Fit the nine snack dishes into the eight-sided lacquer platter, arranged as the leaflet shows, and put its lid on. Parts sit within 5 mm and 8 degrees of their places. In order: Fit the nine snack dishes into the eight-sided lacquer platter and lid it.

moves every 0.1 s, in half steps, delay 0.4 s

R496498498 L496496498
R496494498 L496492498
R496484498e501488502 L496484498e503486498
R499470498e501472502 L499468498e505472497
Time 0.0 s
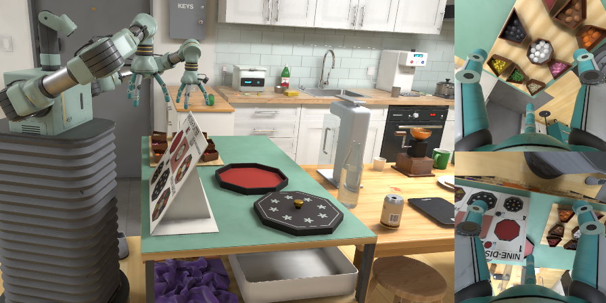C518 R425560585500600500515500599142t500418647i571541647m429541647e410521520 L457581686500600500484500401142t500582647i571459647m429459647e405546727

R499452498e501456502 L499452498e505456497
R497438499e499442503 L499436498e505444497
R496430498e499436503 L496430498e504436495
R496430498e499436503 L496428498e504434495
R496434498e501440502 L496434498e505438497
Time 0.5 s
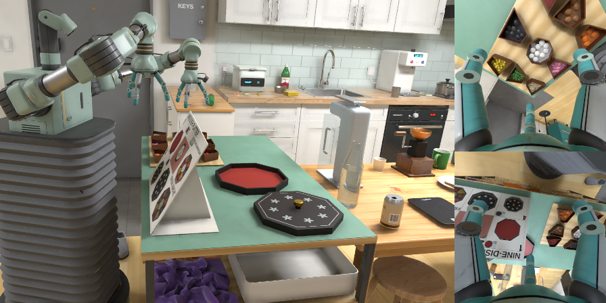C518 R425558585500600500515500599142t500418647i571541647m429541647e410519520 L457579686500600500484500401142t500582647i571459647m429459647e405545727

R496434498e501440502 L496434498e505438497
R497436499e501440502 L497436499e505440497
R499438498e501442502 L497438499e503440498
R496442498e501444502 L497440499e503442498
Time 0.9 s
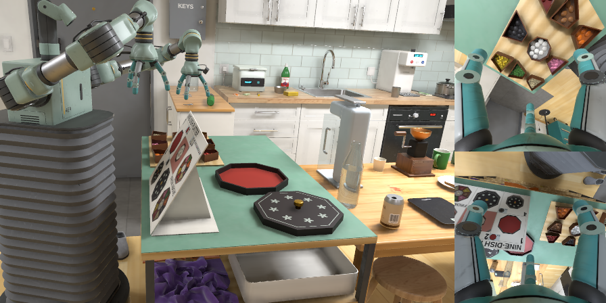C518 R425548585500600500516500599142t500418647i571541647m429541647e409509520 L457569686500600500484500401142t500582647i571459647m429459647e405535727

R496442498e501446502 L496440498e505444497
R496444498e501446502 L498442497e505446497
R498444497e501446502 L498442497e505446497
R498446497e503448501 L498444497e505446497
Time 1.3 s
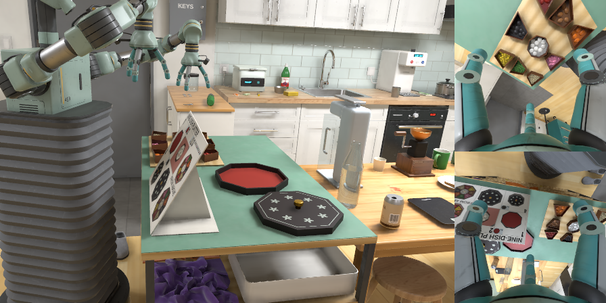C518 R426538585500600500515500599142t500418647i571541647m429541647e409500520 L457559687500600500484500401142t500582647i571459647m429459647e405526727

R496454498e506454498 L496452498e504452499
R496468498e507468500 L496466498e504466499
hold
hold
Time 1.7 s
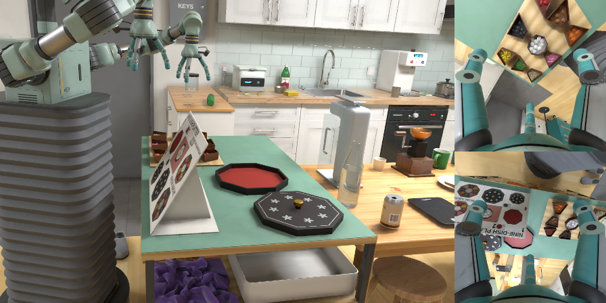C518 R425530585500600500515500599142t500418647i571541647m429541647e409491520 L457550687500600500484500401142t500582647i571459647m429459647e405517727

hold
hold
B501499499
B504494496
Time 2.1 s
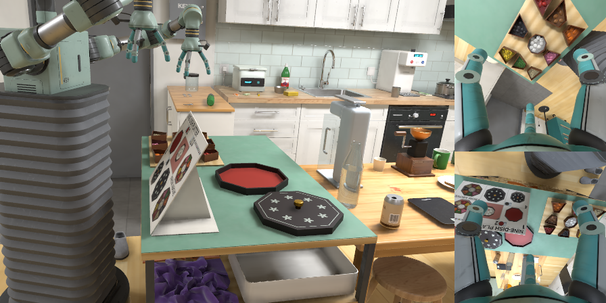C518 R425524585500600500515500599142t500418647i571541647m429541647e410485520 L457545686500600500484500401142t500582647i571459647m429459647e405511727

L498496497 B511484490
B518473482
B524464476
B529456471
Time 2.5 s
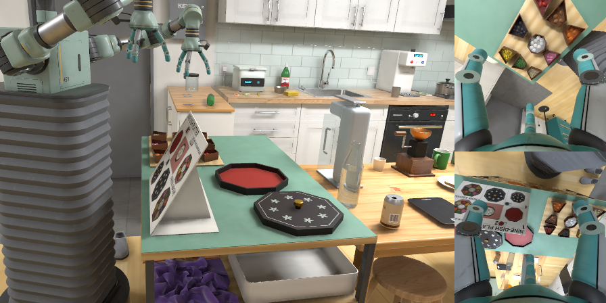C518 R426524585500600500515500599142t500418647i571541647m429541647e410485520 L458545686500600500484500401142t500582647i571459647m429459647e406511727

B533450467
B534446465
B534446464
B534448465
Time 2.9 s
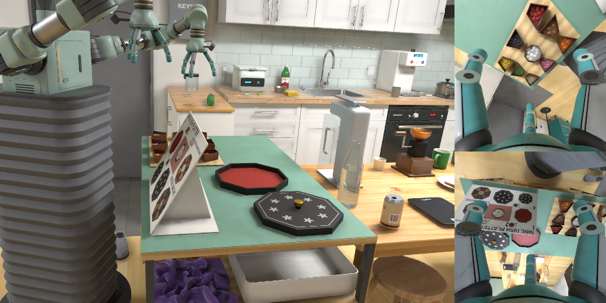C518 R429524571500600499520501598142t500418647i571541647m429541647e410485504 L466545670500600499480499402142t500582647i571459647m429459647e417510711

B531452468
B527458473
B522467478
B516477484
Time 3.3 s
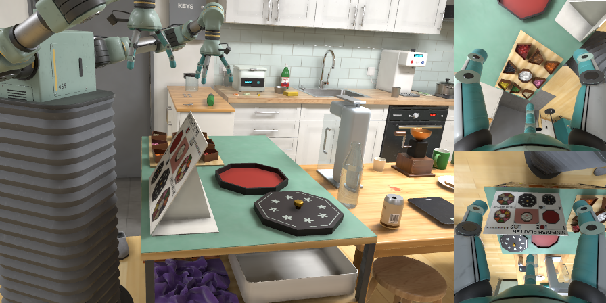C518 R436524534499600500530500595142t500418647i571541647m429541647e410485473 L483545630500600500470500405142t500582647i571459647m429459647e437511678

B509487491
hold
hold
hold
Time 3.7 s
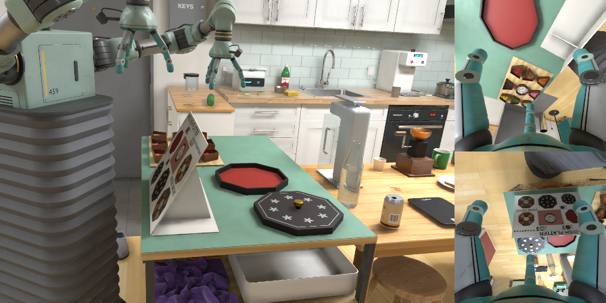C518 R438524506500600500538500593142t500418647i571541647m429541647e408485447 L493545597500600500462500408142t500582647i571459647m429459647e451511650

hold
hold
hold
hold
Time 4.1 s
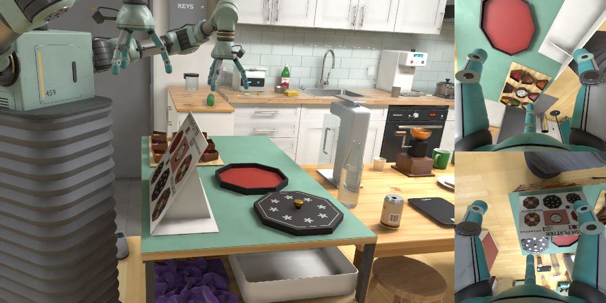C518 R438524502500600500539500592142t500418647i571541647m429541647e407485443 L494545592500600500461500408142t500582647i571459647m429459647e454511645

hold
hold
R495498503 L494498509t500496500i496502500m504502500
L490498514t500488500i489506500m511506500
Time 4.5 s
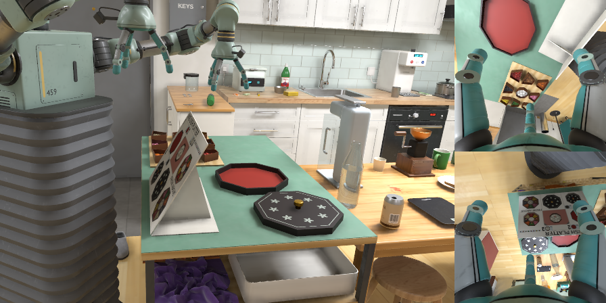C518 R439524502500600500539500592142t500418647i571541647m429541647e407485442 L495545592500600500461500408142t500582647i571459647m429459647e454511644

L478498536500496500500t500488500
L465500567500494500500t500490500i491506500m509506500
L449516607500490500500t500493500i491506500m509506500
R496496501 L435536640500488500500t500495500i490506500m510506500
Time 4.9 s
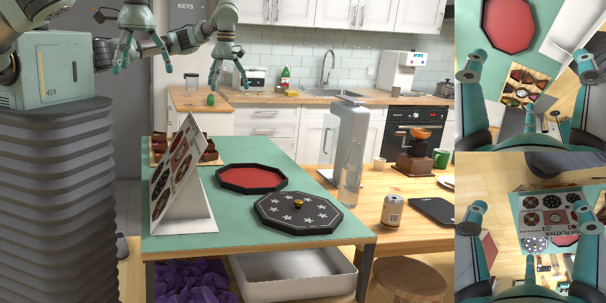C518 R439524502500600500539500592142t500418647i571541647m429541647e407485442 L494545592500600500461500408142t500581647i570459647m430459647e454511644

L425564664500488500500t500495500i490505500m510505500
L420586674500486500500t500494500i490505500m510505500
L417612678501486502500t500493500i490506500m510506500
L416628677501486502500t500492500i490506500m510506500
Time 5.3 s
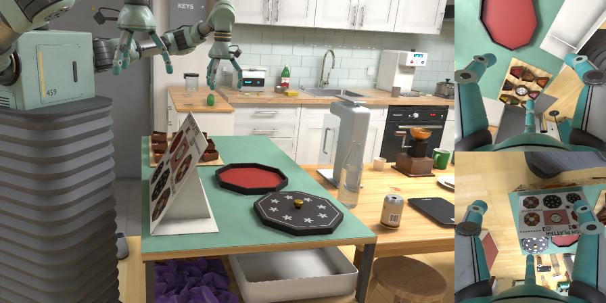C518 R439524501500600500539500592142t500418647i571541647m429541647e407485442 L491546601500600500463500407118t500567647i558467647m442467647e448512651

L416642677503486501500t500492500i490506500m510506500
L416652677502486499500t500491500i490506500m510506500e336556550
L416656679502486499500t500491500i490506500m510506500e349558534
L416658679500484500500t500492500i489506500m511506500e371558519
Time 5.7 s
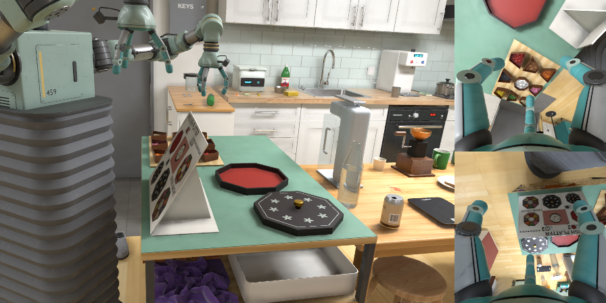C518 R439524502500600500539500592142t500418647i571541647m429541647e407485442 L480558628500600499470499405095t500560647i546473647m454473647e427522669

L416654677500486500500t500489500i489506500m511506500
L419646670500486500500t500488500i489506500m511506500
L427628650502488499500t500488500i489506500m511507500e438542498
L439610625502490499500t500487500i490506500m510506500e461540495
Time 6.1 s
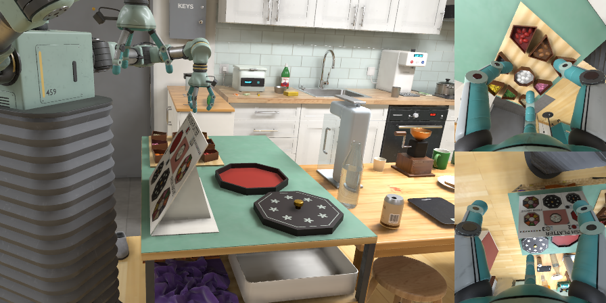C518 R439524502500600500539500592142t500418647i571541647m429541647e407485442 L468581655500600500477500403070t500550647i535480647m465480647e401531678

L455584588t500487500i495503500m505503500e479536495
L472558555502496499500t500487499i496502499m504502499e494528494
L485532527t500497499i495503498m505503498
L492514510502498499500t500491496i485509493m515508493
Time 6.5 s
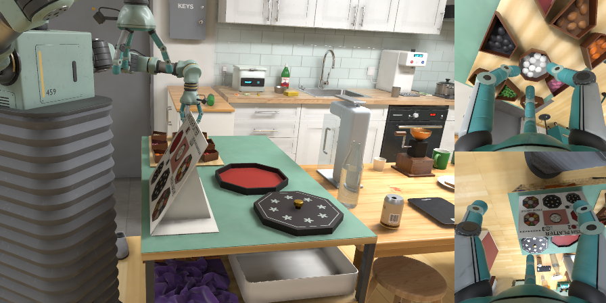C518 R439524502500600500539500592142t500418647i571541647m429541647e407485442 L456605682499600499485499401043t500537647i522487647m478487647e386538679

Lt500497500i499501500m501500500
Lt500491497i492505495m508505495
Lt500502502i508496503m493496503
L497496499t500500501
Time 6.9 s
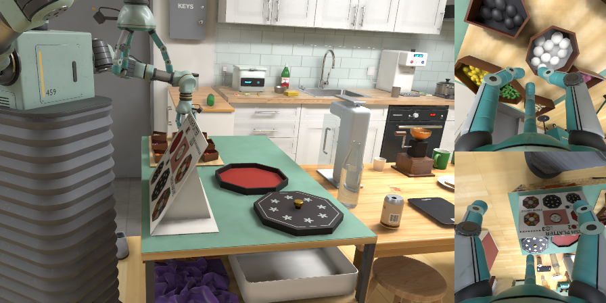C518 R439524502500600500539500592142t500418647i571541647m429541647e407485442 L451616694500600499487499401023t500523646i516491646m484491646e383543679

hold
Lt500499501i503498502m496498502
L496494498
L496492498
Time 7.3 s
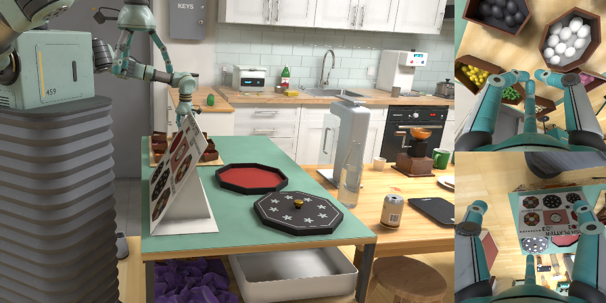C518 R439524502500600500539500592142t500418647i571541647m429541647e407485442 L451617694500600500488500401008t500517644i508495643m492495643e383544679

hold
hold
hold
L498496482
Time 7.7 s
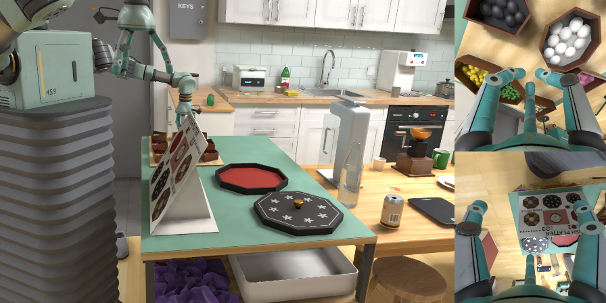C518 R439524502500600500539500592142t500418647i571541647m429541647e407485442 L451617694500600500488500401019t500518647i516491647m485491647e383544679

L498496468
L499496455
L499494452
L500494464
hold
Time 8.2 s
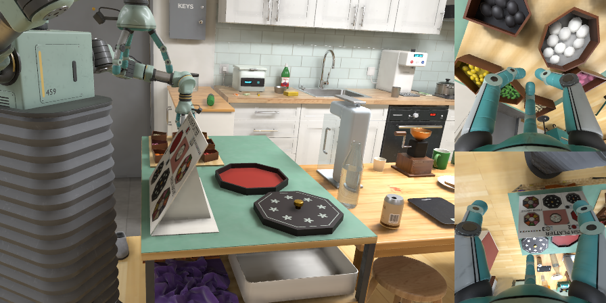C518 R439524502500600500539500592142t500418647i571541647m429541647e407485442 L451617694500600500488500401019t500518647i515491647m485491647e383543679

hold
hold
hold
L498508497
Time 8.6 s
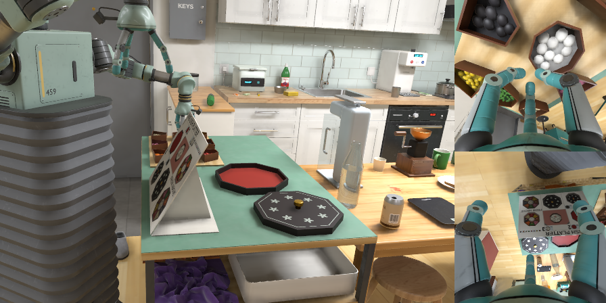C518 R439524502500600500539500592142t500418647i571541647m429541647e407485442 L451616687500600500488500401019t500518647i515491647m485491647e382543679

L498520497e505516497
L498534497e507522496
L497542499e508526494
L497542499
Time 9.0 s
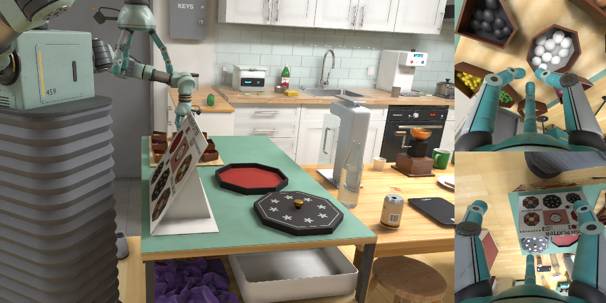C518 R439524502500600500539500592142t500418647i571541647m429541647e407485442 L451616686500600500488500401019t500518647i515491647m485491647e382543679

L497536499
hold
L496510498
hold
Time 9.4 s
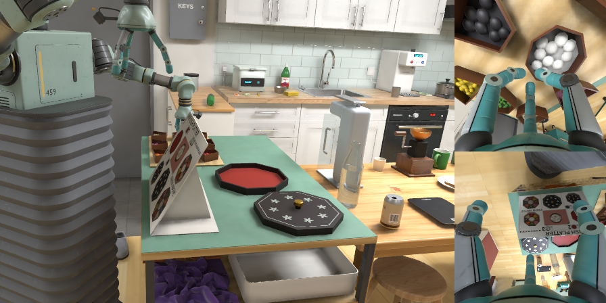C518 R439524502500600500539500592142t500418647i571541647m429541647e407485442 L451622686500600500488500401019t500518647i515491647m485491647e382546678

hold
hold
Lt500496500i496502500m504502500
Lt500495500i495503500m505503500
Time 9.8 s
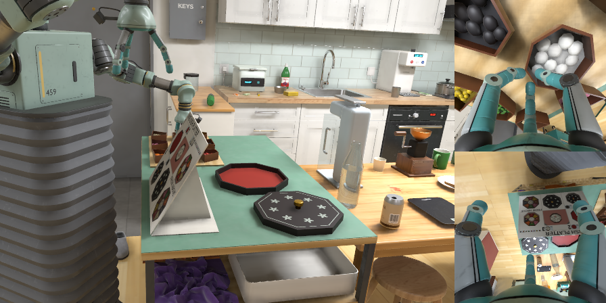C518 R439524502500600500539500592142t500418647i571541647m429541647e407485442 L451626686500600500488500401019t500518647i515491647m485491647e383548678

Lt500495500
Lt500495500i495503500m505503500
Lt500495500i495503500m505503500
Lt500495500i495503500m505503500
Lt500500499i499501499m506503499
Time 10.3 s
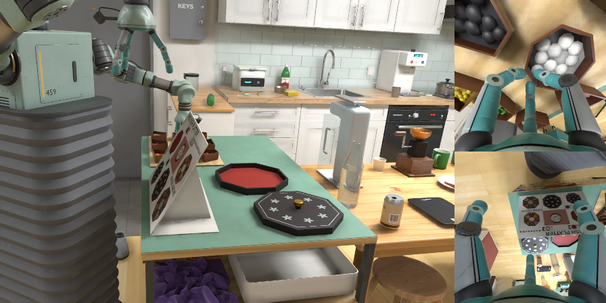C518 R439524502500600500539500592142t500418647i571541647m429541647e407485442 L451626686500600500488500401014t500515647i513493647m487492647e383548678

Lt500494497i493505496m507505496
Lt500484491i482512487m517511487
Lt500475485i472517477m525516477
L499494498t500474483i471517474m527517475
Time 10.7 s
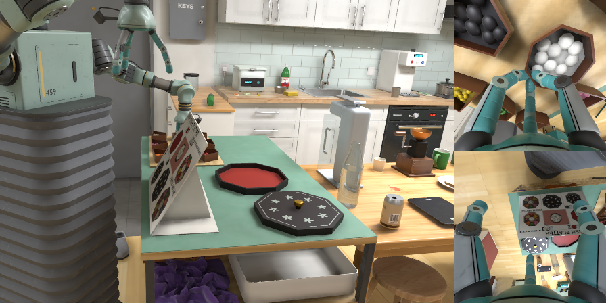C518 R439524502500600500539500592142t500418647i571541647m429541647e407485442 L451626686500600500488500401005t500511648i509495648m491495648e383548678

L499486498i471517474m527517475
L497472499
L497454499i472517475
L499436498e496476505
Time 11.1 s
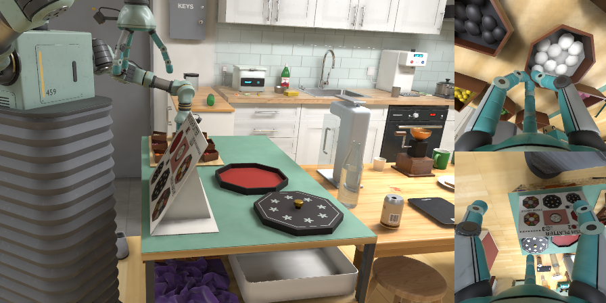C518 R439524502500600500539500592142t500418647i571541647m429541647e407485442 L451626686500600500488500401000t500509646i506496646m495496646e383548678

L501426494e499474506
L507422488500498500500
L522432471500496500500
L541446450500494500500
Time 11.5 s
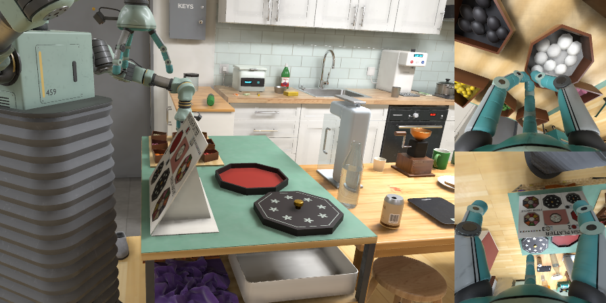C518 R439524502500600500539500592142t500418647i571541647m429541647e407485442 L451622686500600500488500401000t500509646i505496646m495496646e383546678

L565464425500492500500e569488499
L587480403500488500500e595494494
L599490390498486501500e615492488
L607492383500486500500e630472482
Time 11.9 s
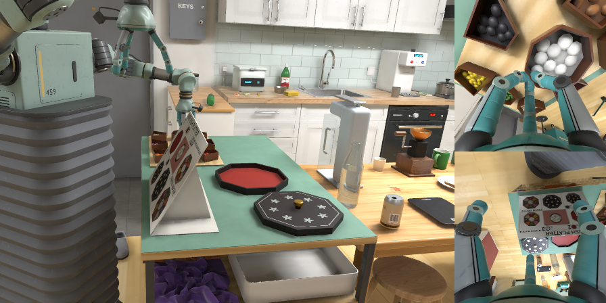C518 R439524502500600500539500592142t500418647i571541647m429541647e407485442 L453611684500600500489500401000t500509646i505496646m495496646e382542679

L608492381500486500500e640444476
L607492380500486500500e650426465
L608494377499486498500
L608496374497484499500
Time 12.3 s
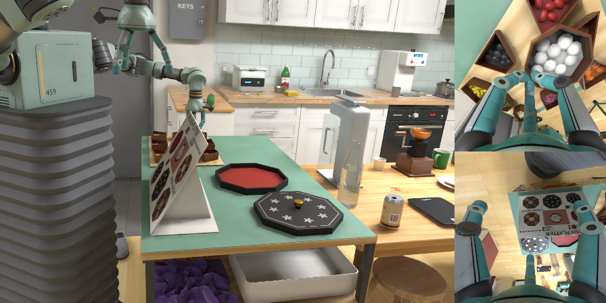C518 R439524502500600500539500592142t500418647i571541647m429541647e407485442 L466609669500600500495500400000t500509646i505496646m495496646e394540678

Re503500505 L608498374499484498500e646454423
L608496374499484498500
L608498374499486498500
L608498374497486499500
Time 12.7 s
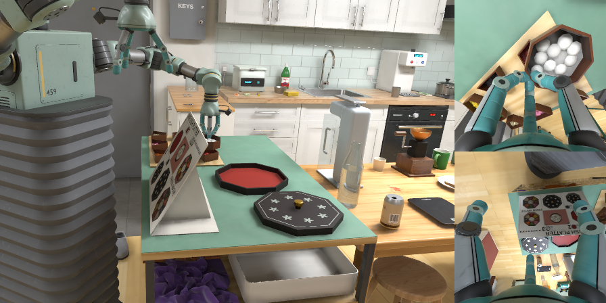C518 R439524502500600500539500592142t500418647i571541647m429541647e407485442 L484608651500600500503500400000t500509646i505496646m495496646e416531674

L607502375499486498500
L603510380499486498500
L590520394499488498500
L575526411499490498500
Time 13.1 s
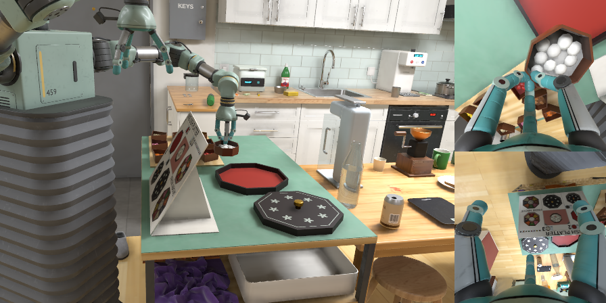C518 R439524502500600500539500592142t500418647i571541647m429541647e407485442 L501608632499600500511500401000t500509646i505496646m495496646e438524661

L550528438
L529522461499496498500
L514514481
hold
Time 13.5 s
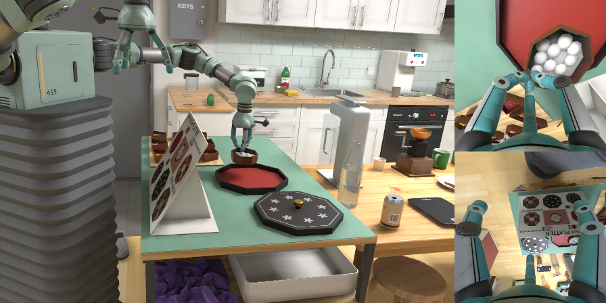C518 R439524502500600500539500592142t500418647i571541647m429541647e407485442 L517611614499600500518500402000t500509646i505496646m495496646e456525644

hold
L496496498
hold
hold
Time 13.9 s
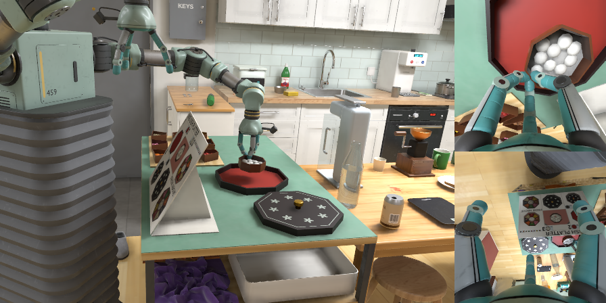C518 R439524502500600500539500592142t500418647i571541647m429541647e407485442 L523615608499600499521500402000t500509646i505496646m495496646e462528634

L494502499496498498500
L494510499492498496500
L493522500492498496500
L496528501493498497500
L496534501
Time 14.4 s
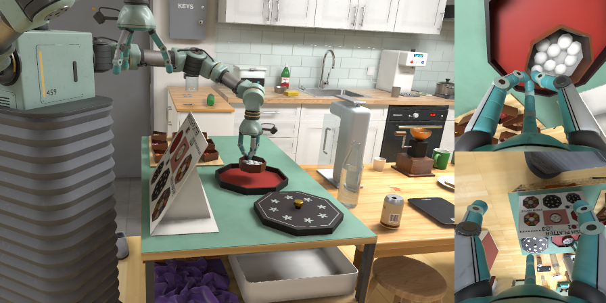C518 R439524502500600500539500592142t500418647i571541647m429541647e407485442 L523615608500600499521499402000t500509646i505496646m495496646e462528633

L496536498
L496534498
L496530498499500498500
L496522501
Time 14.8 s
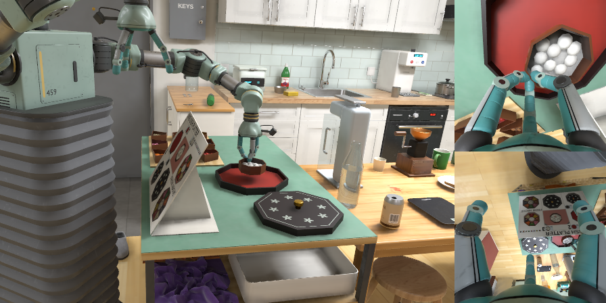C518 R439524502500600500539500592142t500418647i571541647m429541647e407485442 L523618608501600496522496402000t500509646i505496646m495496646e462531635

L494516499
hold
hold
hold
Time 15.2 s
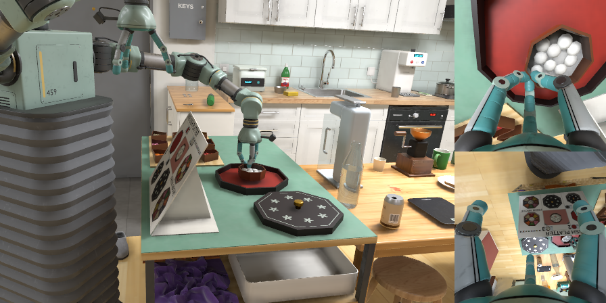C518 R439524502500600500539500592142t500418647i571541647m429541647e407485442 L523624608501600495522495403000t500509646i505496646m495496646e462534634

hold
hold
hold
hold
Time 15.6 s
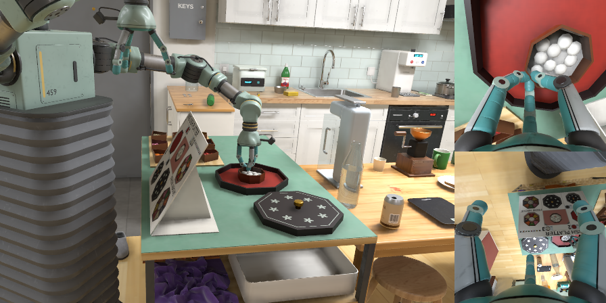C518 R439524502500600500539500592142t500418647i571541647m429541647e407485442 L523627608502600495522494403000t500509646i505496646m495496646e462536633

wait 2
Lt500487493i484509489m515509489
Lt500501500i499500500m501500500
Lt500502500i501499500m499499500
L496496498t500503500i502499500m498499500
Lt500503499i503499499m497499499
Lt500507500i507497500m493497500
Lt500506500i507497500m492497500
Li506497501
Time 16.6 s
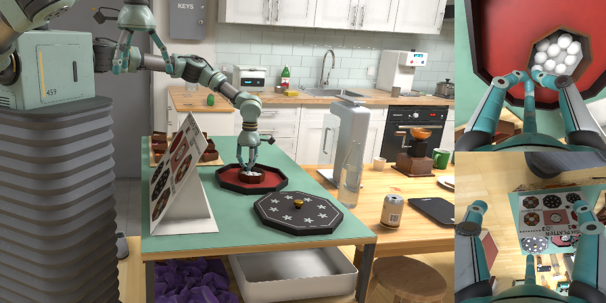C518 R439524502500600500539500592142t500418647i571541647m429541647e407485442 L523627608502600495522494403003t500512647i507495647m494494647e462536633

Lt500501500
hold
L496490501i501500500
L496478501
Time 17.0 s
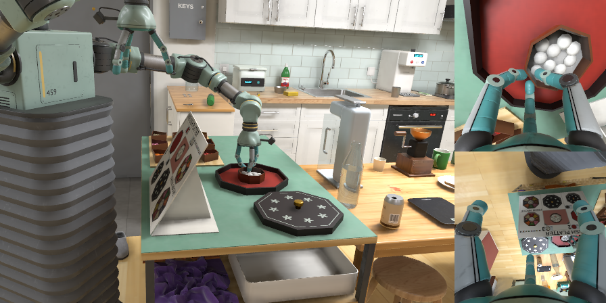C518 R439524502500600500539500592142t500418647i571541647m429541647e407485442 L523627607502600495522494403016t500518647i513492646m487492646e462536633

L494460502
L490442507
L478430522502498499500
L464426543502496496500
L443438572504492495500e442458582
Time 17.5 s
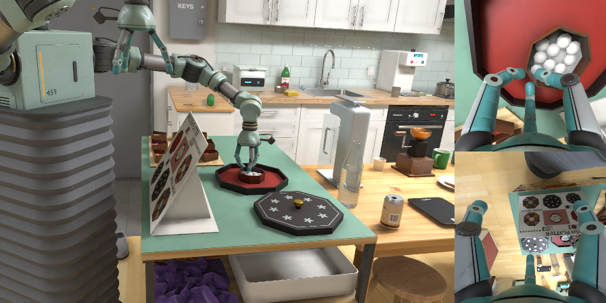C518 R439524502500600500539500592142t500418647i571541647m429541647e407485442 L523626608502600495522494403020t500518647i515491647m485491646e462535634

L421456601503488493500e420466604
L405474624504486492500e399482611
L394488636503484491500
L390494641505484489500
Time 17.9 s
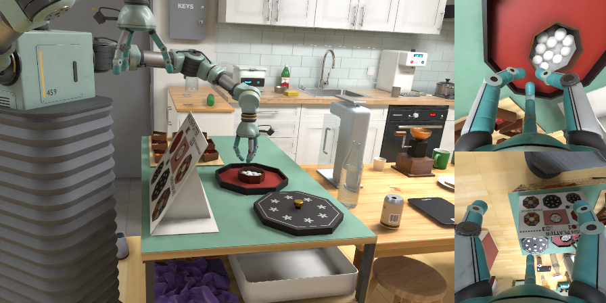C518 R439524502500600500539500592142t500418647i571541647m429541647e407485442 L521617610503600495523495403020t500518647i515491647m485491646e459530639

L388496642506484491500
L388496642506484491500
L388496642506484491500
L388498645508484490500
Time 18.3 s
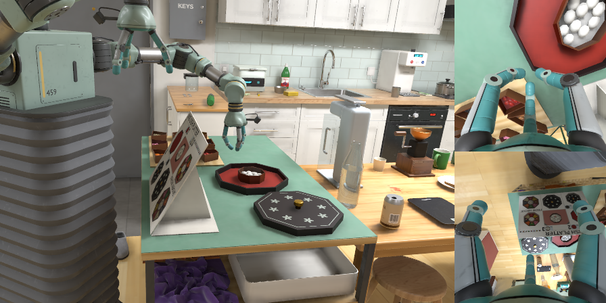C518 R439524502500600500539500592142t500418647i571541647m429541647e407485442 L508612628507600497529495404020t500518647i515491647m485491646e444526657

L388498645508482490500e354522548
L388498645508482490500e356522537
L390496644506482491500e365520525
L390498644506484491500e371512517
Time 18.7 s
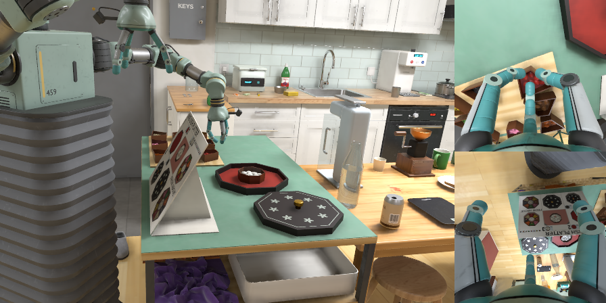C518 R439524502500600500539500592142t500418647i571541647m429541647e407485442 L492612651513599501537496407020t500518647i515491647m485491646e421529672

L388498645508484490500e376512509
L388498645509484492500e389508503
L388496645509484492500e397508497
L390500644509484492500e411514493
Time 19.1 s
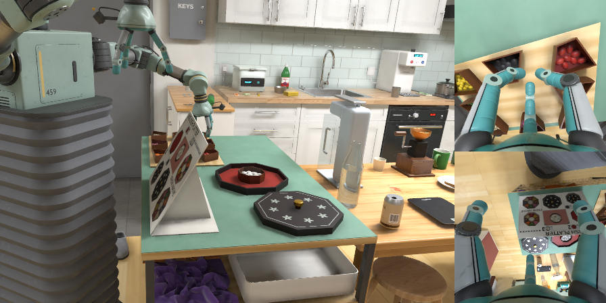C518 R439524502500600500539500592142t500418647i571541647m429541647e407485442 L475612674518598506545497411020t500518647i515491647m485491646e398532679

L391504643509484492500e427518491
L400512630509484492500e440522490
L412520612507486493500e461524492
L432524585507488496500e476526492
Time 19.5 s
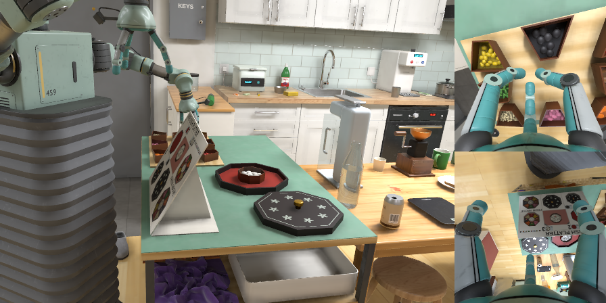C518 R439524502500600500539500592142t500418647i571541647m429541647e407485442 L459612697522597511553498415020t500518647i515491647m485491646e379533680

L453522556505492497500
L473514532
L486508514
hold
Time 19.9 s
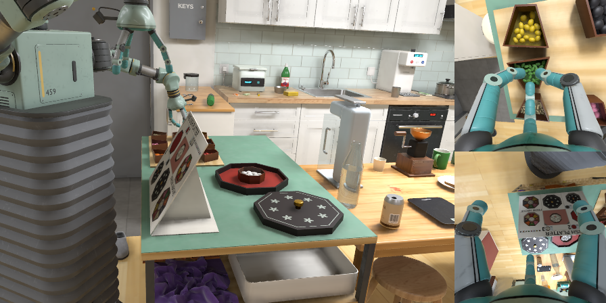C518 R439524502500600500539500592142t500418647i571541647m429541647e407485442 L443613718525595517559499420020t500518647i515491647m485491646e368536679

hold
hold
hold
hold
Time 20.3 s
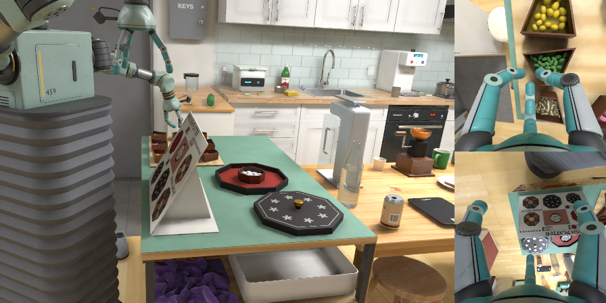C518 R439524502500600500539500592142t500418647i571541647m429541647e407485442 L438617726526595520562499422020t500518647i515491647m485491646e366539678

hold
L500496500
hold
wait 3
L499508498
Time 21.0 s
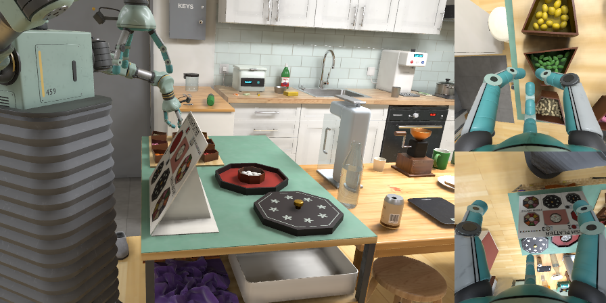C518 R439524502500600500539500592142t500418647i571541647m429541647e407485442 L438617726526595520562500422020t500518647i515491647m485491646e366539678

L499520498
L497534499
L497542499
L497540499
L497534499
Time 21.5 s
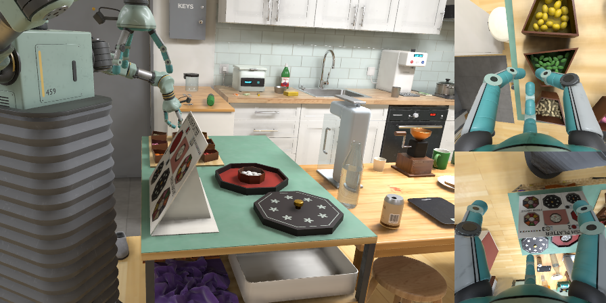C518 R439524502500600500539500592142t500418647i571541647m429541647e407485442 L438618726526595520562500422020t500518647i515491647m485491646e366539678

L499520498
hold
L498502497
hold
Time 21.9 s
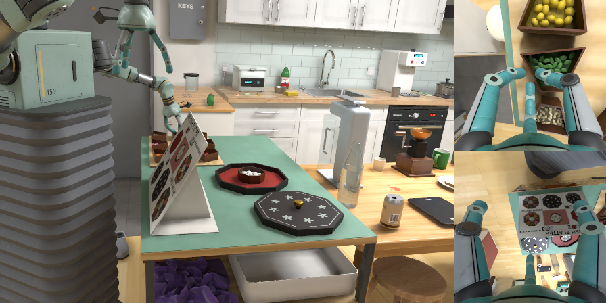C518 R439524502500600500539500592142t500418647i571541647m429541647e407485442 L438624726526595520562500422020t500518647i515491647m485491646e368543677

hold
hold
Lt500496500i496502500m503502500
Lt500495500i496503500
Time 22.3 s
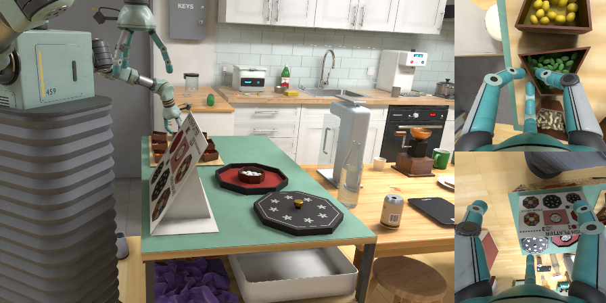C518 R439524502500600500539500592142t500418647i571541647m429541647e407485442 L438626726526595520562500422020t500518647i515491647m485491646e369544677

Lt500495500i496503500m503502500
Lt500495500i495503500m504502500
Lt500495500i495502500m504502500
Lt500495500i495502500m504502500
Lt500500499i495503500m504502501
Lt500501499i500501499m504503500
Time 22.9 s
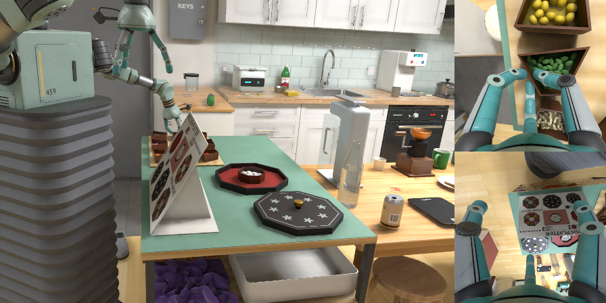C518 R439524502500600500539500592142t500418647i571541647m429541647e407485442 L438627726526595520562500422012t500514647i512493647m487493646e369544677

Lm505503500
Lt500494498i493505496m505504496
R496498498 Lt500485493i481512488m517510488
Lt500481490i476514483m521513483
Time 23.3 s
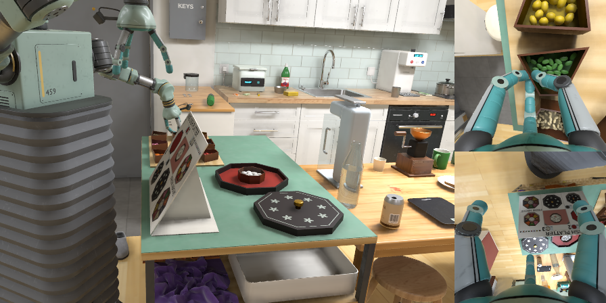C518 R439524502500600500539500592142t500418647i571541647m429541647e407485442 L438626726526595520562500422005t500511647i508494648m491494647e369544677

L497494499t500482489m521513483
L497486499t500482489i478514482
L497474499t500482489i477514482m522513482
L497454499t500481489e492480503
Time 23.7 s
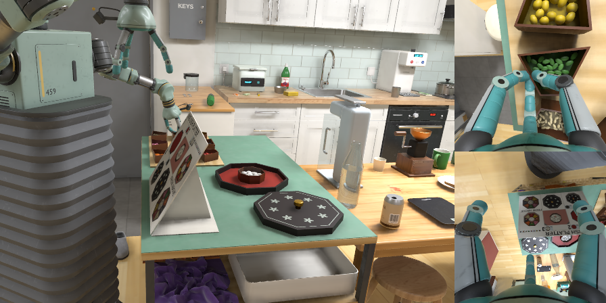C518 R439524502500600500539500592142t500418647i571541647m429541647e407485442 L438627726526595520562500422001t500511646i506496646m494496646e369544677

L499438498i476514481
L501426494t500480488i476515480m523514481
L508422487t500479487i474516478m525515479
L524432467t500477485i472517475m527516476
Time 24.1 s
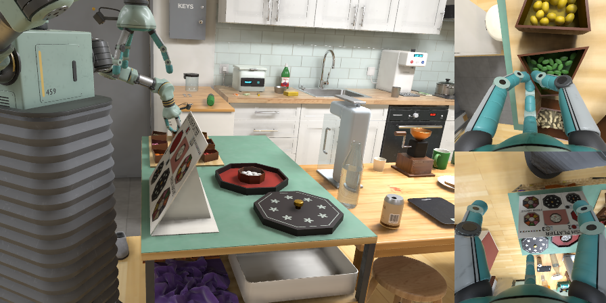C518 R439524502500600500539500592142t500418647i571541647m429541647e407485442 L438625726526595520562500422000t500510646i505496646m494496646e368544677

L545446445t500476484i471517474m528516475e513472505
L572466418500502500500e534482508
L593480394e552490509
L607490380t500477485e572492510
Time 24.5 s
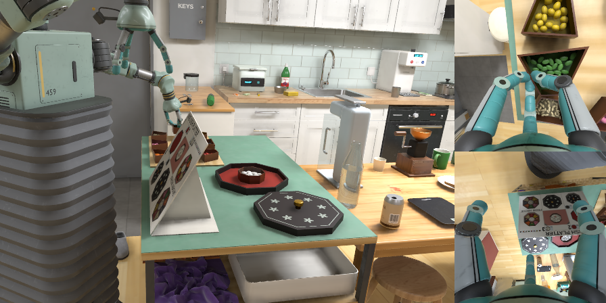C518 R439524502500600500539500592142t500418647i571541647m429541647e407485442 L439616726526595520562500422000t500510646i505497646m494496646e366538678

L615494370500502500500e582498507
L617494366e600498505
L618496363499504498500e614498501
L618494363e622494495
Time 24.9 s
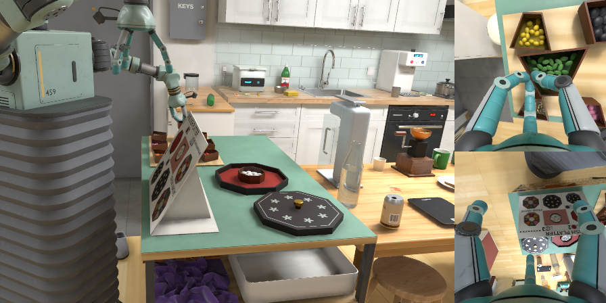C518 R439524502500600500539500592142t500418647i571541647m429541647e407485442 L448609715526595520562500421000t500509646i505496646m495496646e369534679

L618494363e632490488
L618496363e642488479
L619496365500502500500e652484468
L619496365
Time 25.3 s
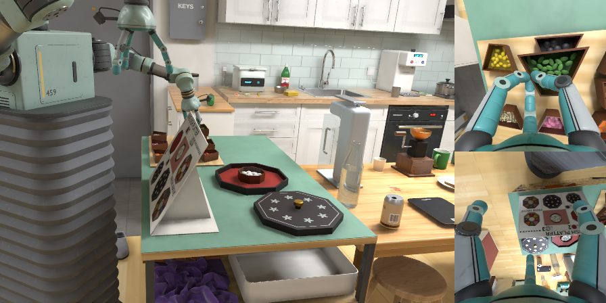C518 R439524502500600500539500592142t500418647i571541647m429541647e407485442 L466609695526595520561500421000t500509646i505496646m495496646e383533680

L619494365500504500500
L617494366
L616494364
L618494363499502498500
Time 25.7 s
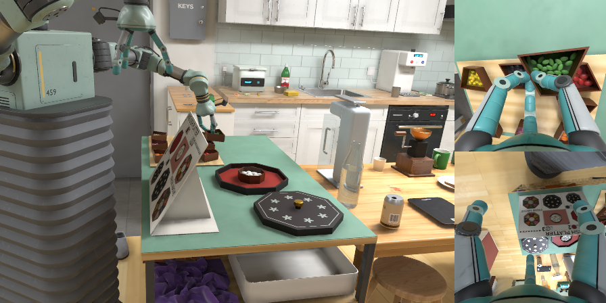C518 R439524502500600500539500592142t500418647i571541647m429541647e407485442 L485609674526595519560500420000t500509646i505496646m495496646e404532678

L618494363e648482394
L618496363499502498500e639486380
L618498363e631492369
L616502364501504497500
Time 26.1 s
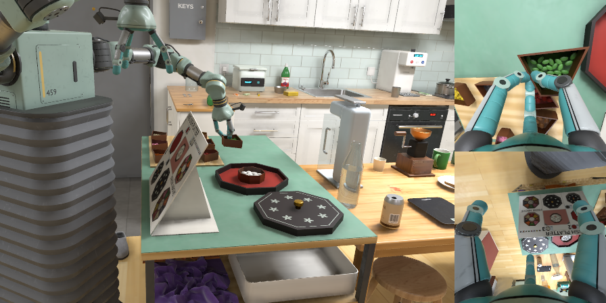C518 R439524502500600500539500592142t500418647i571541647m429541647e407485442 L504609653526595519559500419000t500509646i505496646m495496646e428528668

L611508368
L598518384
L580526403499502498500
L554526433
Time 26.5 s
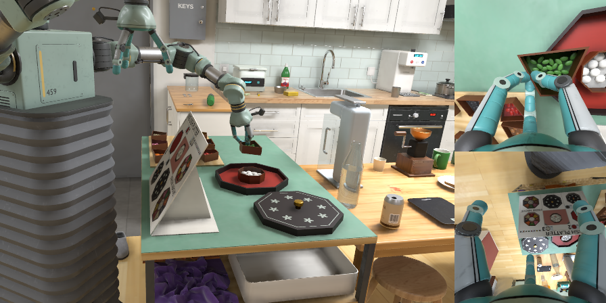C518 R439524502500600500539500592142t500418647i571541647m429541647e407485442 L523609632526595518558500419000t500509646i505496646m495496646e450525651

L531522457
L514512478
hold
L499498496
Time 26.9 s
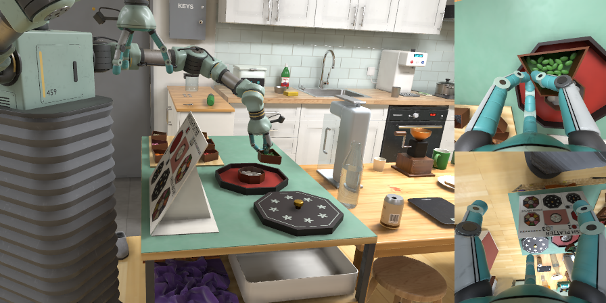C518 R439524502500600500539500592142t500418647i571541647m429541647e407485442 L540612614527595518557500418000t500509646i505496646m495496646e464528630

hold
hold
hold
hold
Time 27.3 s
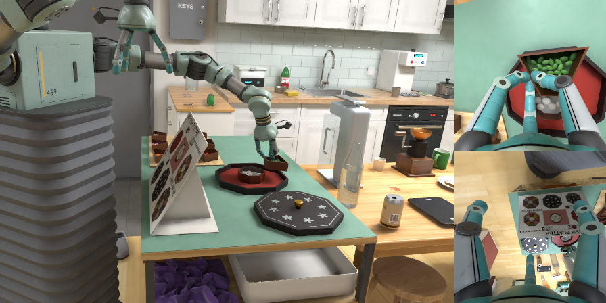C518 R439524502500600500539500592142t500418647i571541647m429541647e407485442 L544615609527595518557499418000t500509646i505496646m495496646e467531623

hold
hold
L493494500
hold
hold
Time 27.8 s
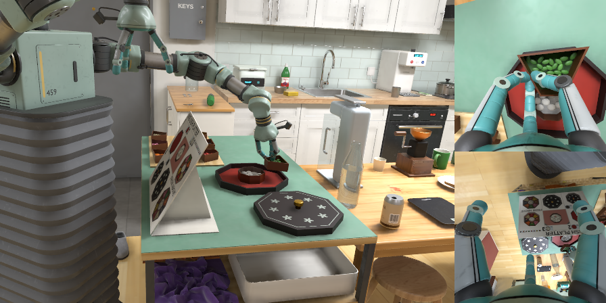C518 R439524502500600500539500592142t500418647i571541647m429541647e407485442 L545615608527595518557499418000t500509646i505496646m495496646e468532622

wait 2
L497502499499502498500
L496508501498502497500
L496516501
L496522501
L493522500
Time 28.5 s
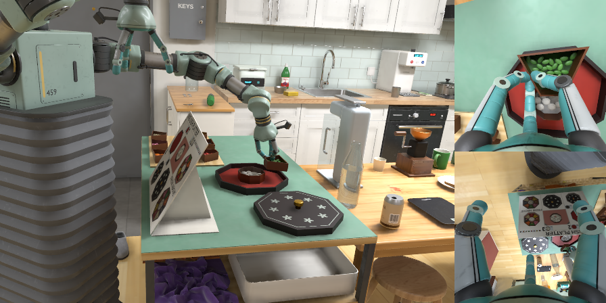C518 R439524502500600500539500592142t500418647i571541647m429541647e407485442 L544615608527595518557499418000t500509646i505496646m495496646e467531623

L491522497497500499500
L491522497
L492526498
L493526500
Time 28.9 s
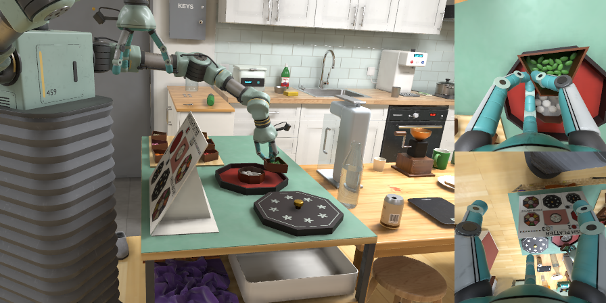C518 R439524502500600500539500592142t500418647i571541647m429541647e407485442 L544618609528594517556498417000t500509646i505496646m495496646e467533623

L494524499
L496520498
L496512498
L496506498
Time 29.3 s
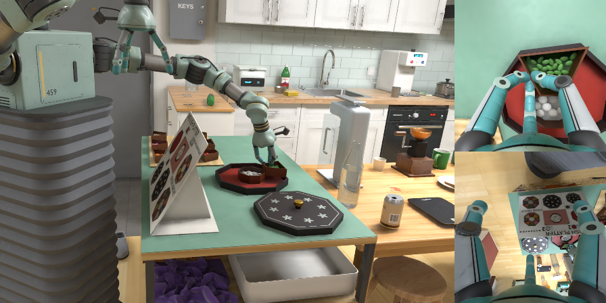C518 R439524502500600500539500592142t500418647i571541647m429541647e407485442 L544622608528595516556497417000t500509646i505496646m495496646e467536623

hold
hold
hold
Lt500482489i477514482m522513482
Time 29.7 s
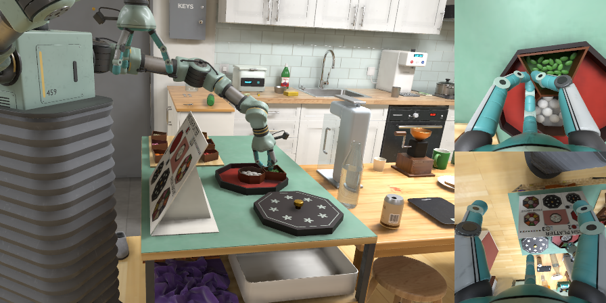C518 R439524502500600500539500592142t500418647i571541647m429541647e407485442 L543626608528595516556497417000t500509646i505496646m495496646e467538622

Lt500494497i492505495m508505495
Lt500501500i501500500m499500500
Lt500502500i502499500m498499500
Lt500503500i503499500m497499500
Lt500503499i503498499m497498499
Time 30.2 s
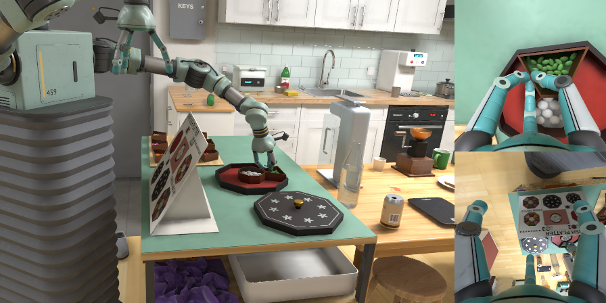C518 R439524502500600500539500592142t500418647i571541647m429541647e407485442 L543627608528595516556497417000t500509646i505496646m495496646e467539622

Lt500507500i508496500m493496500
Lt500505500
Lt500502501
hold
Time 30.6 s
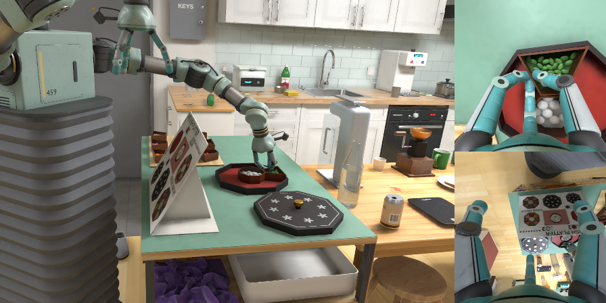C518 R439524502500600500539500592142t500418647i571541647m429541647e407485442 L543627608528595516556497417004t500513646i507495646m492495646e467539622

L496494501
L496484501
L494470499i501500500m499500500
L491450504500502500500
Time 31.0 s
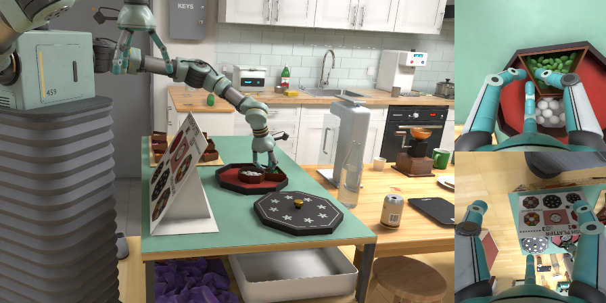C518 R439524502500600500539500592142t500418647i571541647m429541647e407485442 L543627608528595516556497417018t500518646i514492646m486491646e467539622

L482434509501504502500
L461426528498510504500
L436428548496518508500
L404444576495528513500
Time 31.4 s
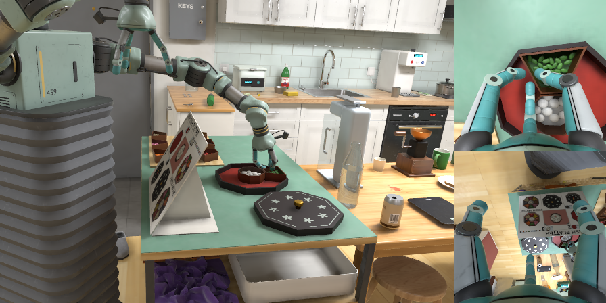C518 R439524502500600500539500592142t500418647i571541647m429541647e407485442 L543625608528595516556497417019t500517647i515491646m485491646e467538622

L377464597492536517500
L358480612493540522500
L349490616493542522500
L346494618494544523500
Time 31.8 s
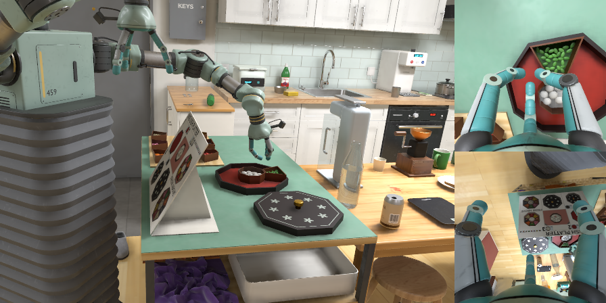C518 R439524502500600500539500592142t500418647i571541647m429541647e407485442 L538614613527595513551497414019t500517647i516491646m485491646e464530631

L344496619495546525500
L346502618497546524500
L351508615498544523500
L368516601499538520500
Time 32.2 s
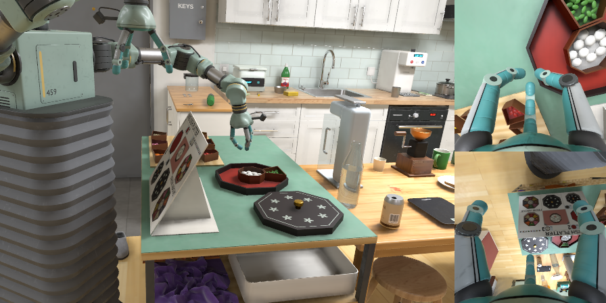C518 R439524502500600500539500592142t500418647i571541647m429541647e407485442 L517611630519598505532498405019t500517647i516491646m485491646e448526653

L390520584501532519500
L423520557500522514500
L451516535501514509500
L473510518501508504500
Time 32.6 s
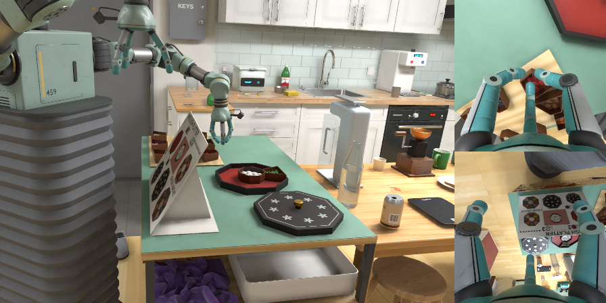C518 R439524502500600500539500592142t500418647i571541647m429541647e407485442 L493612649508600500509500400019t500517647i516491646m485491646e428528668

hold
hold
hold
hold
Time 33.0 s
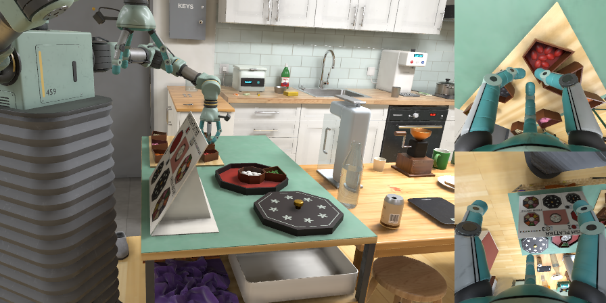C518 R439524502500600500539500592142t500418647i571541647m429541647e407485442 L481616658501600500496500400019t500517647i516491646m485491646e418529673

hold
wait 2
L501498497
hold
hold
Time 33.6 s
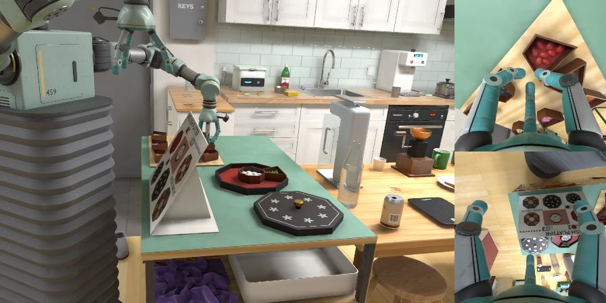C518 R439524502500600500539500592142t500418647i571541647m429541647e407485442 L480616659500600500495500400019t500517647i516491646m485491646e417529674

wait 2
L497506499
L497518499
L497532499
L497542499
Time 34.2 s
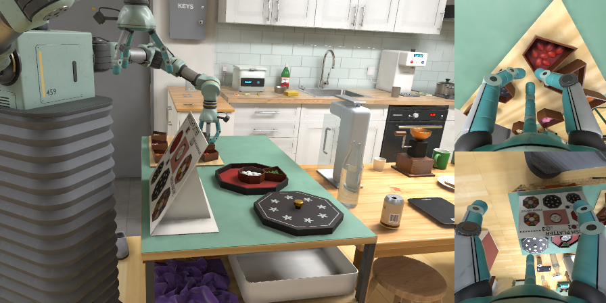C518 R439524502500600500539500592142t500418647i571541647m429541647e407485442 L481617659500600500495500400019t500517647i516491646m485491646e418529673

L496540498
L496534498
L496522498
hold
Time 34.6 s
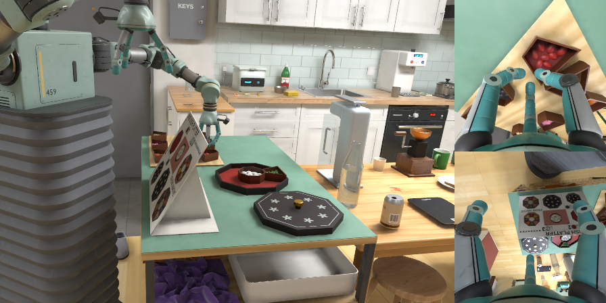C518 R439524502500600500539500592142t500418647i571541647m429541647e407485442 L481620659500600500495500400019t500517647i516491646m485491646e419529673

hold
hold
L497496499
hold
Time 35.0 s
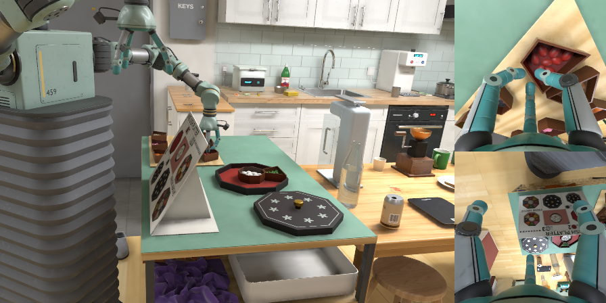C518 R439524502500600500539500592142t500418647i571541647m429541647e407485442 L481626659500600500495500400019t500517647i516491646m485491646e422529672

Lt500495499i497502500m503502500
Lt500494499i496502500m504502500
Lt500495500
Lt500496500i496502500m504502500
Lt500496500i496502500m504502500
Lt500495500i496502500m504502500
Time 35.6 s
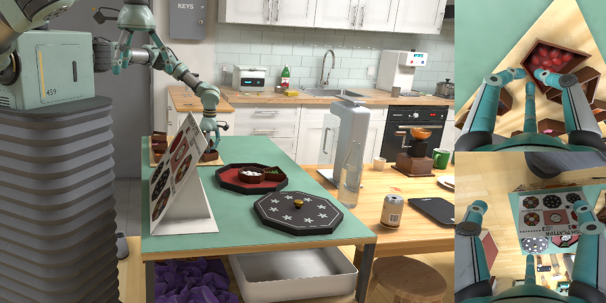C518 R439524502500600500539500592142t500418647i571541647m429541647e407485442 L481626659500600500495500400016t500515647i515492646m485492646e422529671

Lt500501500i496503500m504503500
Lt500501500i501500500m504503500
Lt500501499m505504499
Lt500497499i498502499m501502499
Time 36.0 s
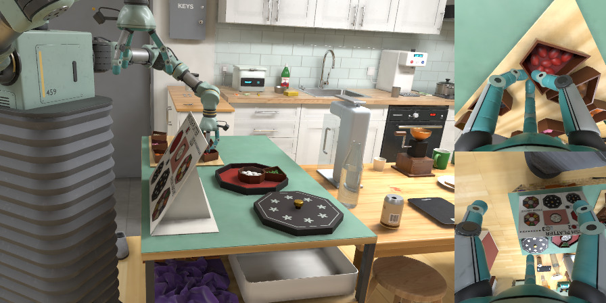C518 R439524502500600500539500592142t500418647i571541647m429541647e407485442 L481626659500600500495500400007t500511647i510494647m490494647e422529671

Lt500488494i486509492m512508491
Lt500479488i475515482m522514481
Lt500474483i471517475m528517474
L497486499
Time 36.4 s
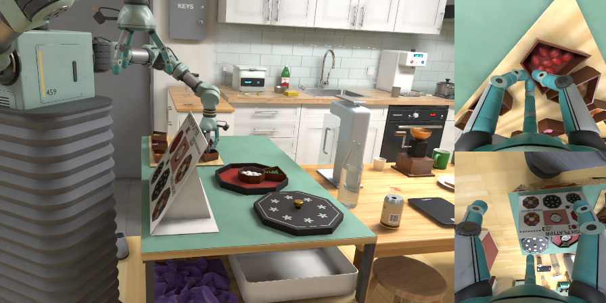C518 R439524502500600500539500592142t500418647i571541647m429541647e407485442 L481626659500600500495500400005t500512647i510494647m493495647e422529671

L497472499m527516476
L497452499
L498436497
L498426494
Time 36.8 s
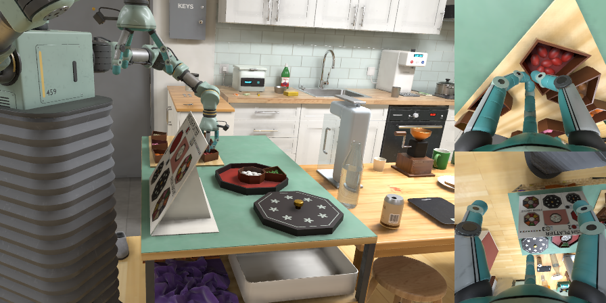C518 R439524502500600500539500592142t500418647i571541647m429541647e407485442 L481626659500600500495500400000t500509646i505496645m495496645e422529671

L503422486
L509432467
L519446442500504500500
L532464411500506500500
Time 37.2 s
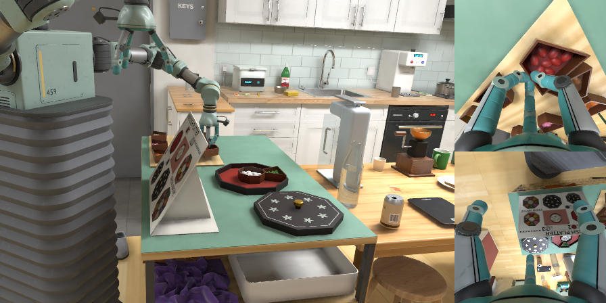C518 R439524502500600500539500592142t500418647i571541647m429541647e407485442 L481619659500600500495500400000t500509646i505496645m495496645e419529673

L541480386500508500500
L546490368500508500500
Re503500505 L549494358500510500500e601492442
L550494356500510500500e606490431
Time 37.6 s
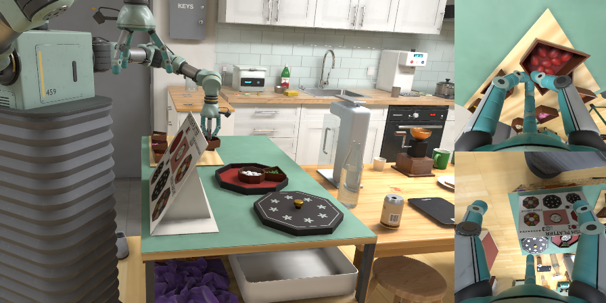C518 R439524502500600500539500592142t500418647i571541647m429541647e407485442 L483610653500600500494500400000t500509646i505496645m495496645e418528673

L552494354500510500500e607488423
L551500357499510498500e605492415
L549510361499508498500
L540520377499508498500
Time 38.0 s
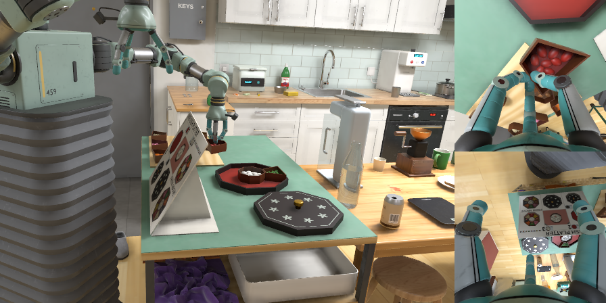C518 R439524502500600500539500592142t500418647i571541647m429541647e407485442 L490609633500600500490500401000t500509646i505496645m495496645e430527667

L533528396
L521528428498504501500
L513524455
L504514478
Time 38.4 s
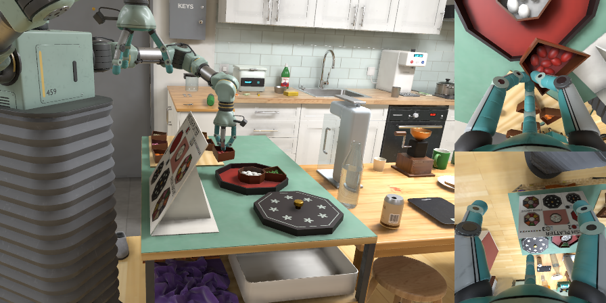C518 R439524502500600500539500592142t500418647i571541647m429541647e407485442 L499609612500600500485500401000t500509646i505496645m495496645e445526655

L501506490499502498500
hold
L498496497
hold
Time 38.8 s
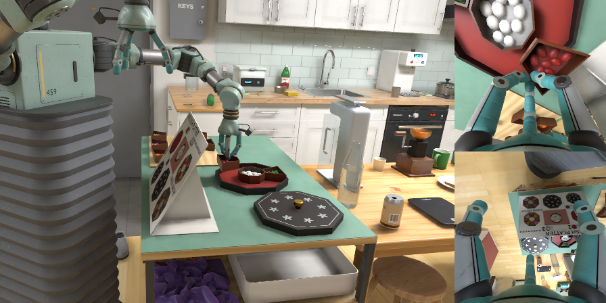C518 R439524502500600500539500592142t500418647i571541647m429541647e407485442 L503614600499600500483500402000t500509646i505496645m495496645e454528645

hold
L496502498497500499500
L496510498494500499500
L496518501
L497524499
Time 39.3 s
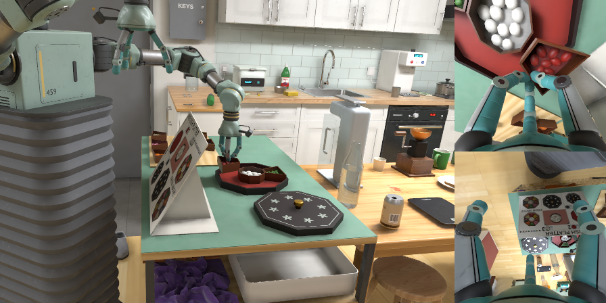C518 R439524502500600500539500592142t500418647i571541647m429541647e407485442 L503615599500600499482499402000t500509646i505496645m495496645e455528645

L500524500
L504522499
L503524501
L500526500
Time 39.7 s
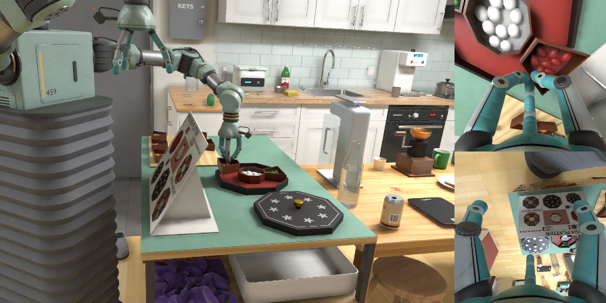C518 R439524502500600500539500592142t500418647i571541647m429541647e407485442 L503617599500600497482497402000t500509646i505496645m495496645e455529645

L500526500
L497524499
L497520499
L497514499
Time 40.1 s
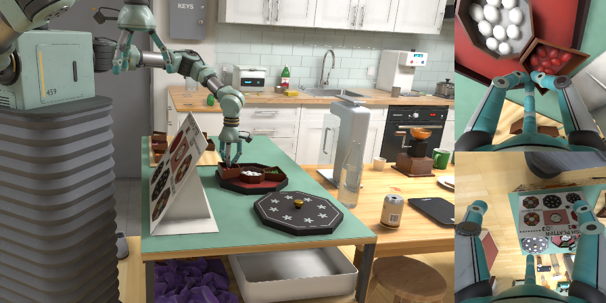C518 R439524502500600500539500592142t500418647i571541647m429541647e407485442 L504621599500600497482497402000t500509646i505496645m495496645e456531644

hold
hold
hold
hold
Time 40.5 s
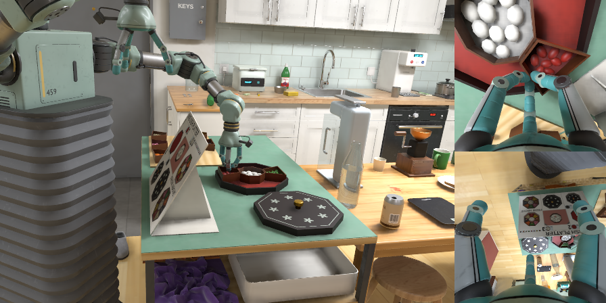C518 R439524502500600500539500592142t500418647i571541647m429541647e407485442 L504626599500600497482497402000t500509646i505496645m495496645e456533643

Lt500487493i485509490m515509490
Lt500501500i499500500m501500500
Lt500502500i501499500m499499500
Lt500502500i502499500m498499500
Lt500503499i503499499m497499499
Lt500506500i506497500m494497500
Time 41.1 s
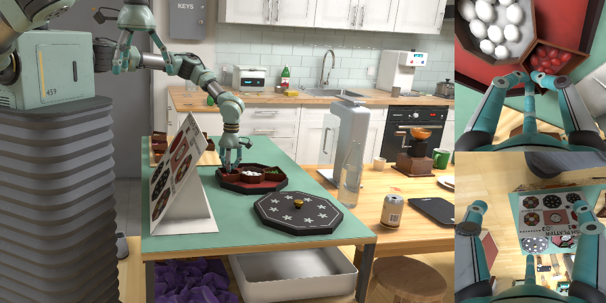C518 R439524502500600500539500592142t500418647i571541647m429541647e407485442 L504627600500600497482497402000t500509646i506496645m495496645e456534642

Lt500506500i507497500m493497500
Li506497501m493497501
Lt500501500
hold
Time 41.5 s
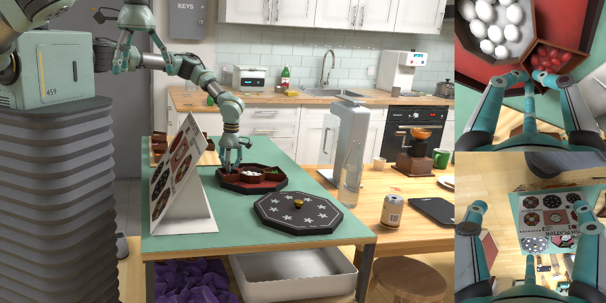C518 R439524502500600500539500592142t500418647i571541647m429541647e407485442 L504627600500600497482497402006t500513646i508494645m492494646e456534642

L496490498
L496480498
L494462502
L492442506
L478430522501498502500
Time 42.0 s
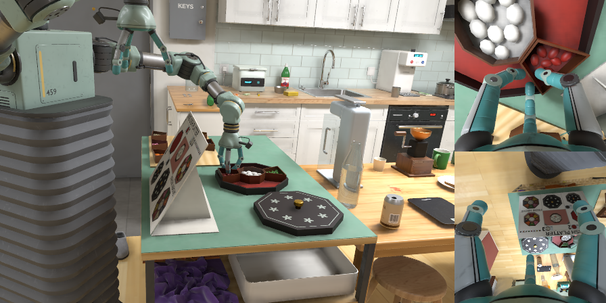C518 R439524502500600500539500592142t500418647i571541647m429541647e407485442 L504627600500600497482497402019t500518646i515491646m485491646e456534642

L463426542501498504500
L438438568502496506500
L414456594503496508500
L391476610504496509500
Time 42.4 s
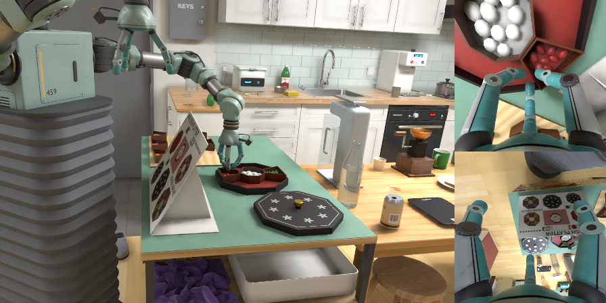C518 R439524502500600500539500592142t500418647i571541647m429541647e407485442 L504622600500600497482497402019t500518646i515491646m485491646e455532644

L373488616504496509500
L361494613502496511500
L355496607502496511500
L348496600503494512500e359508570
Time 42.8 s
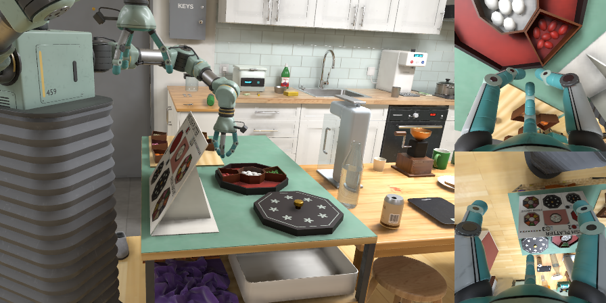C518 R439524502500600500539500592142t500418647i571541647m429541647e407485442 L496613609498600497483497401019t500518646i515491646m485491646e447528654

L342496592503494512500e354512562
L338500582503494512500e352510552
L337506573503496512500e352504542
L347512562502496511500e366500527
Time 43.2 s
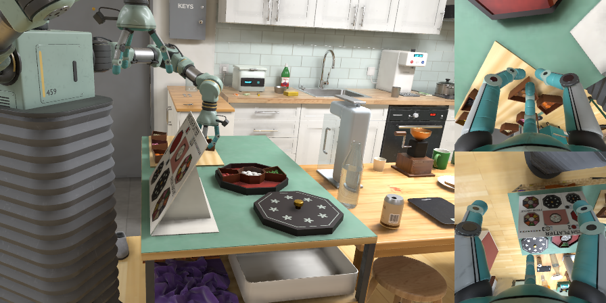C518 R439524502500600500539500592142t500418647i571541647m429541647e407485442 L476612627493600499486498401019t500518646i515491646m485491646e428528668

L365518547504496509500e385496519
L396520531
L430520518
L458514509
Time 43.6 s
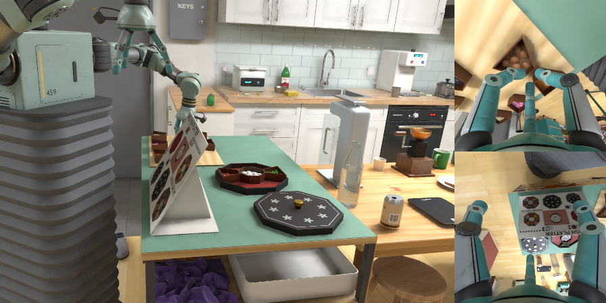C518 R439524502500600500539500592142t500418647i571541647m429541647e407485442 L452612641488599500489499401019t500518646i515491646m485491646e404529678

L479508505499500503500
hold
L496498501
hold
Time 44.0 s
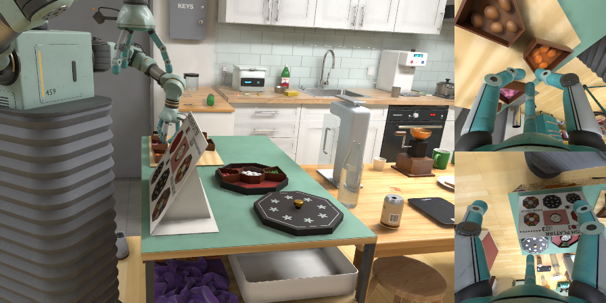C518 R438524502500600500539500592142t500418647i571541647m429541647e407485442 L434615647484599501490500400019t500518646i515491646m485491646e388529680

hold
L497508499
L497520499
L497534499
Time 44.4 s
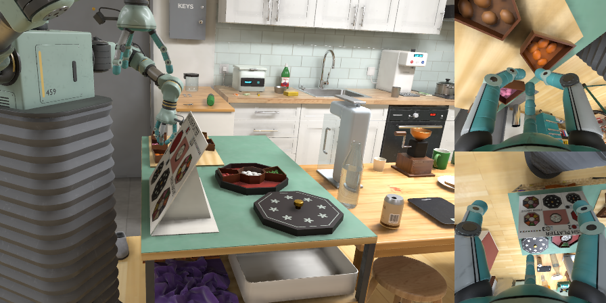C518 R439524502500600500539500592142t500418647i571541647m429541647e407485442 L432617648483598501490499400019t500518646i515491646m485491646e387528680

L497542499
L499540498e521514498
L497534499e518514498
L497522499
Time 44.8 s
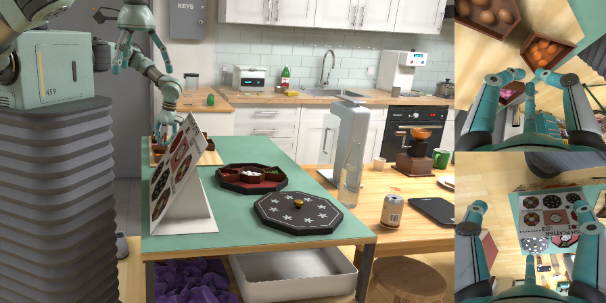C518 R439524502500600500539500592142t500418647i571541647m429541647e407485442 L431619648482598501490499400019t500518646i515491646m485491646e387529680

hold
hold
hold
hold
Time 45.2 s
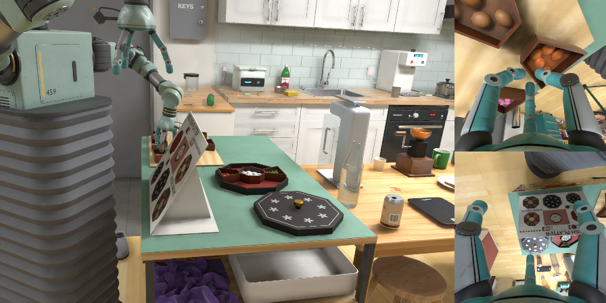C518 R439524502500600500539500592142t500418647i571541647m429541647e407485442 L432625648482598501491499400019t500518646i515491646m485491646e390530680

Lt500496500i498502500m503502500
Li497503500
Lt500495500m504503500
Lt500495500i496502500m504503500
Lt500496500i496502500m504503500
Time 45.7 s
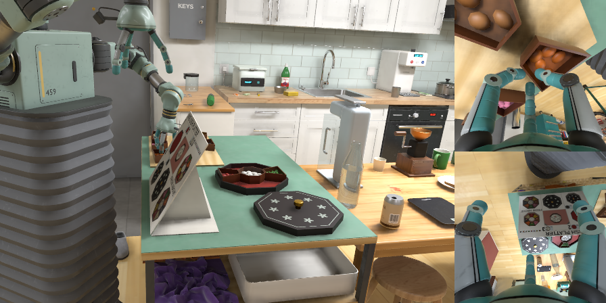C518 R439524502500600500539500592142t500418647i571541647m429541647e407485442 L432626648483598501490499400019t500518646i515491646m485491646e391531680

Lt500495500i496502500m504502500
Lt500501500i496502500m504503500
Lt500501500i501500500m505503500
Li501500500m505503500
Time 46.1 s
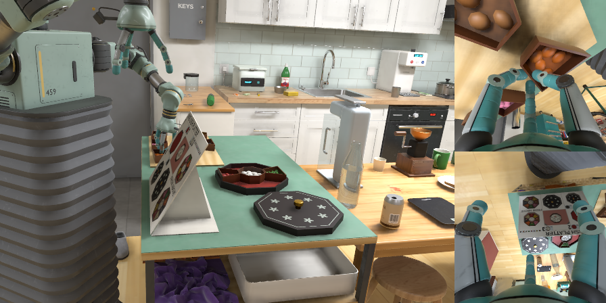C518 R439524502500600500539500592142t500418647i571541647m429541647e407485442 L432626648483598501490499400009t500512647i511494646m489494647e391531680

Lt500494498i494504497m506504497
Lt500484492i482511489m516510487
Lt500476486i473516479m525516477
L497494499t500475484i472517476m528517474
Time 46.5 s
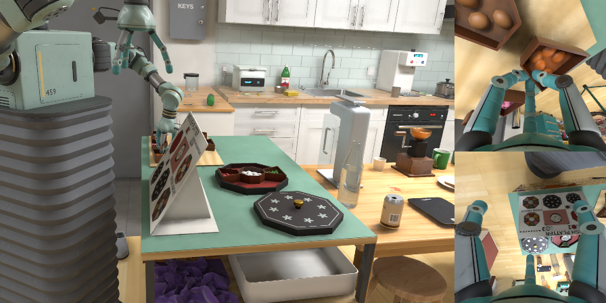C518 R439524502500600500539500592142t500418647i571541647m429541647e407485442 L432626648483598501490499400005t500512647i509494647m493495647e391531680

L497486499
L497474499t500476484
L496454498
L498438497
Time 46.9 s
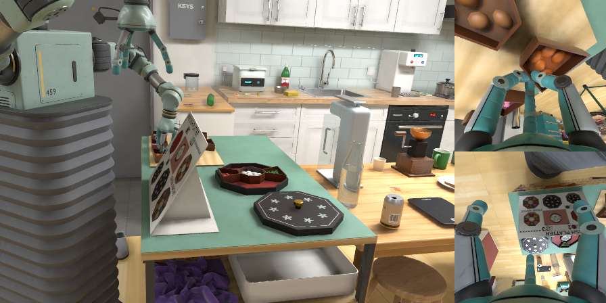C518 R439524502500600500539500592142t500418647i571541647m429541647e407485442 L432626648483598501491499400000t500509646i506496645m495496646e391531680

L502426496502498499500e479486502
L513424494502492499500e487492502
L538432484500480500500
L564446474500464500500
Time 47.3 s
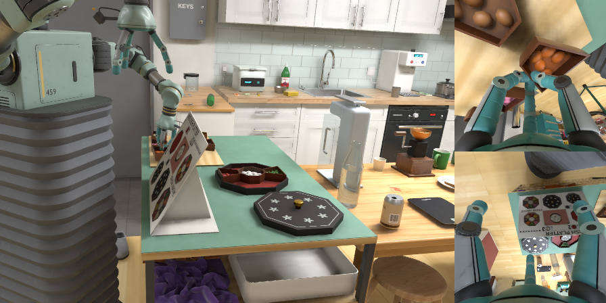C518 R439524502500600500539500592142t500418647i571541647m429541647e407485442 L432622648483598501490499400000t500509646i505496645m495496646e390530680

L599464457500446500500
L626480444500430500500
L645490432500420500500
L653494423500412500500
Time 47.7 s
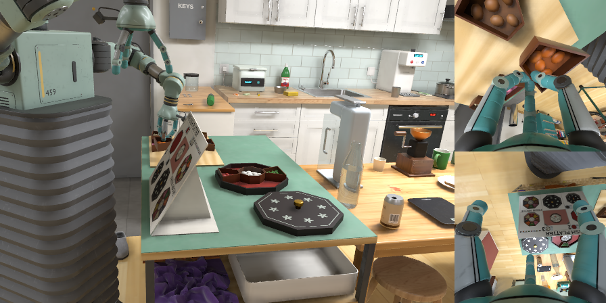C518 R438524502500600500539500592142t500418647i571541647m429541647e407485442 L435611647483599501496500400000t500509646i505496645m495496646e387528680

L656494420500410500500
L655494415499408498500
L652494410499408498500e642482431
L649496407499408498500e638480422
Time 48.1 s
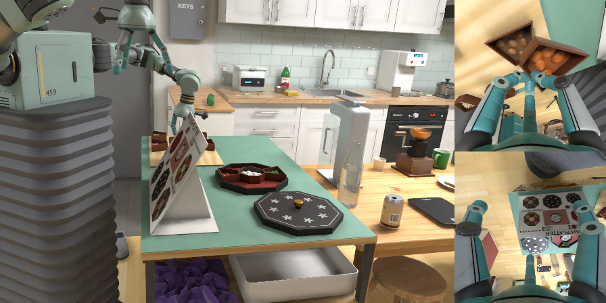C518 R439524502500600500539500592142t500418647i571541647m429541647e407485442 L454609639483598494532500405000t500509646i505496645m495496646e403529678

L648496401501408497500e629482413
L647496399501408497500e623486403
L643494394501408497500
L640494389501408497500
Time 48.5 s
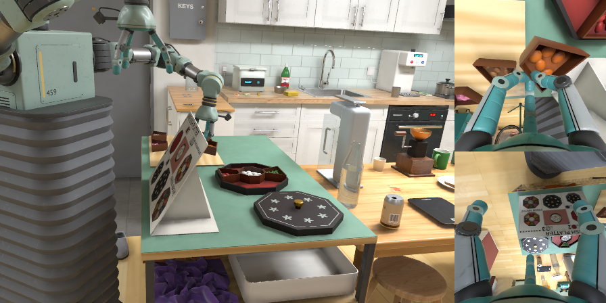C518 R439524502500600500539500592142t500418647i571541647m429541647e407485442 L479608625487598487573500432000t500509646i505496645m495496646e426528669

L635494385501410497500
L633496382499410498500
L627502381499410498500
L620510381499412498500
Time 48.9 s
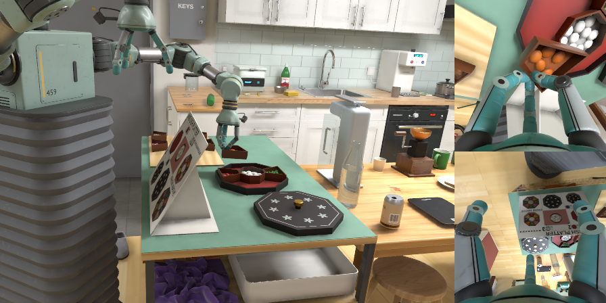C518 R439524502500600500539500592142t500418647i571541647m429541647e407485442 L502608610495598483597500475000t500509646i505496645m495496646e445525655

L603520392501422497500
L583528408501436497500
L557528435501454497500
L533524459501470497500
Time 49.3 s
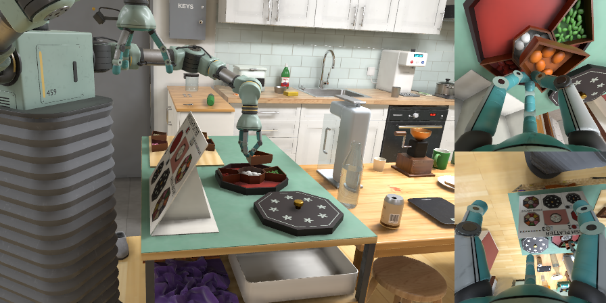C518 R439524502500600500539500592142t500418647i571541647m429541647e407485442 L524609592504598483597500522000t500509646i505496645m495496646e461527637

L515514480
hold
hold
hold
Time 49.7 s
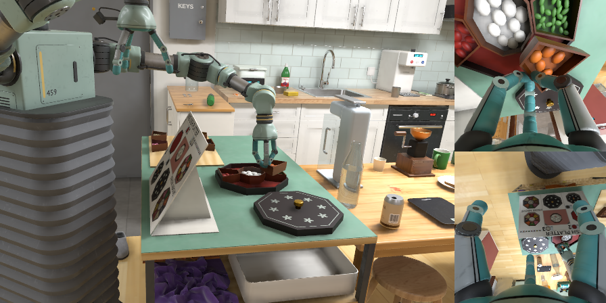C518 R439524501500600500539500592142t500418647i571541647m429541647e407485442 L537613578509598485585500553000t500509646i505496645m495496646e470532617

hold
hold
hold
L493496500
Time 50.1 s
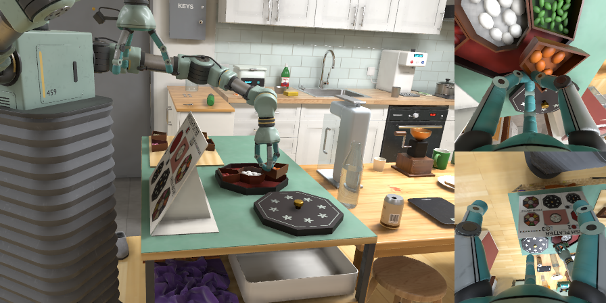C518 R439524502500600500539500592142t500418647i571541647m429541647e407485442 L539615576511598486582499557000t500509646i505496645m495496646e471534612

hold
hold
hold
hold
L494502499502500499500
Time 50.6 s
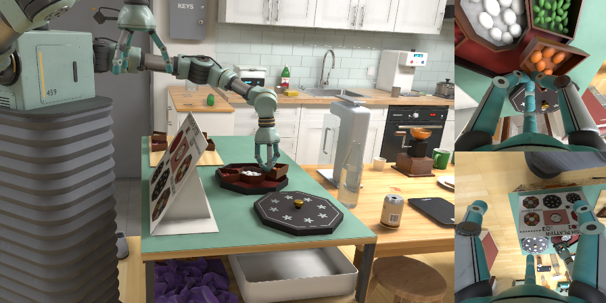C518 R439524502500600500539500592142t500418647i571541647m429541647e407485442 L539615576511598486582499557000t500509646i505496645m495496646e471534612

L494508499505500497500
L494518499506500498500
L494522499
L492524503
L491522504502500499500
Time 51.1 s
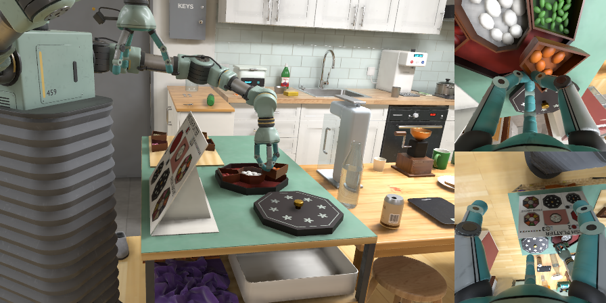C518 R439524502500600500539500592142t500418647i571541647m429541647e407485442 L539615576511598486582499557000t500509646i505496645m495496646e471534613

L491522504
L492526503
L494526502
L496524498
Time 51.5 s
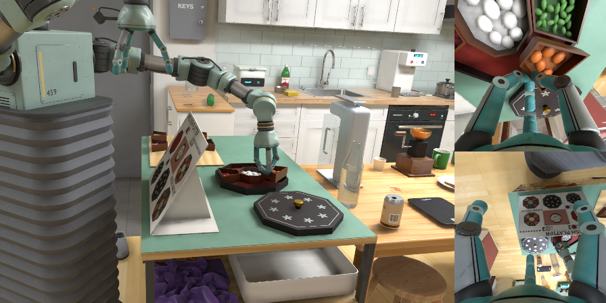C518 R439524502500600500539500592142t500418647i571541647m429541647e407485442 L538619577511599488582497557000t500509646i505496645m495496646e471536612

L496520498
L496514498
hold
hold
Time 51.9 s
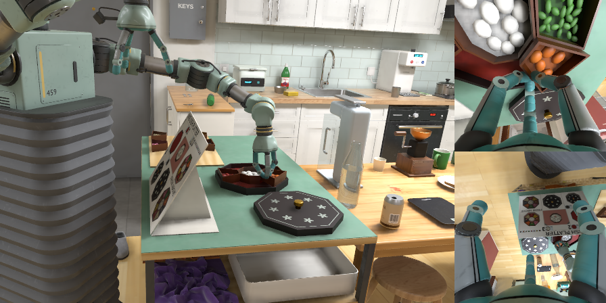C518 R439524502500600500539500592142t500418647i571541647m429541647e407485442 L538623577512599489582497557000t500509646i505496645m495496646e470538611

hold
hold
Lt500487493i485509490m515509489
Lt500501500i499500500m501500500
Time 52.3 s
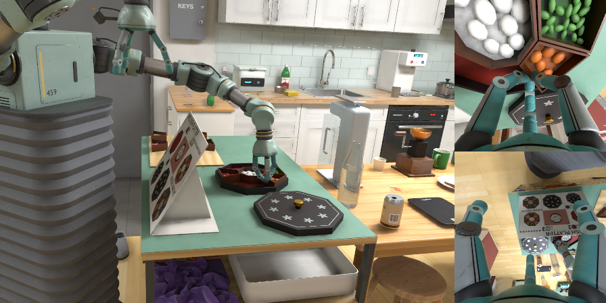C518 R439524502500600500539500592142t500418647i571541647m429541647e407485442 L538626577512599489582497557000t500509646i505496645m495496646e470541610

Lt500502500i501499500m499499500
Lt500503500i502499500m498499500
Lt500503499i503499499m497499499
Lt500506500i506497500m493496500
Li507497500m493497500
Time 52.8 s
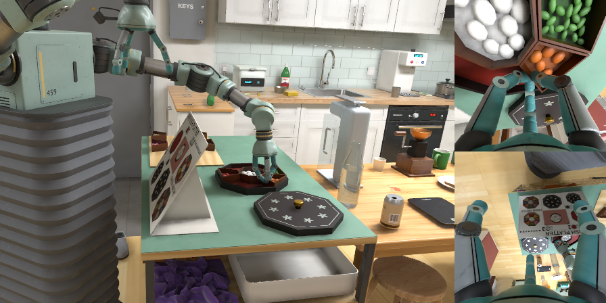C518 R439524502500600500539500592142t500418647i571541647m429541647e407485442 L538627577512599489582497557000t500510646i506496646m495496646e470541610

Li506497501m493497500
Lt500501500m496499500
hold
L494490499
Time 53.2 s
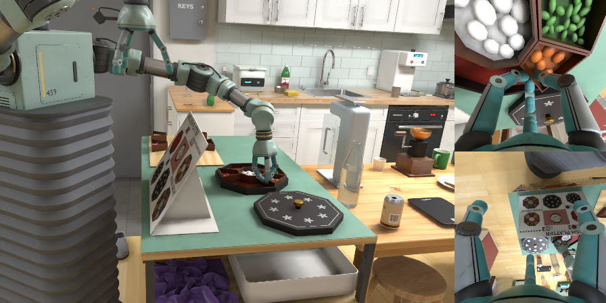C518 R439524502500600500539500592142t500418647i571541647m429541647e407485442 L538627577512599489582497557008t500514646i509494645m491494646e470541610

L494478499
L492460503500498500500
L489442505500496500500
L475430517501490502500
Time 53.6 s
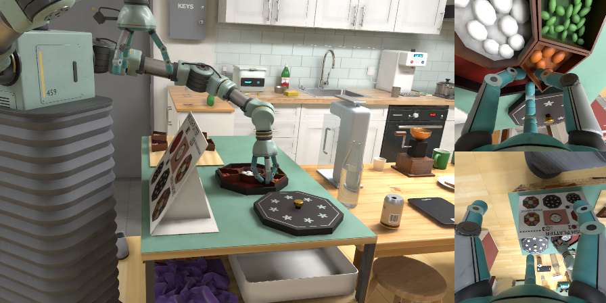C518 R439524502500600500539500592142t500418647i571541647m429541647e407485442 L538627577512599489582497557019t500518647i515491646m485491646e470541610

L453426534504484502500
L426436555505472504500e474438587
L398454578506462506500
L378474594506452508500
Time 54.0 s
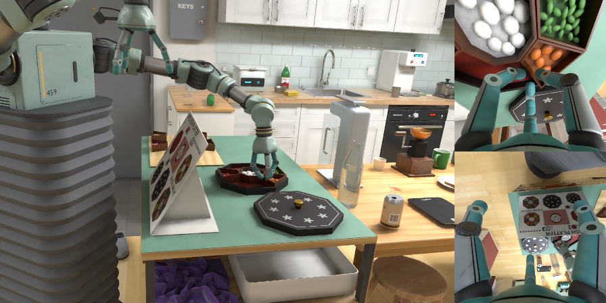C518 R439524502500600500539500592142t500418647i571541647m429541647e407485442 L538622577512599489582497558019t500518646i515491646m485491646e470538612

L364488603507448510500
L359494606505444511500
L358496608505444511500
L356496609504444514500
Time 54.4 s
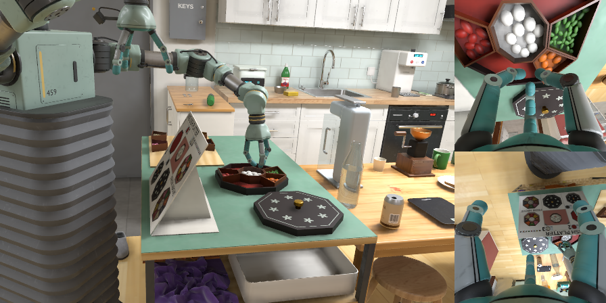C518 R439524502500600500539500592142t500418647i571541647m429541647e407485442 L529613585512599492574496567019t500518646i515491646m485491646e466528626

L357496610504444514500
L357496610503444512500
L357498610502444513500
L359498609502444513500
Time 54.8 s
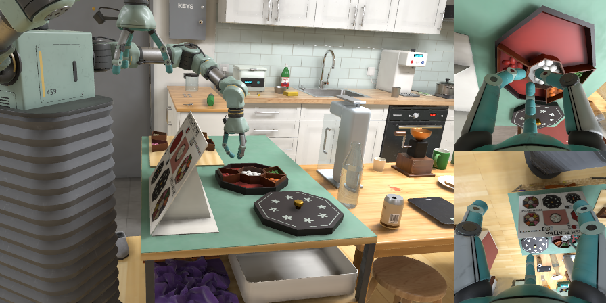C518 R439524502500600500539500592142t500418647i571541647m429541647e407485442 L508612602508600498552497585019t500518646i515491646m485491646e454525646

L359498609500444514500
L359496609499444513500e347528569
L357496610499444513500e337532562
L357498610499442513500
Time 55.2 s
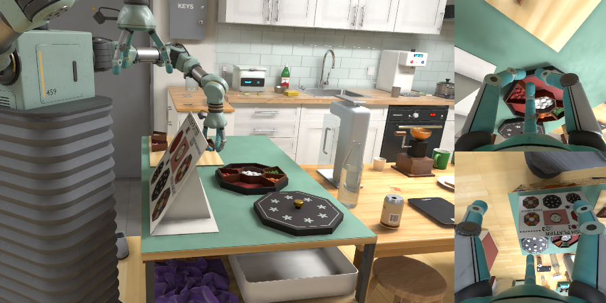C518 R439524502500600500539500592142t500418647i571541647m429541647e407485442 L486612619502600501524498597019t500518646i515491646m485491646e436526663

L357500610497444514500
L359502609496444512500e334516522
L361504608496444512500e341510511
L372510600495448511500e360510500
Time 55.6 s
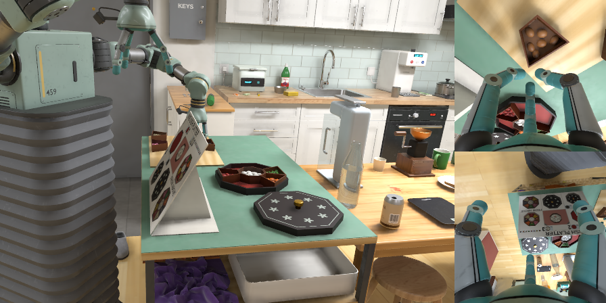C518 R439524502500600500539500592142t500418647i571541647m429541647e407485442 L465611637495600500494499600019t500518646i515491646m485491646e413530675

L388518587497456509500
L413522568497466507500
L441520545498478504500
L465514523
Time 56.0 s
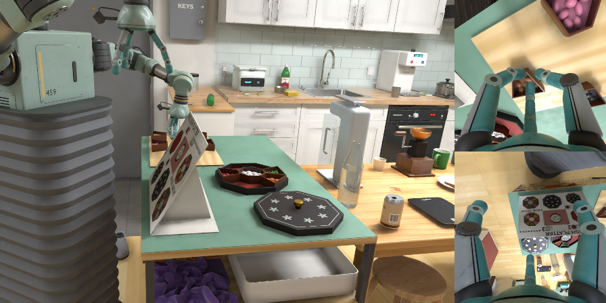C518 R439524502500600500539500592142t500418647i571541647m429541647e407485442 L443612654489599496464500593019t500518646i515491646m485491646e386533680

hold
L492502503
hold
hold
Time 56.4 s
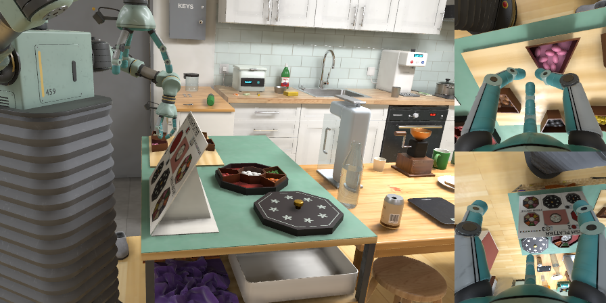C518 R438524502500600500539500592142t500418647i571541647m429541647e407485442 L428615666486599491446500584019t500518646i515491646m485491646e370534679

hold
hold
L499498498
L500498500
hold
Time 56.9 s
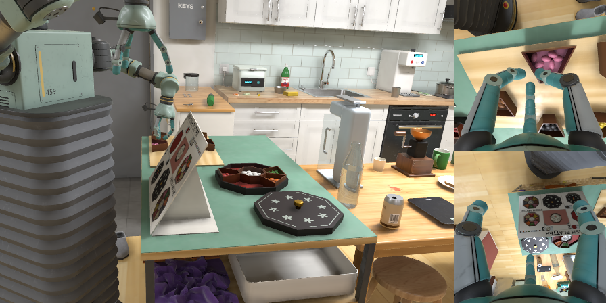C518 R439524502500600500539500592142t500418647i571541647m429541647e407485442 L426617668486599490444500583019t500518646i515491646m485491646e368534679

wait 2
L499508498
L499520498
L497534499
L497542499
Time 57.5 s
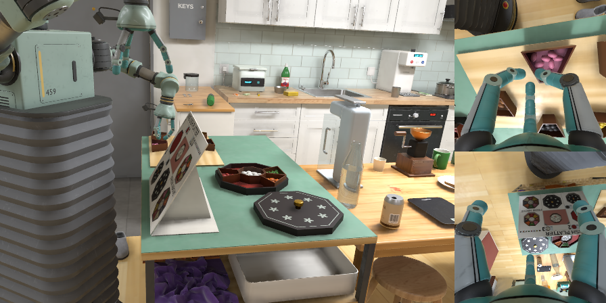C518 R439524502500600500539500592142t500418647i571541647m429541647e407485442 L427617668486599490444500583019t500518646i515491646m485491646e369534679

L497540499e511528498
L499534498
L497522499
hold
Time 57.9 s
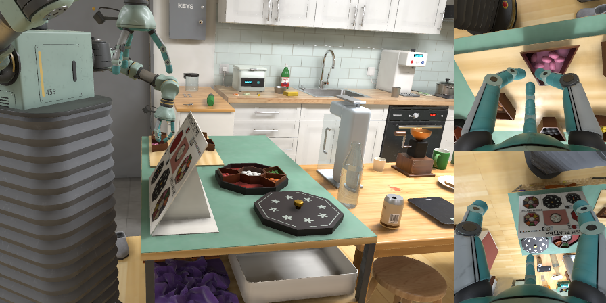C518 R439524502500600500539500592142t500418647i571541647m429541647e407485442 L427620668486599490444500583019t500518646i515491646m485491646e369536679

hold
hold
hold
Lt500495500i497502500m503502500
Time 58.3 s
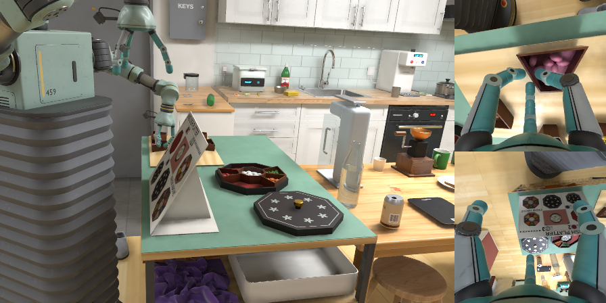C518 R439524502500600500539500592142t500418647i571541647m429541647e407485442 L427626668486598490444500583019t500518646i515491646m485491646e370539678

hold
Lt500495500
Lt500495500i497502500m504502500
Lt500495500i497502500
Lt500495500i497502500m503502500
Lt500501500i496503500m504502500
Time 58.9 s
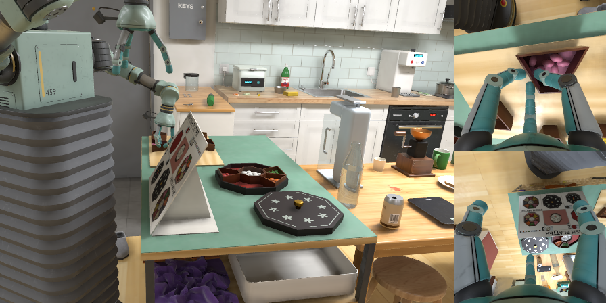C518 R439524502500600500539500592142t500418647i571541647m429541647e407485442 L427626668486599490444500583014t500514647i513492646m486492646e370540678

Lt500501499i496503500m499500500
Lt500501499i496503500m499500500
Li495503500
Lt500493497i494504496m507505496
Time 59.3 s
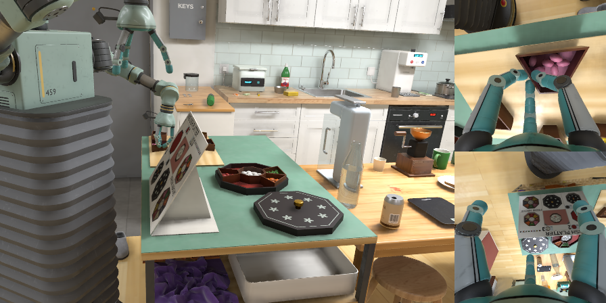C518 R439524502500600500539500592142t500418647i571541647m429541647e407485442 L427626668486599490444500583007t500510647i510493647m490494647e370540678

Lt500484492i483511487m519511488
Lt500476485i475516476m528516478
Lt500475484i474517476m528516477
L498490497i474517475
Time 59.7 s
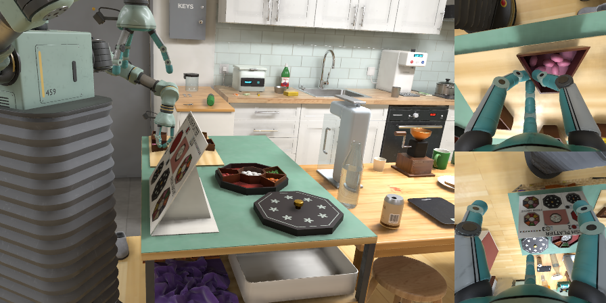C518 R439524502500600500539500592142t500418647i571541647m429541647e407485442 L427626668486599490444500583006t500512647i507495648m489494647e370540678

L498480497t500477485
L496464498
L497446499
L499432498
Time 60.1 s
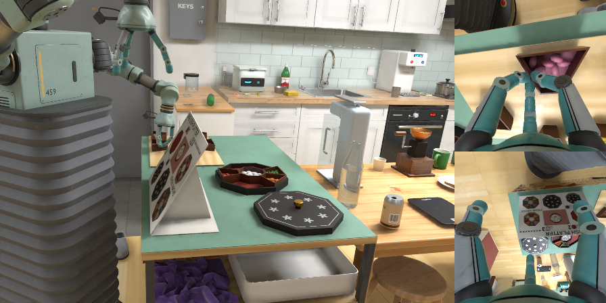C518 R439524502500600500539500592142t500418647i571541647m429541647e407485442 L427626668486599490444500583000t500509646i504496645m494496644e370540678

L504424495500504500500
L518428488500514500500
L540440478500528500500e549470508
L572456464500546500500e590478509
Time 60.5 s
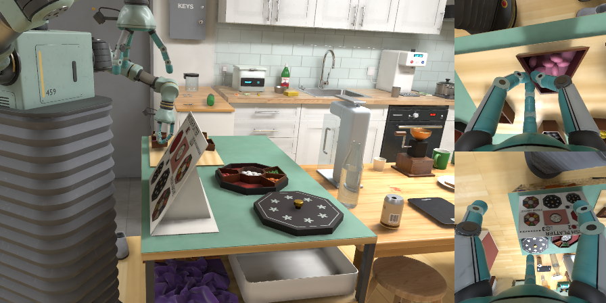C518 R439524502500600500539500592142t500418647i571541647m429541647e407485442 L427621668486599490444500583000t500509646i504496645m494496644e370537679

L599474450500564500500e627484506
L620486439500580500500e656486499
L631492434500588500500e668488488
L638496429500592500500e672490476
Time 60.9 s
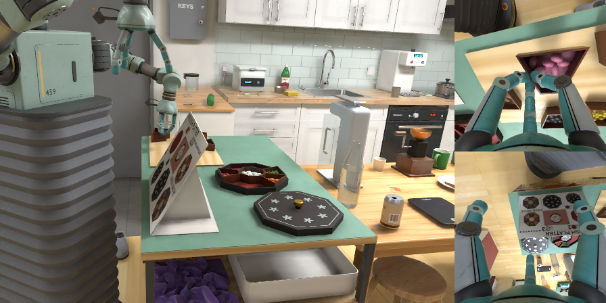C518 R438524502500600500539500592142t500418647i571541647m429541647e407485442 L430611666485599491451500587000t500509646i504496645m494496644e371531679

L638496429500594500500
L638496426500594500500
L638496426500594500500
L638496426500594500500
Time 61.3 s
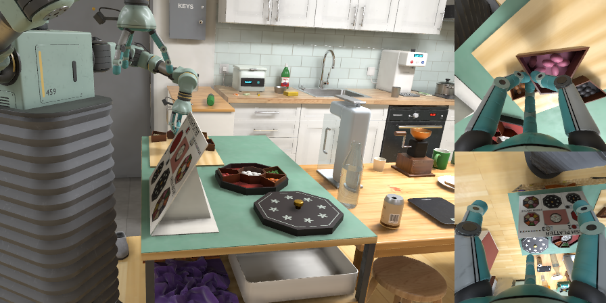C518 R439524502500600500539500592142t500418647i571541647m429541647e407485442 L449609657483599498491500600000t500509646i504496645m494496644e392529680

L640496428501594497500
L640496428501594497500
L640494428501594497500e626496411
L638494429499594498500
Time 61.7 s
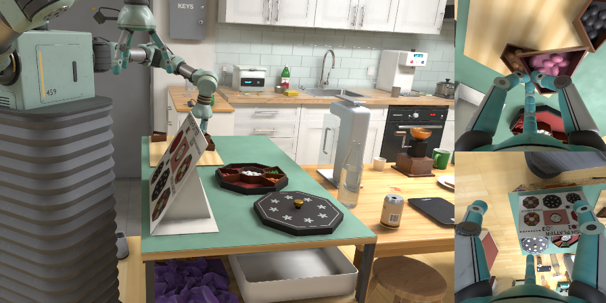C518 R439524502500600500539500592142t500418647i571541647m429541647e407485442 L471609647483598506540501592000t500509646i504496645m494496644e418528673

L638494429499594498500
L636498430501594497500
L635504431501594497500
L623514436501586497500
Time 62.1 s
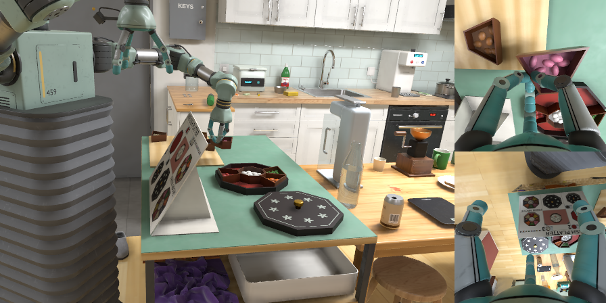C518 R439524502500600500539500592142t500418647i571541647m429541647e407485442 L493609636489598513580501561000t500509646i504496645m494496644e438528661

L607522445502574499500
L579526456502556499500
L552526470501538497500
L528518484501522497500
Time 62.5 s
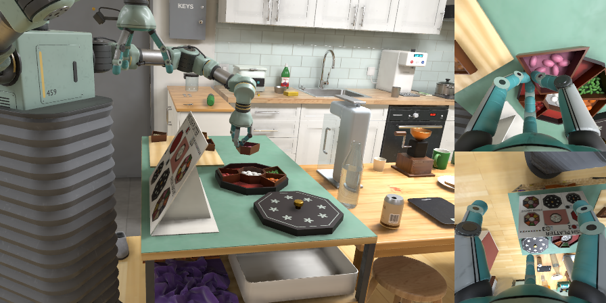C518 R439524502500600500539500592142t500418647i571541647m429541647e407485442 L515609625497599516599501515000t500509646i504496645m494496644e454528646

hold
hold
L498498497499502498500
hold
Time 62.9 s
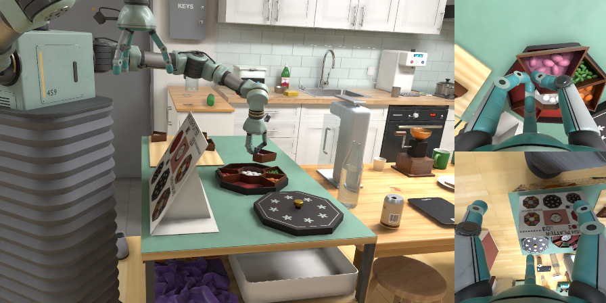C518 R439524502500600500539500592142t500418647i571541647m429541647e407485442 L529614619502598517599501485000t500509646i504496645m494496644e463531631

hold
hold
L497502499499500498500
L497510499
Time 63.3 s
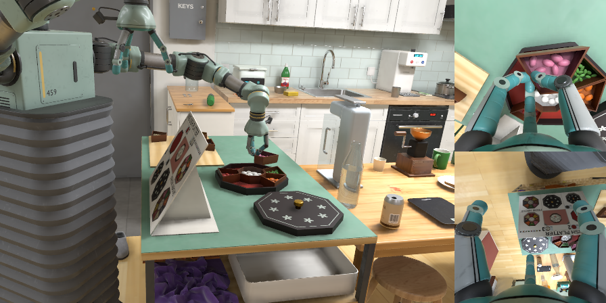C518 R439524502500600500539500592142t500418647i571541647m429541647e407485442 L530615618503599517598500482000t500509646i504496645m494496644e464533630

L497518499498502497500
L496522498
L494522494
L494522492
L494524492
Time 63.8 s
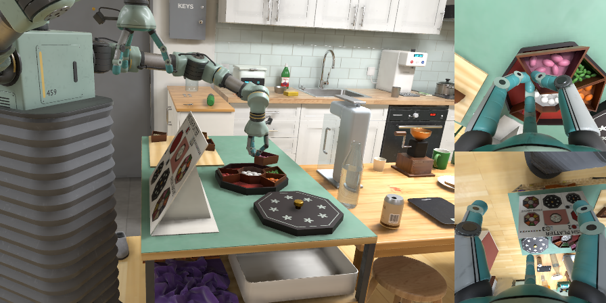C518 R439524502500600500539500592142t500418647i571541647m429541647e407485442 L530616618504599516598500482000t500509646i504496645m494496644e464533630

L497526495
L496526498
L494524499
L496518498
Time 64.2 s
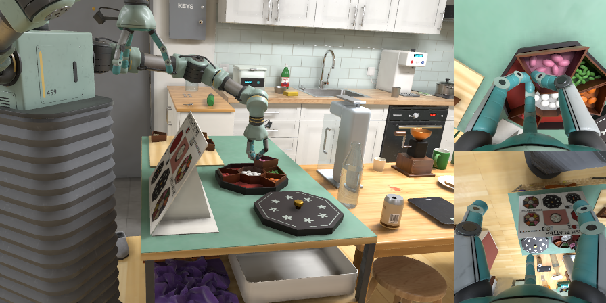C518 R439524502500600500539500592142t500418647i571541647m429541647e407485442 L530620618504599516598499481000t500509646i504496645m494496644e464535629

L496512498
L496506498
hold
hold
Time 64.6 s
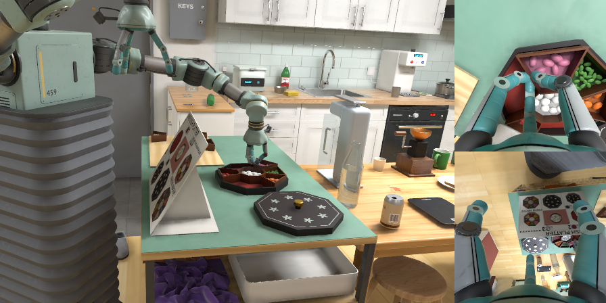C518 R439524502500600500539500592142t500418647i571541647m429541647e407485442 L530625617504599516598499481000t500509646i504496645m494496644e464538628

hold
hold
hold
hold
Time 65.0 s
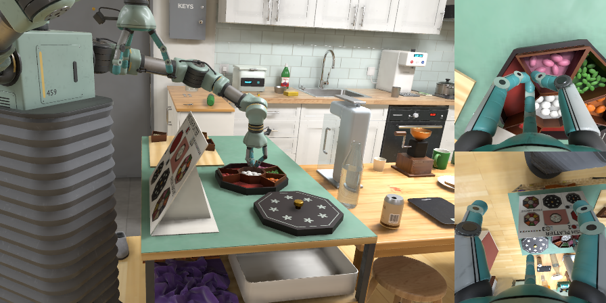C518 R439524502500600500539500592142t500418647i571541647m429541647e407485442 L530627617505599516598499481000t500509646i504496645m494496644e465540627

L494494499
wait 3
Lt500482489i479513483m520512484
Lt500494497i492505495m507505496
Lt500501500i501500500m499500500
Lt500502500i502499500m498499500
Lt500503500i503499500m497499500
Lt500503499i503498499m497498499
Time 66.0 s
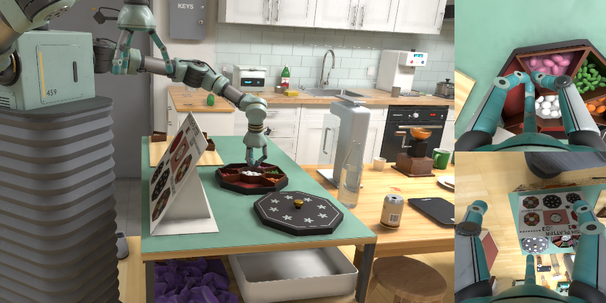C518 R439524502500600500539500592142t500418647i571541647m429541647e407485442 L530627617505599516598498481000t500509646i504496645m494496644e464540627

Lt500506500i508496500m495497501
Lm494497501
Lm495498502
Li503499501
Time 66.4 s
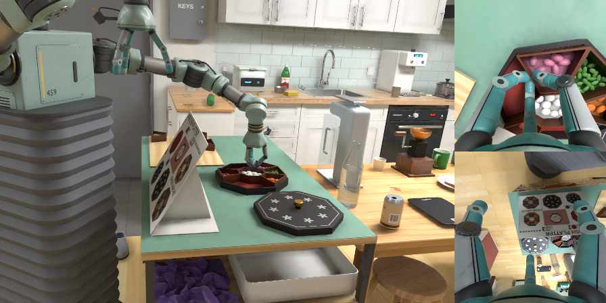C518 R439524502500600500539500592142t500418647i571541647m429541647e407485442 L529627617505599516598498481004t500512646i507495646m492494645e464539627

L496494498i502500501
L496484498
L496470498
L491452501
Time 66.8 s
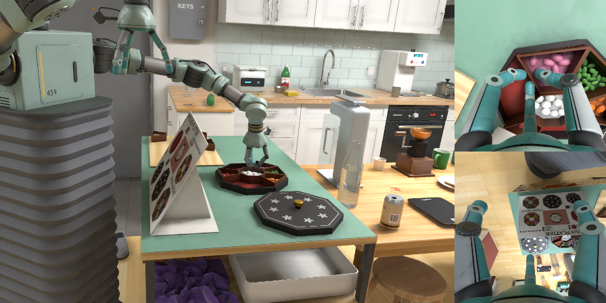C518 R439524502500600500539500592142t500418647i571541647m429541647e407485442 L530627617505599516598498481017t500518646i514491646m486492646e464539627

L483436507500504500500
L462428518498512501500
L435430532497520502500
L403446546495530503500
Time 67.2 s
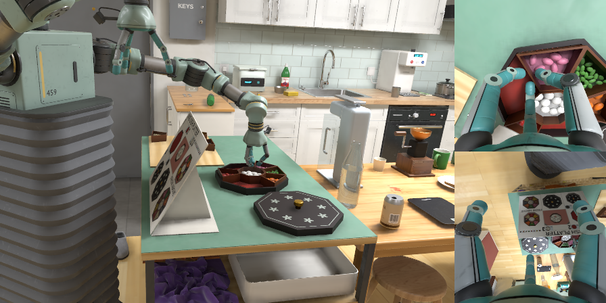C518 R439524502500600500539500592142t500418647i571541647m429541647e407485442 L530624617505599516598498481019t500518646i516491647m485491646e464539628

L376464559492540503500
L359480566493546504500
L349490570492550506500
L345494570492552506500
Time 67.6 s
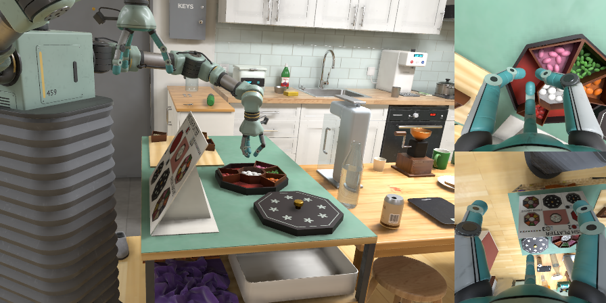C518 R439524502500600500539500592142t500418647i571541647m429541647e407485442 L524615620505599514597498474019t500518646i516491647m485492646e461532636

L343496572490552507500
L343496572491552508500
L343498572494552509500
L348502571494552509500e354504559
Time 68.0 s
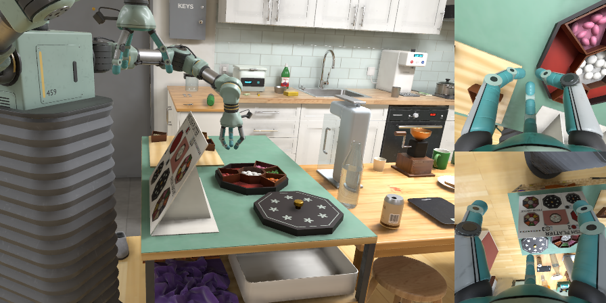C518 R439524502500600500539500592142t500418647i571541647m429541647e407485442 L503612630506599509588499452019t500518646i516491647m485492646e444528656

L351506569494550509500
L369514559494544509500
L390520548496536508500
L421522534498526504500
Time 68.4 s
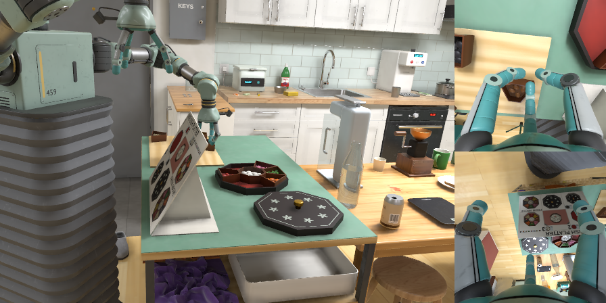C518 R439524502500600500539500592142t500418647i571541647m429541647e407485442 L479612642505600504570499429019t500518646i516491647m485492646e422528672

L451518521499516503500
L473510511
hold
L494500502
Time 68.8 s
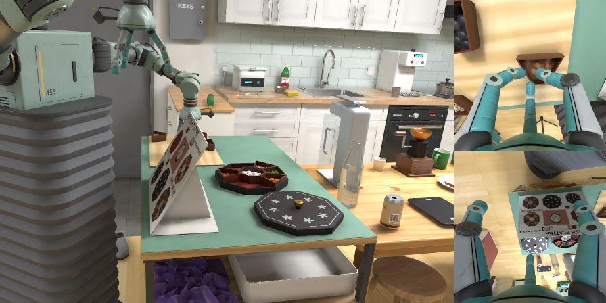C518 R438524502500600500539500592142t500418647i571541647m429541647e407485442 L459614651501600500552500415019t500518646i516491647m485492646e401528678

hold
hold
hold
hold
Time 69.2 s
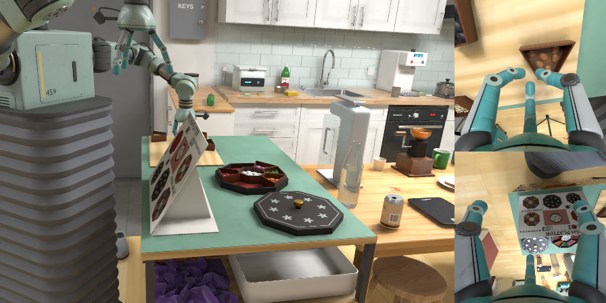C518 R439524502500600500539500592142t500418647i571541647m429541647e407485442 L455616653500600500548500412019t500518646i516491647m485492646e397527679

hold
hold
L499498498
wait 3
L499508498
L497518499
L497532499e517512496
L497540499
L499540498
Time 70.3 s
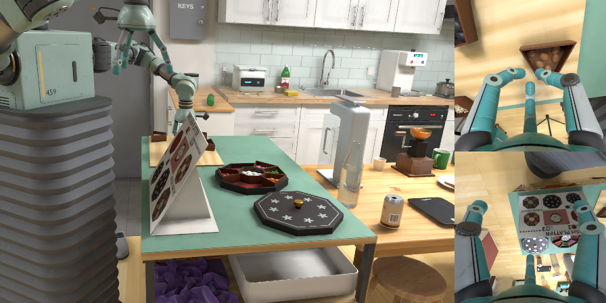C518 R439524502500600500539500592142t500418647i571541647m429541647e407485442 L455617653500600500548500412019t500518646i516491647m485492646e397527679

L497534499
L497522499
hold
hold
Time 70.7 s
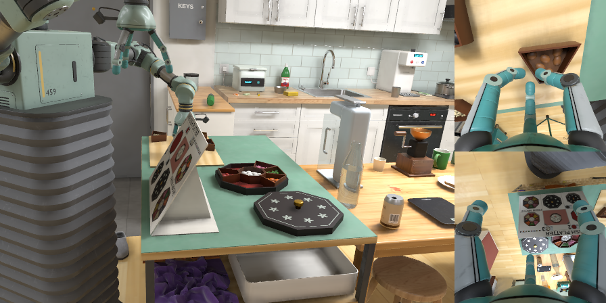C518 R439524502500600500539500592142t500418647i571541647m429541647e407485442 L455621653500600500548500412019t500518646i516491647m485492646e399529679

hold
hold
Lt500495500i496503500m504502500
hold
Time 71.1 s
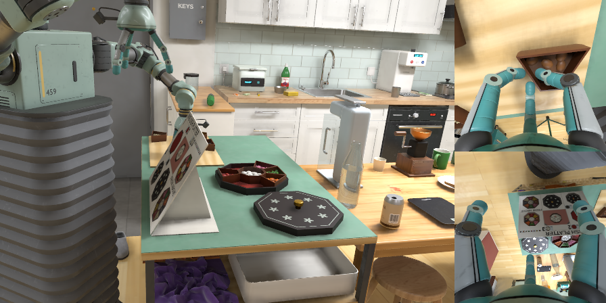C518 R439524502500600500539500592142t500418647i571541647m429541647e407485442 L455626653500600500548500412019t500518646i516491647m485492646e401529678

Li495503500m504502500
Lt500495500i495503500m504503500
Lt500496500i495502500m504503500
Lt500495500i495503500m504503500
Lt500501500i495503500m505503500
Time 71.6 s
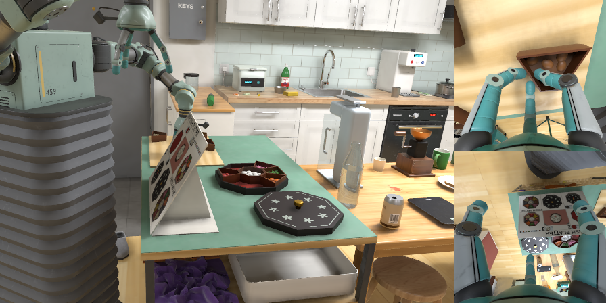C518 R439524502500600500539500592142t500418647i571541647m429541647e407485442 L455626653500600500548500412014t500515646i513493647m487493647e401529678

Li500501499m505503499
Lt500493496i493505495m507505495
Lt500482491i481511486m517510487
Lt500474485i472516476m526515476
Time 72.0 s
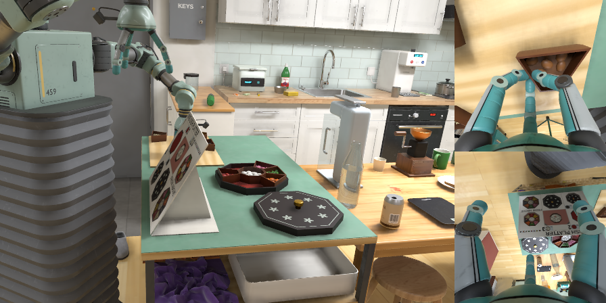C518 R439524502500600500539500592142t500418647i571541647m429541647e407485442 L455626653500600500548500412005t500511647i509495647m491495647e401529678

Lt500475484i471517474m528517474
L499490498m527517475
L499480498
L497464499i472517475
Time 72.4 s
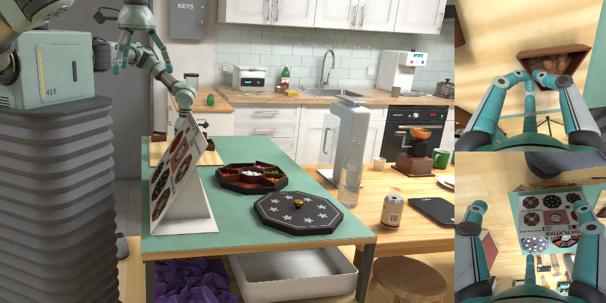C518 R439524502500600500539500592142t500418647i571541647m429541647e407485442 L455626653500600500548500412001t500511646i506496646m494496646e401529678

L496446498
L498432497
L503424493500496500500e481494503
L515428487500486500500
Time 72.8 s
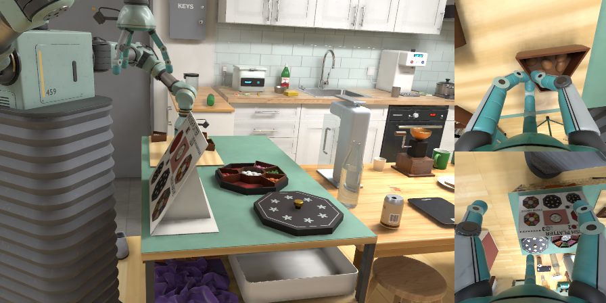C518 R439524502500600500539500592142t500418647i571541647m429541647e407485442 L455625653500600500548500412000t500509646i505496646m495496645e401529679

L534438475500470500500
L557456459500450500500
L580472444500430500500
L598486431500416500500
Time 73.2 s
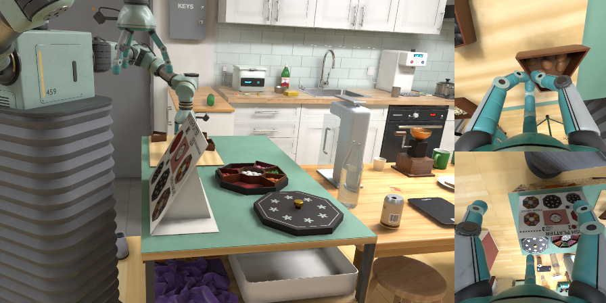C518 R439524502500600500539500592142t500418647i571541647m429541647e407485442 L455617653500600500548500412000t500509646i505496646m495496645e397528679

L607492423500408500500
L612494420500404500500
L613494417500402500500
L614494419499400498500
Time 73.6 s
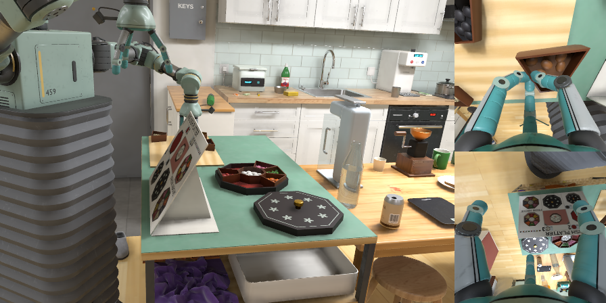C518 R439524502500600500539500592142t500418647i571541647m429541647e407485442 L463609648500600500566500425000t500509646i505496646m495496645e403528678

L614496419501400497500
L614500419501400497500e620496417
L612506420502402499500e616500408
L602514426500408500500e605506405
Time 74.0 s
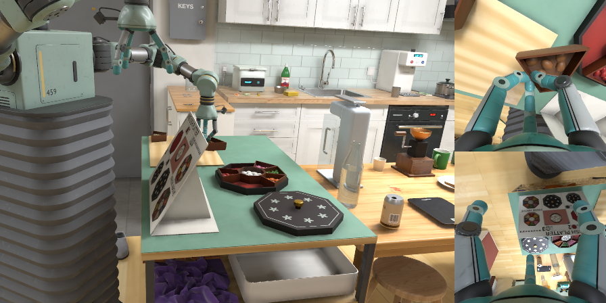C518 R439524502500600500539500592142t500418647i571541647m429541647e407485442 L481609636499600500594501466000t500509646i505496646m495496645e423528671

L589522435500420500500e588512412
L566526451499440498500
L543526467501460497500
L521518481501476497500
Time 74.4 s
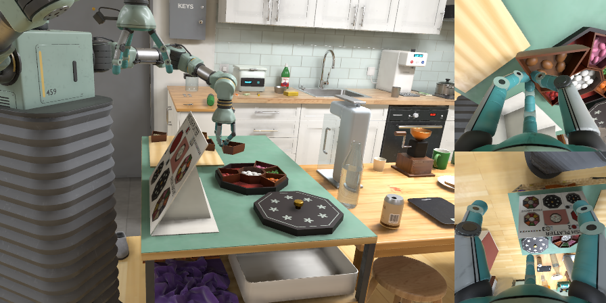C518 R439524502500600500539500592142t500418647i571541647m429541647e407485442 L499609624500600500598501519000t500509646i505496646m495496645e441527659

hold
L501502494
hold
hold
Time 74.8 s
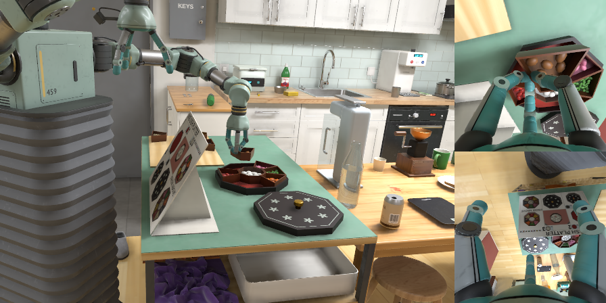C518 R439524502500600500539500592142t500418647i571541647m429541647e407485442 L511614615499600500585501553000t500509646i505496646m495496645e453529648

hold
hold
L497502499501500497500
L497510499502500496500
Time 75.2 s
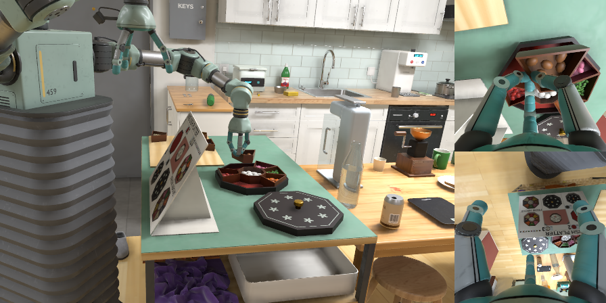C518 R439524502500600500539500592142t500418647i571541647m429541647e407485442 L512615614500600500582500558000t500509646i505496646m495496645e454530646

L497518499
L496524498502500496500
L499524496
L500524493
L500524493
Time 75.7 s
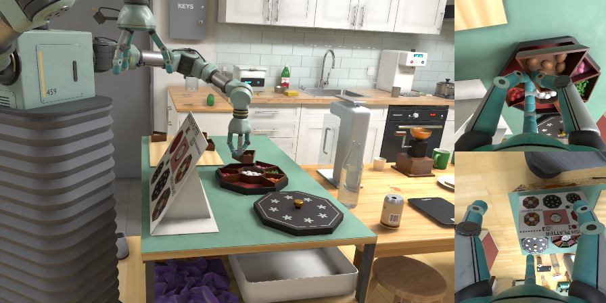C518 R439524502500600500539500592142t500418647i571541647m429541647e407485442 L513616614501600500582499558000t500509646i505496646m495496645e454530646

L498526494
L498526497
L497524499
L497518499
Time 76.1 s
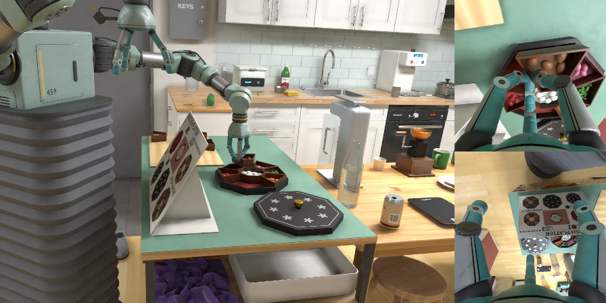C518 R439524502500600500539500592142t500418647i571541647m429541647e407485442 L513620614502600501582498557000t500509646i505496646m495496645e455532645

L497514499
hold
hold
hold
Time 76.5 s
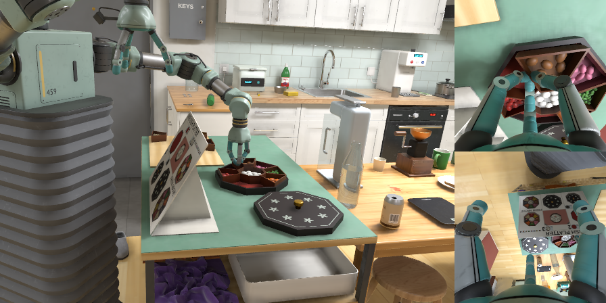C518 R439524502500600500539500592142t500418647i571541647m429541647e407485442 L513625613502600501582498557000t500509646i505496646m495496645e455535643

hold
Lt500482489i478513483m521513483
Lt500494497i492505495m508505495
Lt500501500i501500500m499500500
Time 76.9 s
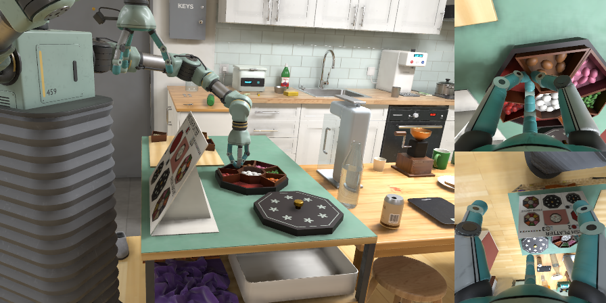C518 R439524502500600500539500592142t500418647i571541647m429541647e407485442 L513627613502600501582498558000t500509646i505496646m495496645e456536643

Lt500502500i502499500m498499500
Lt500503500i503499500m497499500
Lt500503499i503498499m497498499
Lt500507500i508496500m492496500
hold
Lt500503501
Lm497499501
L496494498
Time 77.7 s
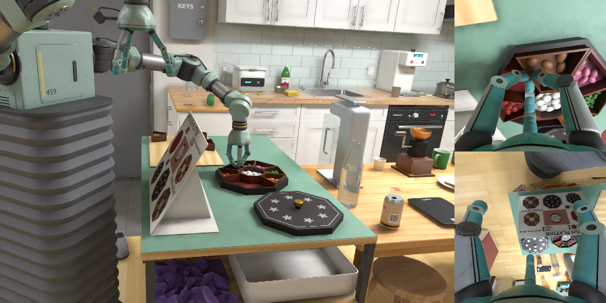C518 R439524502500600500539500592142t500418647i571541647m429541647e407485442 L513627613502600501582498558006t500513646i508494646m492494646e456536643

L497484499
L496470501
L493450504500502500500
L488434515
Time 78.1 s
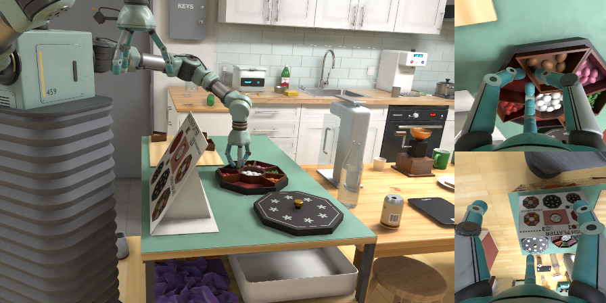C518 R439524502500600500539500592142t500418647i571541647m429541647e407485442 L513627613502600501582498557020t500518647i515491646m485491646e456536643

L478428539501506502500
L463430566504510502500
L443446601505514504500
L428464630505518504500
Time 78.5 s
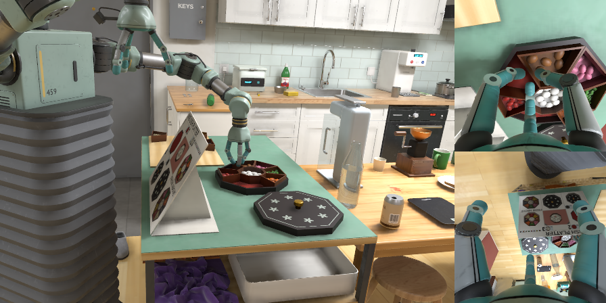C518 R439524502500600500539500592142t500418647i571541647m429541647e407485442 L513623614502600501582498557020t500518647i516491646m485491647e455534644

L417482650506520506500
L412490660506522506500
L410496664506524506500
L410496667506524506500
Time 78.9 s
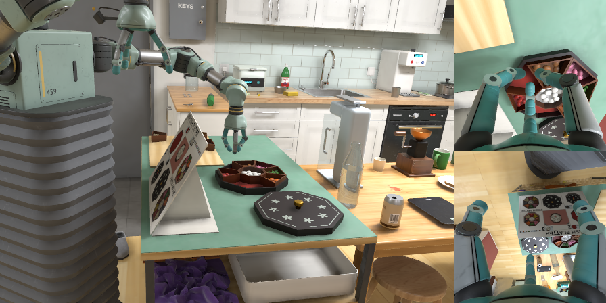C518 R439524502500600500539500592142t500418647i571541647m429541647e407485442 L507613625501600502585498553020t500518647i516491646m484491647e449529652

L410496667508524504500
L410496667508522504500e403502546
L410496667508522504500e409504537
L410498667508522504500e417506531
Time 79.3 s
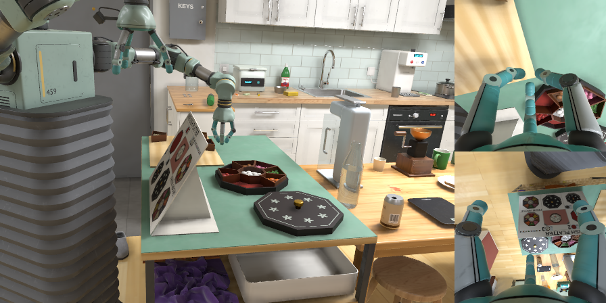C518 R439524502500600500539500592142t500418647i571541647m429541647e407485442 L495612650499600505591498542020t500518647i516491646m484491647e433528665

L409498665508524502500
L409498665508524502500
L409502665508524502500
L411504658509522503500
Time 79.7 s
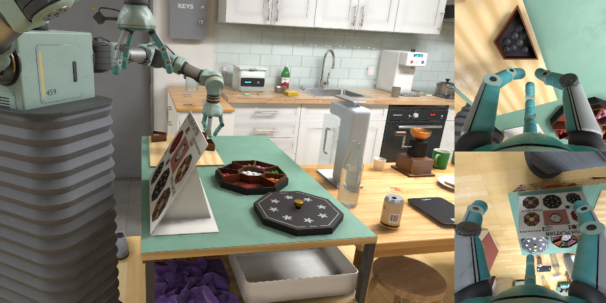C518 R439524502500600500539500592142t500418647i571541647m429541647e407485442 L481612676498600509595499531020t500518647i516491646m484491647e418528673

L422510642508520502500e477510506
L434514617507516503500
L454516582506512501500
L471514551
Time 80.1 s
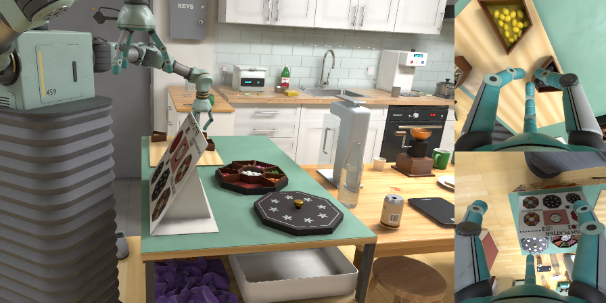C518 R439524502500600500539500592142t500418647i571541647m429541647e407485442 L468612702498599513598499518020t500518647i516491646m485491647e406528677

L483508526
L492502510502502499500
hold
hold
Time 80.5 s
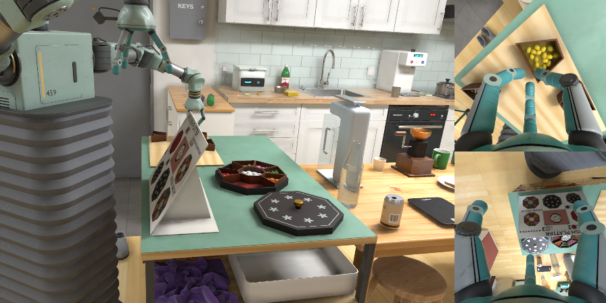C518 R439524502500600500539500592142t500418647i571541647m429541647e407485442 L458615720498599516599500510020t500518647i516491646m485491647e403529678

hold
L496508498
L496520498
L498534497
L498540497
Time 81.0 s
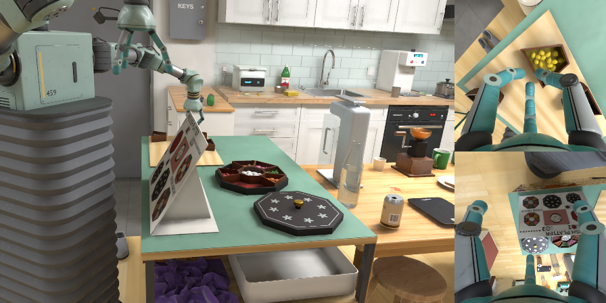C518 R439524502500600500539500592142t500418647i571541647m429541647e407485442 L457616723499599517600500509020t500518647i516491646m485491647e403530678

L496538498
L497532499
hold
L496508498
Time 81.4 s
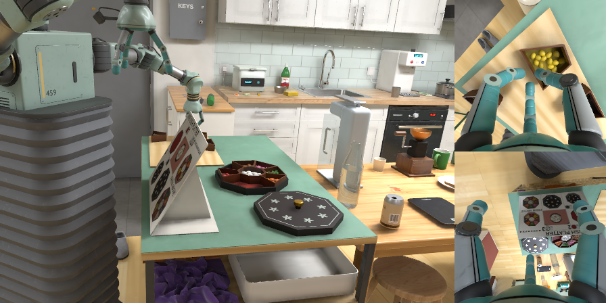C518 R439524502500600500539500592142t500418647i571541647m429541647e407485442 L457619723499599517600500509020t500518647i516491646m485491647e404531678

L496500498
hold
hold
hold
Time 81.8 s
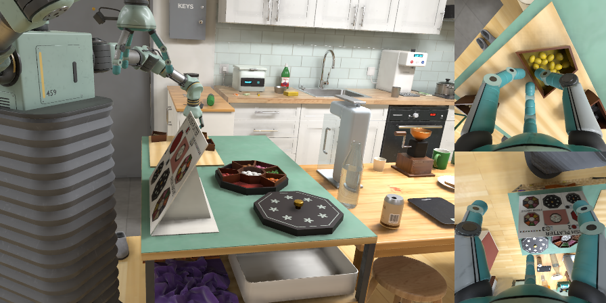C518 R439524502500600500539500592142t500418647i571541647m429541647e407485442 L457625723499599517600500509020t500518647i516491646m485491647e408532677

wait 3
L497494495
hold
L495494496
hold
hold
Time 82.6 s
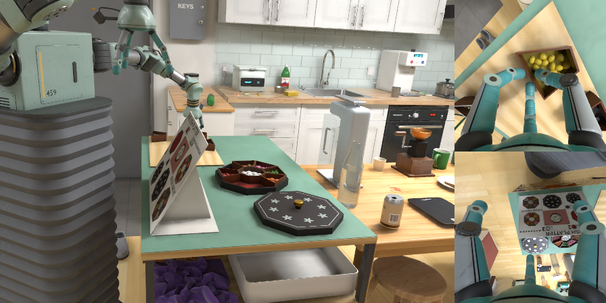C518 R439524502500600500539500592142t500418647i571541647m429541647e407485442 L457626723499599517600500509020t500518647i516491646m485491647e408532677

hold
Lt500495500i497502500m503502500
Lt500494500m504503500
Lt500494500i497502500m504503500
Lt500494500i496502500m504503500
Lt500494500i496502501m504503500
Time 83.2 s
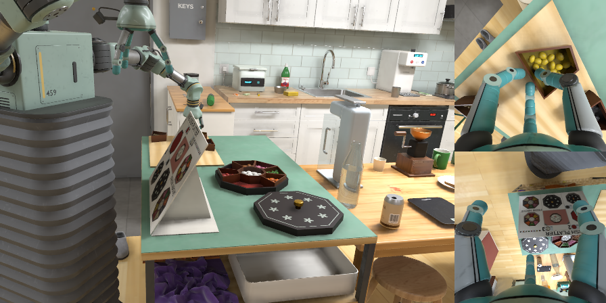C518 R439524502500600500539500592142t500418647i571541647m429541647e407485442 L457626722499599517600500509020t500518647i516491646m485491647e408532677

Lt500498499i496502500m505503500
Lt500500499i496503500m500500499
Li495504499m500500499
hold
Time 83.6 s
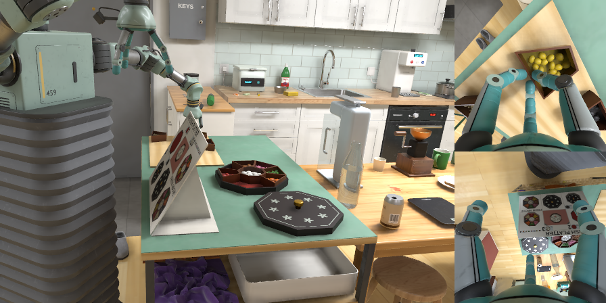C518 R439524502500600500539500592142t500418647i571541647m429541647e407485442 L457626722499599517600500509010t500511647i512492646m488493647e408532677

Li495504500
Lt500490495i489507493m511507494
Lt500481489i479513483m522513485
L498494497t500474483i472518473m529517476
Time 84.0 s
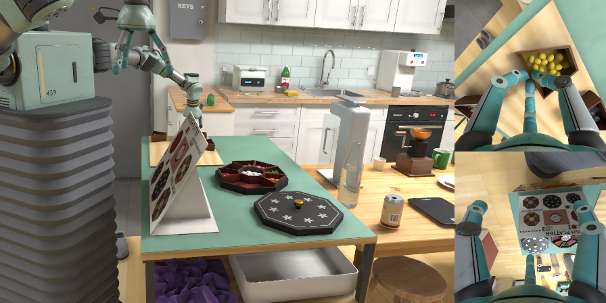C518 R439524502500600500539500592142t500418647i571541647m429541647e407485442 L457626722499599517600500509006t500511647i508494647m490494647e408532677

L496484498i474517475
L496472498i473517475
L496454498
L497438495
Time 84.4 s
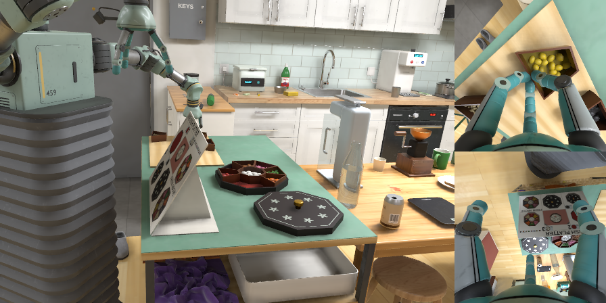C518 R439524502500600500539500592142t500418647i571541647m429541647e407485442 L457626722499599517600500509000t500510646i505496646m493495645e408532677

L499426491
L502422482500502500500
L511430459500506500500
L522444432500512500500
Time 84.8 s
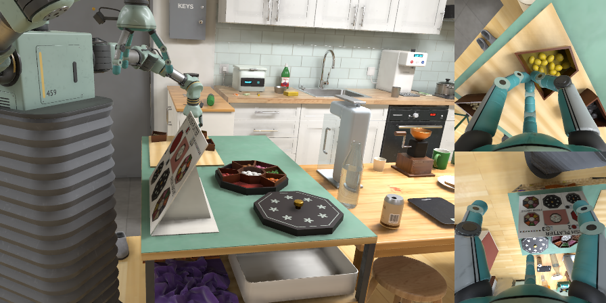C518 R439524502500600500539500592142t500418647i571541647m429541647e407485442 L457623722499599517600500509000t500509646i504496646m494496645e406531677

L536462396500518500500e489486505
L549478368500524500500e503492501
L554488348500526500500e517498496
L558494336500528500500e532500493
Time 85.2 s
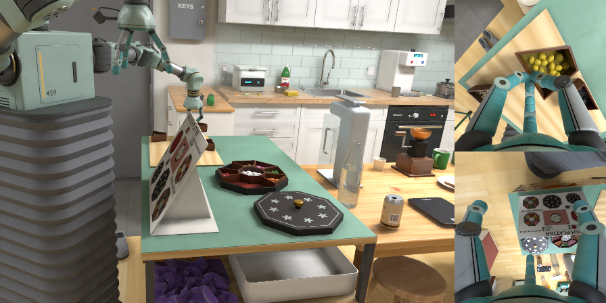C518 R439524502500600500539500592142t500418647i571541647m429541647e407485442 L458612720499599517600500508000t500509646i504496646m494496645e401527679

L559496330500530500500
L561496329499530498500
L560496327499530498500
L560496327499530498500
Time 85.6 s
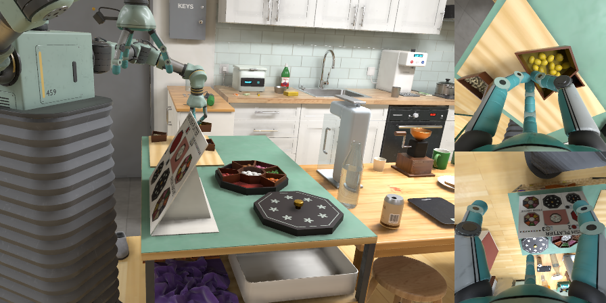C518 R439524502500600500539500592142t500418647i571541647m429541647e407485442 L465608702501599517600500497000t500509646i504496646m494496645e399525679

L560496327500530500500
L560496327498530501500
L561494329497528499500
L559496330497528499500
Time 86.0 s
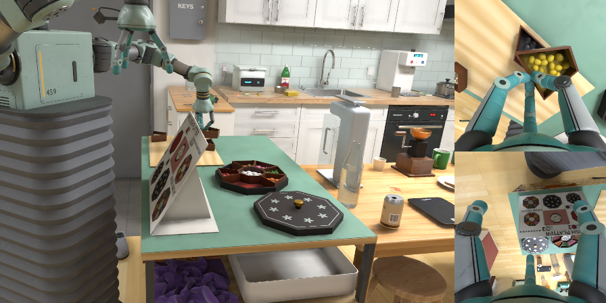C518 R439524502500600500539500592142t500418647i571541647m429541647e407485442 L475608676504598517598500481000t500509646i504496646m494496645e407525677

L559502330499528498500
L555510335500528500500e620518420
L551520353499526498500e606514421
L541526378499522498500e591514424
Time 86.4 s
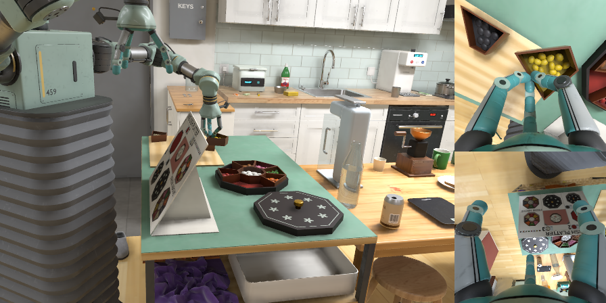C518 R439524502500600500539500592142t500418647i571541647m429541647e407485442 L485608649506599516594500465000t500509646i504496646m494496645e422527672

L528526416e563516443
L516522448499510498500
L505514475
hold
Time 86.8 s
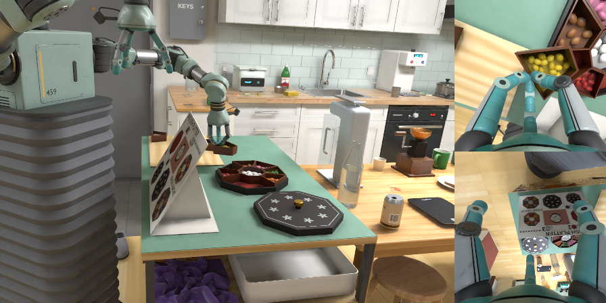C518 R439524502500600500539500592142t500418647i571541647m429541647e407485442 L494610624508599515588500452000t500509646i504496646m494496645e439530661

hold
L498496497500500500500
hold
hold
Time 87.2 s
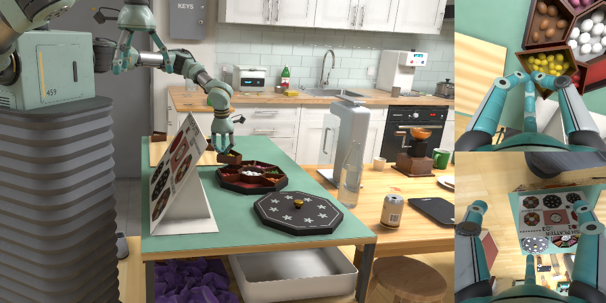C518 R439524502500600500539500592142t500418647i571541647m429541647e407485442 L498614613510599514584499446000t500509646i504496646m494496645e447532654

L499504498501500497500
L500512500
L498520501
L499522498501500497500
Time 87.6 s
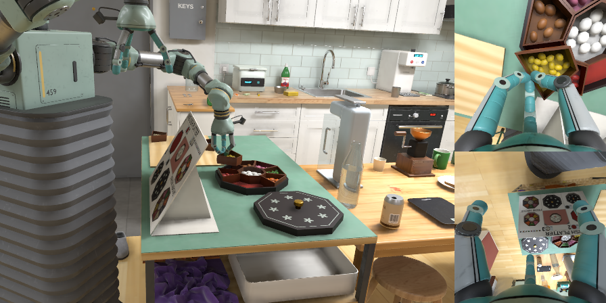C518 R439524502500600500539500592142t500418647i571541647m429541647e407485442 L498614613510599514584499446000t500509646i504496646m494496645e447532653

L501522497
L502522496
L502524496
L502526496
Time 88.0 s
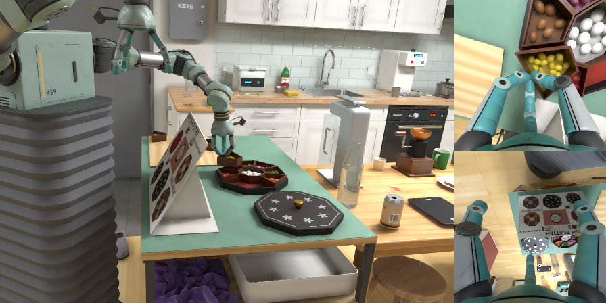C518 R439524502500600500539500592142t500418647i571541647m429541647e407485442 L498616613511598514584499446000t500509646i504496646m494496645e447533653

L499528498
L497526499
L496520498
L496512498
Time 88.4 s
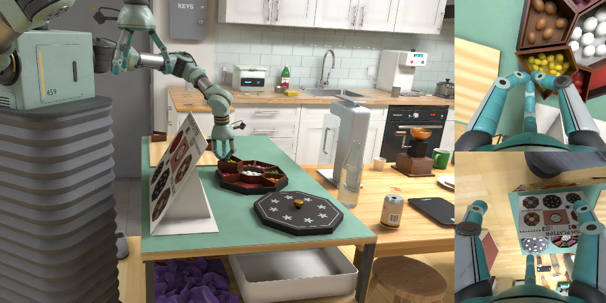C518 R439524502500600500539500592142t500418647i571541647m429541647e407485442 L499620612511598514584498446000t500509646i504496646m494496645e448534652

L497506499
L497500499
hold
hold
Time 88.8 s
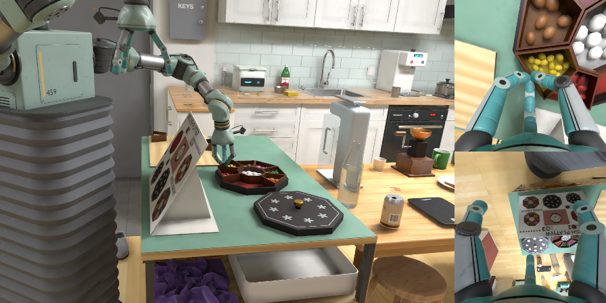C518 R439524502500600500539500592142t500418647i571541647m429541647e407485442 L499625612511598514584498446000t500509646i504496646m494496645e449536651

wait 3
L498498501
hold
hold
L497496499
hold
hold
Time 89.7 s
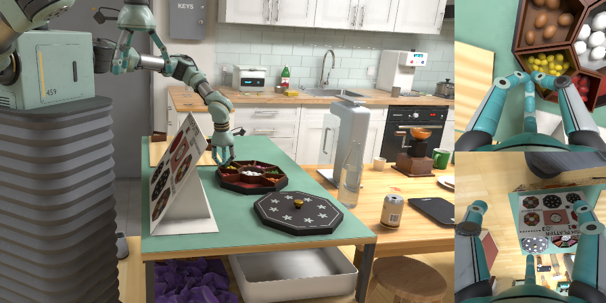C518 R439524502500600500539500592142t500418647i571541647m429541647e407485442 L499626612511598514584498446000t500509646i504496646m494496645e449537651

Lt500487493i485509489m514509490
Lt500499500i499500500m501500500
Lt500502500i501499500m499499500
Lt500503500i502499500m498499500
Lt500503499i503499499m497499499
Lt500506499i508497499m494498500
Lt500506500i508497500m494498501
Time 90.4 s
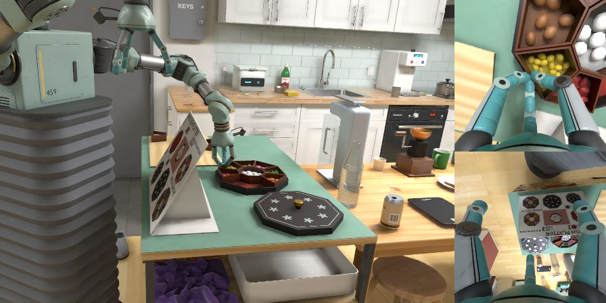C518 R439524502500600500539500592142t500418647i571541647m429541647e407485442 L499626612511598514584498446000t500509646i505495646m494495645e449537651

Lt500504501
Lm497498501
Lm496498502
L496492498i501500500m496498502
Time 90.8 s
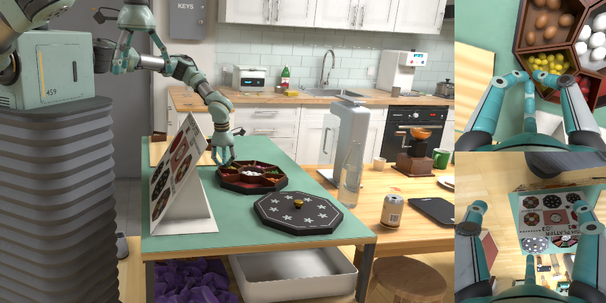C518 R439524502500600500539500592142t500418647i571541647m429541647e407485442 L499626612511598514584498446008t500514646i508494646m490493645e449537651

L496480498m495498502
L494462502m495498502
L492442506500502500500m498499501
L478432522498504501500m501500500
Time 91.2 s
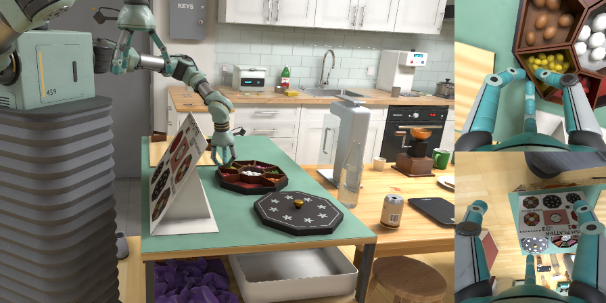C518 R439524502500600500539500592142t500418647i571541647m429541647e407485442 L500626612511598514584498446017t500518647i515491646m487492645e449537651

L458430545498508501500
L434440573497510502500
L409458602495516503500m501501499
L389474622494518506500
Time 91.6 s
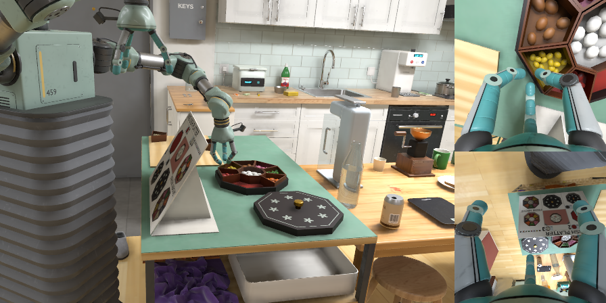C518 R439524502500600500539500592142t500418647i571541647m429541647e407485442 L499621613511598514584498445021t500518647i515491646m483490647e448535652

L378486635494520506500
L372492639494522506500e343472574
L371496642494522506500e336472564
L370498643494522506500e338474549
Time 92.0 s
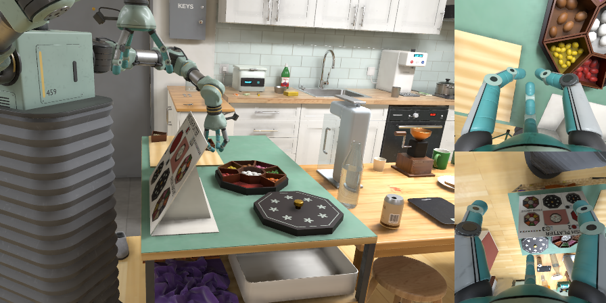C518 R439524502500600500539500592142t500418647i571541647m429541647e407485442 L489612625511599511580498440020t500518647i515491646m484491647e437530662

L370496643494522506500e340472535
L371496642494522506500e349470522
L371498642496522508500e365468511
L370498643497522507500e376468502
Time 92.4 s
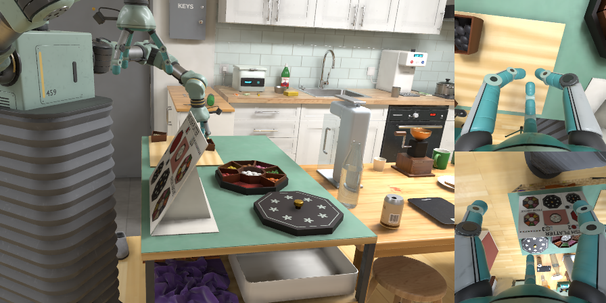C518 R439524502500600500539500592142t500418647i571541647m429541647e407485442 L470612647509599507573498431019t500518647i515491646m485491646e413526675

L371496645497524507500e388472495
L372500644497524507500e403480493
L374504642497522507500
L382510630497520507500
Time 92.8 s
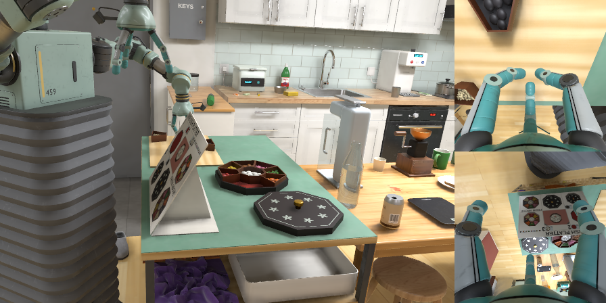C518 R439524502500600500539500592142t500418647i571541647m429541647e407485442 L451612669506600503564499423019t500518647i515491646m485491646e388521680

L397518612498518504500
L422520584498514504500
L447518557499510503500
L471514532e494516499
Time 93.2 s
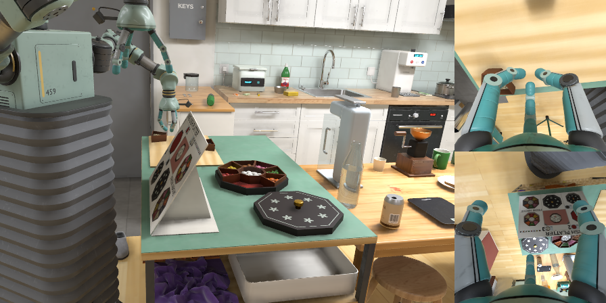C518 R439524502500600500539500592142t500418647i571541647m429541647e407485442 L431612691503600501555499416019t500518647i515491646m485491646e371517679

hold
L493502504
hold
hold
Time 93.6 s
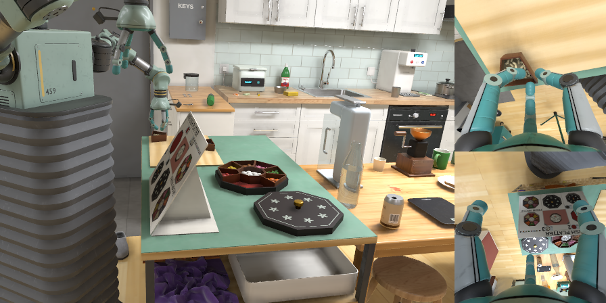C518 R439524502500600500539500592142t500418647i571541647m429541647e407485442 L419616705501600500548499413019t500518647i515491646m485491646e366518679

hold
L496508498
L497520499
L499534498
L499542498
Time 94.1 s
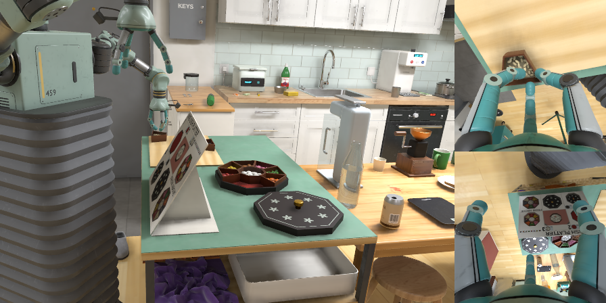C518 R439524502500600500539500592142t500418647i571541647m429541647e407485442 L418617706500600500548500412019t500518647i515491646m485491646e366519679

L499540498
L497534499
L496522498
hold
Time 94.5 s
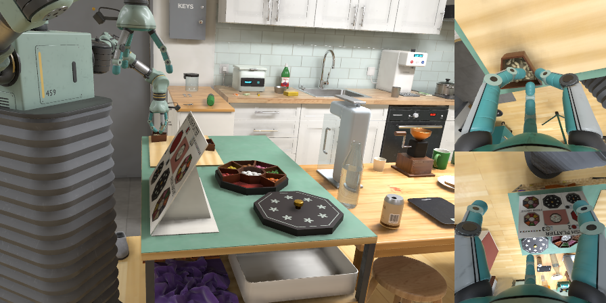C518 R439524502500600500539500592142t500418647i571541647m429541647e407485442 L418620706500600500548500412019t500518647i515491646m485491646e366521679

hold
hold
hold
Lt500494499i496502500m504502500
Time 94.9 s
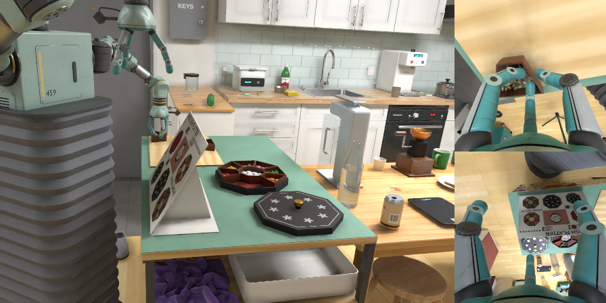C518 R439524502500600500539500592142t500418647i571541647m429541647e407485442 L418626706500600500548500412019t500518647i515491646m485491646e368524679

hold
Lt500495500
Lt500496500i496502500m504502500
Lt500496500i496502500m504502500
Lt500495500i496502500m504502500
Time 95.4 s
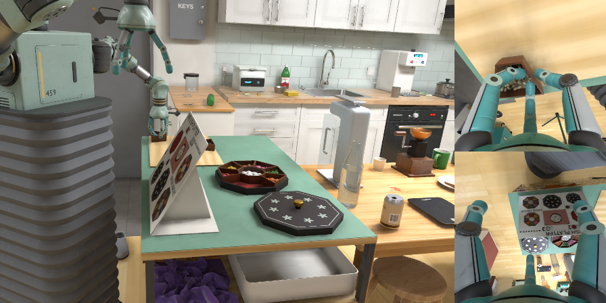C518 R439524502500600500539500592142t500418647i571541647m429541647e407485442 L418626706500600500548500412016t500515646i514492646m486492646e368525679

Lt500501500i496503500m504503500
Li500501500m504503500
Lt500501499m505504499
Lt500493497i494504496m505504496
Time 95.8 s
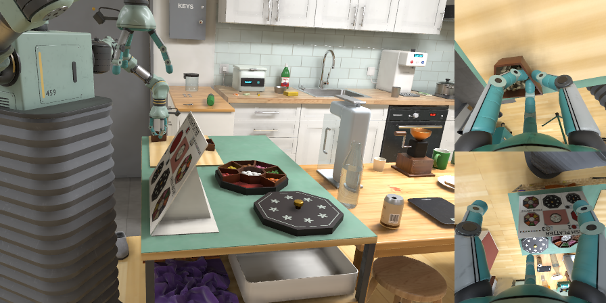C518 R439524502500600500539500592142t500418647i571541647m429541647e407485442 L418626706500600500548500412007t500511647i510494647m490494647e368525679

Lt500483492i482511488m517510487
Lt500475486i472516478m525516477
L499490498t500475484i471517475m528517475
L497480499m527517475
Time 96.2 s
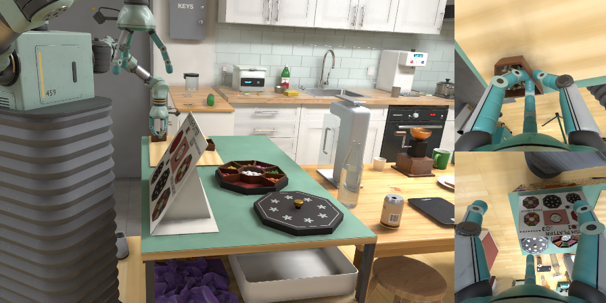C518 R439524502500600500539500592142t500418647i571541647m429541647e407485442 L418626706500600500548500412004t500512647i509495647m494496647e368525679

L497464499i473517476
L497446499
L499432496e485464496
L502424492
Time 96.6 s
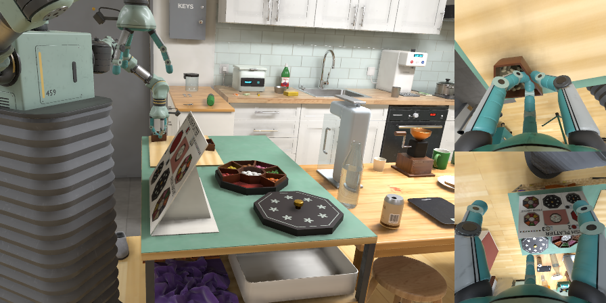C518 R439524502500600500539500592142t500418647i571541647m429541647e407485442 L419626706500600500548500412000t500509646i505496645m495496645e368525679

L512426478500496500500
L529438457500492500500
L551456429500486500500
L572474403500482500500e539488505
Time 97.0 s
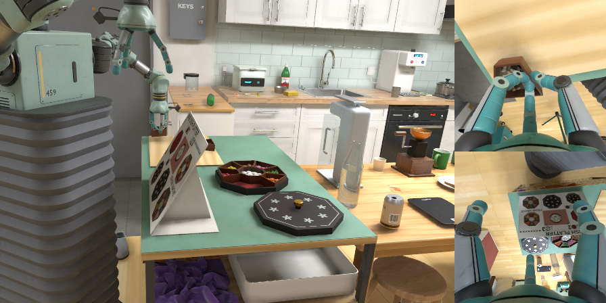C518 R439524502500600500539500592142t500418647i571541647m429541647e407485442 L419618706500600500548500412000t500509646i505496645m495496645e367520679

L589486382500478500500e559504509
L598494369500476500500e574514510
L602494362500474500500e582520510
L603496359499472498500
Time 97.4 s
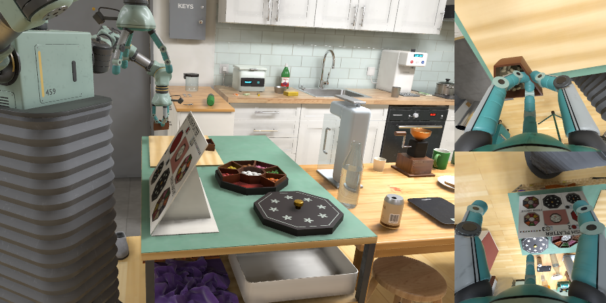C518 R439524502500600500539500592142t500418647i571541647m429541647e407485442 L424609699500600500552500415000t500509646i505496645m495496645e366514678

L603496359499472498500
L604496360499472498500
L603496359500472500500
L604496360500472500500e638540482
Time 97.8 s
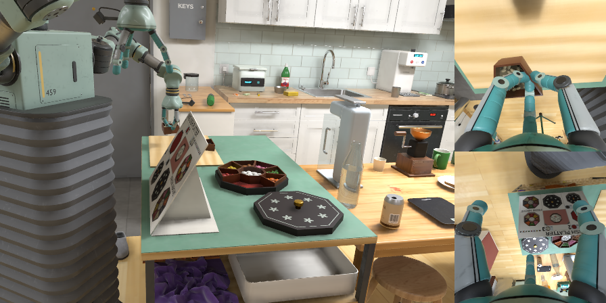C518 R439524502500600500539500592142t500418647i571541647m429541647e407485442 L439609679500600500562500422000t500509646i505496645m495496645e376515679

L603496359500472500500e641544473
L603496359499472498500
L604494358499474498500
L604494360501474497500
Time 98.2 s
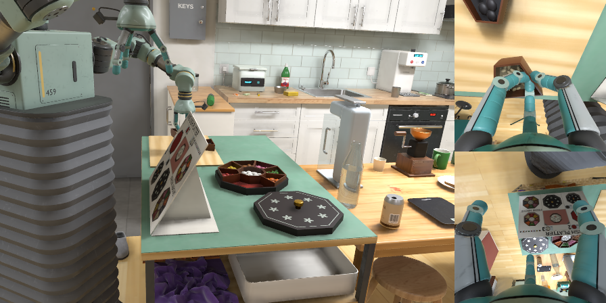C518 R439524502500600500539500592142t500418647i571541647m429541647e407485442 L456609657500600500573500432000t500509646i505496645m495496645e393519680

L603494359500474500500
L604496358502472499500
L604496358500472500500e642526402
L604496358499472498500
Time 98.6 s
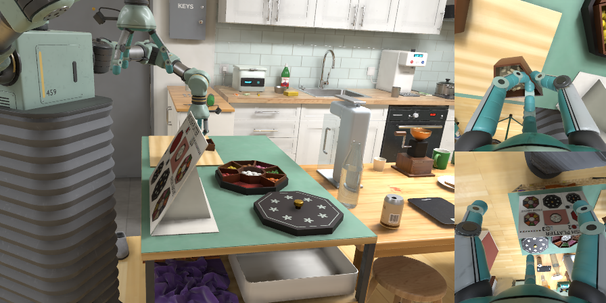C518 R439524502500600500539500592142t500418647i571541647m429541647e407485442 L472609636500600499582499443000t500509646i505496645m495496645e414525675

L603494359499474498500
L603494359501474497500
L601498360502474499500
L600504363502474499500
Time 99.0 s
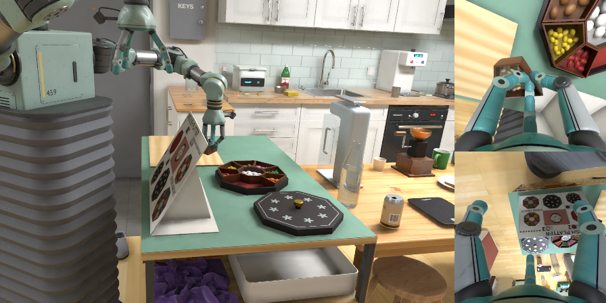C518 R439524502500600500539500592142t500418647i571541647m429541647e407485442 L489609614500600500590500456000t500509646i505496645m495496645e436530663

L593514373500476500500
L579524389499478498500
L558528415499484498500
L537526444501490497500
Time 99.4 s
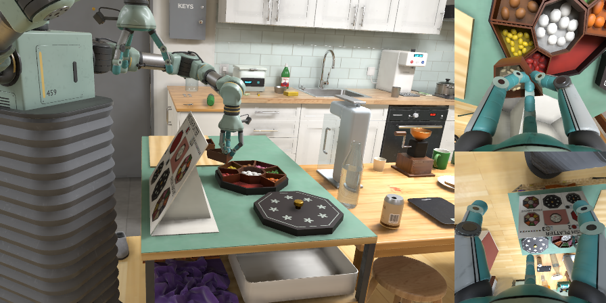C518 R439524502500600500539500592142t500418647i571541647m429541647e407485442 L505609592500600500595500469000t500509646i505496645m495496645e455533644

L518518469501494497500
hold
hold
L498498497
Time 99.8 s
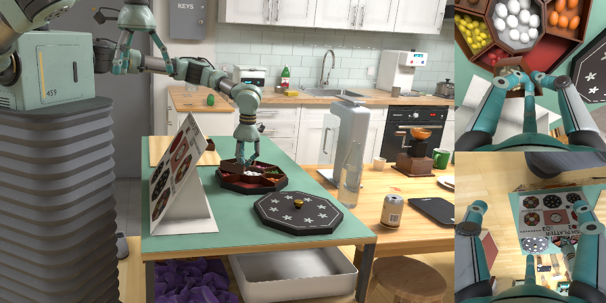C518 R439524501500600500539500592142t500418647i571541647m429541647e407485442 L518613576500600500598500480000t500509646i505496645m495496645e466537624

hold
hold
hold
L499504498501500502500
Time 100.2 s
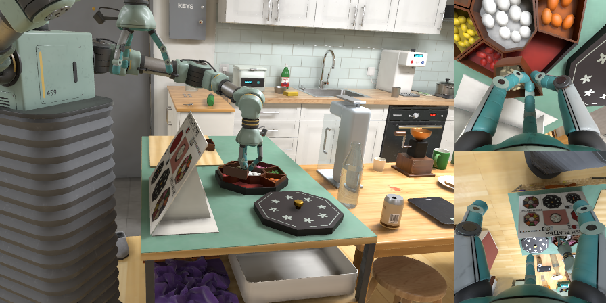C518 R439524502500600500539500592142t500418647i571541647m429541647e407485442 L520615573501600500598499482000t500509646i505496645m495496645e468539620

L501512497502500503500
L501520497
L499524498
L499524503
L499522506
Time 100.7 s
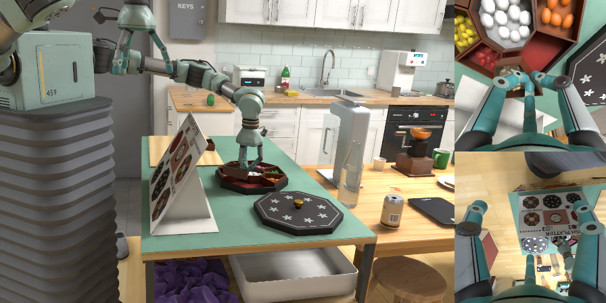C518 R439524502500600500539500592142t500418647i571541647m429541647e407485442 L520615573501600500598499482000t500509646i505496645m495496645e468539619

L501522504
L499526503
L496528501
L494526499
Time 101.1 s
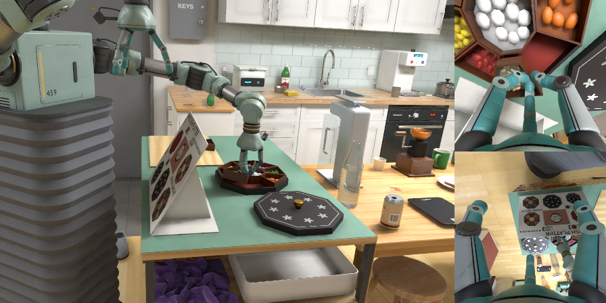C518 R439524502500600500539500592142t500418647i571541647m429541647e407485442 L520619573499600501598501482000t500509646i505496645m495496645e468542617

L497518499
L497512499
L497506499
hold
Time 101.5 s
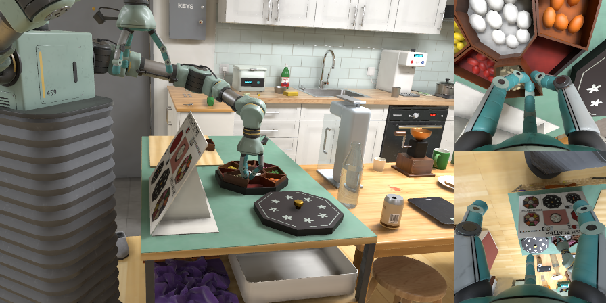C518 R439524502500600500539500592142t500418647i571541647m429541647e407485442 L521624573499600501598501482000t500509646i505496645m495496645e468544616

hold
hold
Lt500482489i479513483m521513483
Lt500494497i492505495m508505495
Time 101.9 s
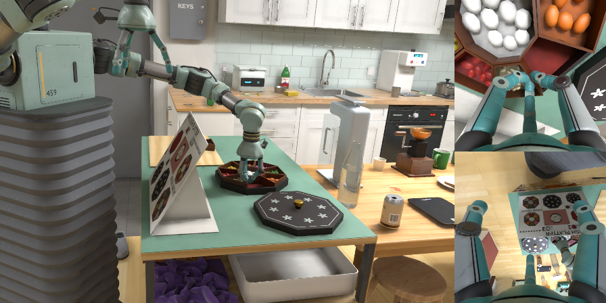C518 R439524502500600500539500592142t500418647i571541647m429541647e407485442 L521627573499600501598501482000t500509646i505496645m495496645e468546615

Lt500501500i501500500m499500500
Lt500502500i502499500m498499500
Lt500503500i503499500m497499500
Lt500503499i503499499m497498499
Lt500507500i507497500m492497500
Lt500505500i507497501
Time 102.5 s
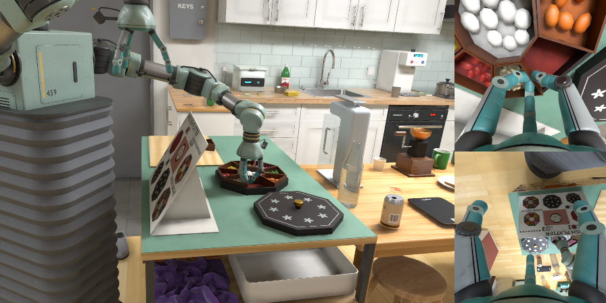C518 R439524502500600500539500592142t500418647i571541647m429541647e407485442 L521627573499600501598501482002t500511647i507495646m494495646e468546615

Lm494498501
hold
hold
L496486501
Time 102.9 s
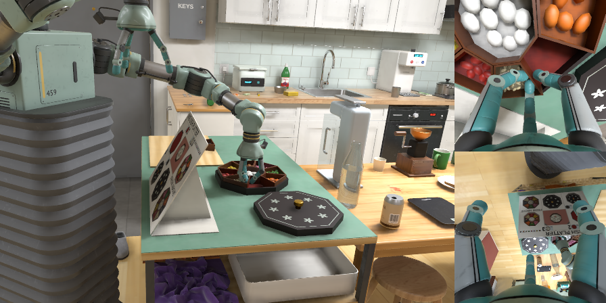C518 R439524502500600500539500592142t500418647i571541647m429541647e407485442 L521627573499600501598501482012t500516646i511493645m489492645e468546615

L496472501m498499501
L494450506
L491434516m499500500
L484426540500496500500
L474428568500492500500
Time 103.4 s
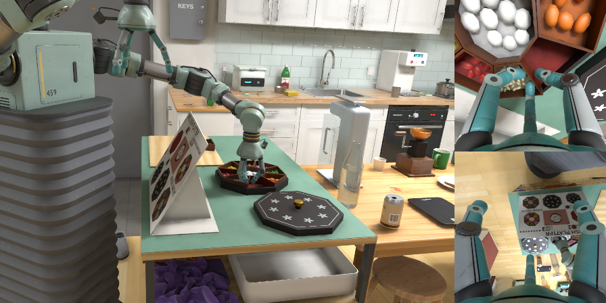C518 R439524502500600500539500592142t500418647i571541647m429541647e407485442 L521627573499600501598501482019t500518646i515491646m485491646e468546615

L462446608500488500500
L451464639500486500500
L444480661500484500500
L441490670500484500500
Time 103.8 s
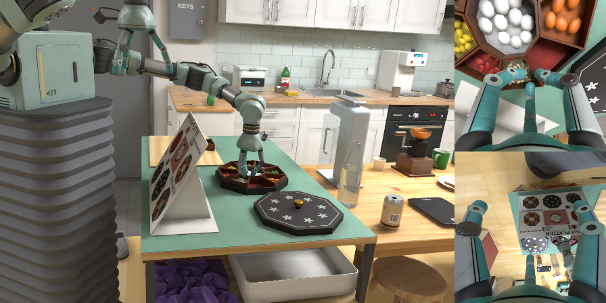C518 R439524502500600500539500592142t500418647i571541647m429541647e407485442 L520618575500600501598500482020t500518646i515491646m484491646e468541619

L438494674498484501500
L438496677500484500500
L436496678500482500500
L436496678500482500500
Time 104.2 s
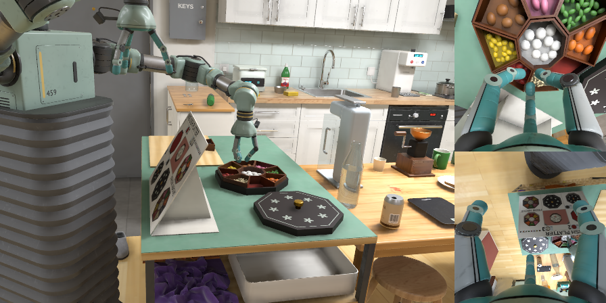C518 R439524502500600500539500592142t500418647i571541647m429541647e407485442 L514612595500600501599500489020t500518646i515491646m484491646e460536637

L437496679500482500500
L439496678500482500500
L439496678500482500500
L439496678500482500500
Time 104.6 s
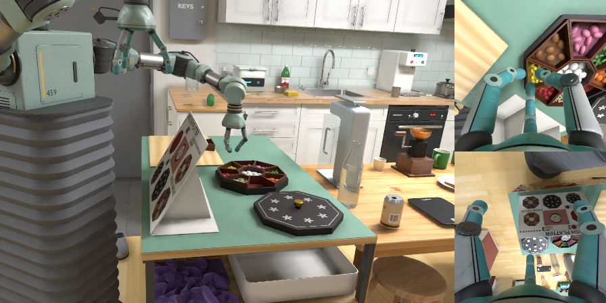C518 R439524502500600500539500592142t500418647i571541647m429541647e407485442 L505612622500600500600500498020t500518646i515491646m484491646e445534655

L440500676500484500500
L441504670500484500500
L446512649502486499500
L457516626502488499500
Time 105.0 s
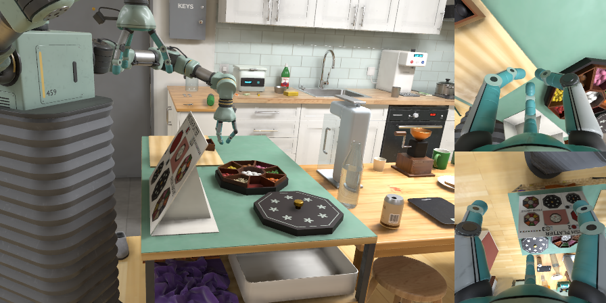C518 R439524502500600500539500592142t500418647i571541647m429541647e407485442 L496612650500600500600500508020t500518646i515491646m484491646e431530666

L470516588502492499500
L479512555502494499500
L489506527
hold
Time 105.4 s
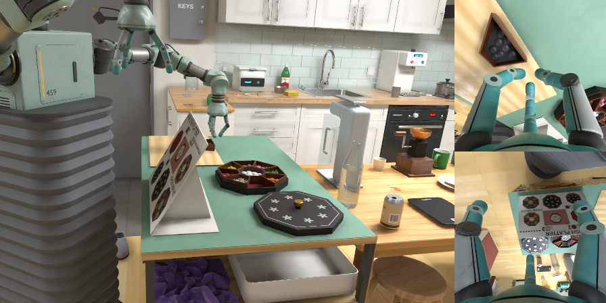C518 R439524502500600500539500592142t500418647i571541647m429541647e407485442 L488613677500600499599501517020t500518646i515491646m484491646e422527671

hold
L496498501
hold
hold
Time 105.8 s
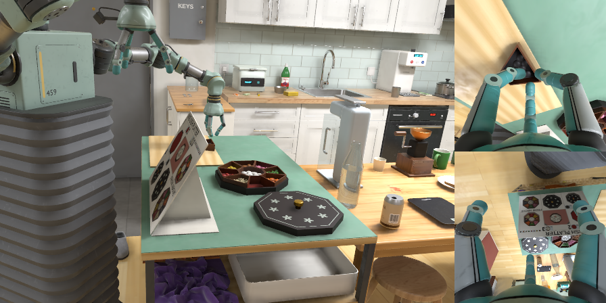C518 R439524502500600500539500592142t500418647i571541647m429541647e407485442 L484616688500600500598500520020t500518646i515491646m484491646e421528672

L496508498
L498520497
L498532497
L498540497
L496540498
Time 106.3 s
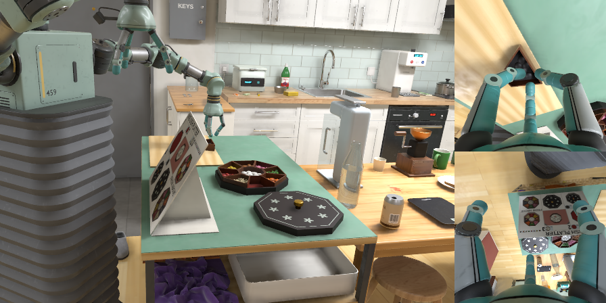C518 R439524502500600500539500592142t500418647i571541647m429541647e407485442 L484616689500600500598500521020t500518646i515491646m484491646e421528672

L497534499
L497522499
hold
hold
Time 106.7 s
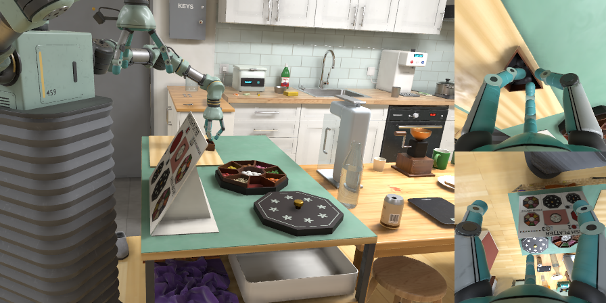C518 R439524502500600500539500592142t500418647i571541647m429541647e407485442 L484621689500600500598500521020t500518646i515491646m484491646e423529671

hold
hold
Lt500496500i496503500m504502500
hold
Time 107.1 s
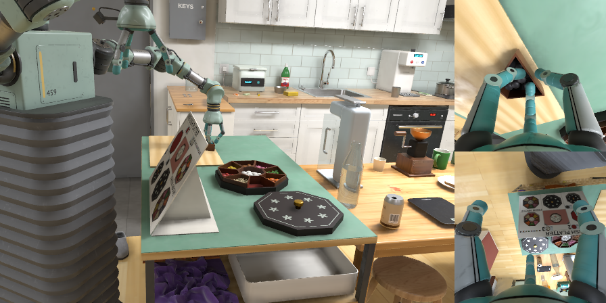C518 R439524502500600500539500592142t500418647i571541647m429541647e407485442 L484625689500600500598500521020t500518646i515491646m484491646e425531670

Lt500496500
Lt500496500i496503500m504502500
Lt500496500i496502500m504502500
Lt500496500i496502500m504502500
Lt500501500i495503500m504502500
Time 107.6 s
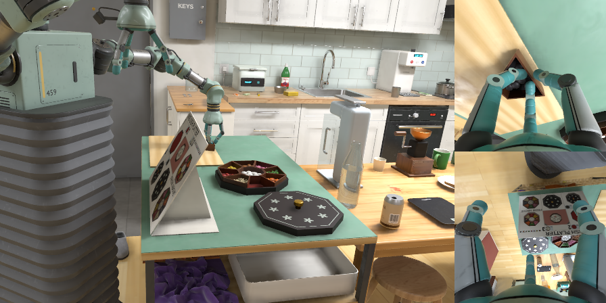C518 R439524502500600500539500592142t500418647i571541647m429541647e407485442 L484626689500600500598500521013t500514646i512493647m487492646e425531670

Lt500501500i500500499m504503500
Lm505503500
Li499501499m503502499
Lt500490495i487508493m511507492
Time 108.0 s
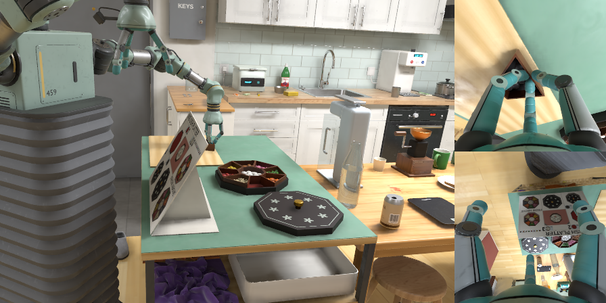C518 R439524502500600500539500592142t500418647i571541647m429541647e407485442 L484626689500600500598500521006t500511647i509494647m491494647e425531670

Lt500481489i476514483m521513482
Lt500475484i469518474m528517474
Li471517475
L496490498
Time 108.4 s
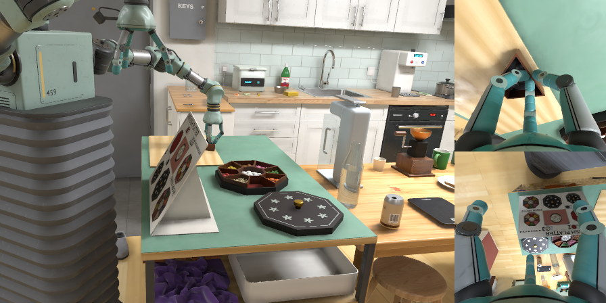C518 R439524502500600500539500592142t500418647i571541647m429541647e407485442 L484626689500600500598500521004t500513647i508495646m494496647e425531670

L496480498
L496462498
L496444498
L495430496500502500500
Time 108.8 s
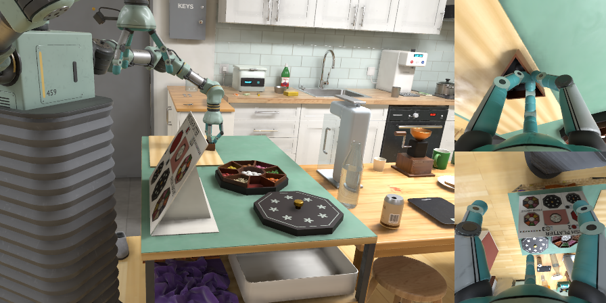C518 R439524502500600500539500592142t500418647i571541647m429541647e407485442 L484626689500600500598500521000t500510646i505497645m495497645e425531670

L494422494500504500500
L484426487500514500500
L472438476500526500500
Re503498505 L456454460500544500500e447482521
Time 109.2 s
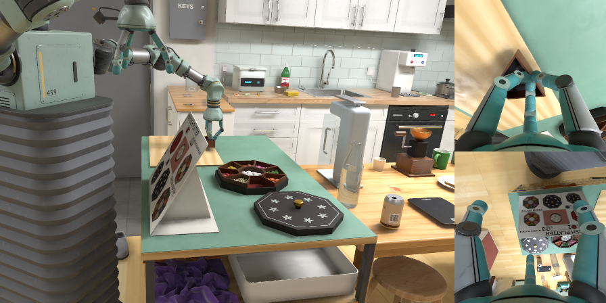C518 R439524502500600500539500592142t500418647i571541647m429541647e407485442 L484620689500600500598500521000t500510646i505497645m495497645e423529671

L440472444500560500500
L428486433500572500500
L419494427498578501500
L423496429498576501500
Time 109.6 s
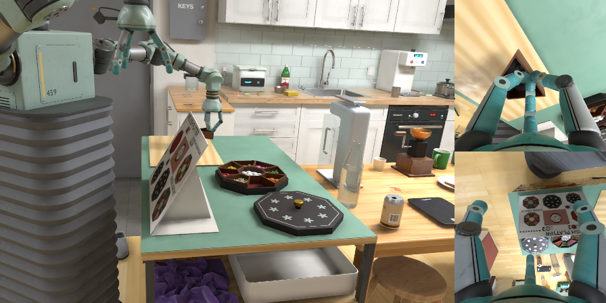C518 R439524502500600500539500592142t500418647i571541647m429541647e407485442 L482610687500600500599500512000t500510646i505497645m495497645e418525673

L432496438498568501500
L448496451500552500500
L463496467500536500500
L479496480
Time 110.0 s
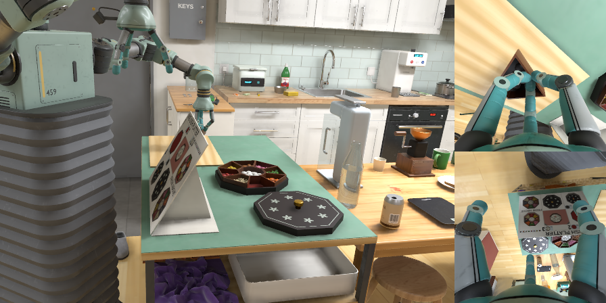C518 R439524502500600500539500592142t500418647i571541647m429541647e407485442 L471608677500600500597500475000t500510646i505497645m495497645e407522677

L489496491498510501500
hold
hold
hold
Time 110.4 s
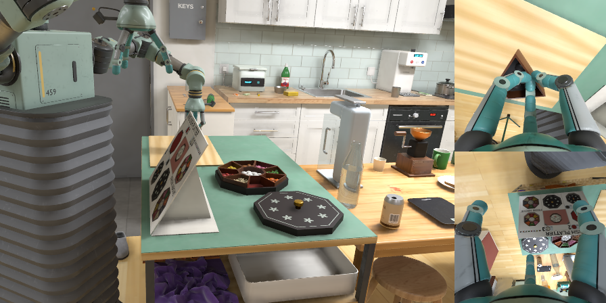C518 R439524502500600500539500592142t500418647i571541647m429541647e407485442 L464608670500600500586500449000t500510646i505497645m495497645e400518678

hold
B502497495
B509489481
B518479463
B524471449
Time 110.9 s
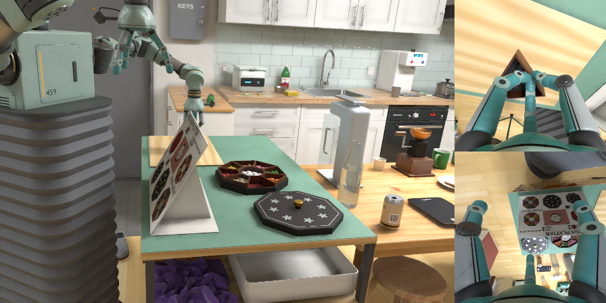C518 R439524502500600500539500592142t500418647i571541647m429541647e407485442 L463608669500600500585500447000t500510646i505497645m495497645e400518678

B527467442
B526468444
B521474455
B512485473
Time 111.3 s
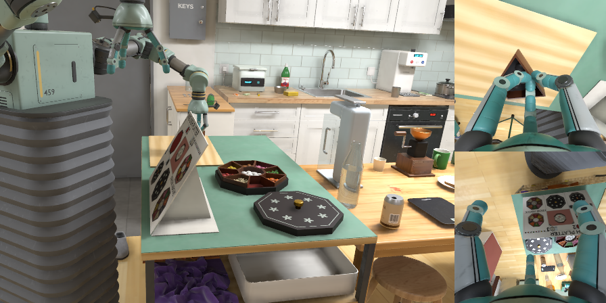C518 R437523494500600499544501590142t500418647i571541647m429541647e403485433 L471609659500600499582499442000t500510646i505497645m495497645e409518670

B506493486
B509493482
B519486467
B528479451
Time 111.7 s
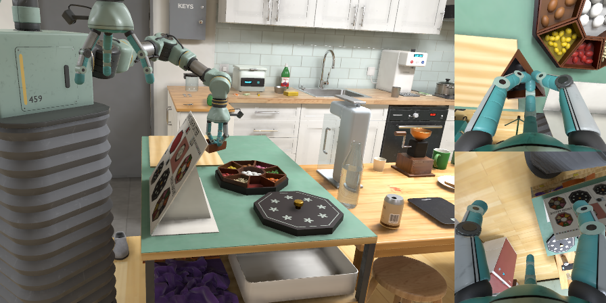C518 R434525459499600501558499581142t500418647i571541647m429541647e389485410 L493607618499600501571501430000t500510646i505497645m495497645e432518643

B533475443
B533475444
B528479453
B518486469
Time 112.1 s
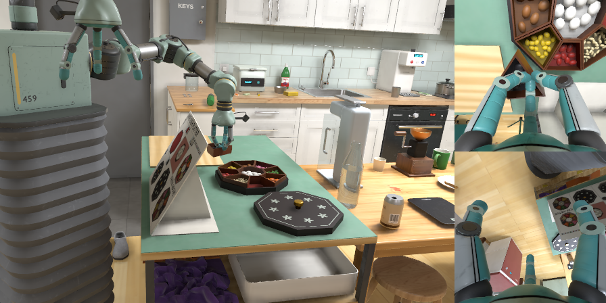C518 R429523456500600498563501578142t500418647i571541647m429541647e384485403 L499609609500600498567498426000t500510646i505497645m495497645e441518632

hold
hold
hold
hold
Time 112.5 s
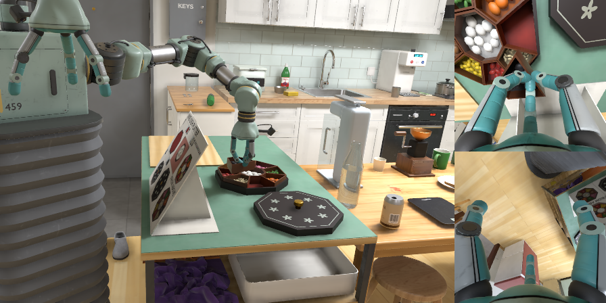C518 R423525419499600502575499566142t500418647i571541647m429541647e368485383 L516607562500600501554501416000t500510646i505497645m495497645e463518601

hold
hold
hold
hold
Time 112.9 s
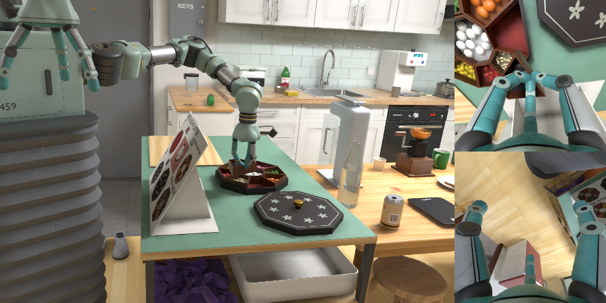C518 R420523424500600499576500565142t500418647i571541647m429541647e367484382 L516608562500600499552499415000t500510646i505497645m495497645e464518597

hold
hold
hold
hold
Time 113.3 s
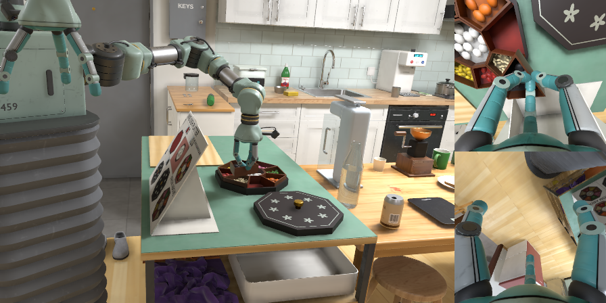C518 R421524419500600501576500565142t500418647i571541647m429541647e366485381 L518608559500600500552500415000t500510646i505497645m495497645e465518596

hold
hold
L508502504500506500500
L522510512500516500500
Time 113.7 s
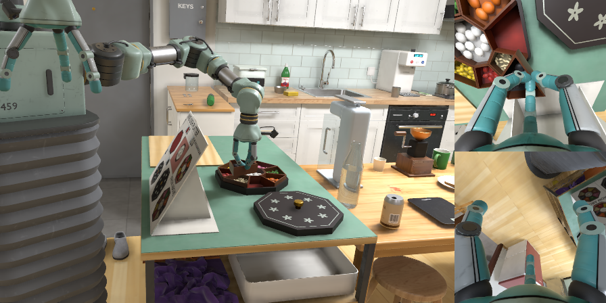C518 R421524422500600500576500565142t500418647i571541647m429541647e367485382 L517608561500600499552500415000t500510646i505497645m495497645e465518597

L553522522500536500500
L579528529500552500500
L580528526502552499500
L561522519501542497500
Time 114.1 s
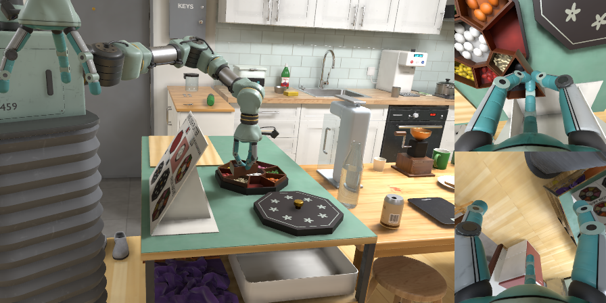C518 R421524421500600500576500565142t500418647i571541647m429541647e366485381 L517608560500600500552500414000t500510646i505497645m495497645e465518597

L534512511501526497500
L514504507
hold
hold
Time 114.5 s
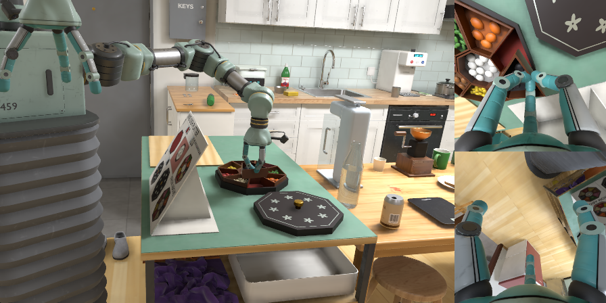C518 R421524421500600500576500565142t500418647i571541647m429541647e366485381 L528612564499600500532500405000t500510646i505497645m495497645e471521592

hold
hold
hold
hold
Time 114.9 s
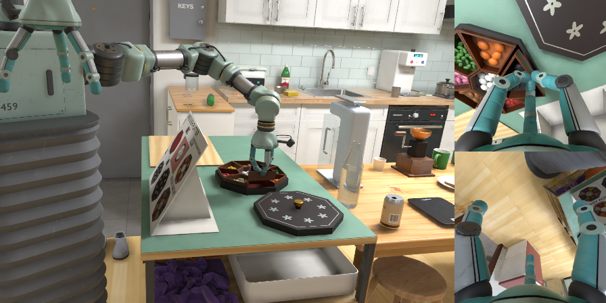C518 R421524421500600500576500565142t500418647i571541647m429541647e366485381 L532614565500600500521500402000t500510646i505497645m495497645e474522589

L498504501503502501500
L498512504504502502500
L498522504
L498526504504502502500
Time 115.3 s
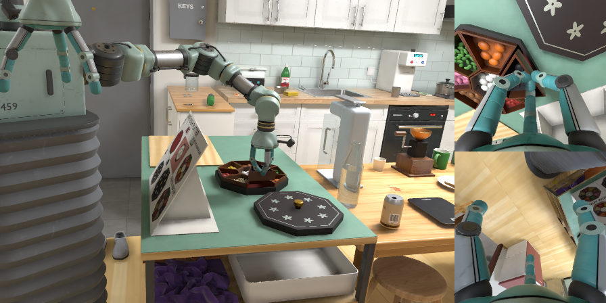C518 R421524421500600500576500565142t500418647i571541647m429541647e366485381 L532614565500600500521500402000t500510646i505497645m495497645e474523589

L498524504
L497522507
L494522506
L495526503
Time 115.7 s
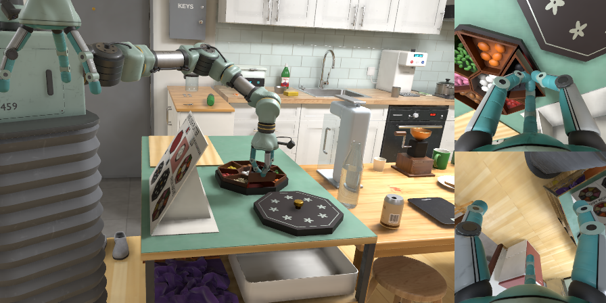C518 R421524421500600500576500565142t500418647i571541647m429541647e366485381 L532616566499600501520501402000t500510646i505497645m495497645e475523588

L496526501
L497526499
L498520501
L497514499
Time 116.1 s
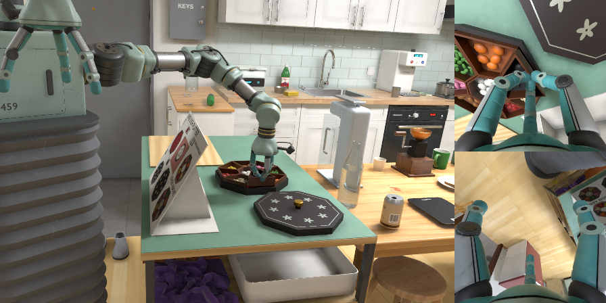C518 R421524421500600500576500565142t500418647i571541647m429541647e366485381 L533621566499600502520503402000t500510646i505497645m495497645e476524587

hold
hold
hold
hold
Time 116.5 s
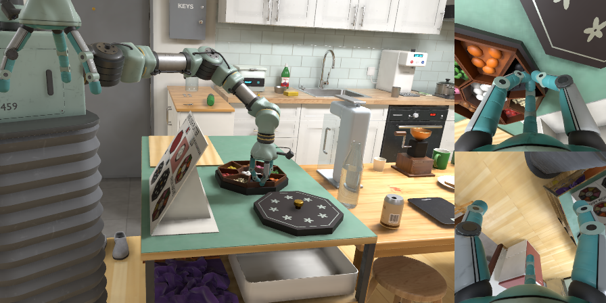C518 R421524421500600500576500565142t500418647i571541647m429541647e366485381 L532625567499600503520503402000t500510646i505497645m495497645e478526585

hold
hold
Lt500482490i478513483m521512483
Lt500494497i492505495m508504495
Lt500501500i501500500m499500500
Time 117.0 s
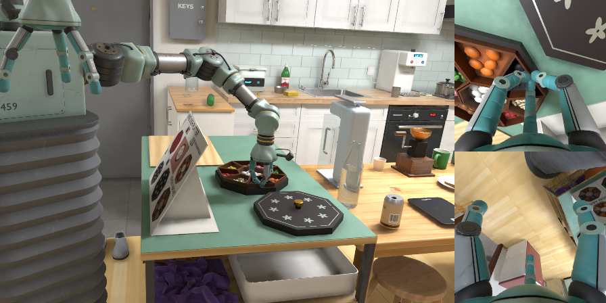C518 R421524421500600500576500565142t500418647i571541647m429541647e366485381 L532626566499600502520503402000t500511646i505497645m494497646e478526584

Lt500502500i502499500m498499500
Lt500503500i502499500m497499500
Lt500504499i503499499m497499499
L497498499t500513500i513493500m488493500
Lt500515500i519490500m484490500
Lt500511501i515491501m486492501
Li508495501m492495501
L497494499i503498501
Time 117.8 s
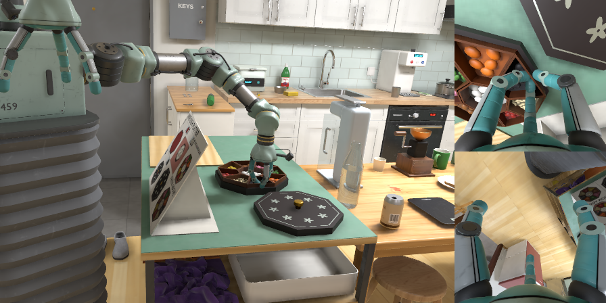C518 R421524421500600500576500565142t500418647i571541647m429541647e366485381 L532626567499600503520503402006t500514646i507495646m491495646e478526584

L498484501
L498472501i503499501
L501452497i501499501
L505436487
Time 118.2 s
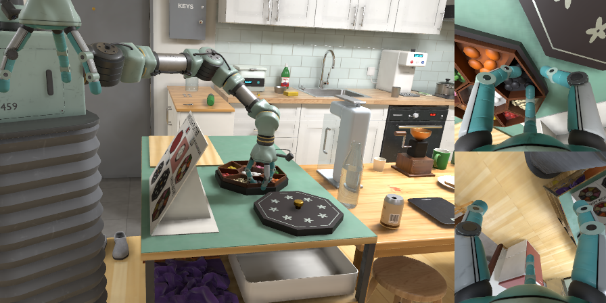C518 R421524421500600500576500565142t500418647i571541647m429541647e366485381 L532627566499600503520503402037t500528646i522487646m477487646e478526584

L520428465499500498500
L539432440i500501500
L561448408497500499500
L579468382497498499500
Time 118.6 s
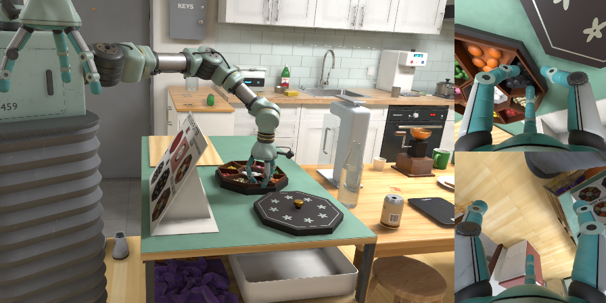C518 R421524421500600500576500565142t500418647i571541647m429541647e366485381 L533624566499600503520503402040t500528647i525486647m476486647e477525585

L593486365
L594500360e583550365
L583510372499498498500
L568514394
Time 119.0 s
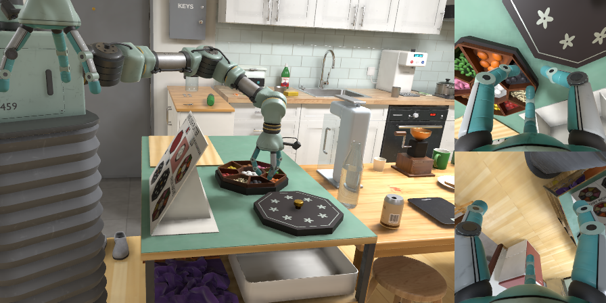C518 R421524421500600500576500565142t500418647i571541647m429541647e366485381 L538614559500600502519502402040t500528647i525486647m476486647e479525584

L547514427
L528512455
L512508478499500498500
hold
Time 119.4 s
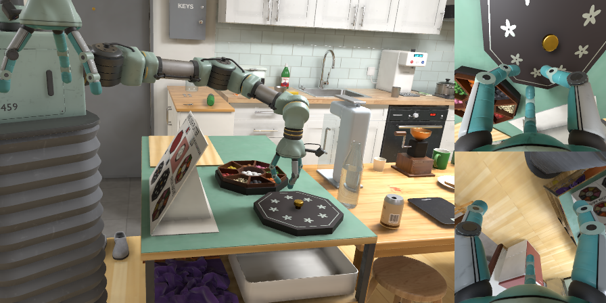C518 R422524421500600500576500565142t500418647i571541647m429541647e366485382 L552614538499600500520501402040t500528647i525486647m476486647e491533566

L499500496
hold
hold
hold
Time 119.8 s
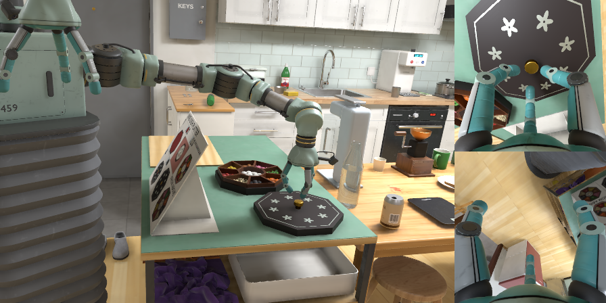C518 R421524421500600500576500565142t500418647i571541647m429541647e366485382 L559616529500600501521501402040t500528647i525486647m476486647e496536554

L496506501
L496518501
L496532501
L496542501
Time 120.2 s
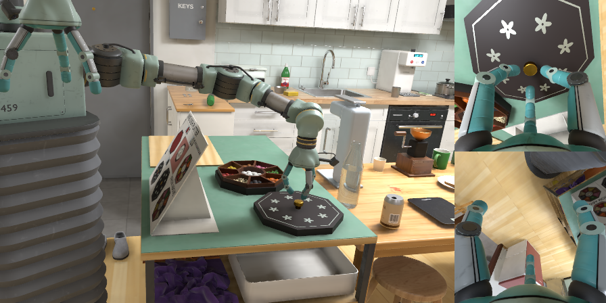C518 R421524421500600500576500565142t500418647i571541647m429541647e366485382 L559616528500600500521500402040t500528647i525486647m476486647e496537553

L496540501
L496534501
L496520501
L496510501
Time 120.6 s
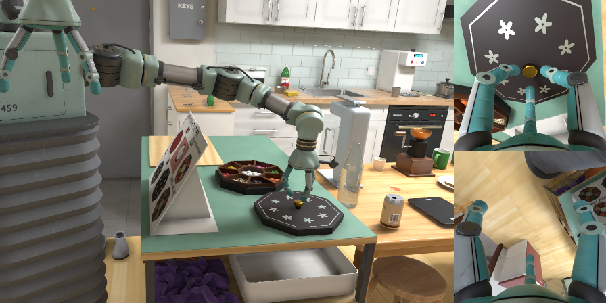C518 R421524421500600500576500565142t500418647i571541647m429541647e366485382 L559619528500600500521500402040t500528647i525486647m476486647e496538552

hold
L496498501
hold
hold
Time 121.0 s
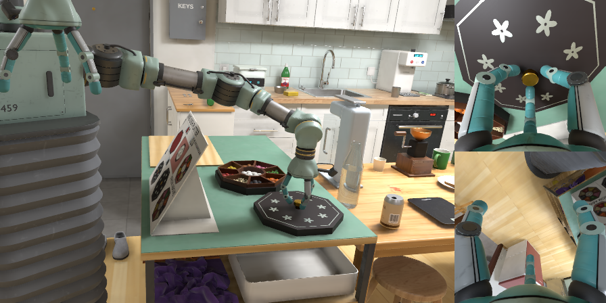C518 R421524421500600500576500565142t500418647i571541647m429541647e366485382 L559625528500600500521500402040t500528647i525486647m476486647e496541550

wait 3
L494494502
hold
hold
L496496501
hold
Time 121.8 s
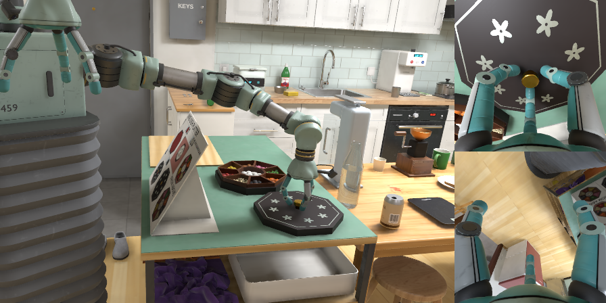C518 R421524421500600500576500565142t500418647i571541647m429541647e366485382 L559626528500600500521500402040t500528647i525486647m476486647e496542549

hold
Lt500495500i494503500m504502500
hold
Lt500495500m504503500
Lt500495500i494503499m504503500
Lt500495500i494503499m504503500
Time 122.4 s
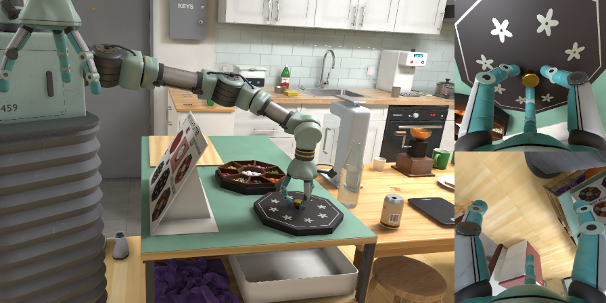C518 R421524421500600500576500565142t500418647i571541647m429541647e366485382 L559626528500600500521500402040t500528647i525486647m476486647e496542550

Lt500497500m505502500
Lt500495498i494503497m506503497
Lt500486493i482510490m518510490
Lt500477487i472516480m528516481
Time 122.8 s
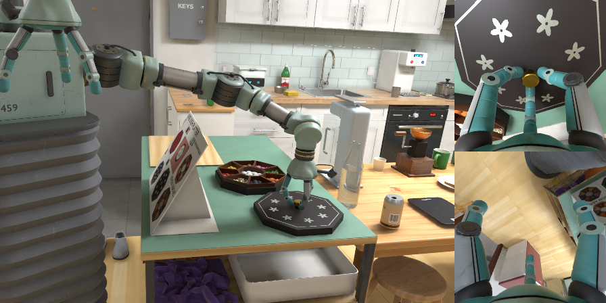C518 R421524421500600500576500565142t500418647i571541647m429541647e366485382 L559626528500600500521500402028t500522647i519489647m481489647e496542550

Lt500481490i476514484m523513485
L496488501t500483492i478513487m522512487
L496476501i478513487
L496458501
L496436501t500481490i475515484m524514484
L495418503t500482491i476514485m523514486
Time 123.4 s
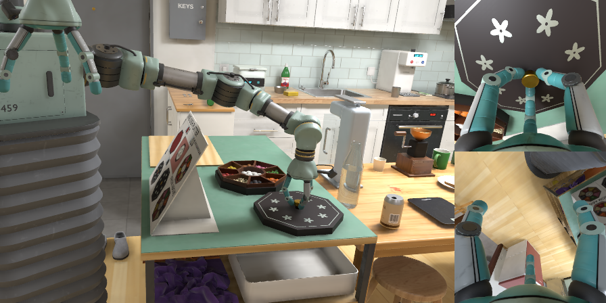C518 R421524421500600500576500565142t500418647i571541647m429541647e366485382 L559626528500600500521500402023t500520646i517490646m483490646e496542550

L491410508t500479489i474515482m525515483
L483414526t500477487i471517479m528517480
L470428549t500476487i470517478m529517479
L454448582
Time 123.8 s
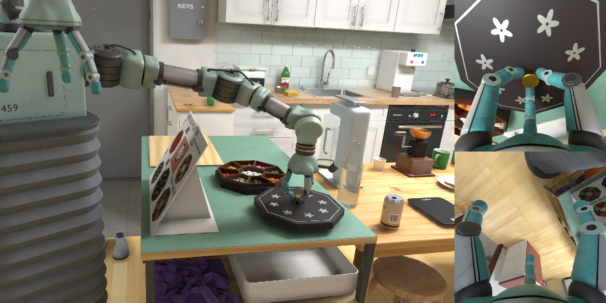C518 R421524421500600500576500565142t500418647i571541647m429541647e366485382 L559620528500600500521500402023t500520646i517490646m483490646e496539552

L437468614
L425482639
L418490654
L415492661
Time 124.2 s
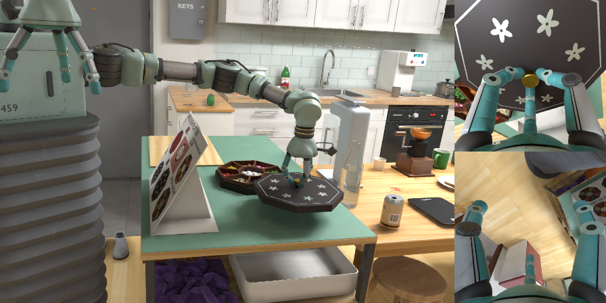C518 R421524421500600500576500565142t500418647i571541647m429541647e366485382 L557608533500600500521500402023t500519646i517490646m483490646e494533559

L412494663
L413498662
L415504661
L422512649
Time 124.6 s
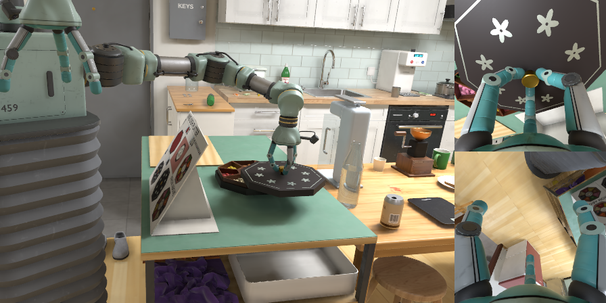C518 R421524421500600500576500565142t500418647i571541647m429541647e366485382 L547606554500600500521500402023t500519646i517490646m483490646e484528577

L432520628
L446524599
L464524565
L478516536
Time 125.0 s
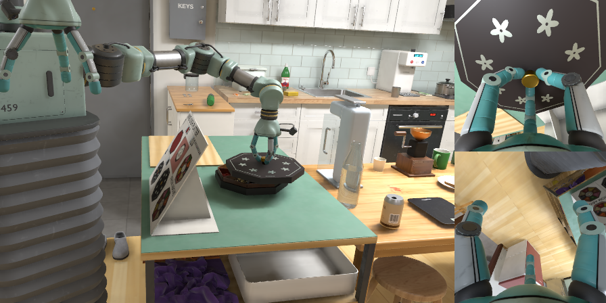C518 R421524421500600500576500565142t500418647i571541647m429541647e366485382 L534607579500600500521500402023t500519646i517490646m483490646e471523592

L488508518
L493500507
hold
hold
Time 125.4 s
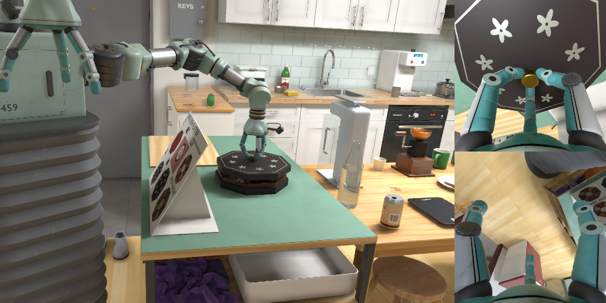C518 R421524421500600500576500565142t500418647i571541647m429541647e366485382 L526612594500600500521500402023t500519646i517490646m483490646e463520598

hold
L497498499
L499502498501498502500
L498506497
L499508498e508514494
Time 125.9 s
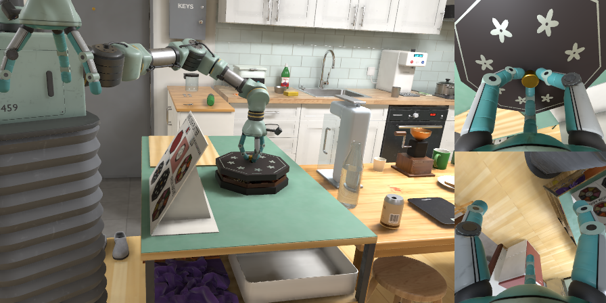C518 R421524421500600500576500565142t500418647i571541647m429541647e366485382 L526613596500600500521500402023t500519646i517490646m483490646e463520598

L499508498
L499510498
L496510498
R496498501 L494510499
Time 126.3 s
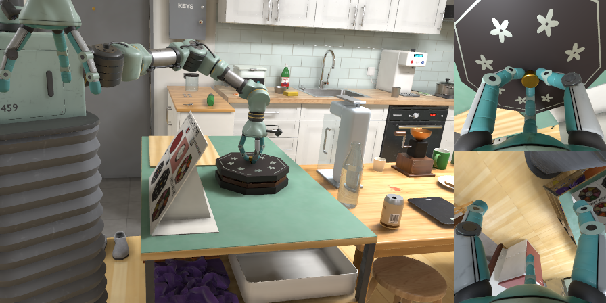C518 R421524421500600500576500565142t500418647i571541647m429541647e366485382 L526614596499600500522501402023t500519646i517490646m483490646e463521598

L496510501
L497510499
L497510499
L497510499
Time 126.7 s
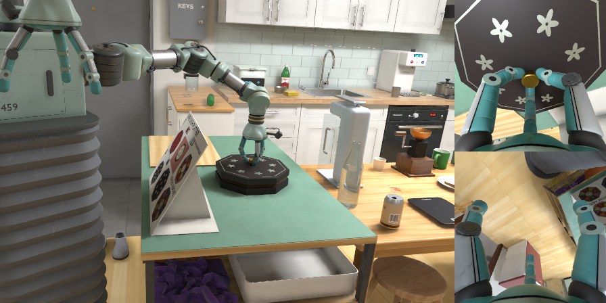C518 R421524421500600500576500565142t500418647i571541647m429541647e366485381 L526616595499600500522501402023t500519646i517490646m483490646e464523598

hold
hold
hold
hold
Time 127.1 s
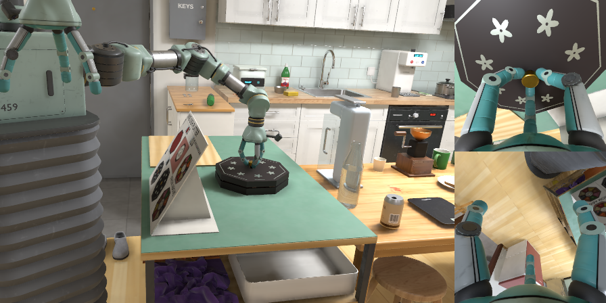C518 R421524421500600500576500565142t500418647i571541647m429541647e366485381 L526619595499600500522501402023t500519646i517490646m483490646e465523597

L497496499t500486494i482510490m518511490
Lt500499499i498501499m502501499
Lt500501500i501499500m499499500
Lt500503500i502499500m498499500
L497498499t500503500i503499500m497499500
Lt500507500i506497500m494497500
Lt500510500i510495500m491495500
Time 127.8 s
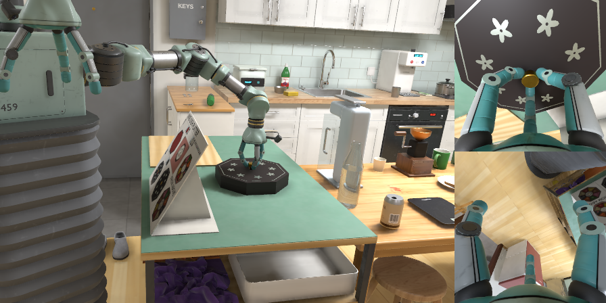C518 R421524421500600500576500565142t500418647i571541647m429541647e366485381 L526620596499600500522501402025t500521646i517490646m482490646e465524597

Li508495500
hold
hold
L496490501
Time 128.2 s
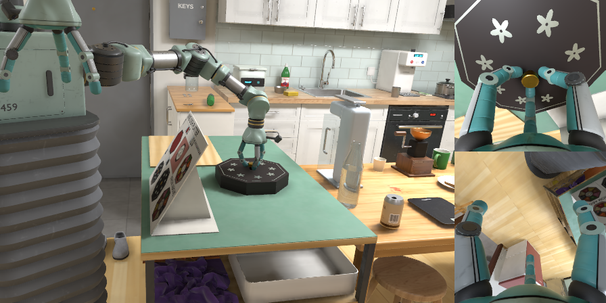C518 R421524421500600500576500565142t500418647i571541647m429541647e366485382 L526620595499600500522501402035t500526646i522488646m478487647e466524596

L496476501
L494456499
L489430495
L473408485
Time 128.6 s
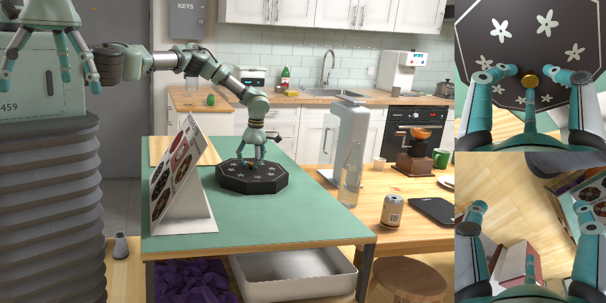C518 R421524421500600500576500565142t500418647i571541647m429541647e366485382 L526620595499600500522501402049t500532646i528484647m471484647e466524596

L446390469e438452537
L416384450
L388388433
L373406426
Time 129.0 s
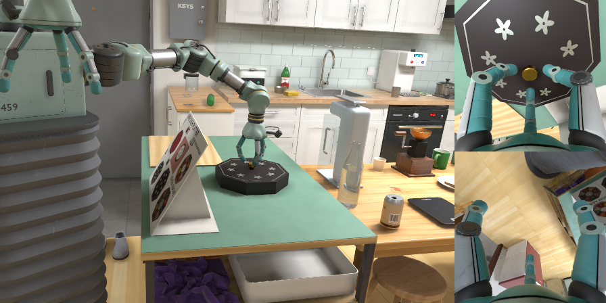C518 R421524421500600500576500565142t500418647i571541647m429541647e366485382 L525613595499600500522501402050t500533646i528484647m471484647e464522598

L376432427e416458530
L395458438498500501500e432472521
L427478455e458488513
L455490472
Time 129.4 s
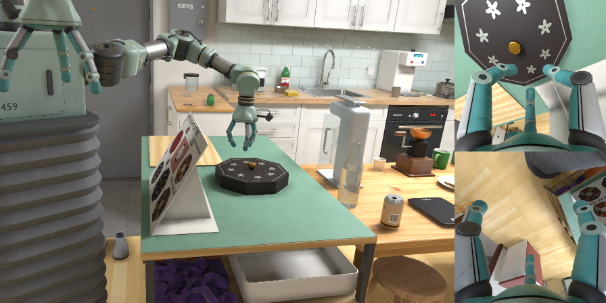C518 R421524421500600500576500565142t500418647i571541647m429541647e366485381 L513596587499600501522501402050t500533646i528483647m471484647e451513604

L477496487
hold
hold
hold
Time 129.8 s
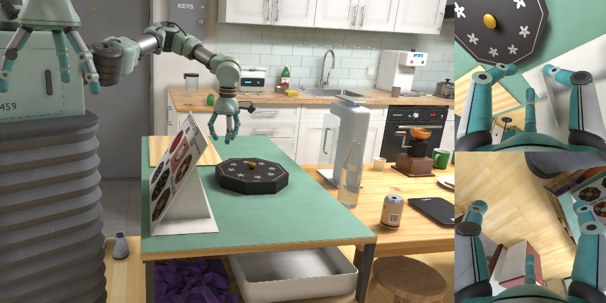C518 R421524421500600500576500565142t500418647i571541647m429541647e367485381 L498590578500600501521501402050t500533646i528483647m471484647e439507609

hold
hold
hold
hold
hold
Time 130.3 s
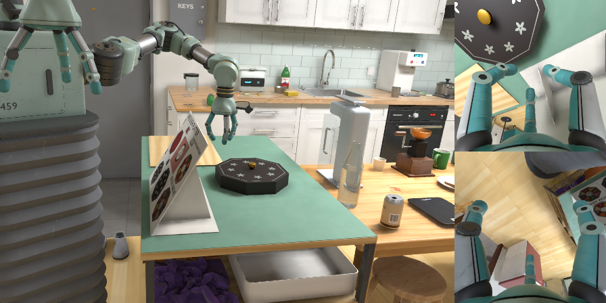C518 R421524421500600500576500565142t500418647i571541647m429541647e367485381 L496590577499600500522500402050t500533646i528483647m471484647e438506609

hold
hold
hold
hold
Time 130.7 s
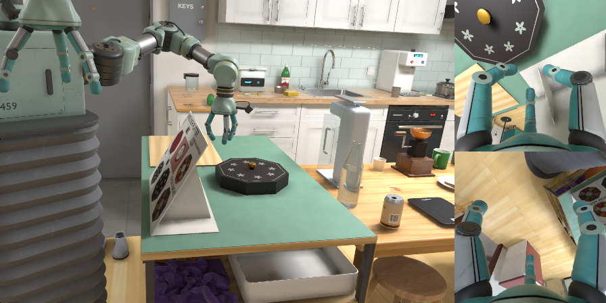C518 R421524421500600500576500565142t500418647i571541647m429541647e367485381 L496590577499600500522500402050t500533646i528483647m471484647e438506609

hold
hold
hold
hold
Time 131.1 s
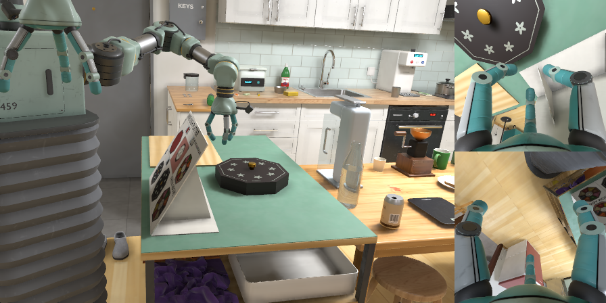C518 R421524421500600500576500565142t500418647i571541647m429541647e367485381 L496590577499600500522500402050t500533646i528483647m471484647e438506609

done
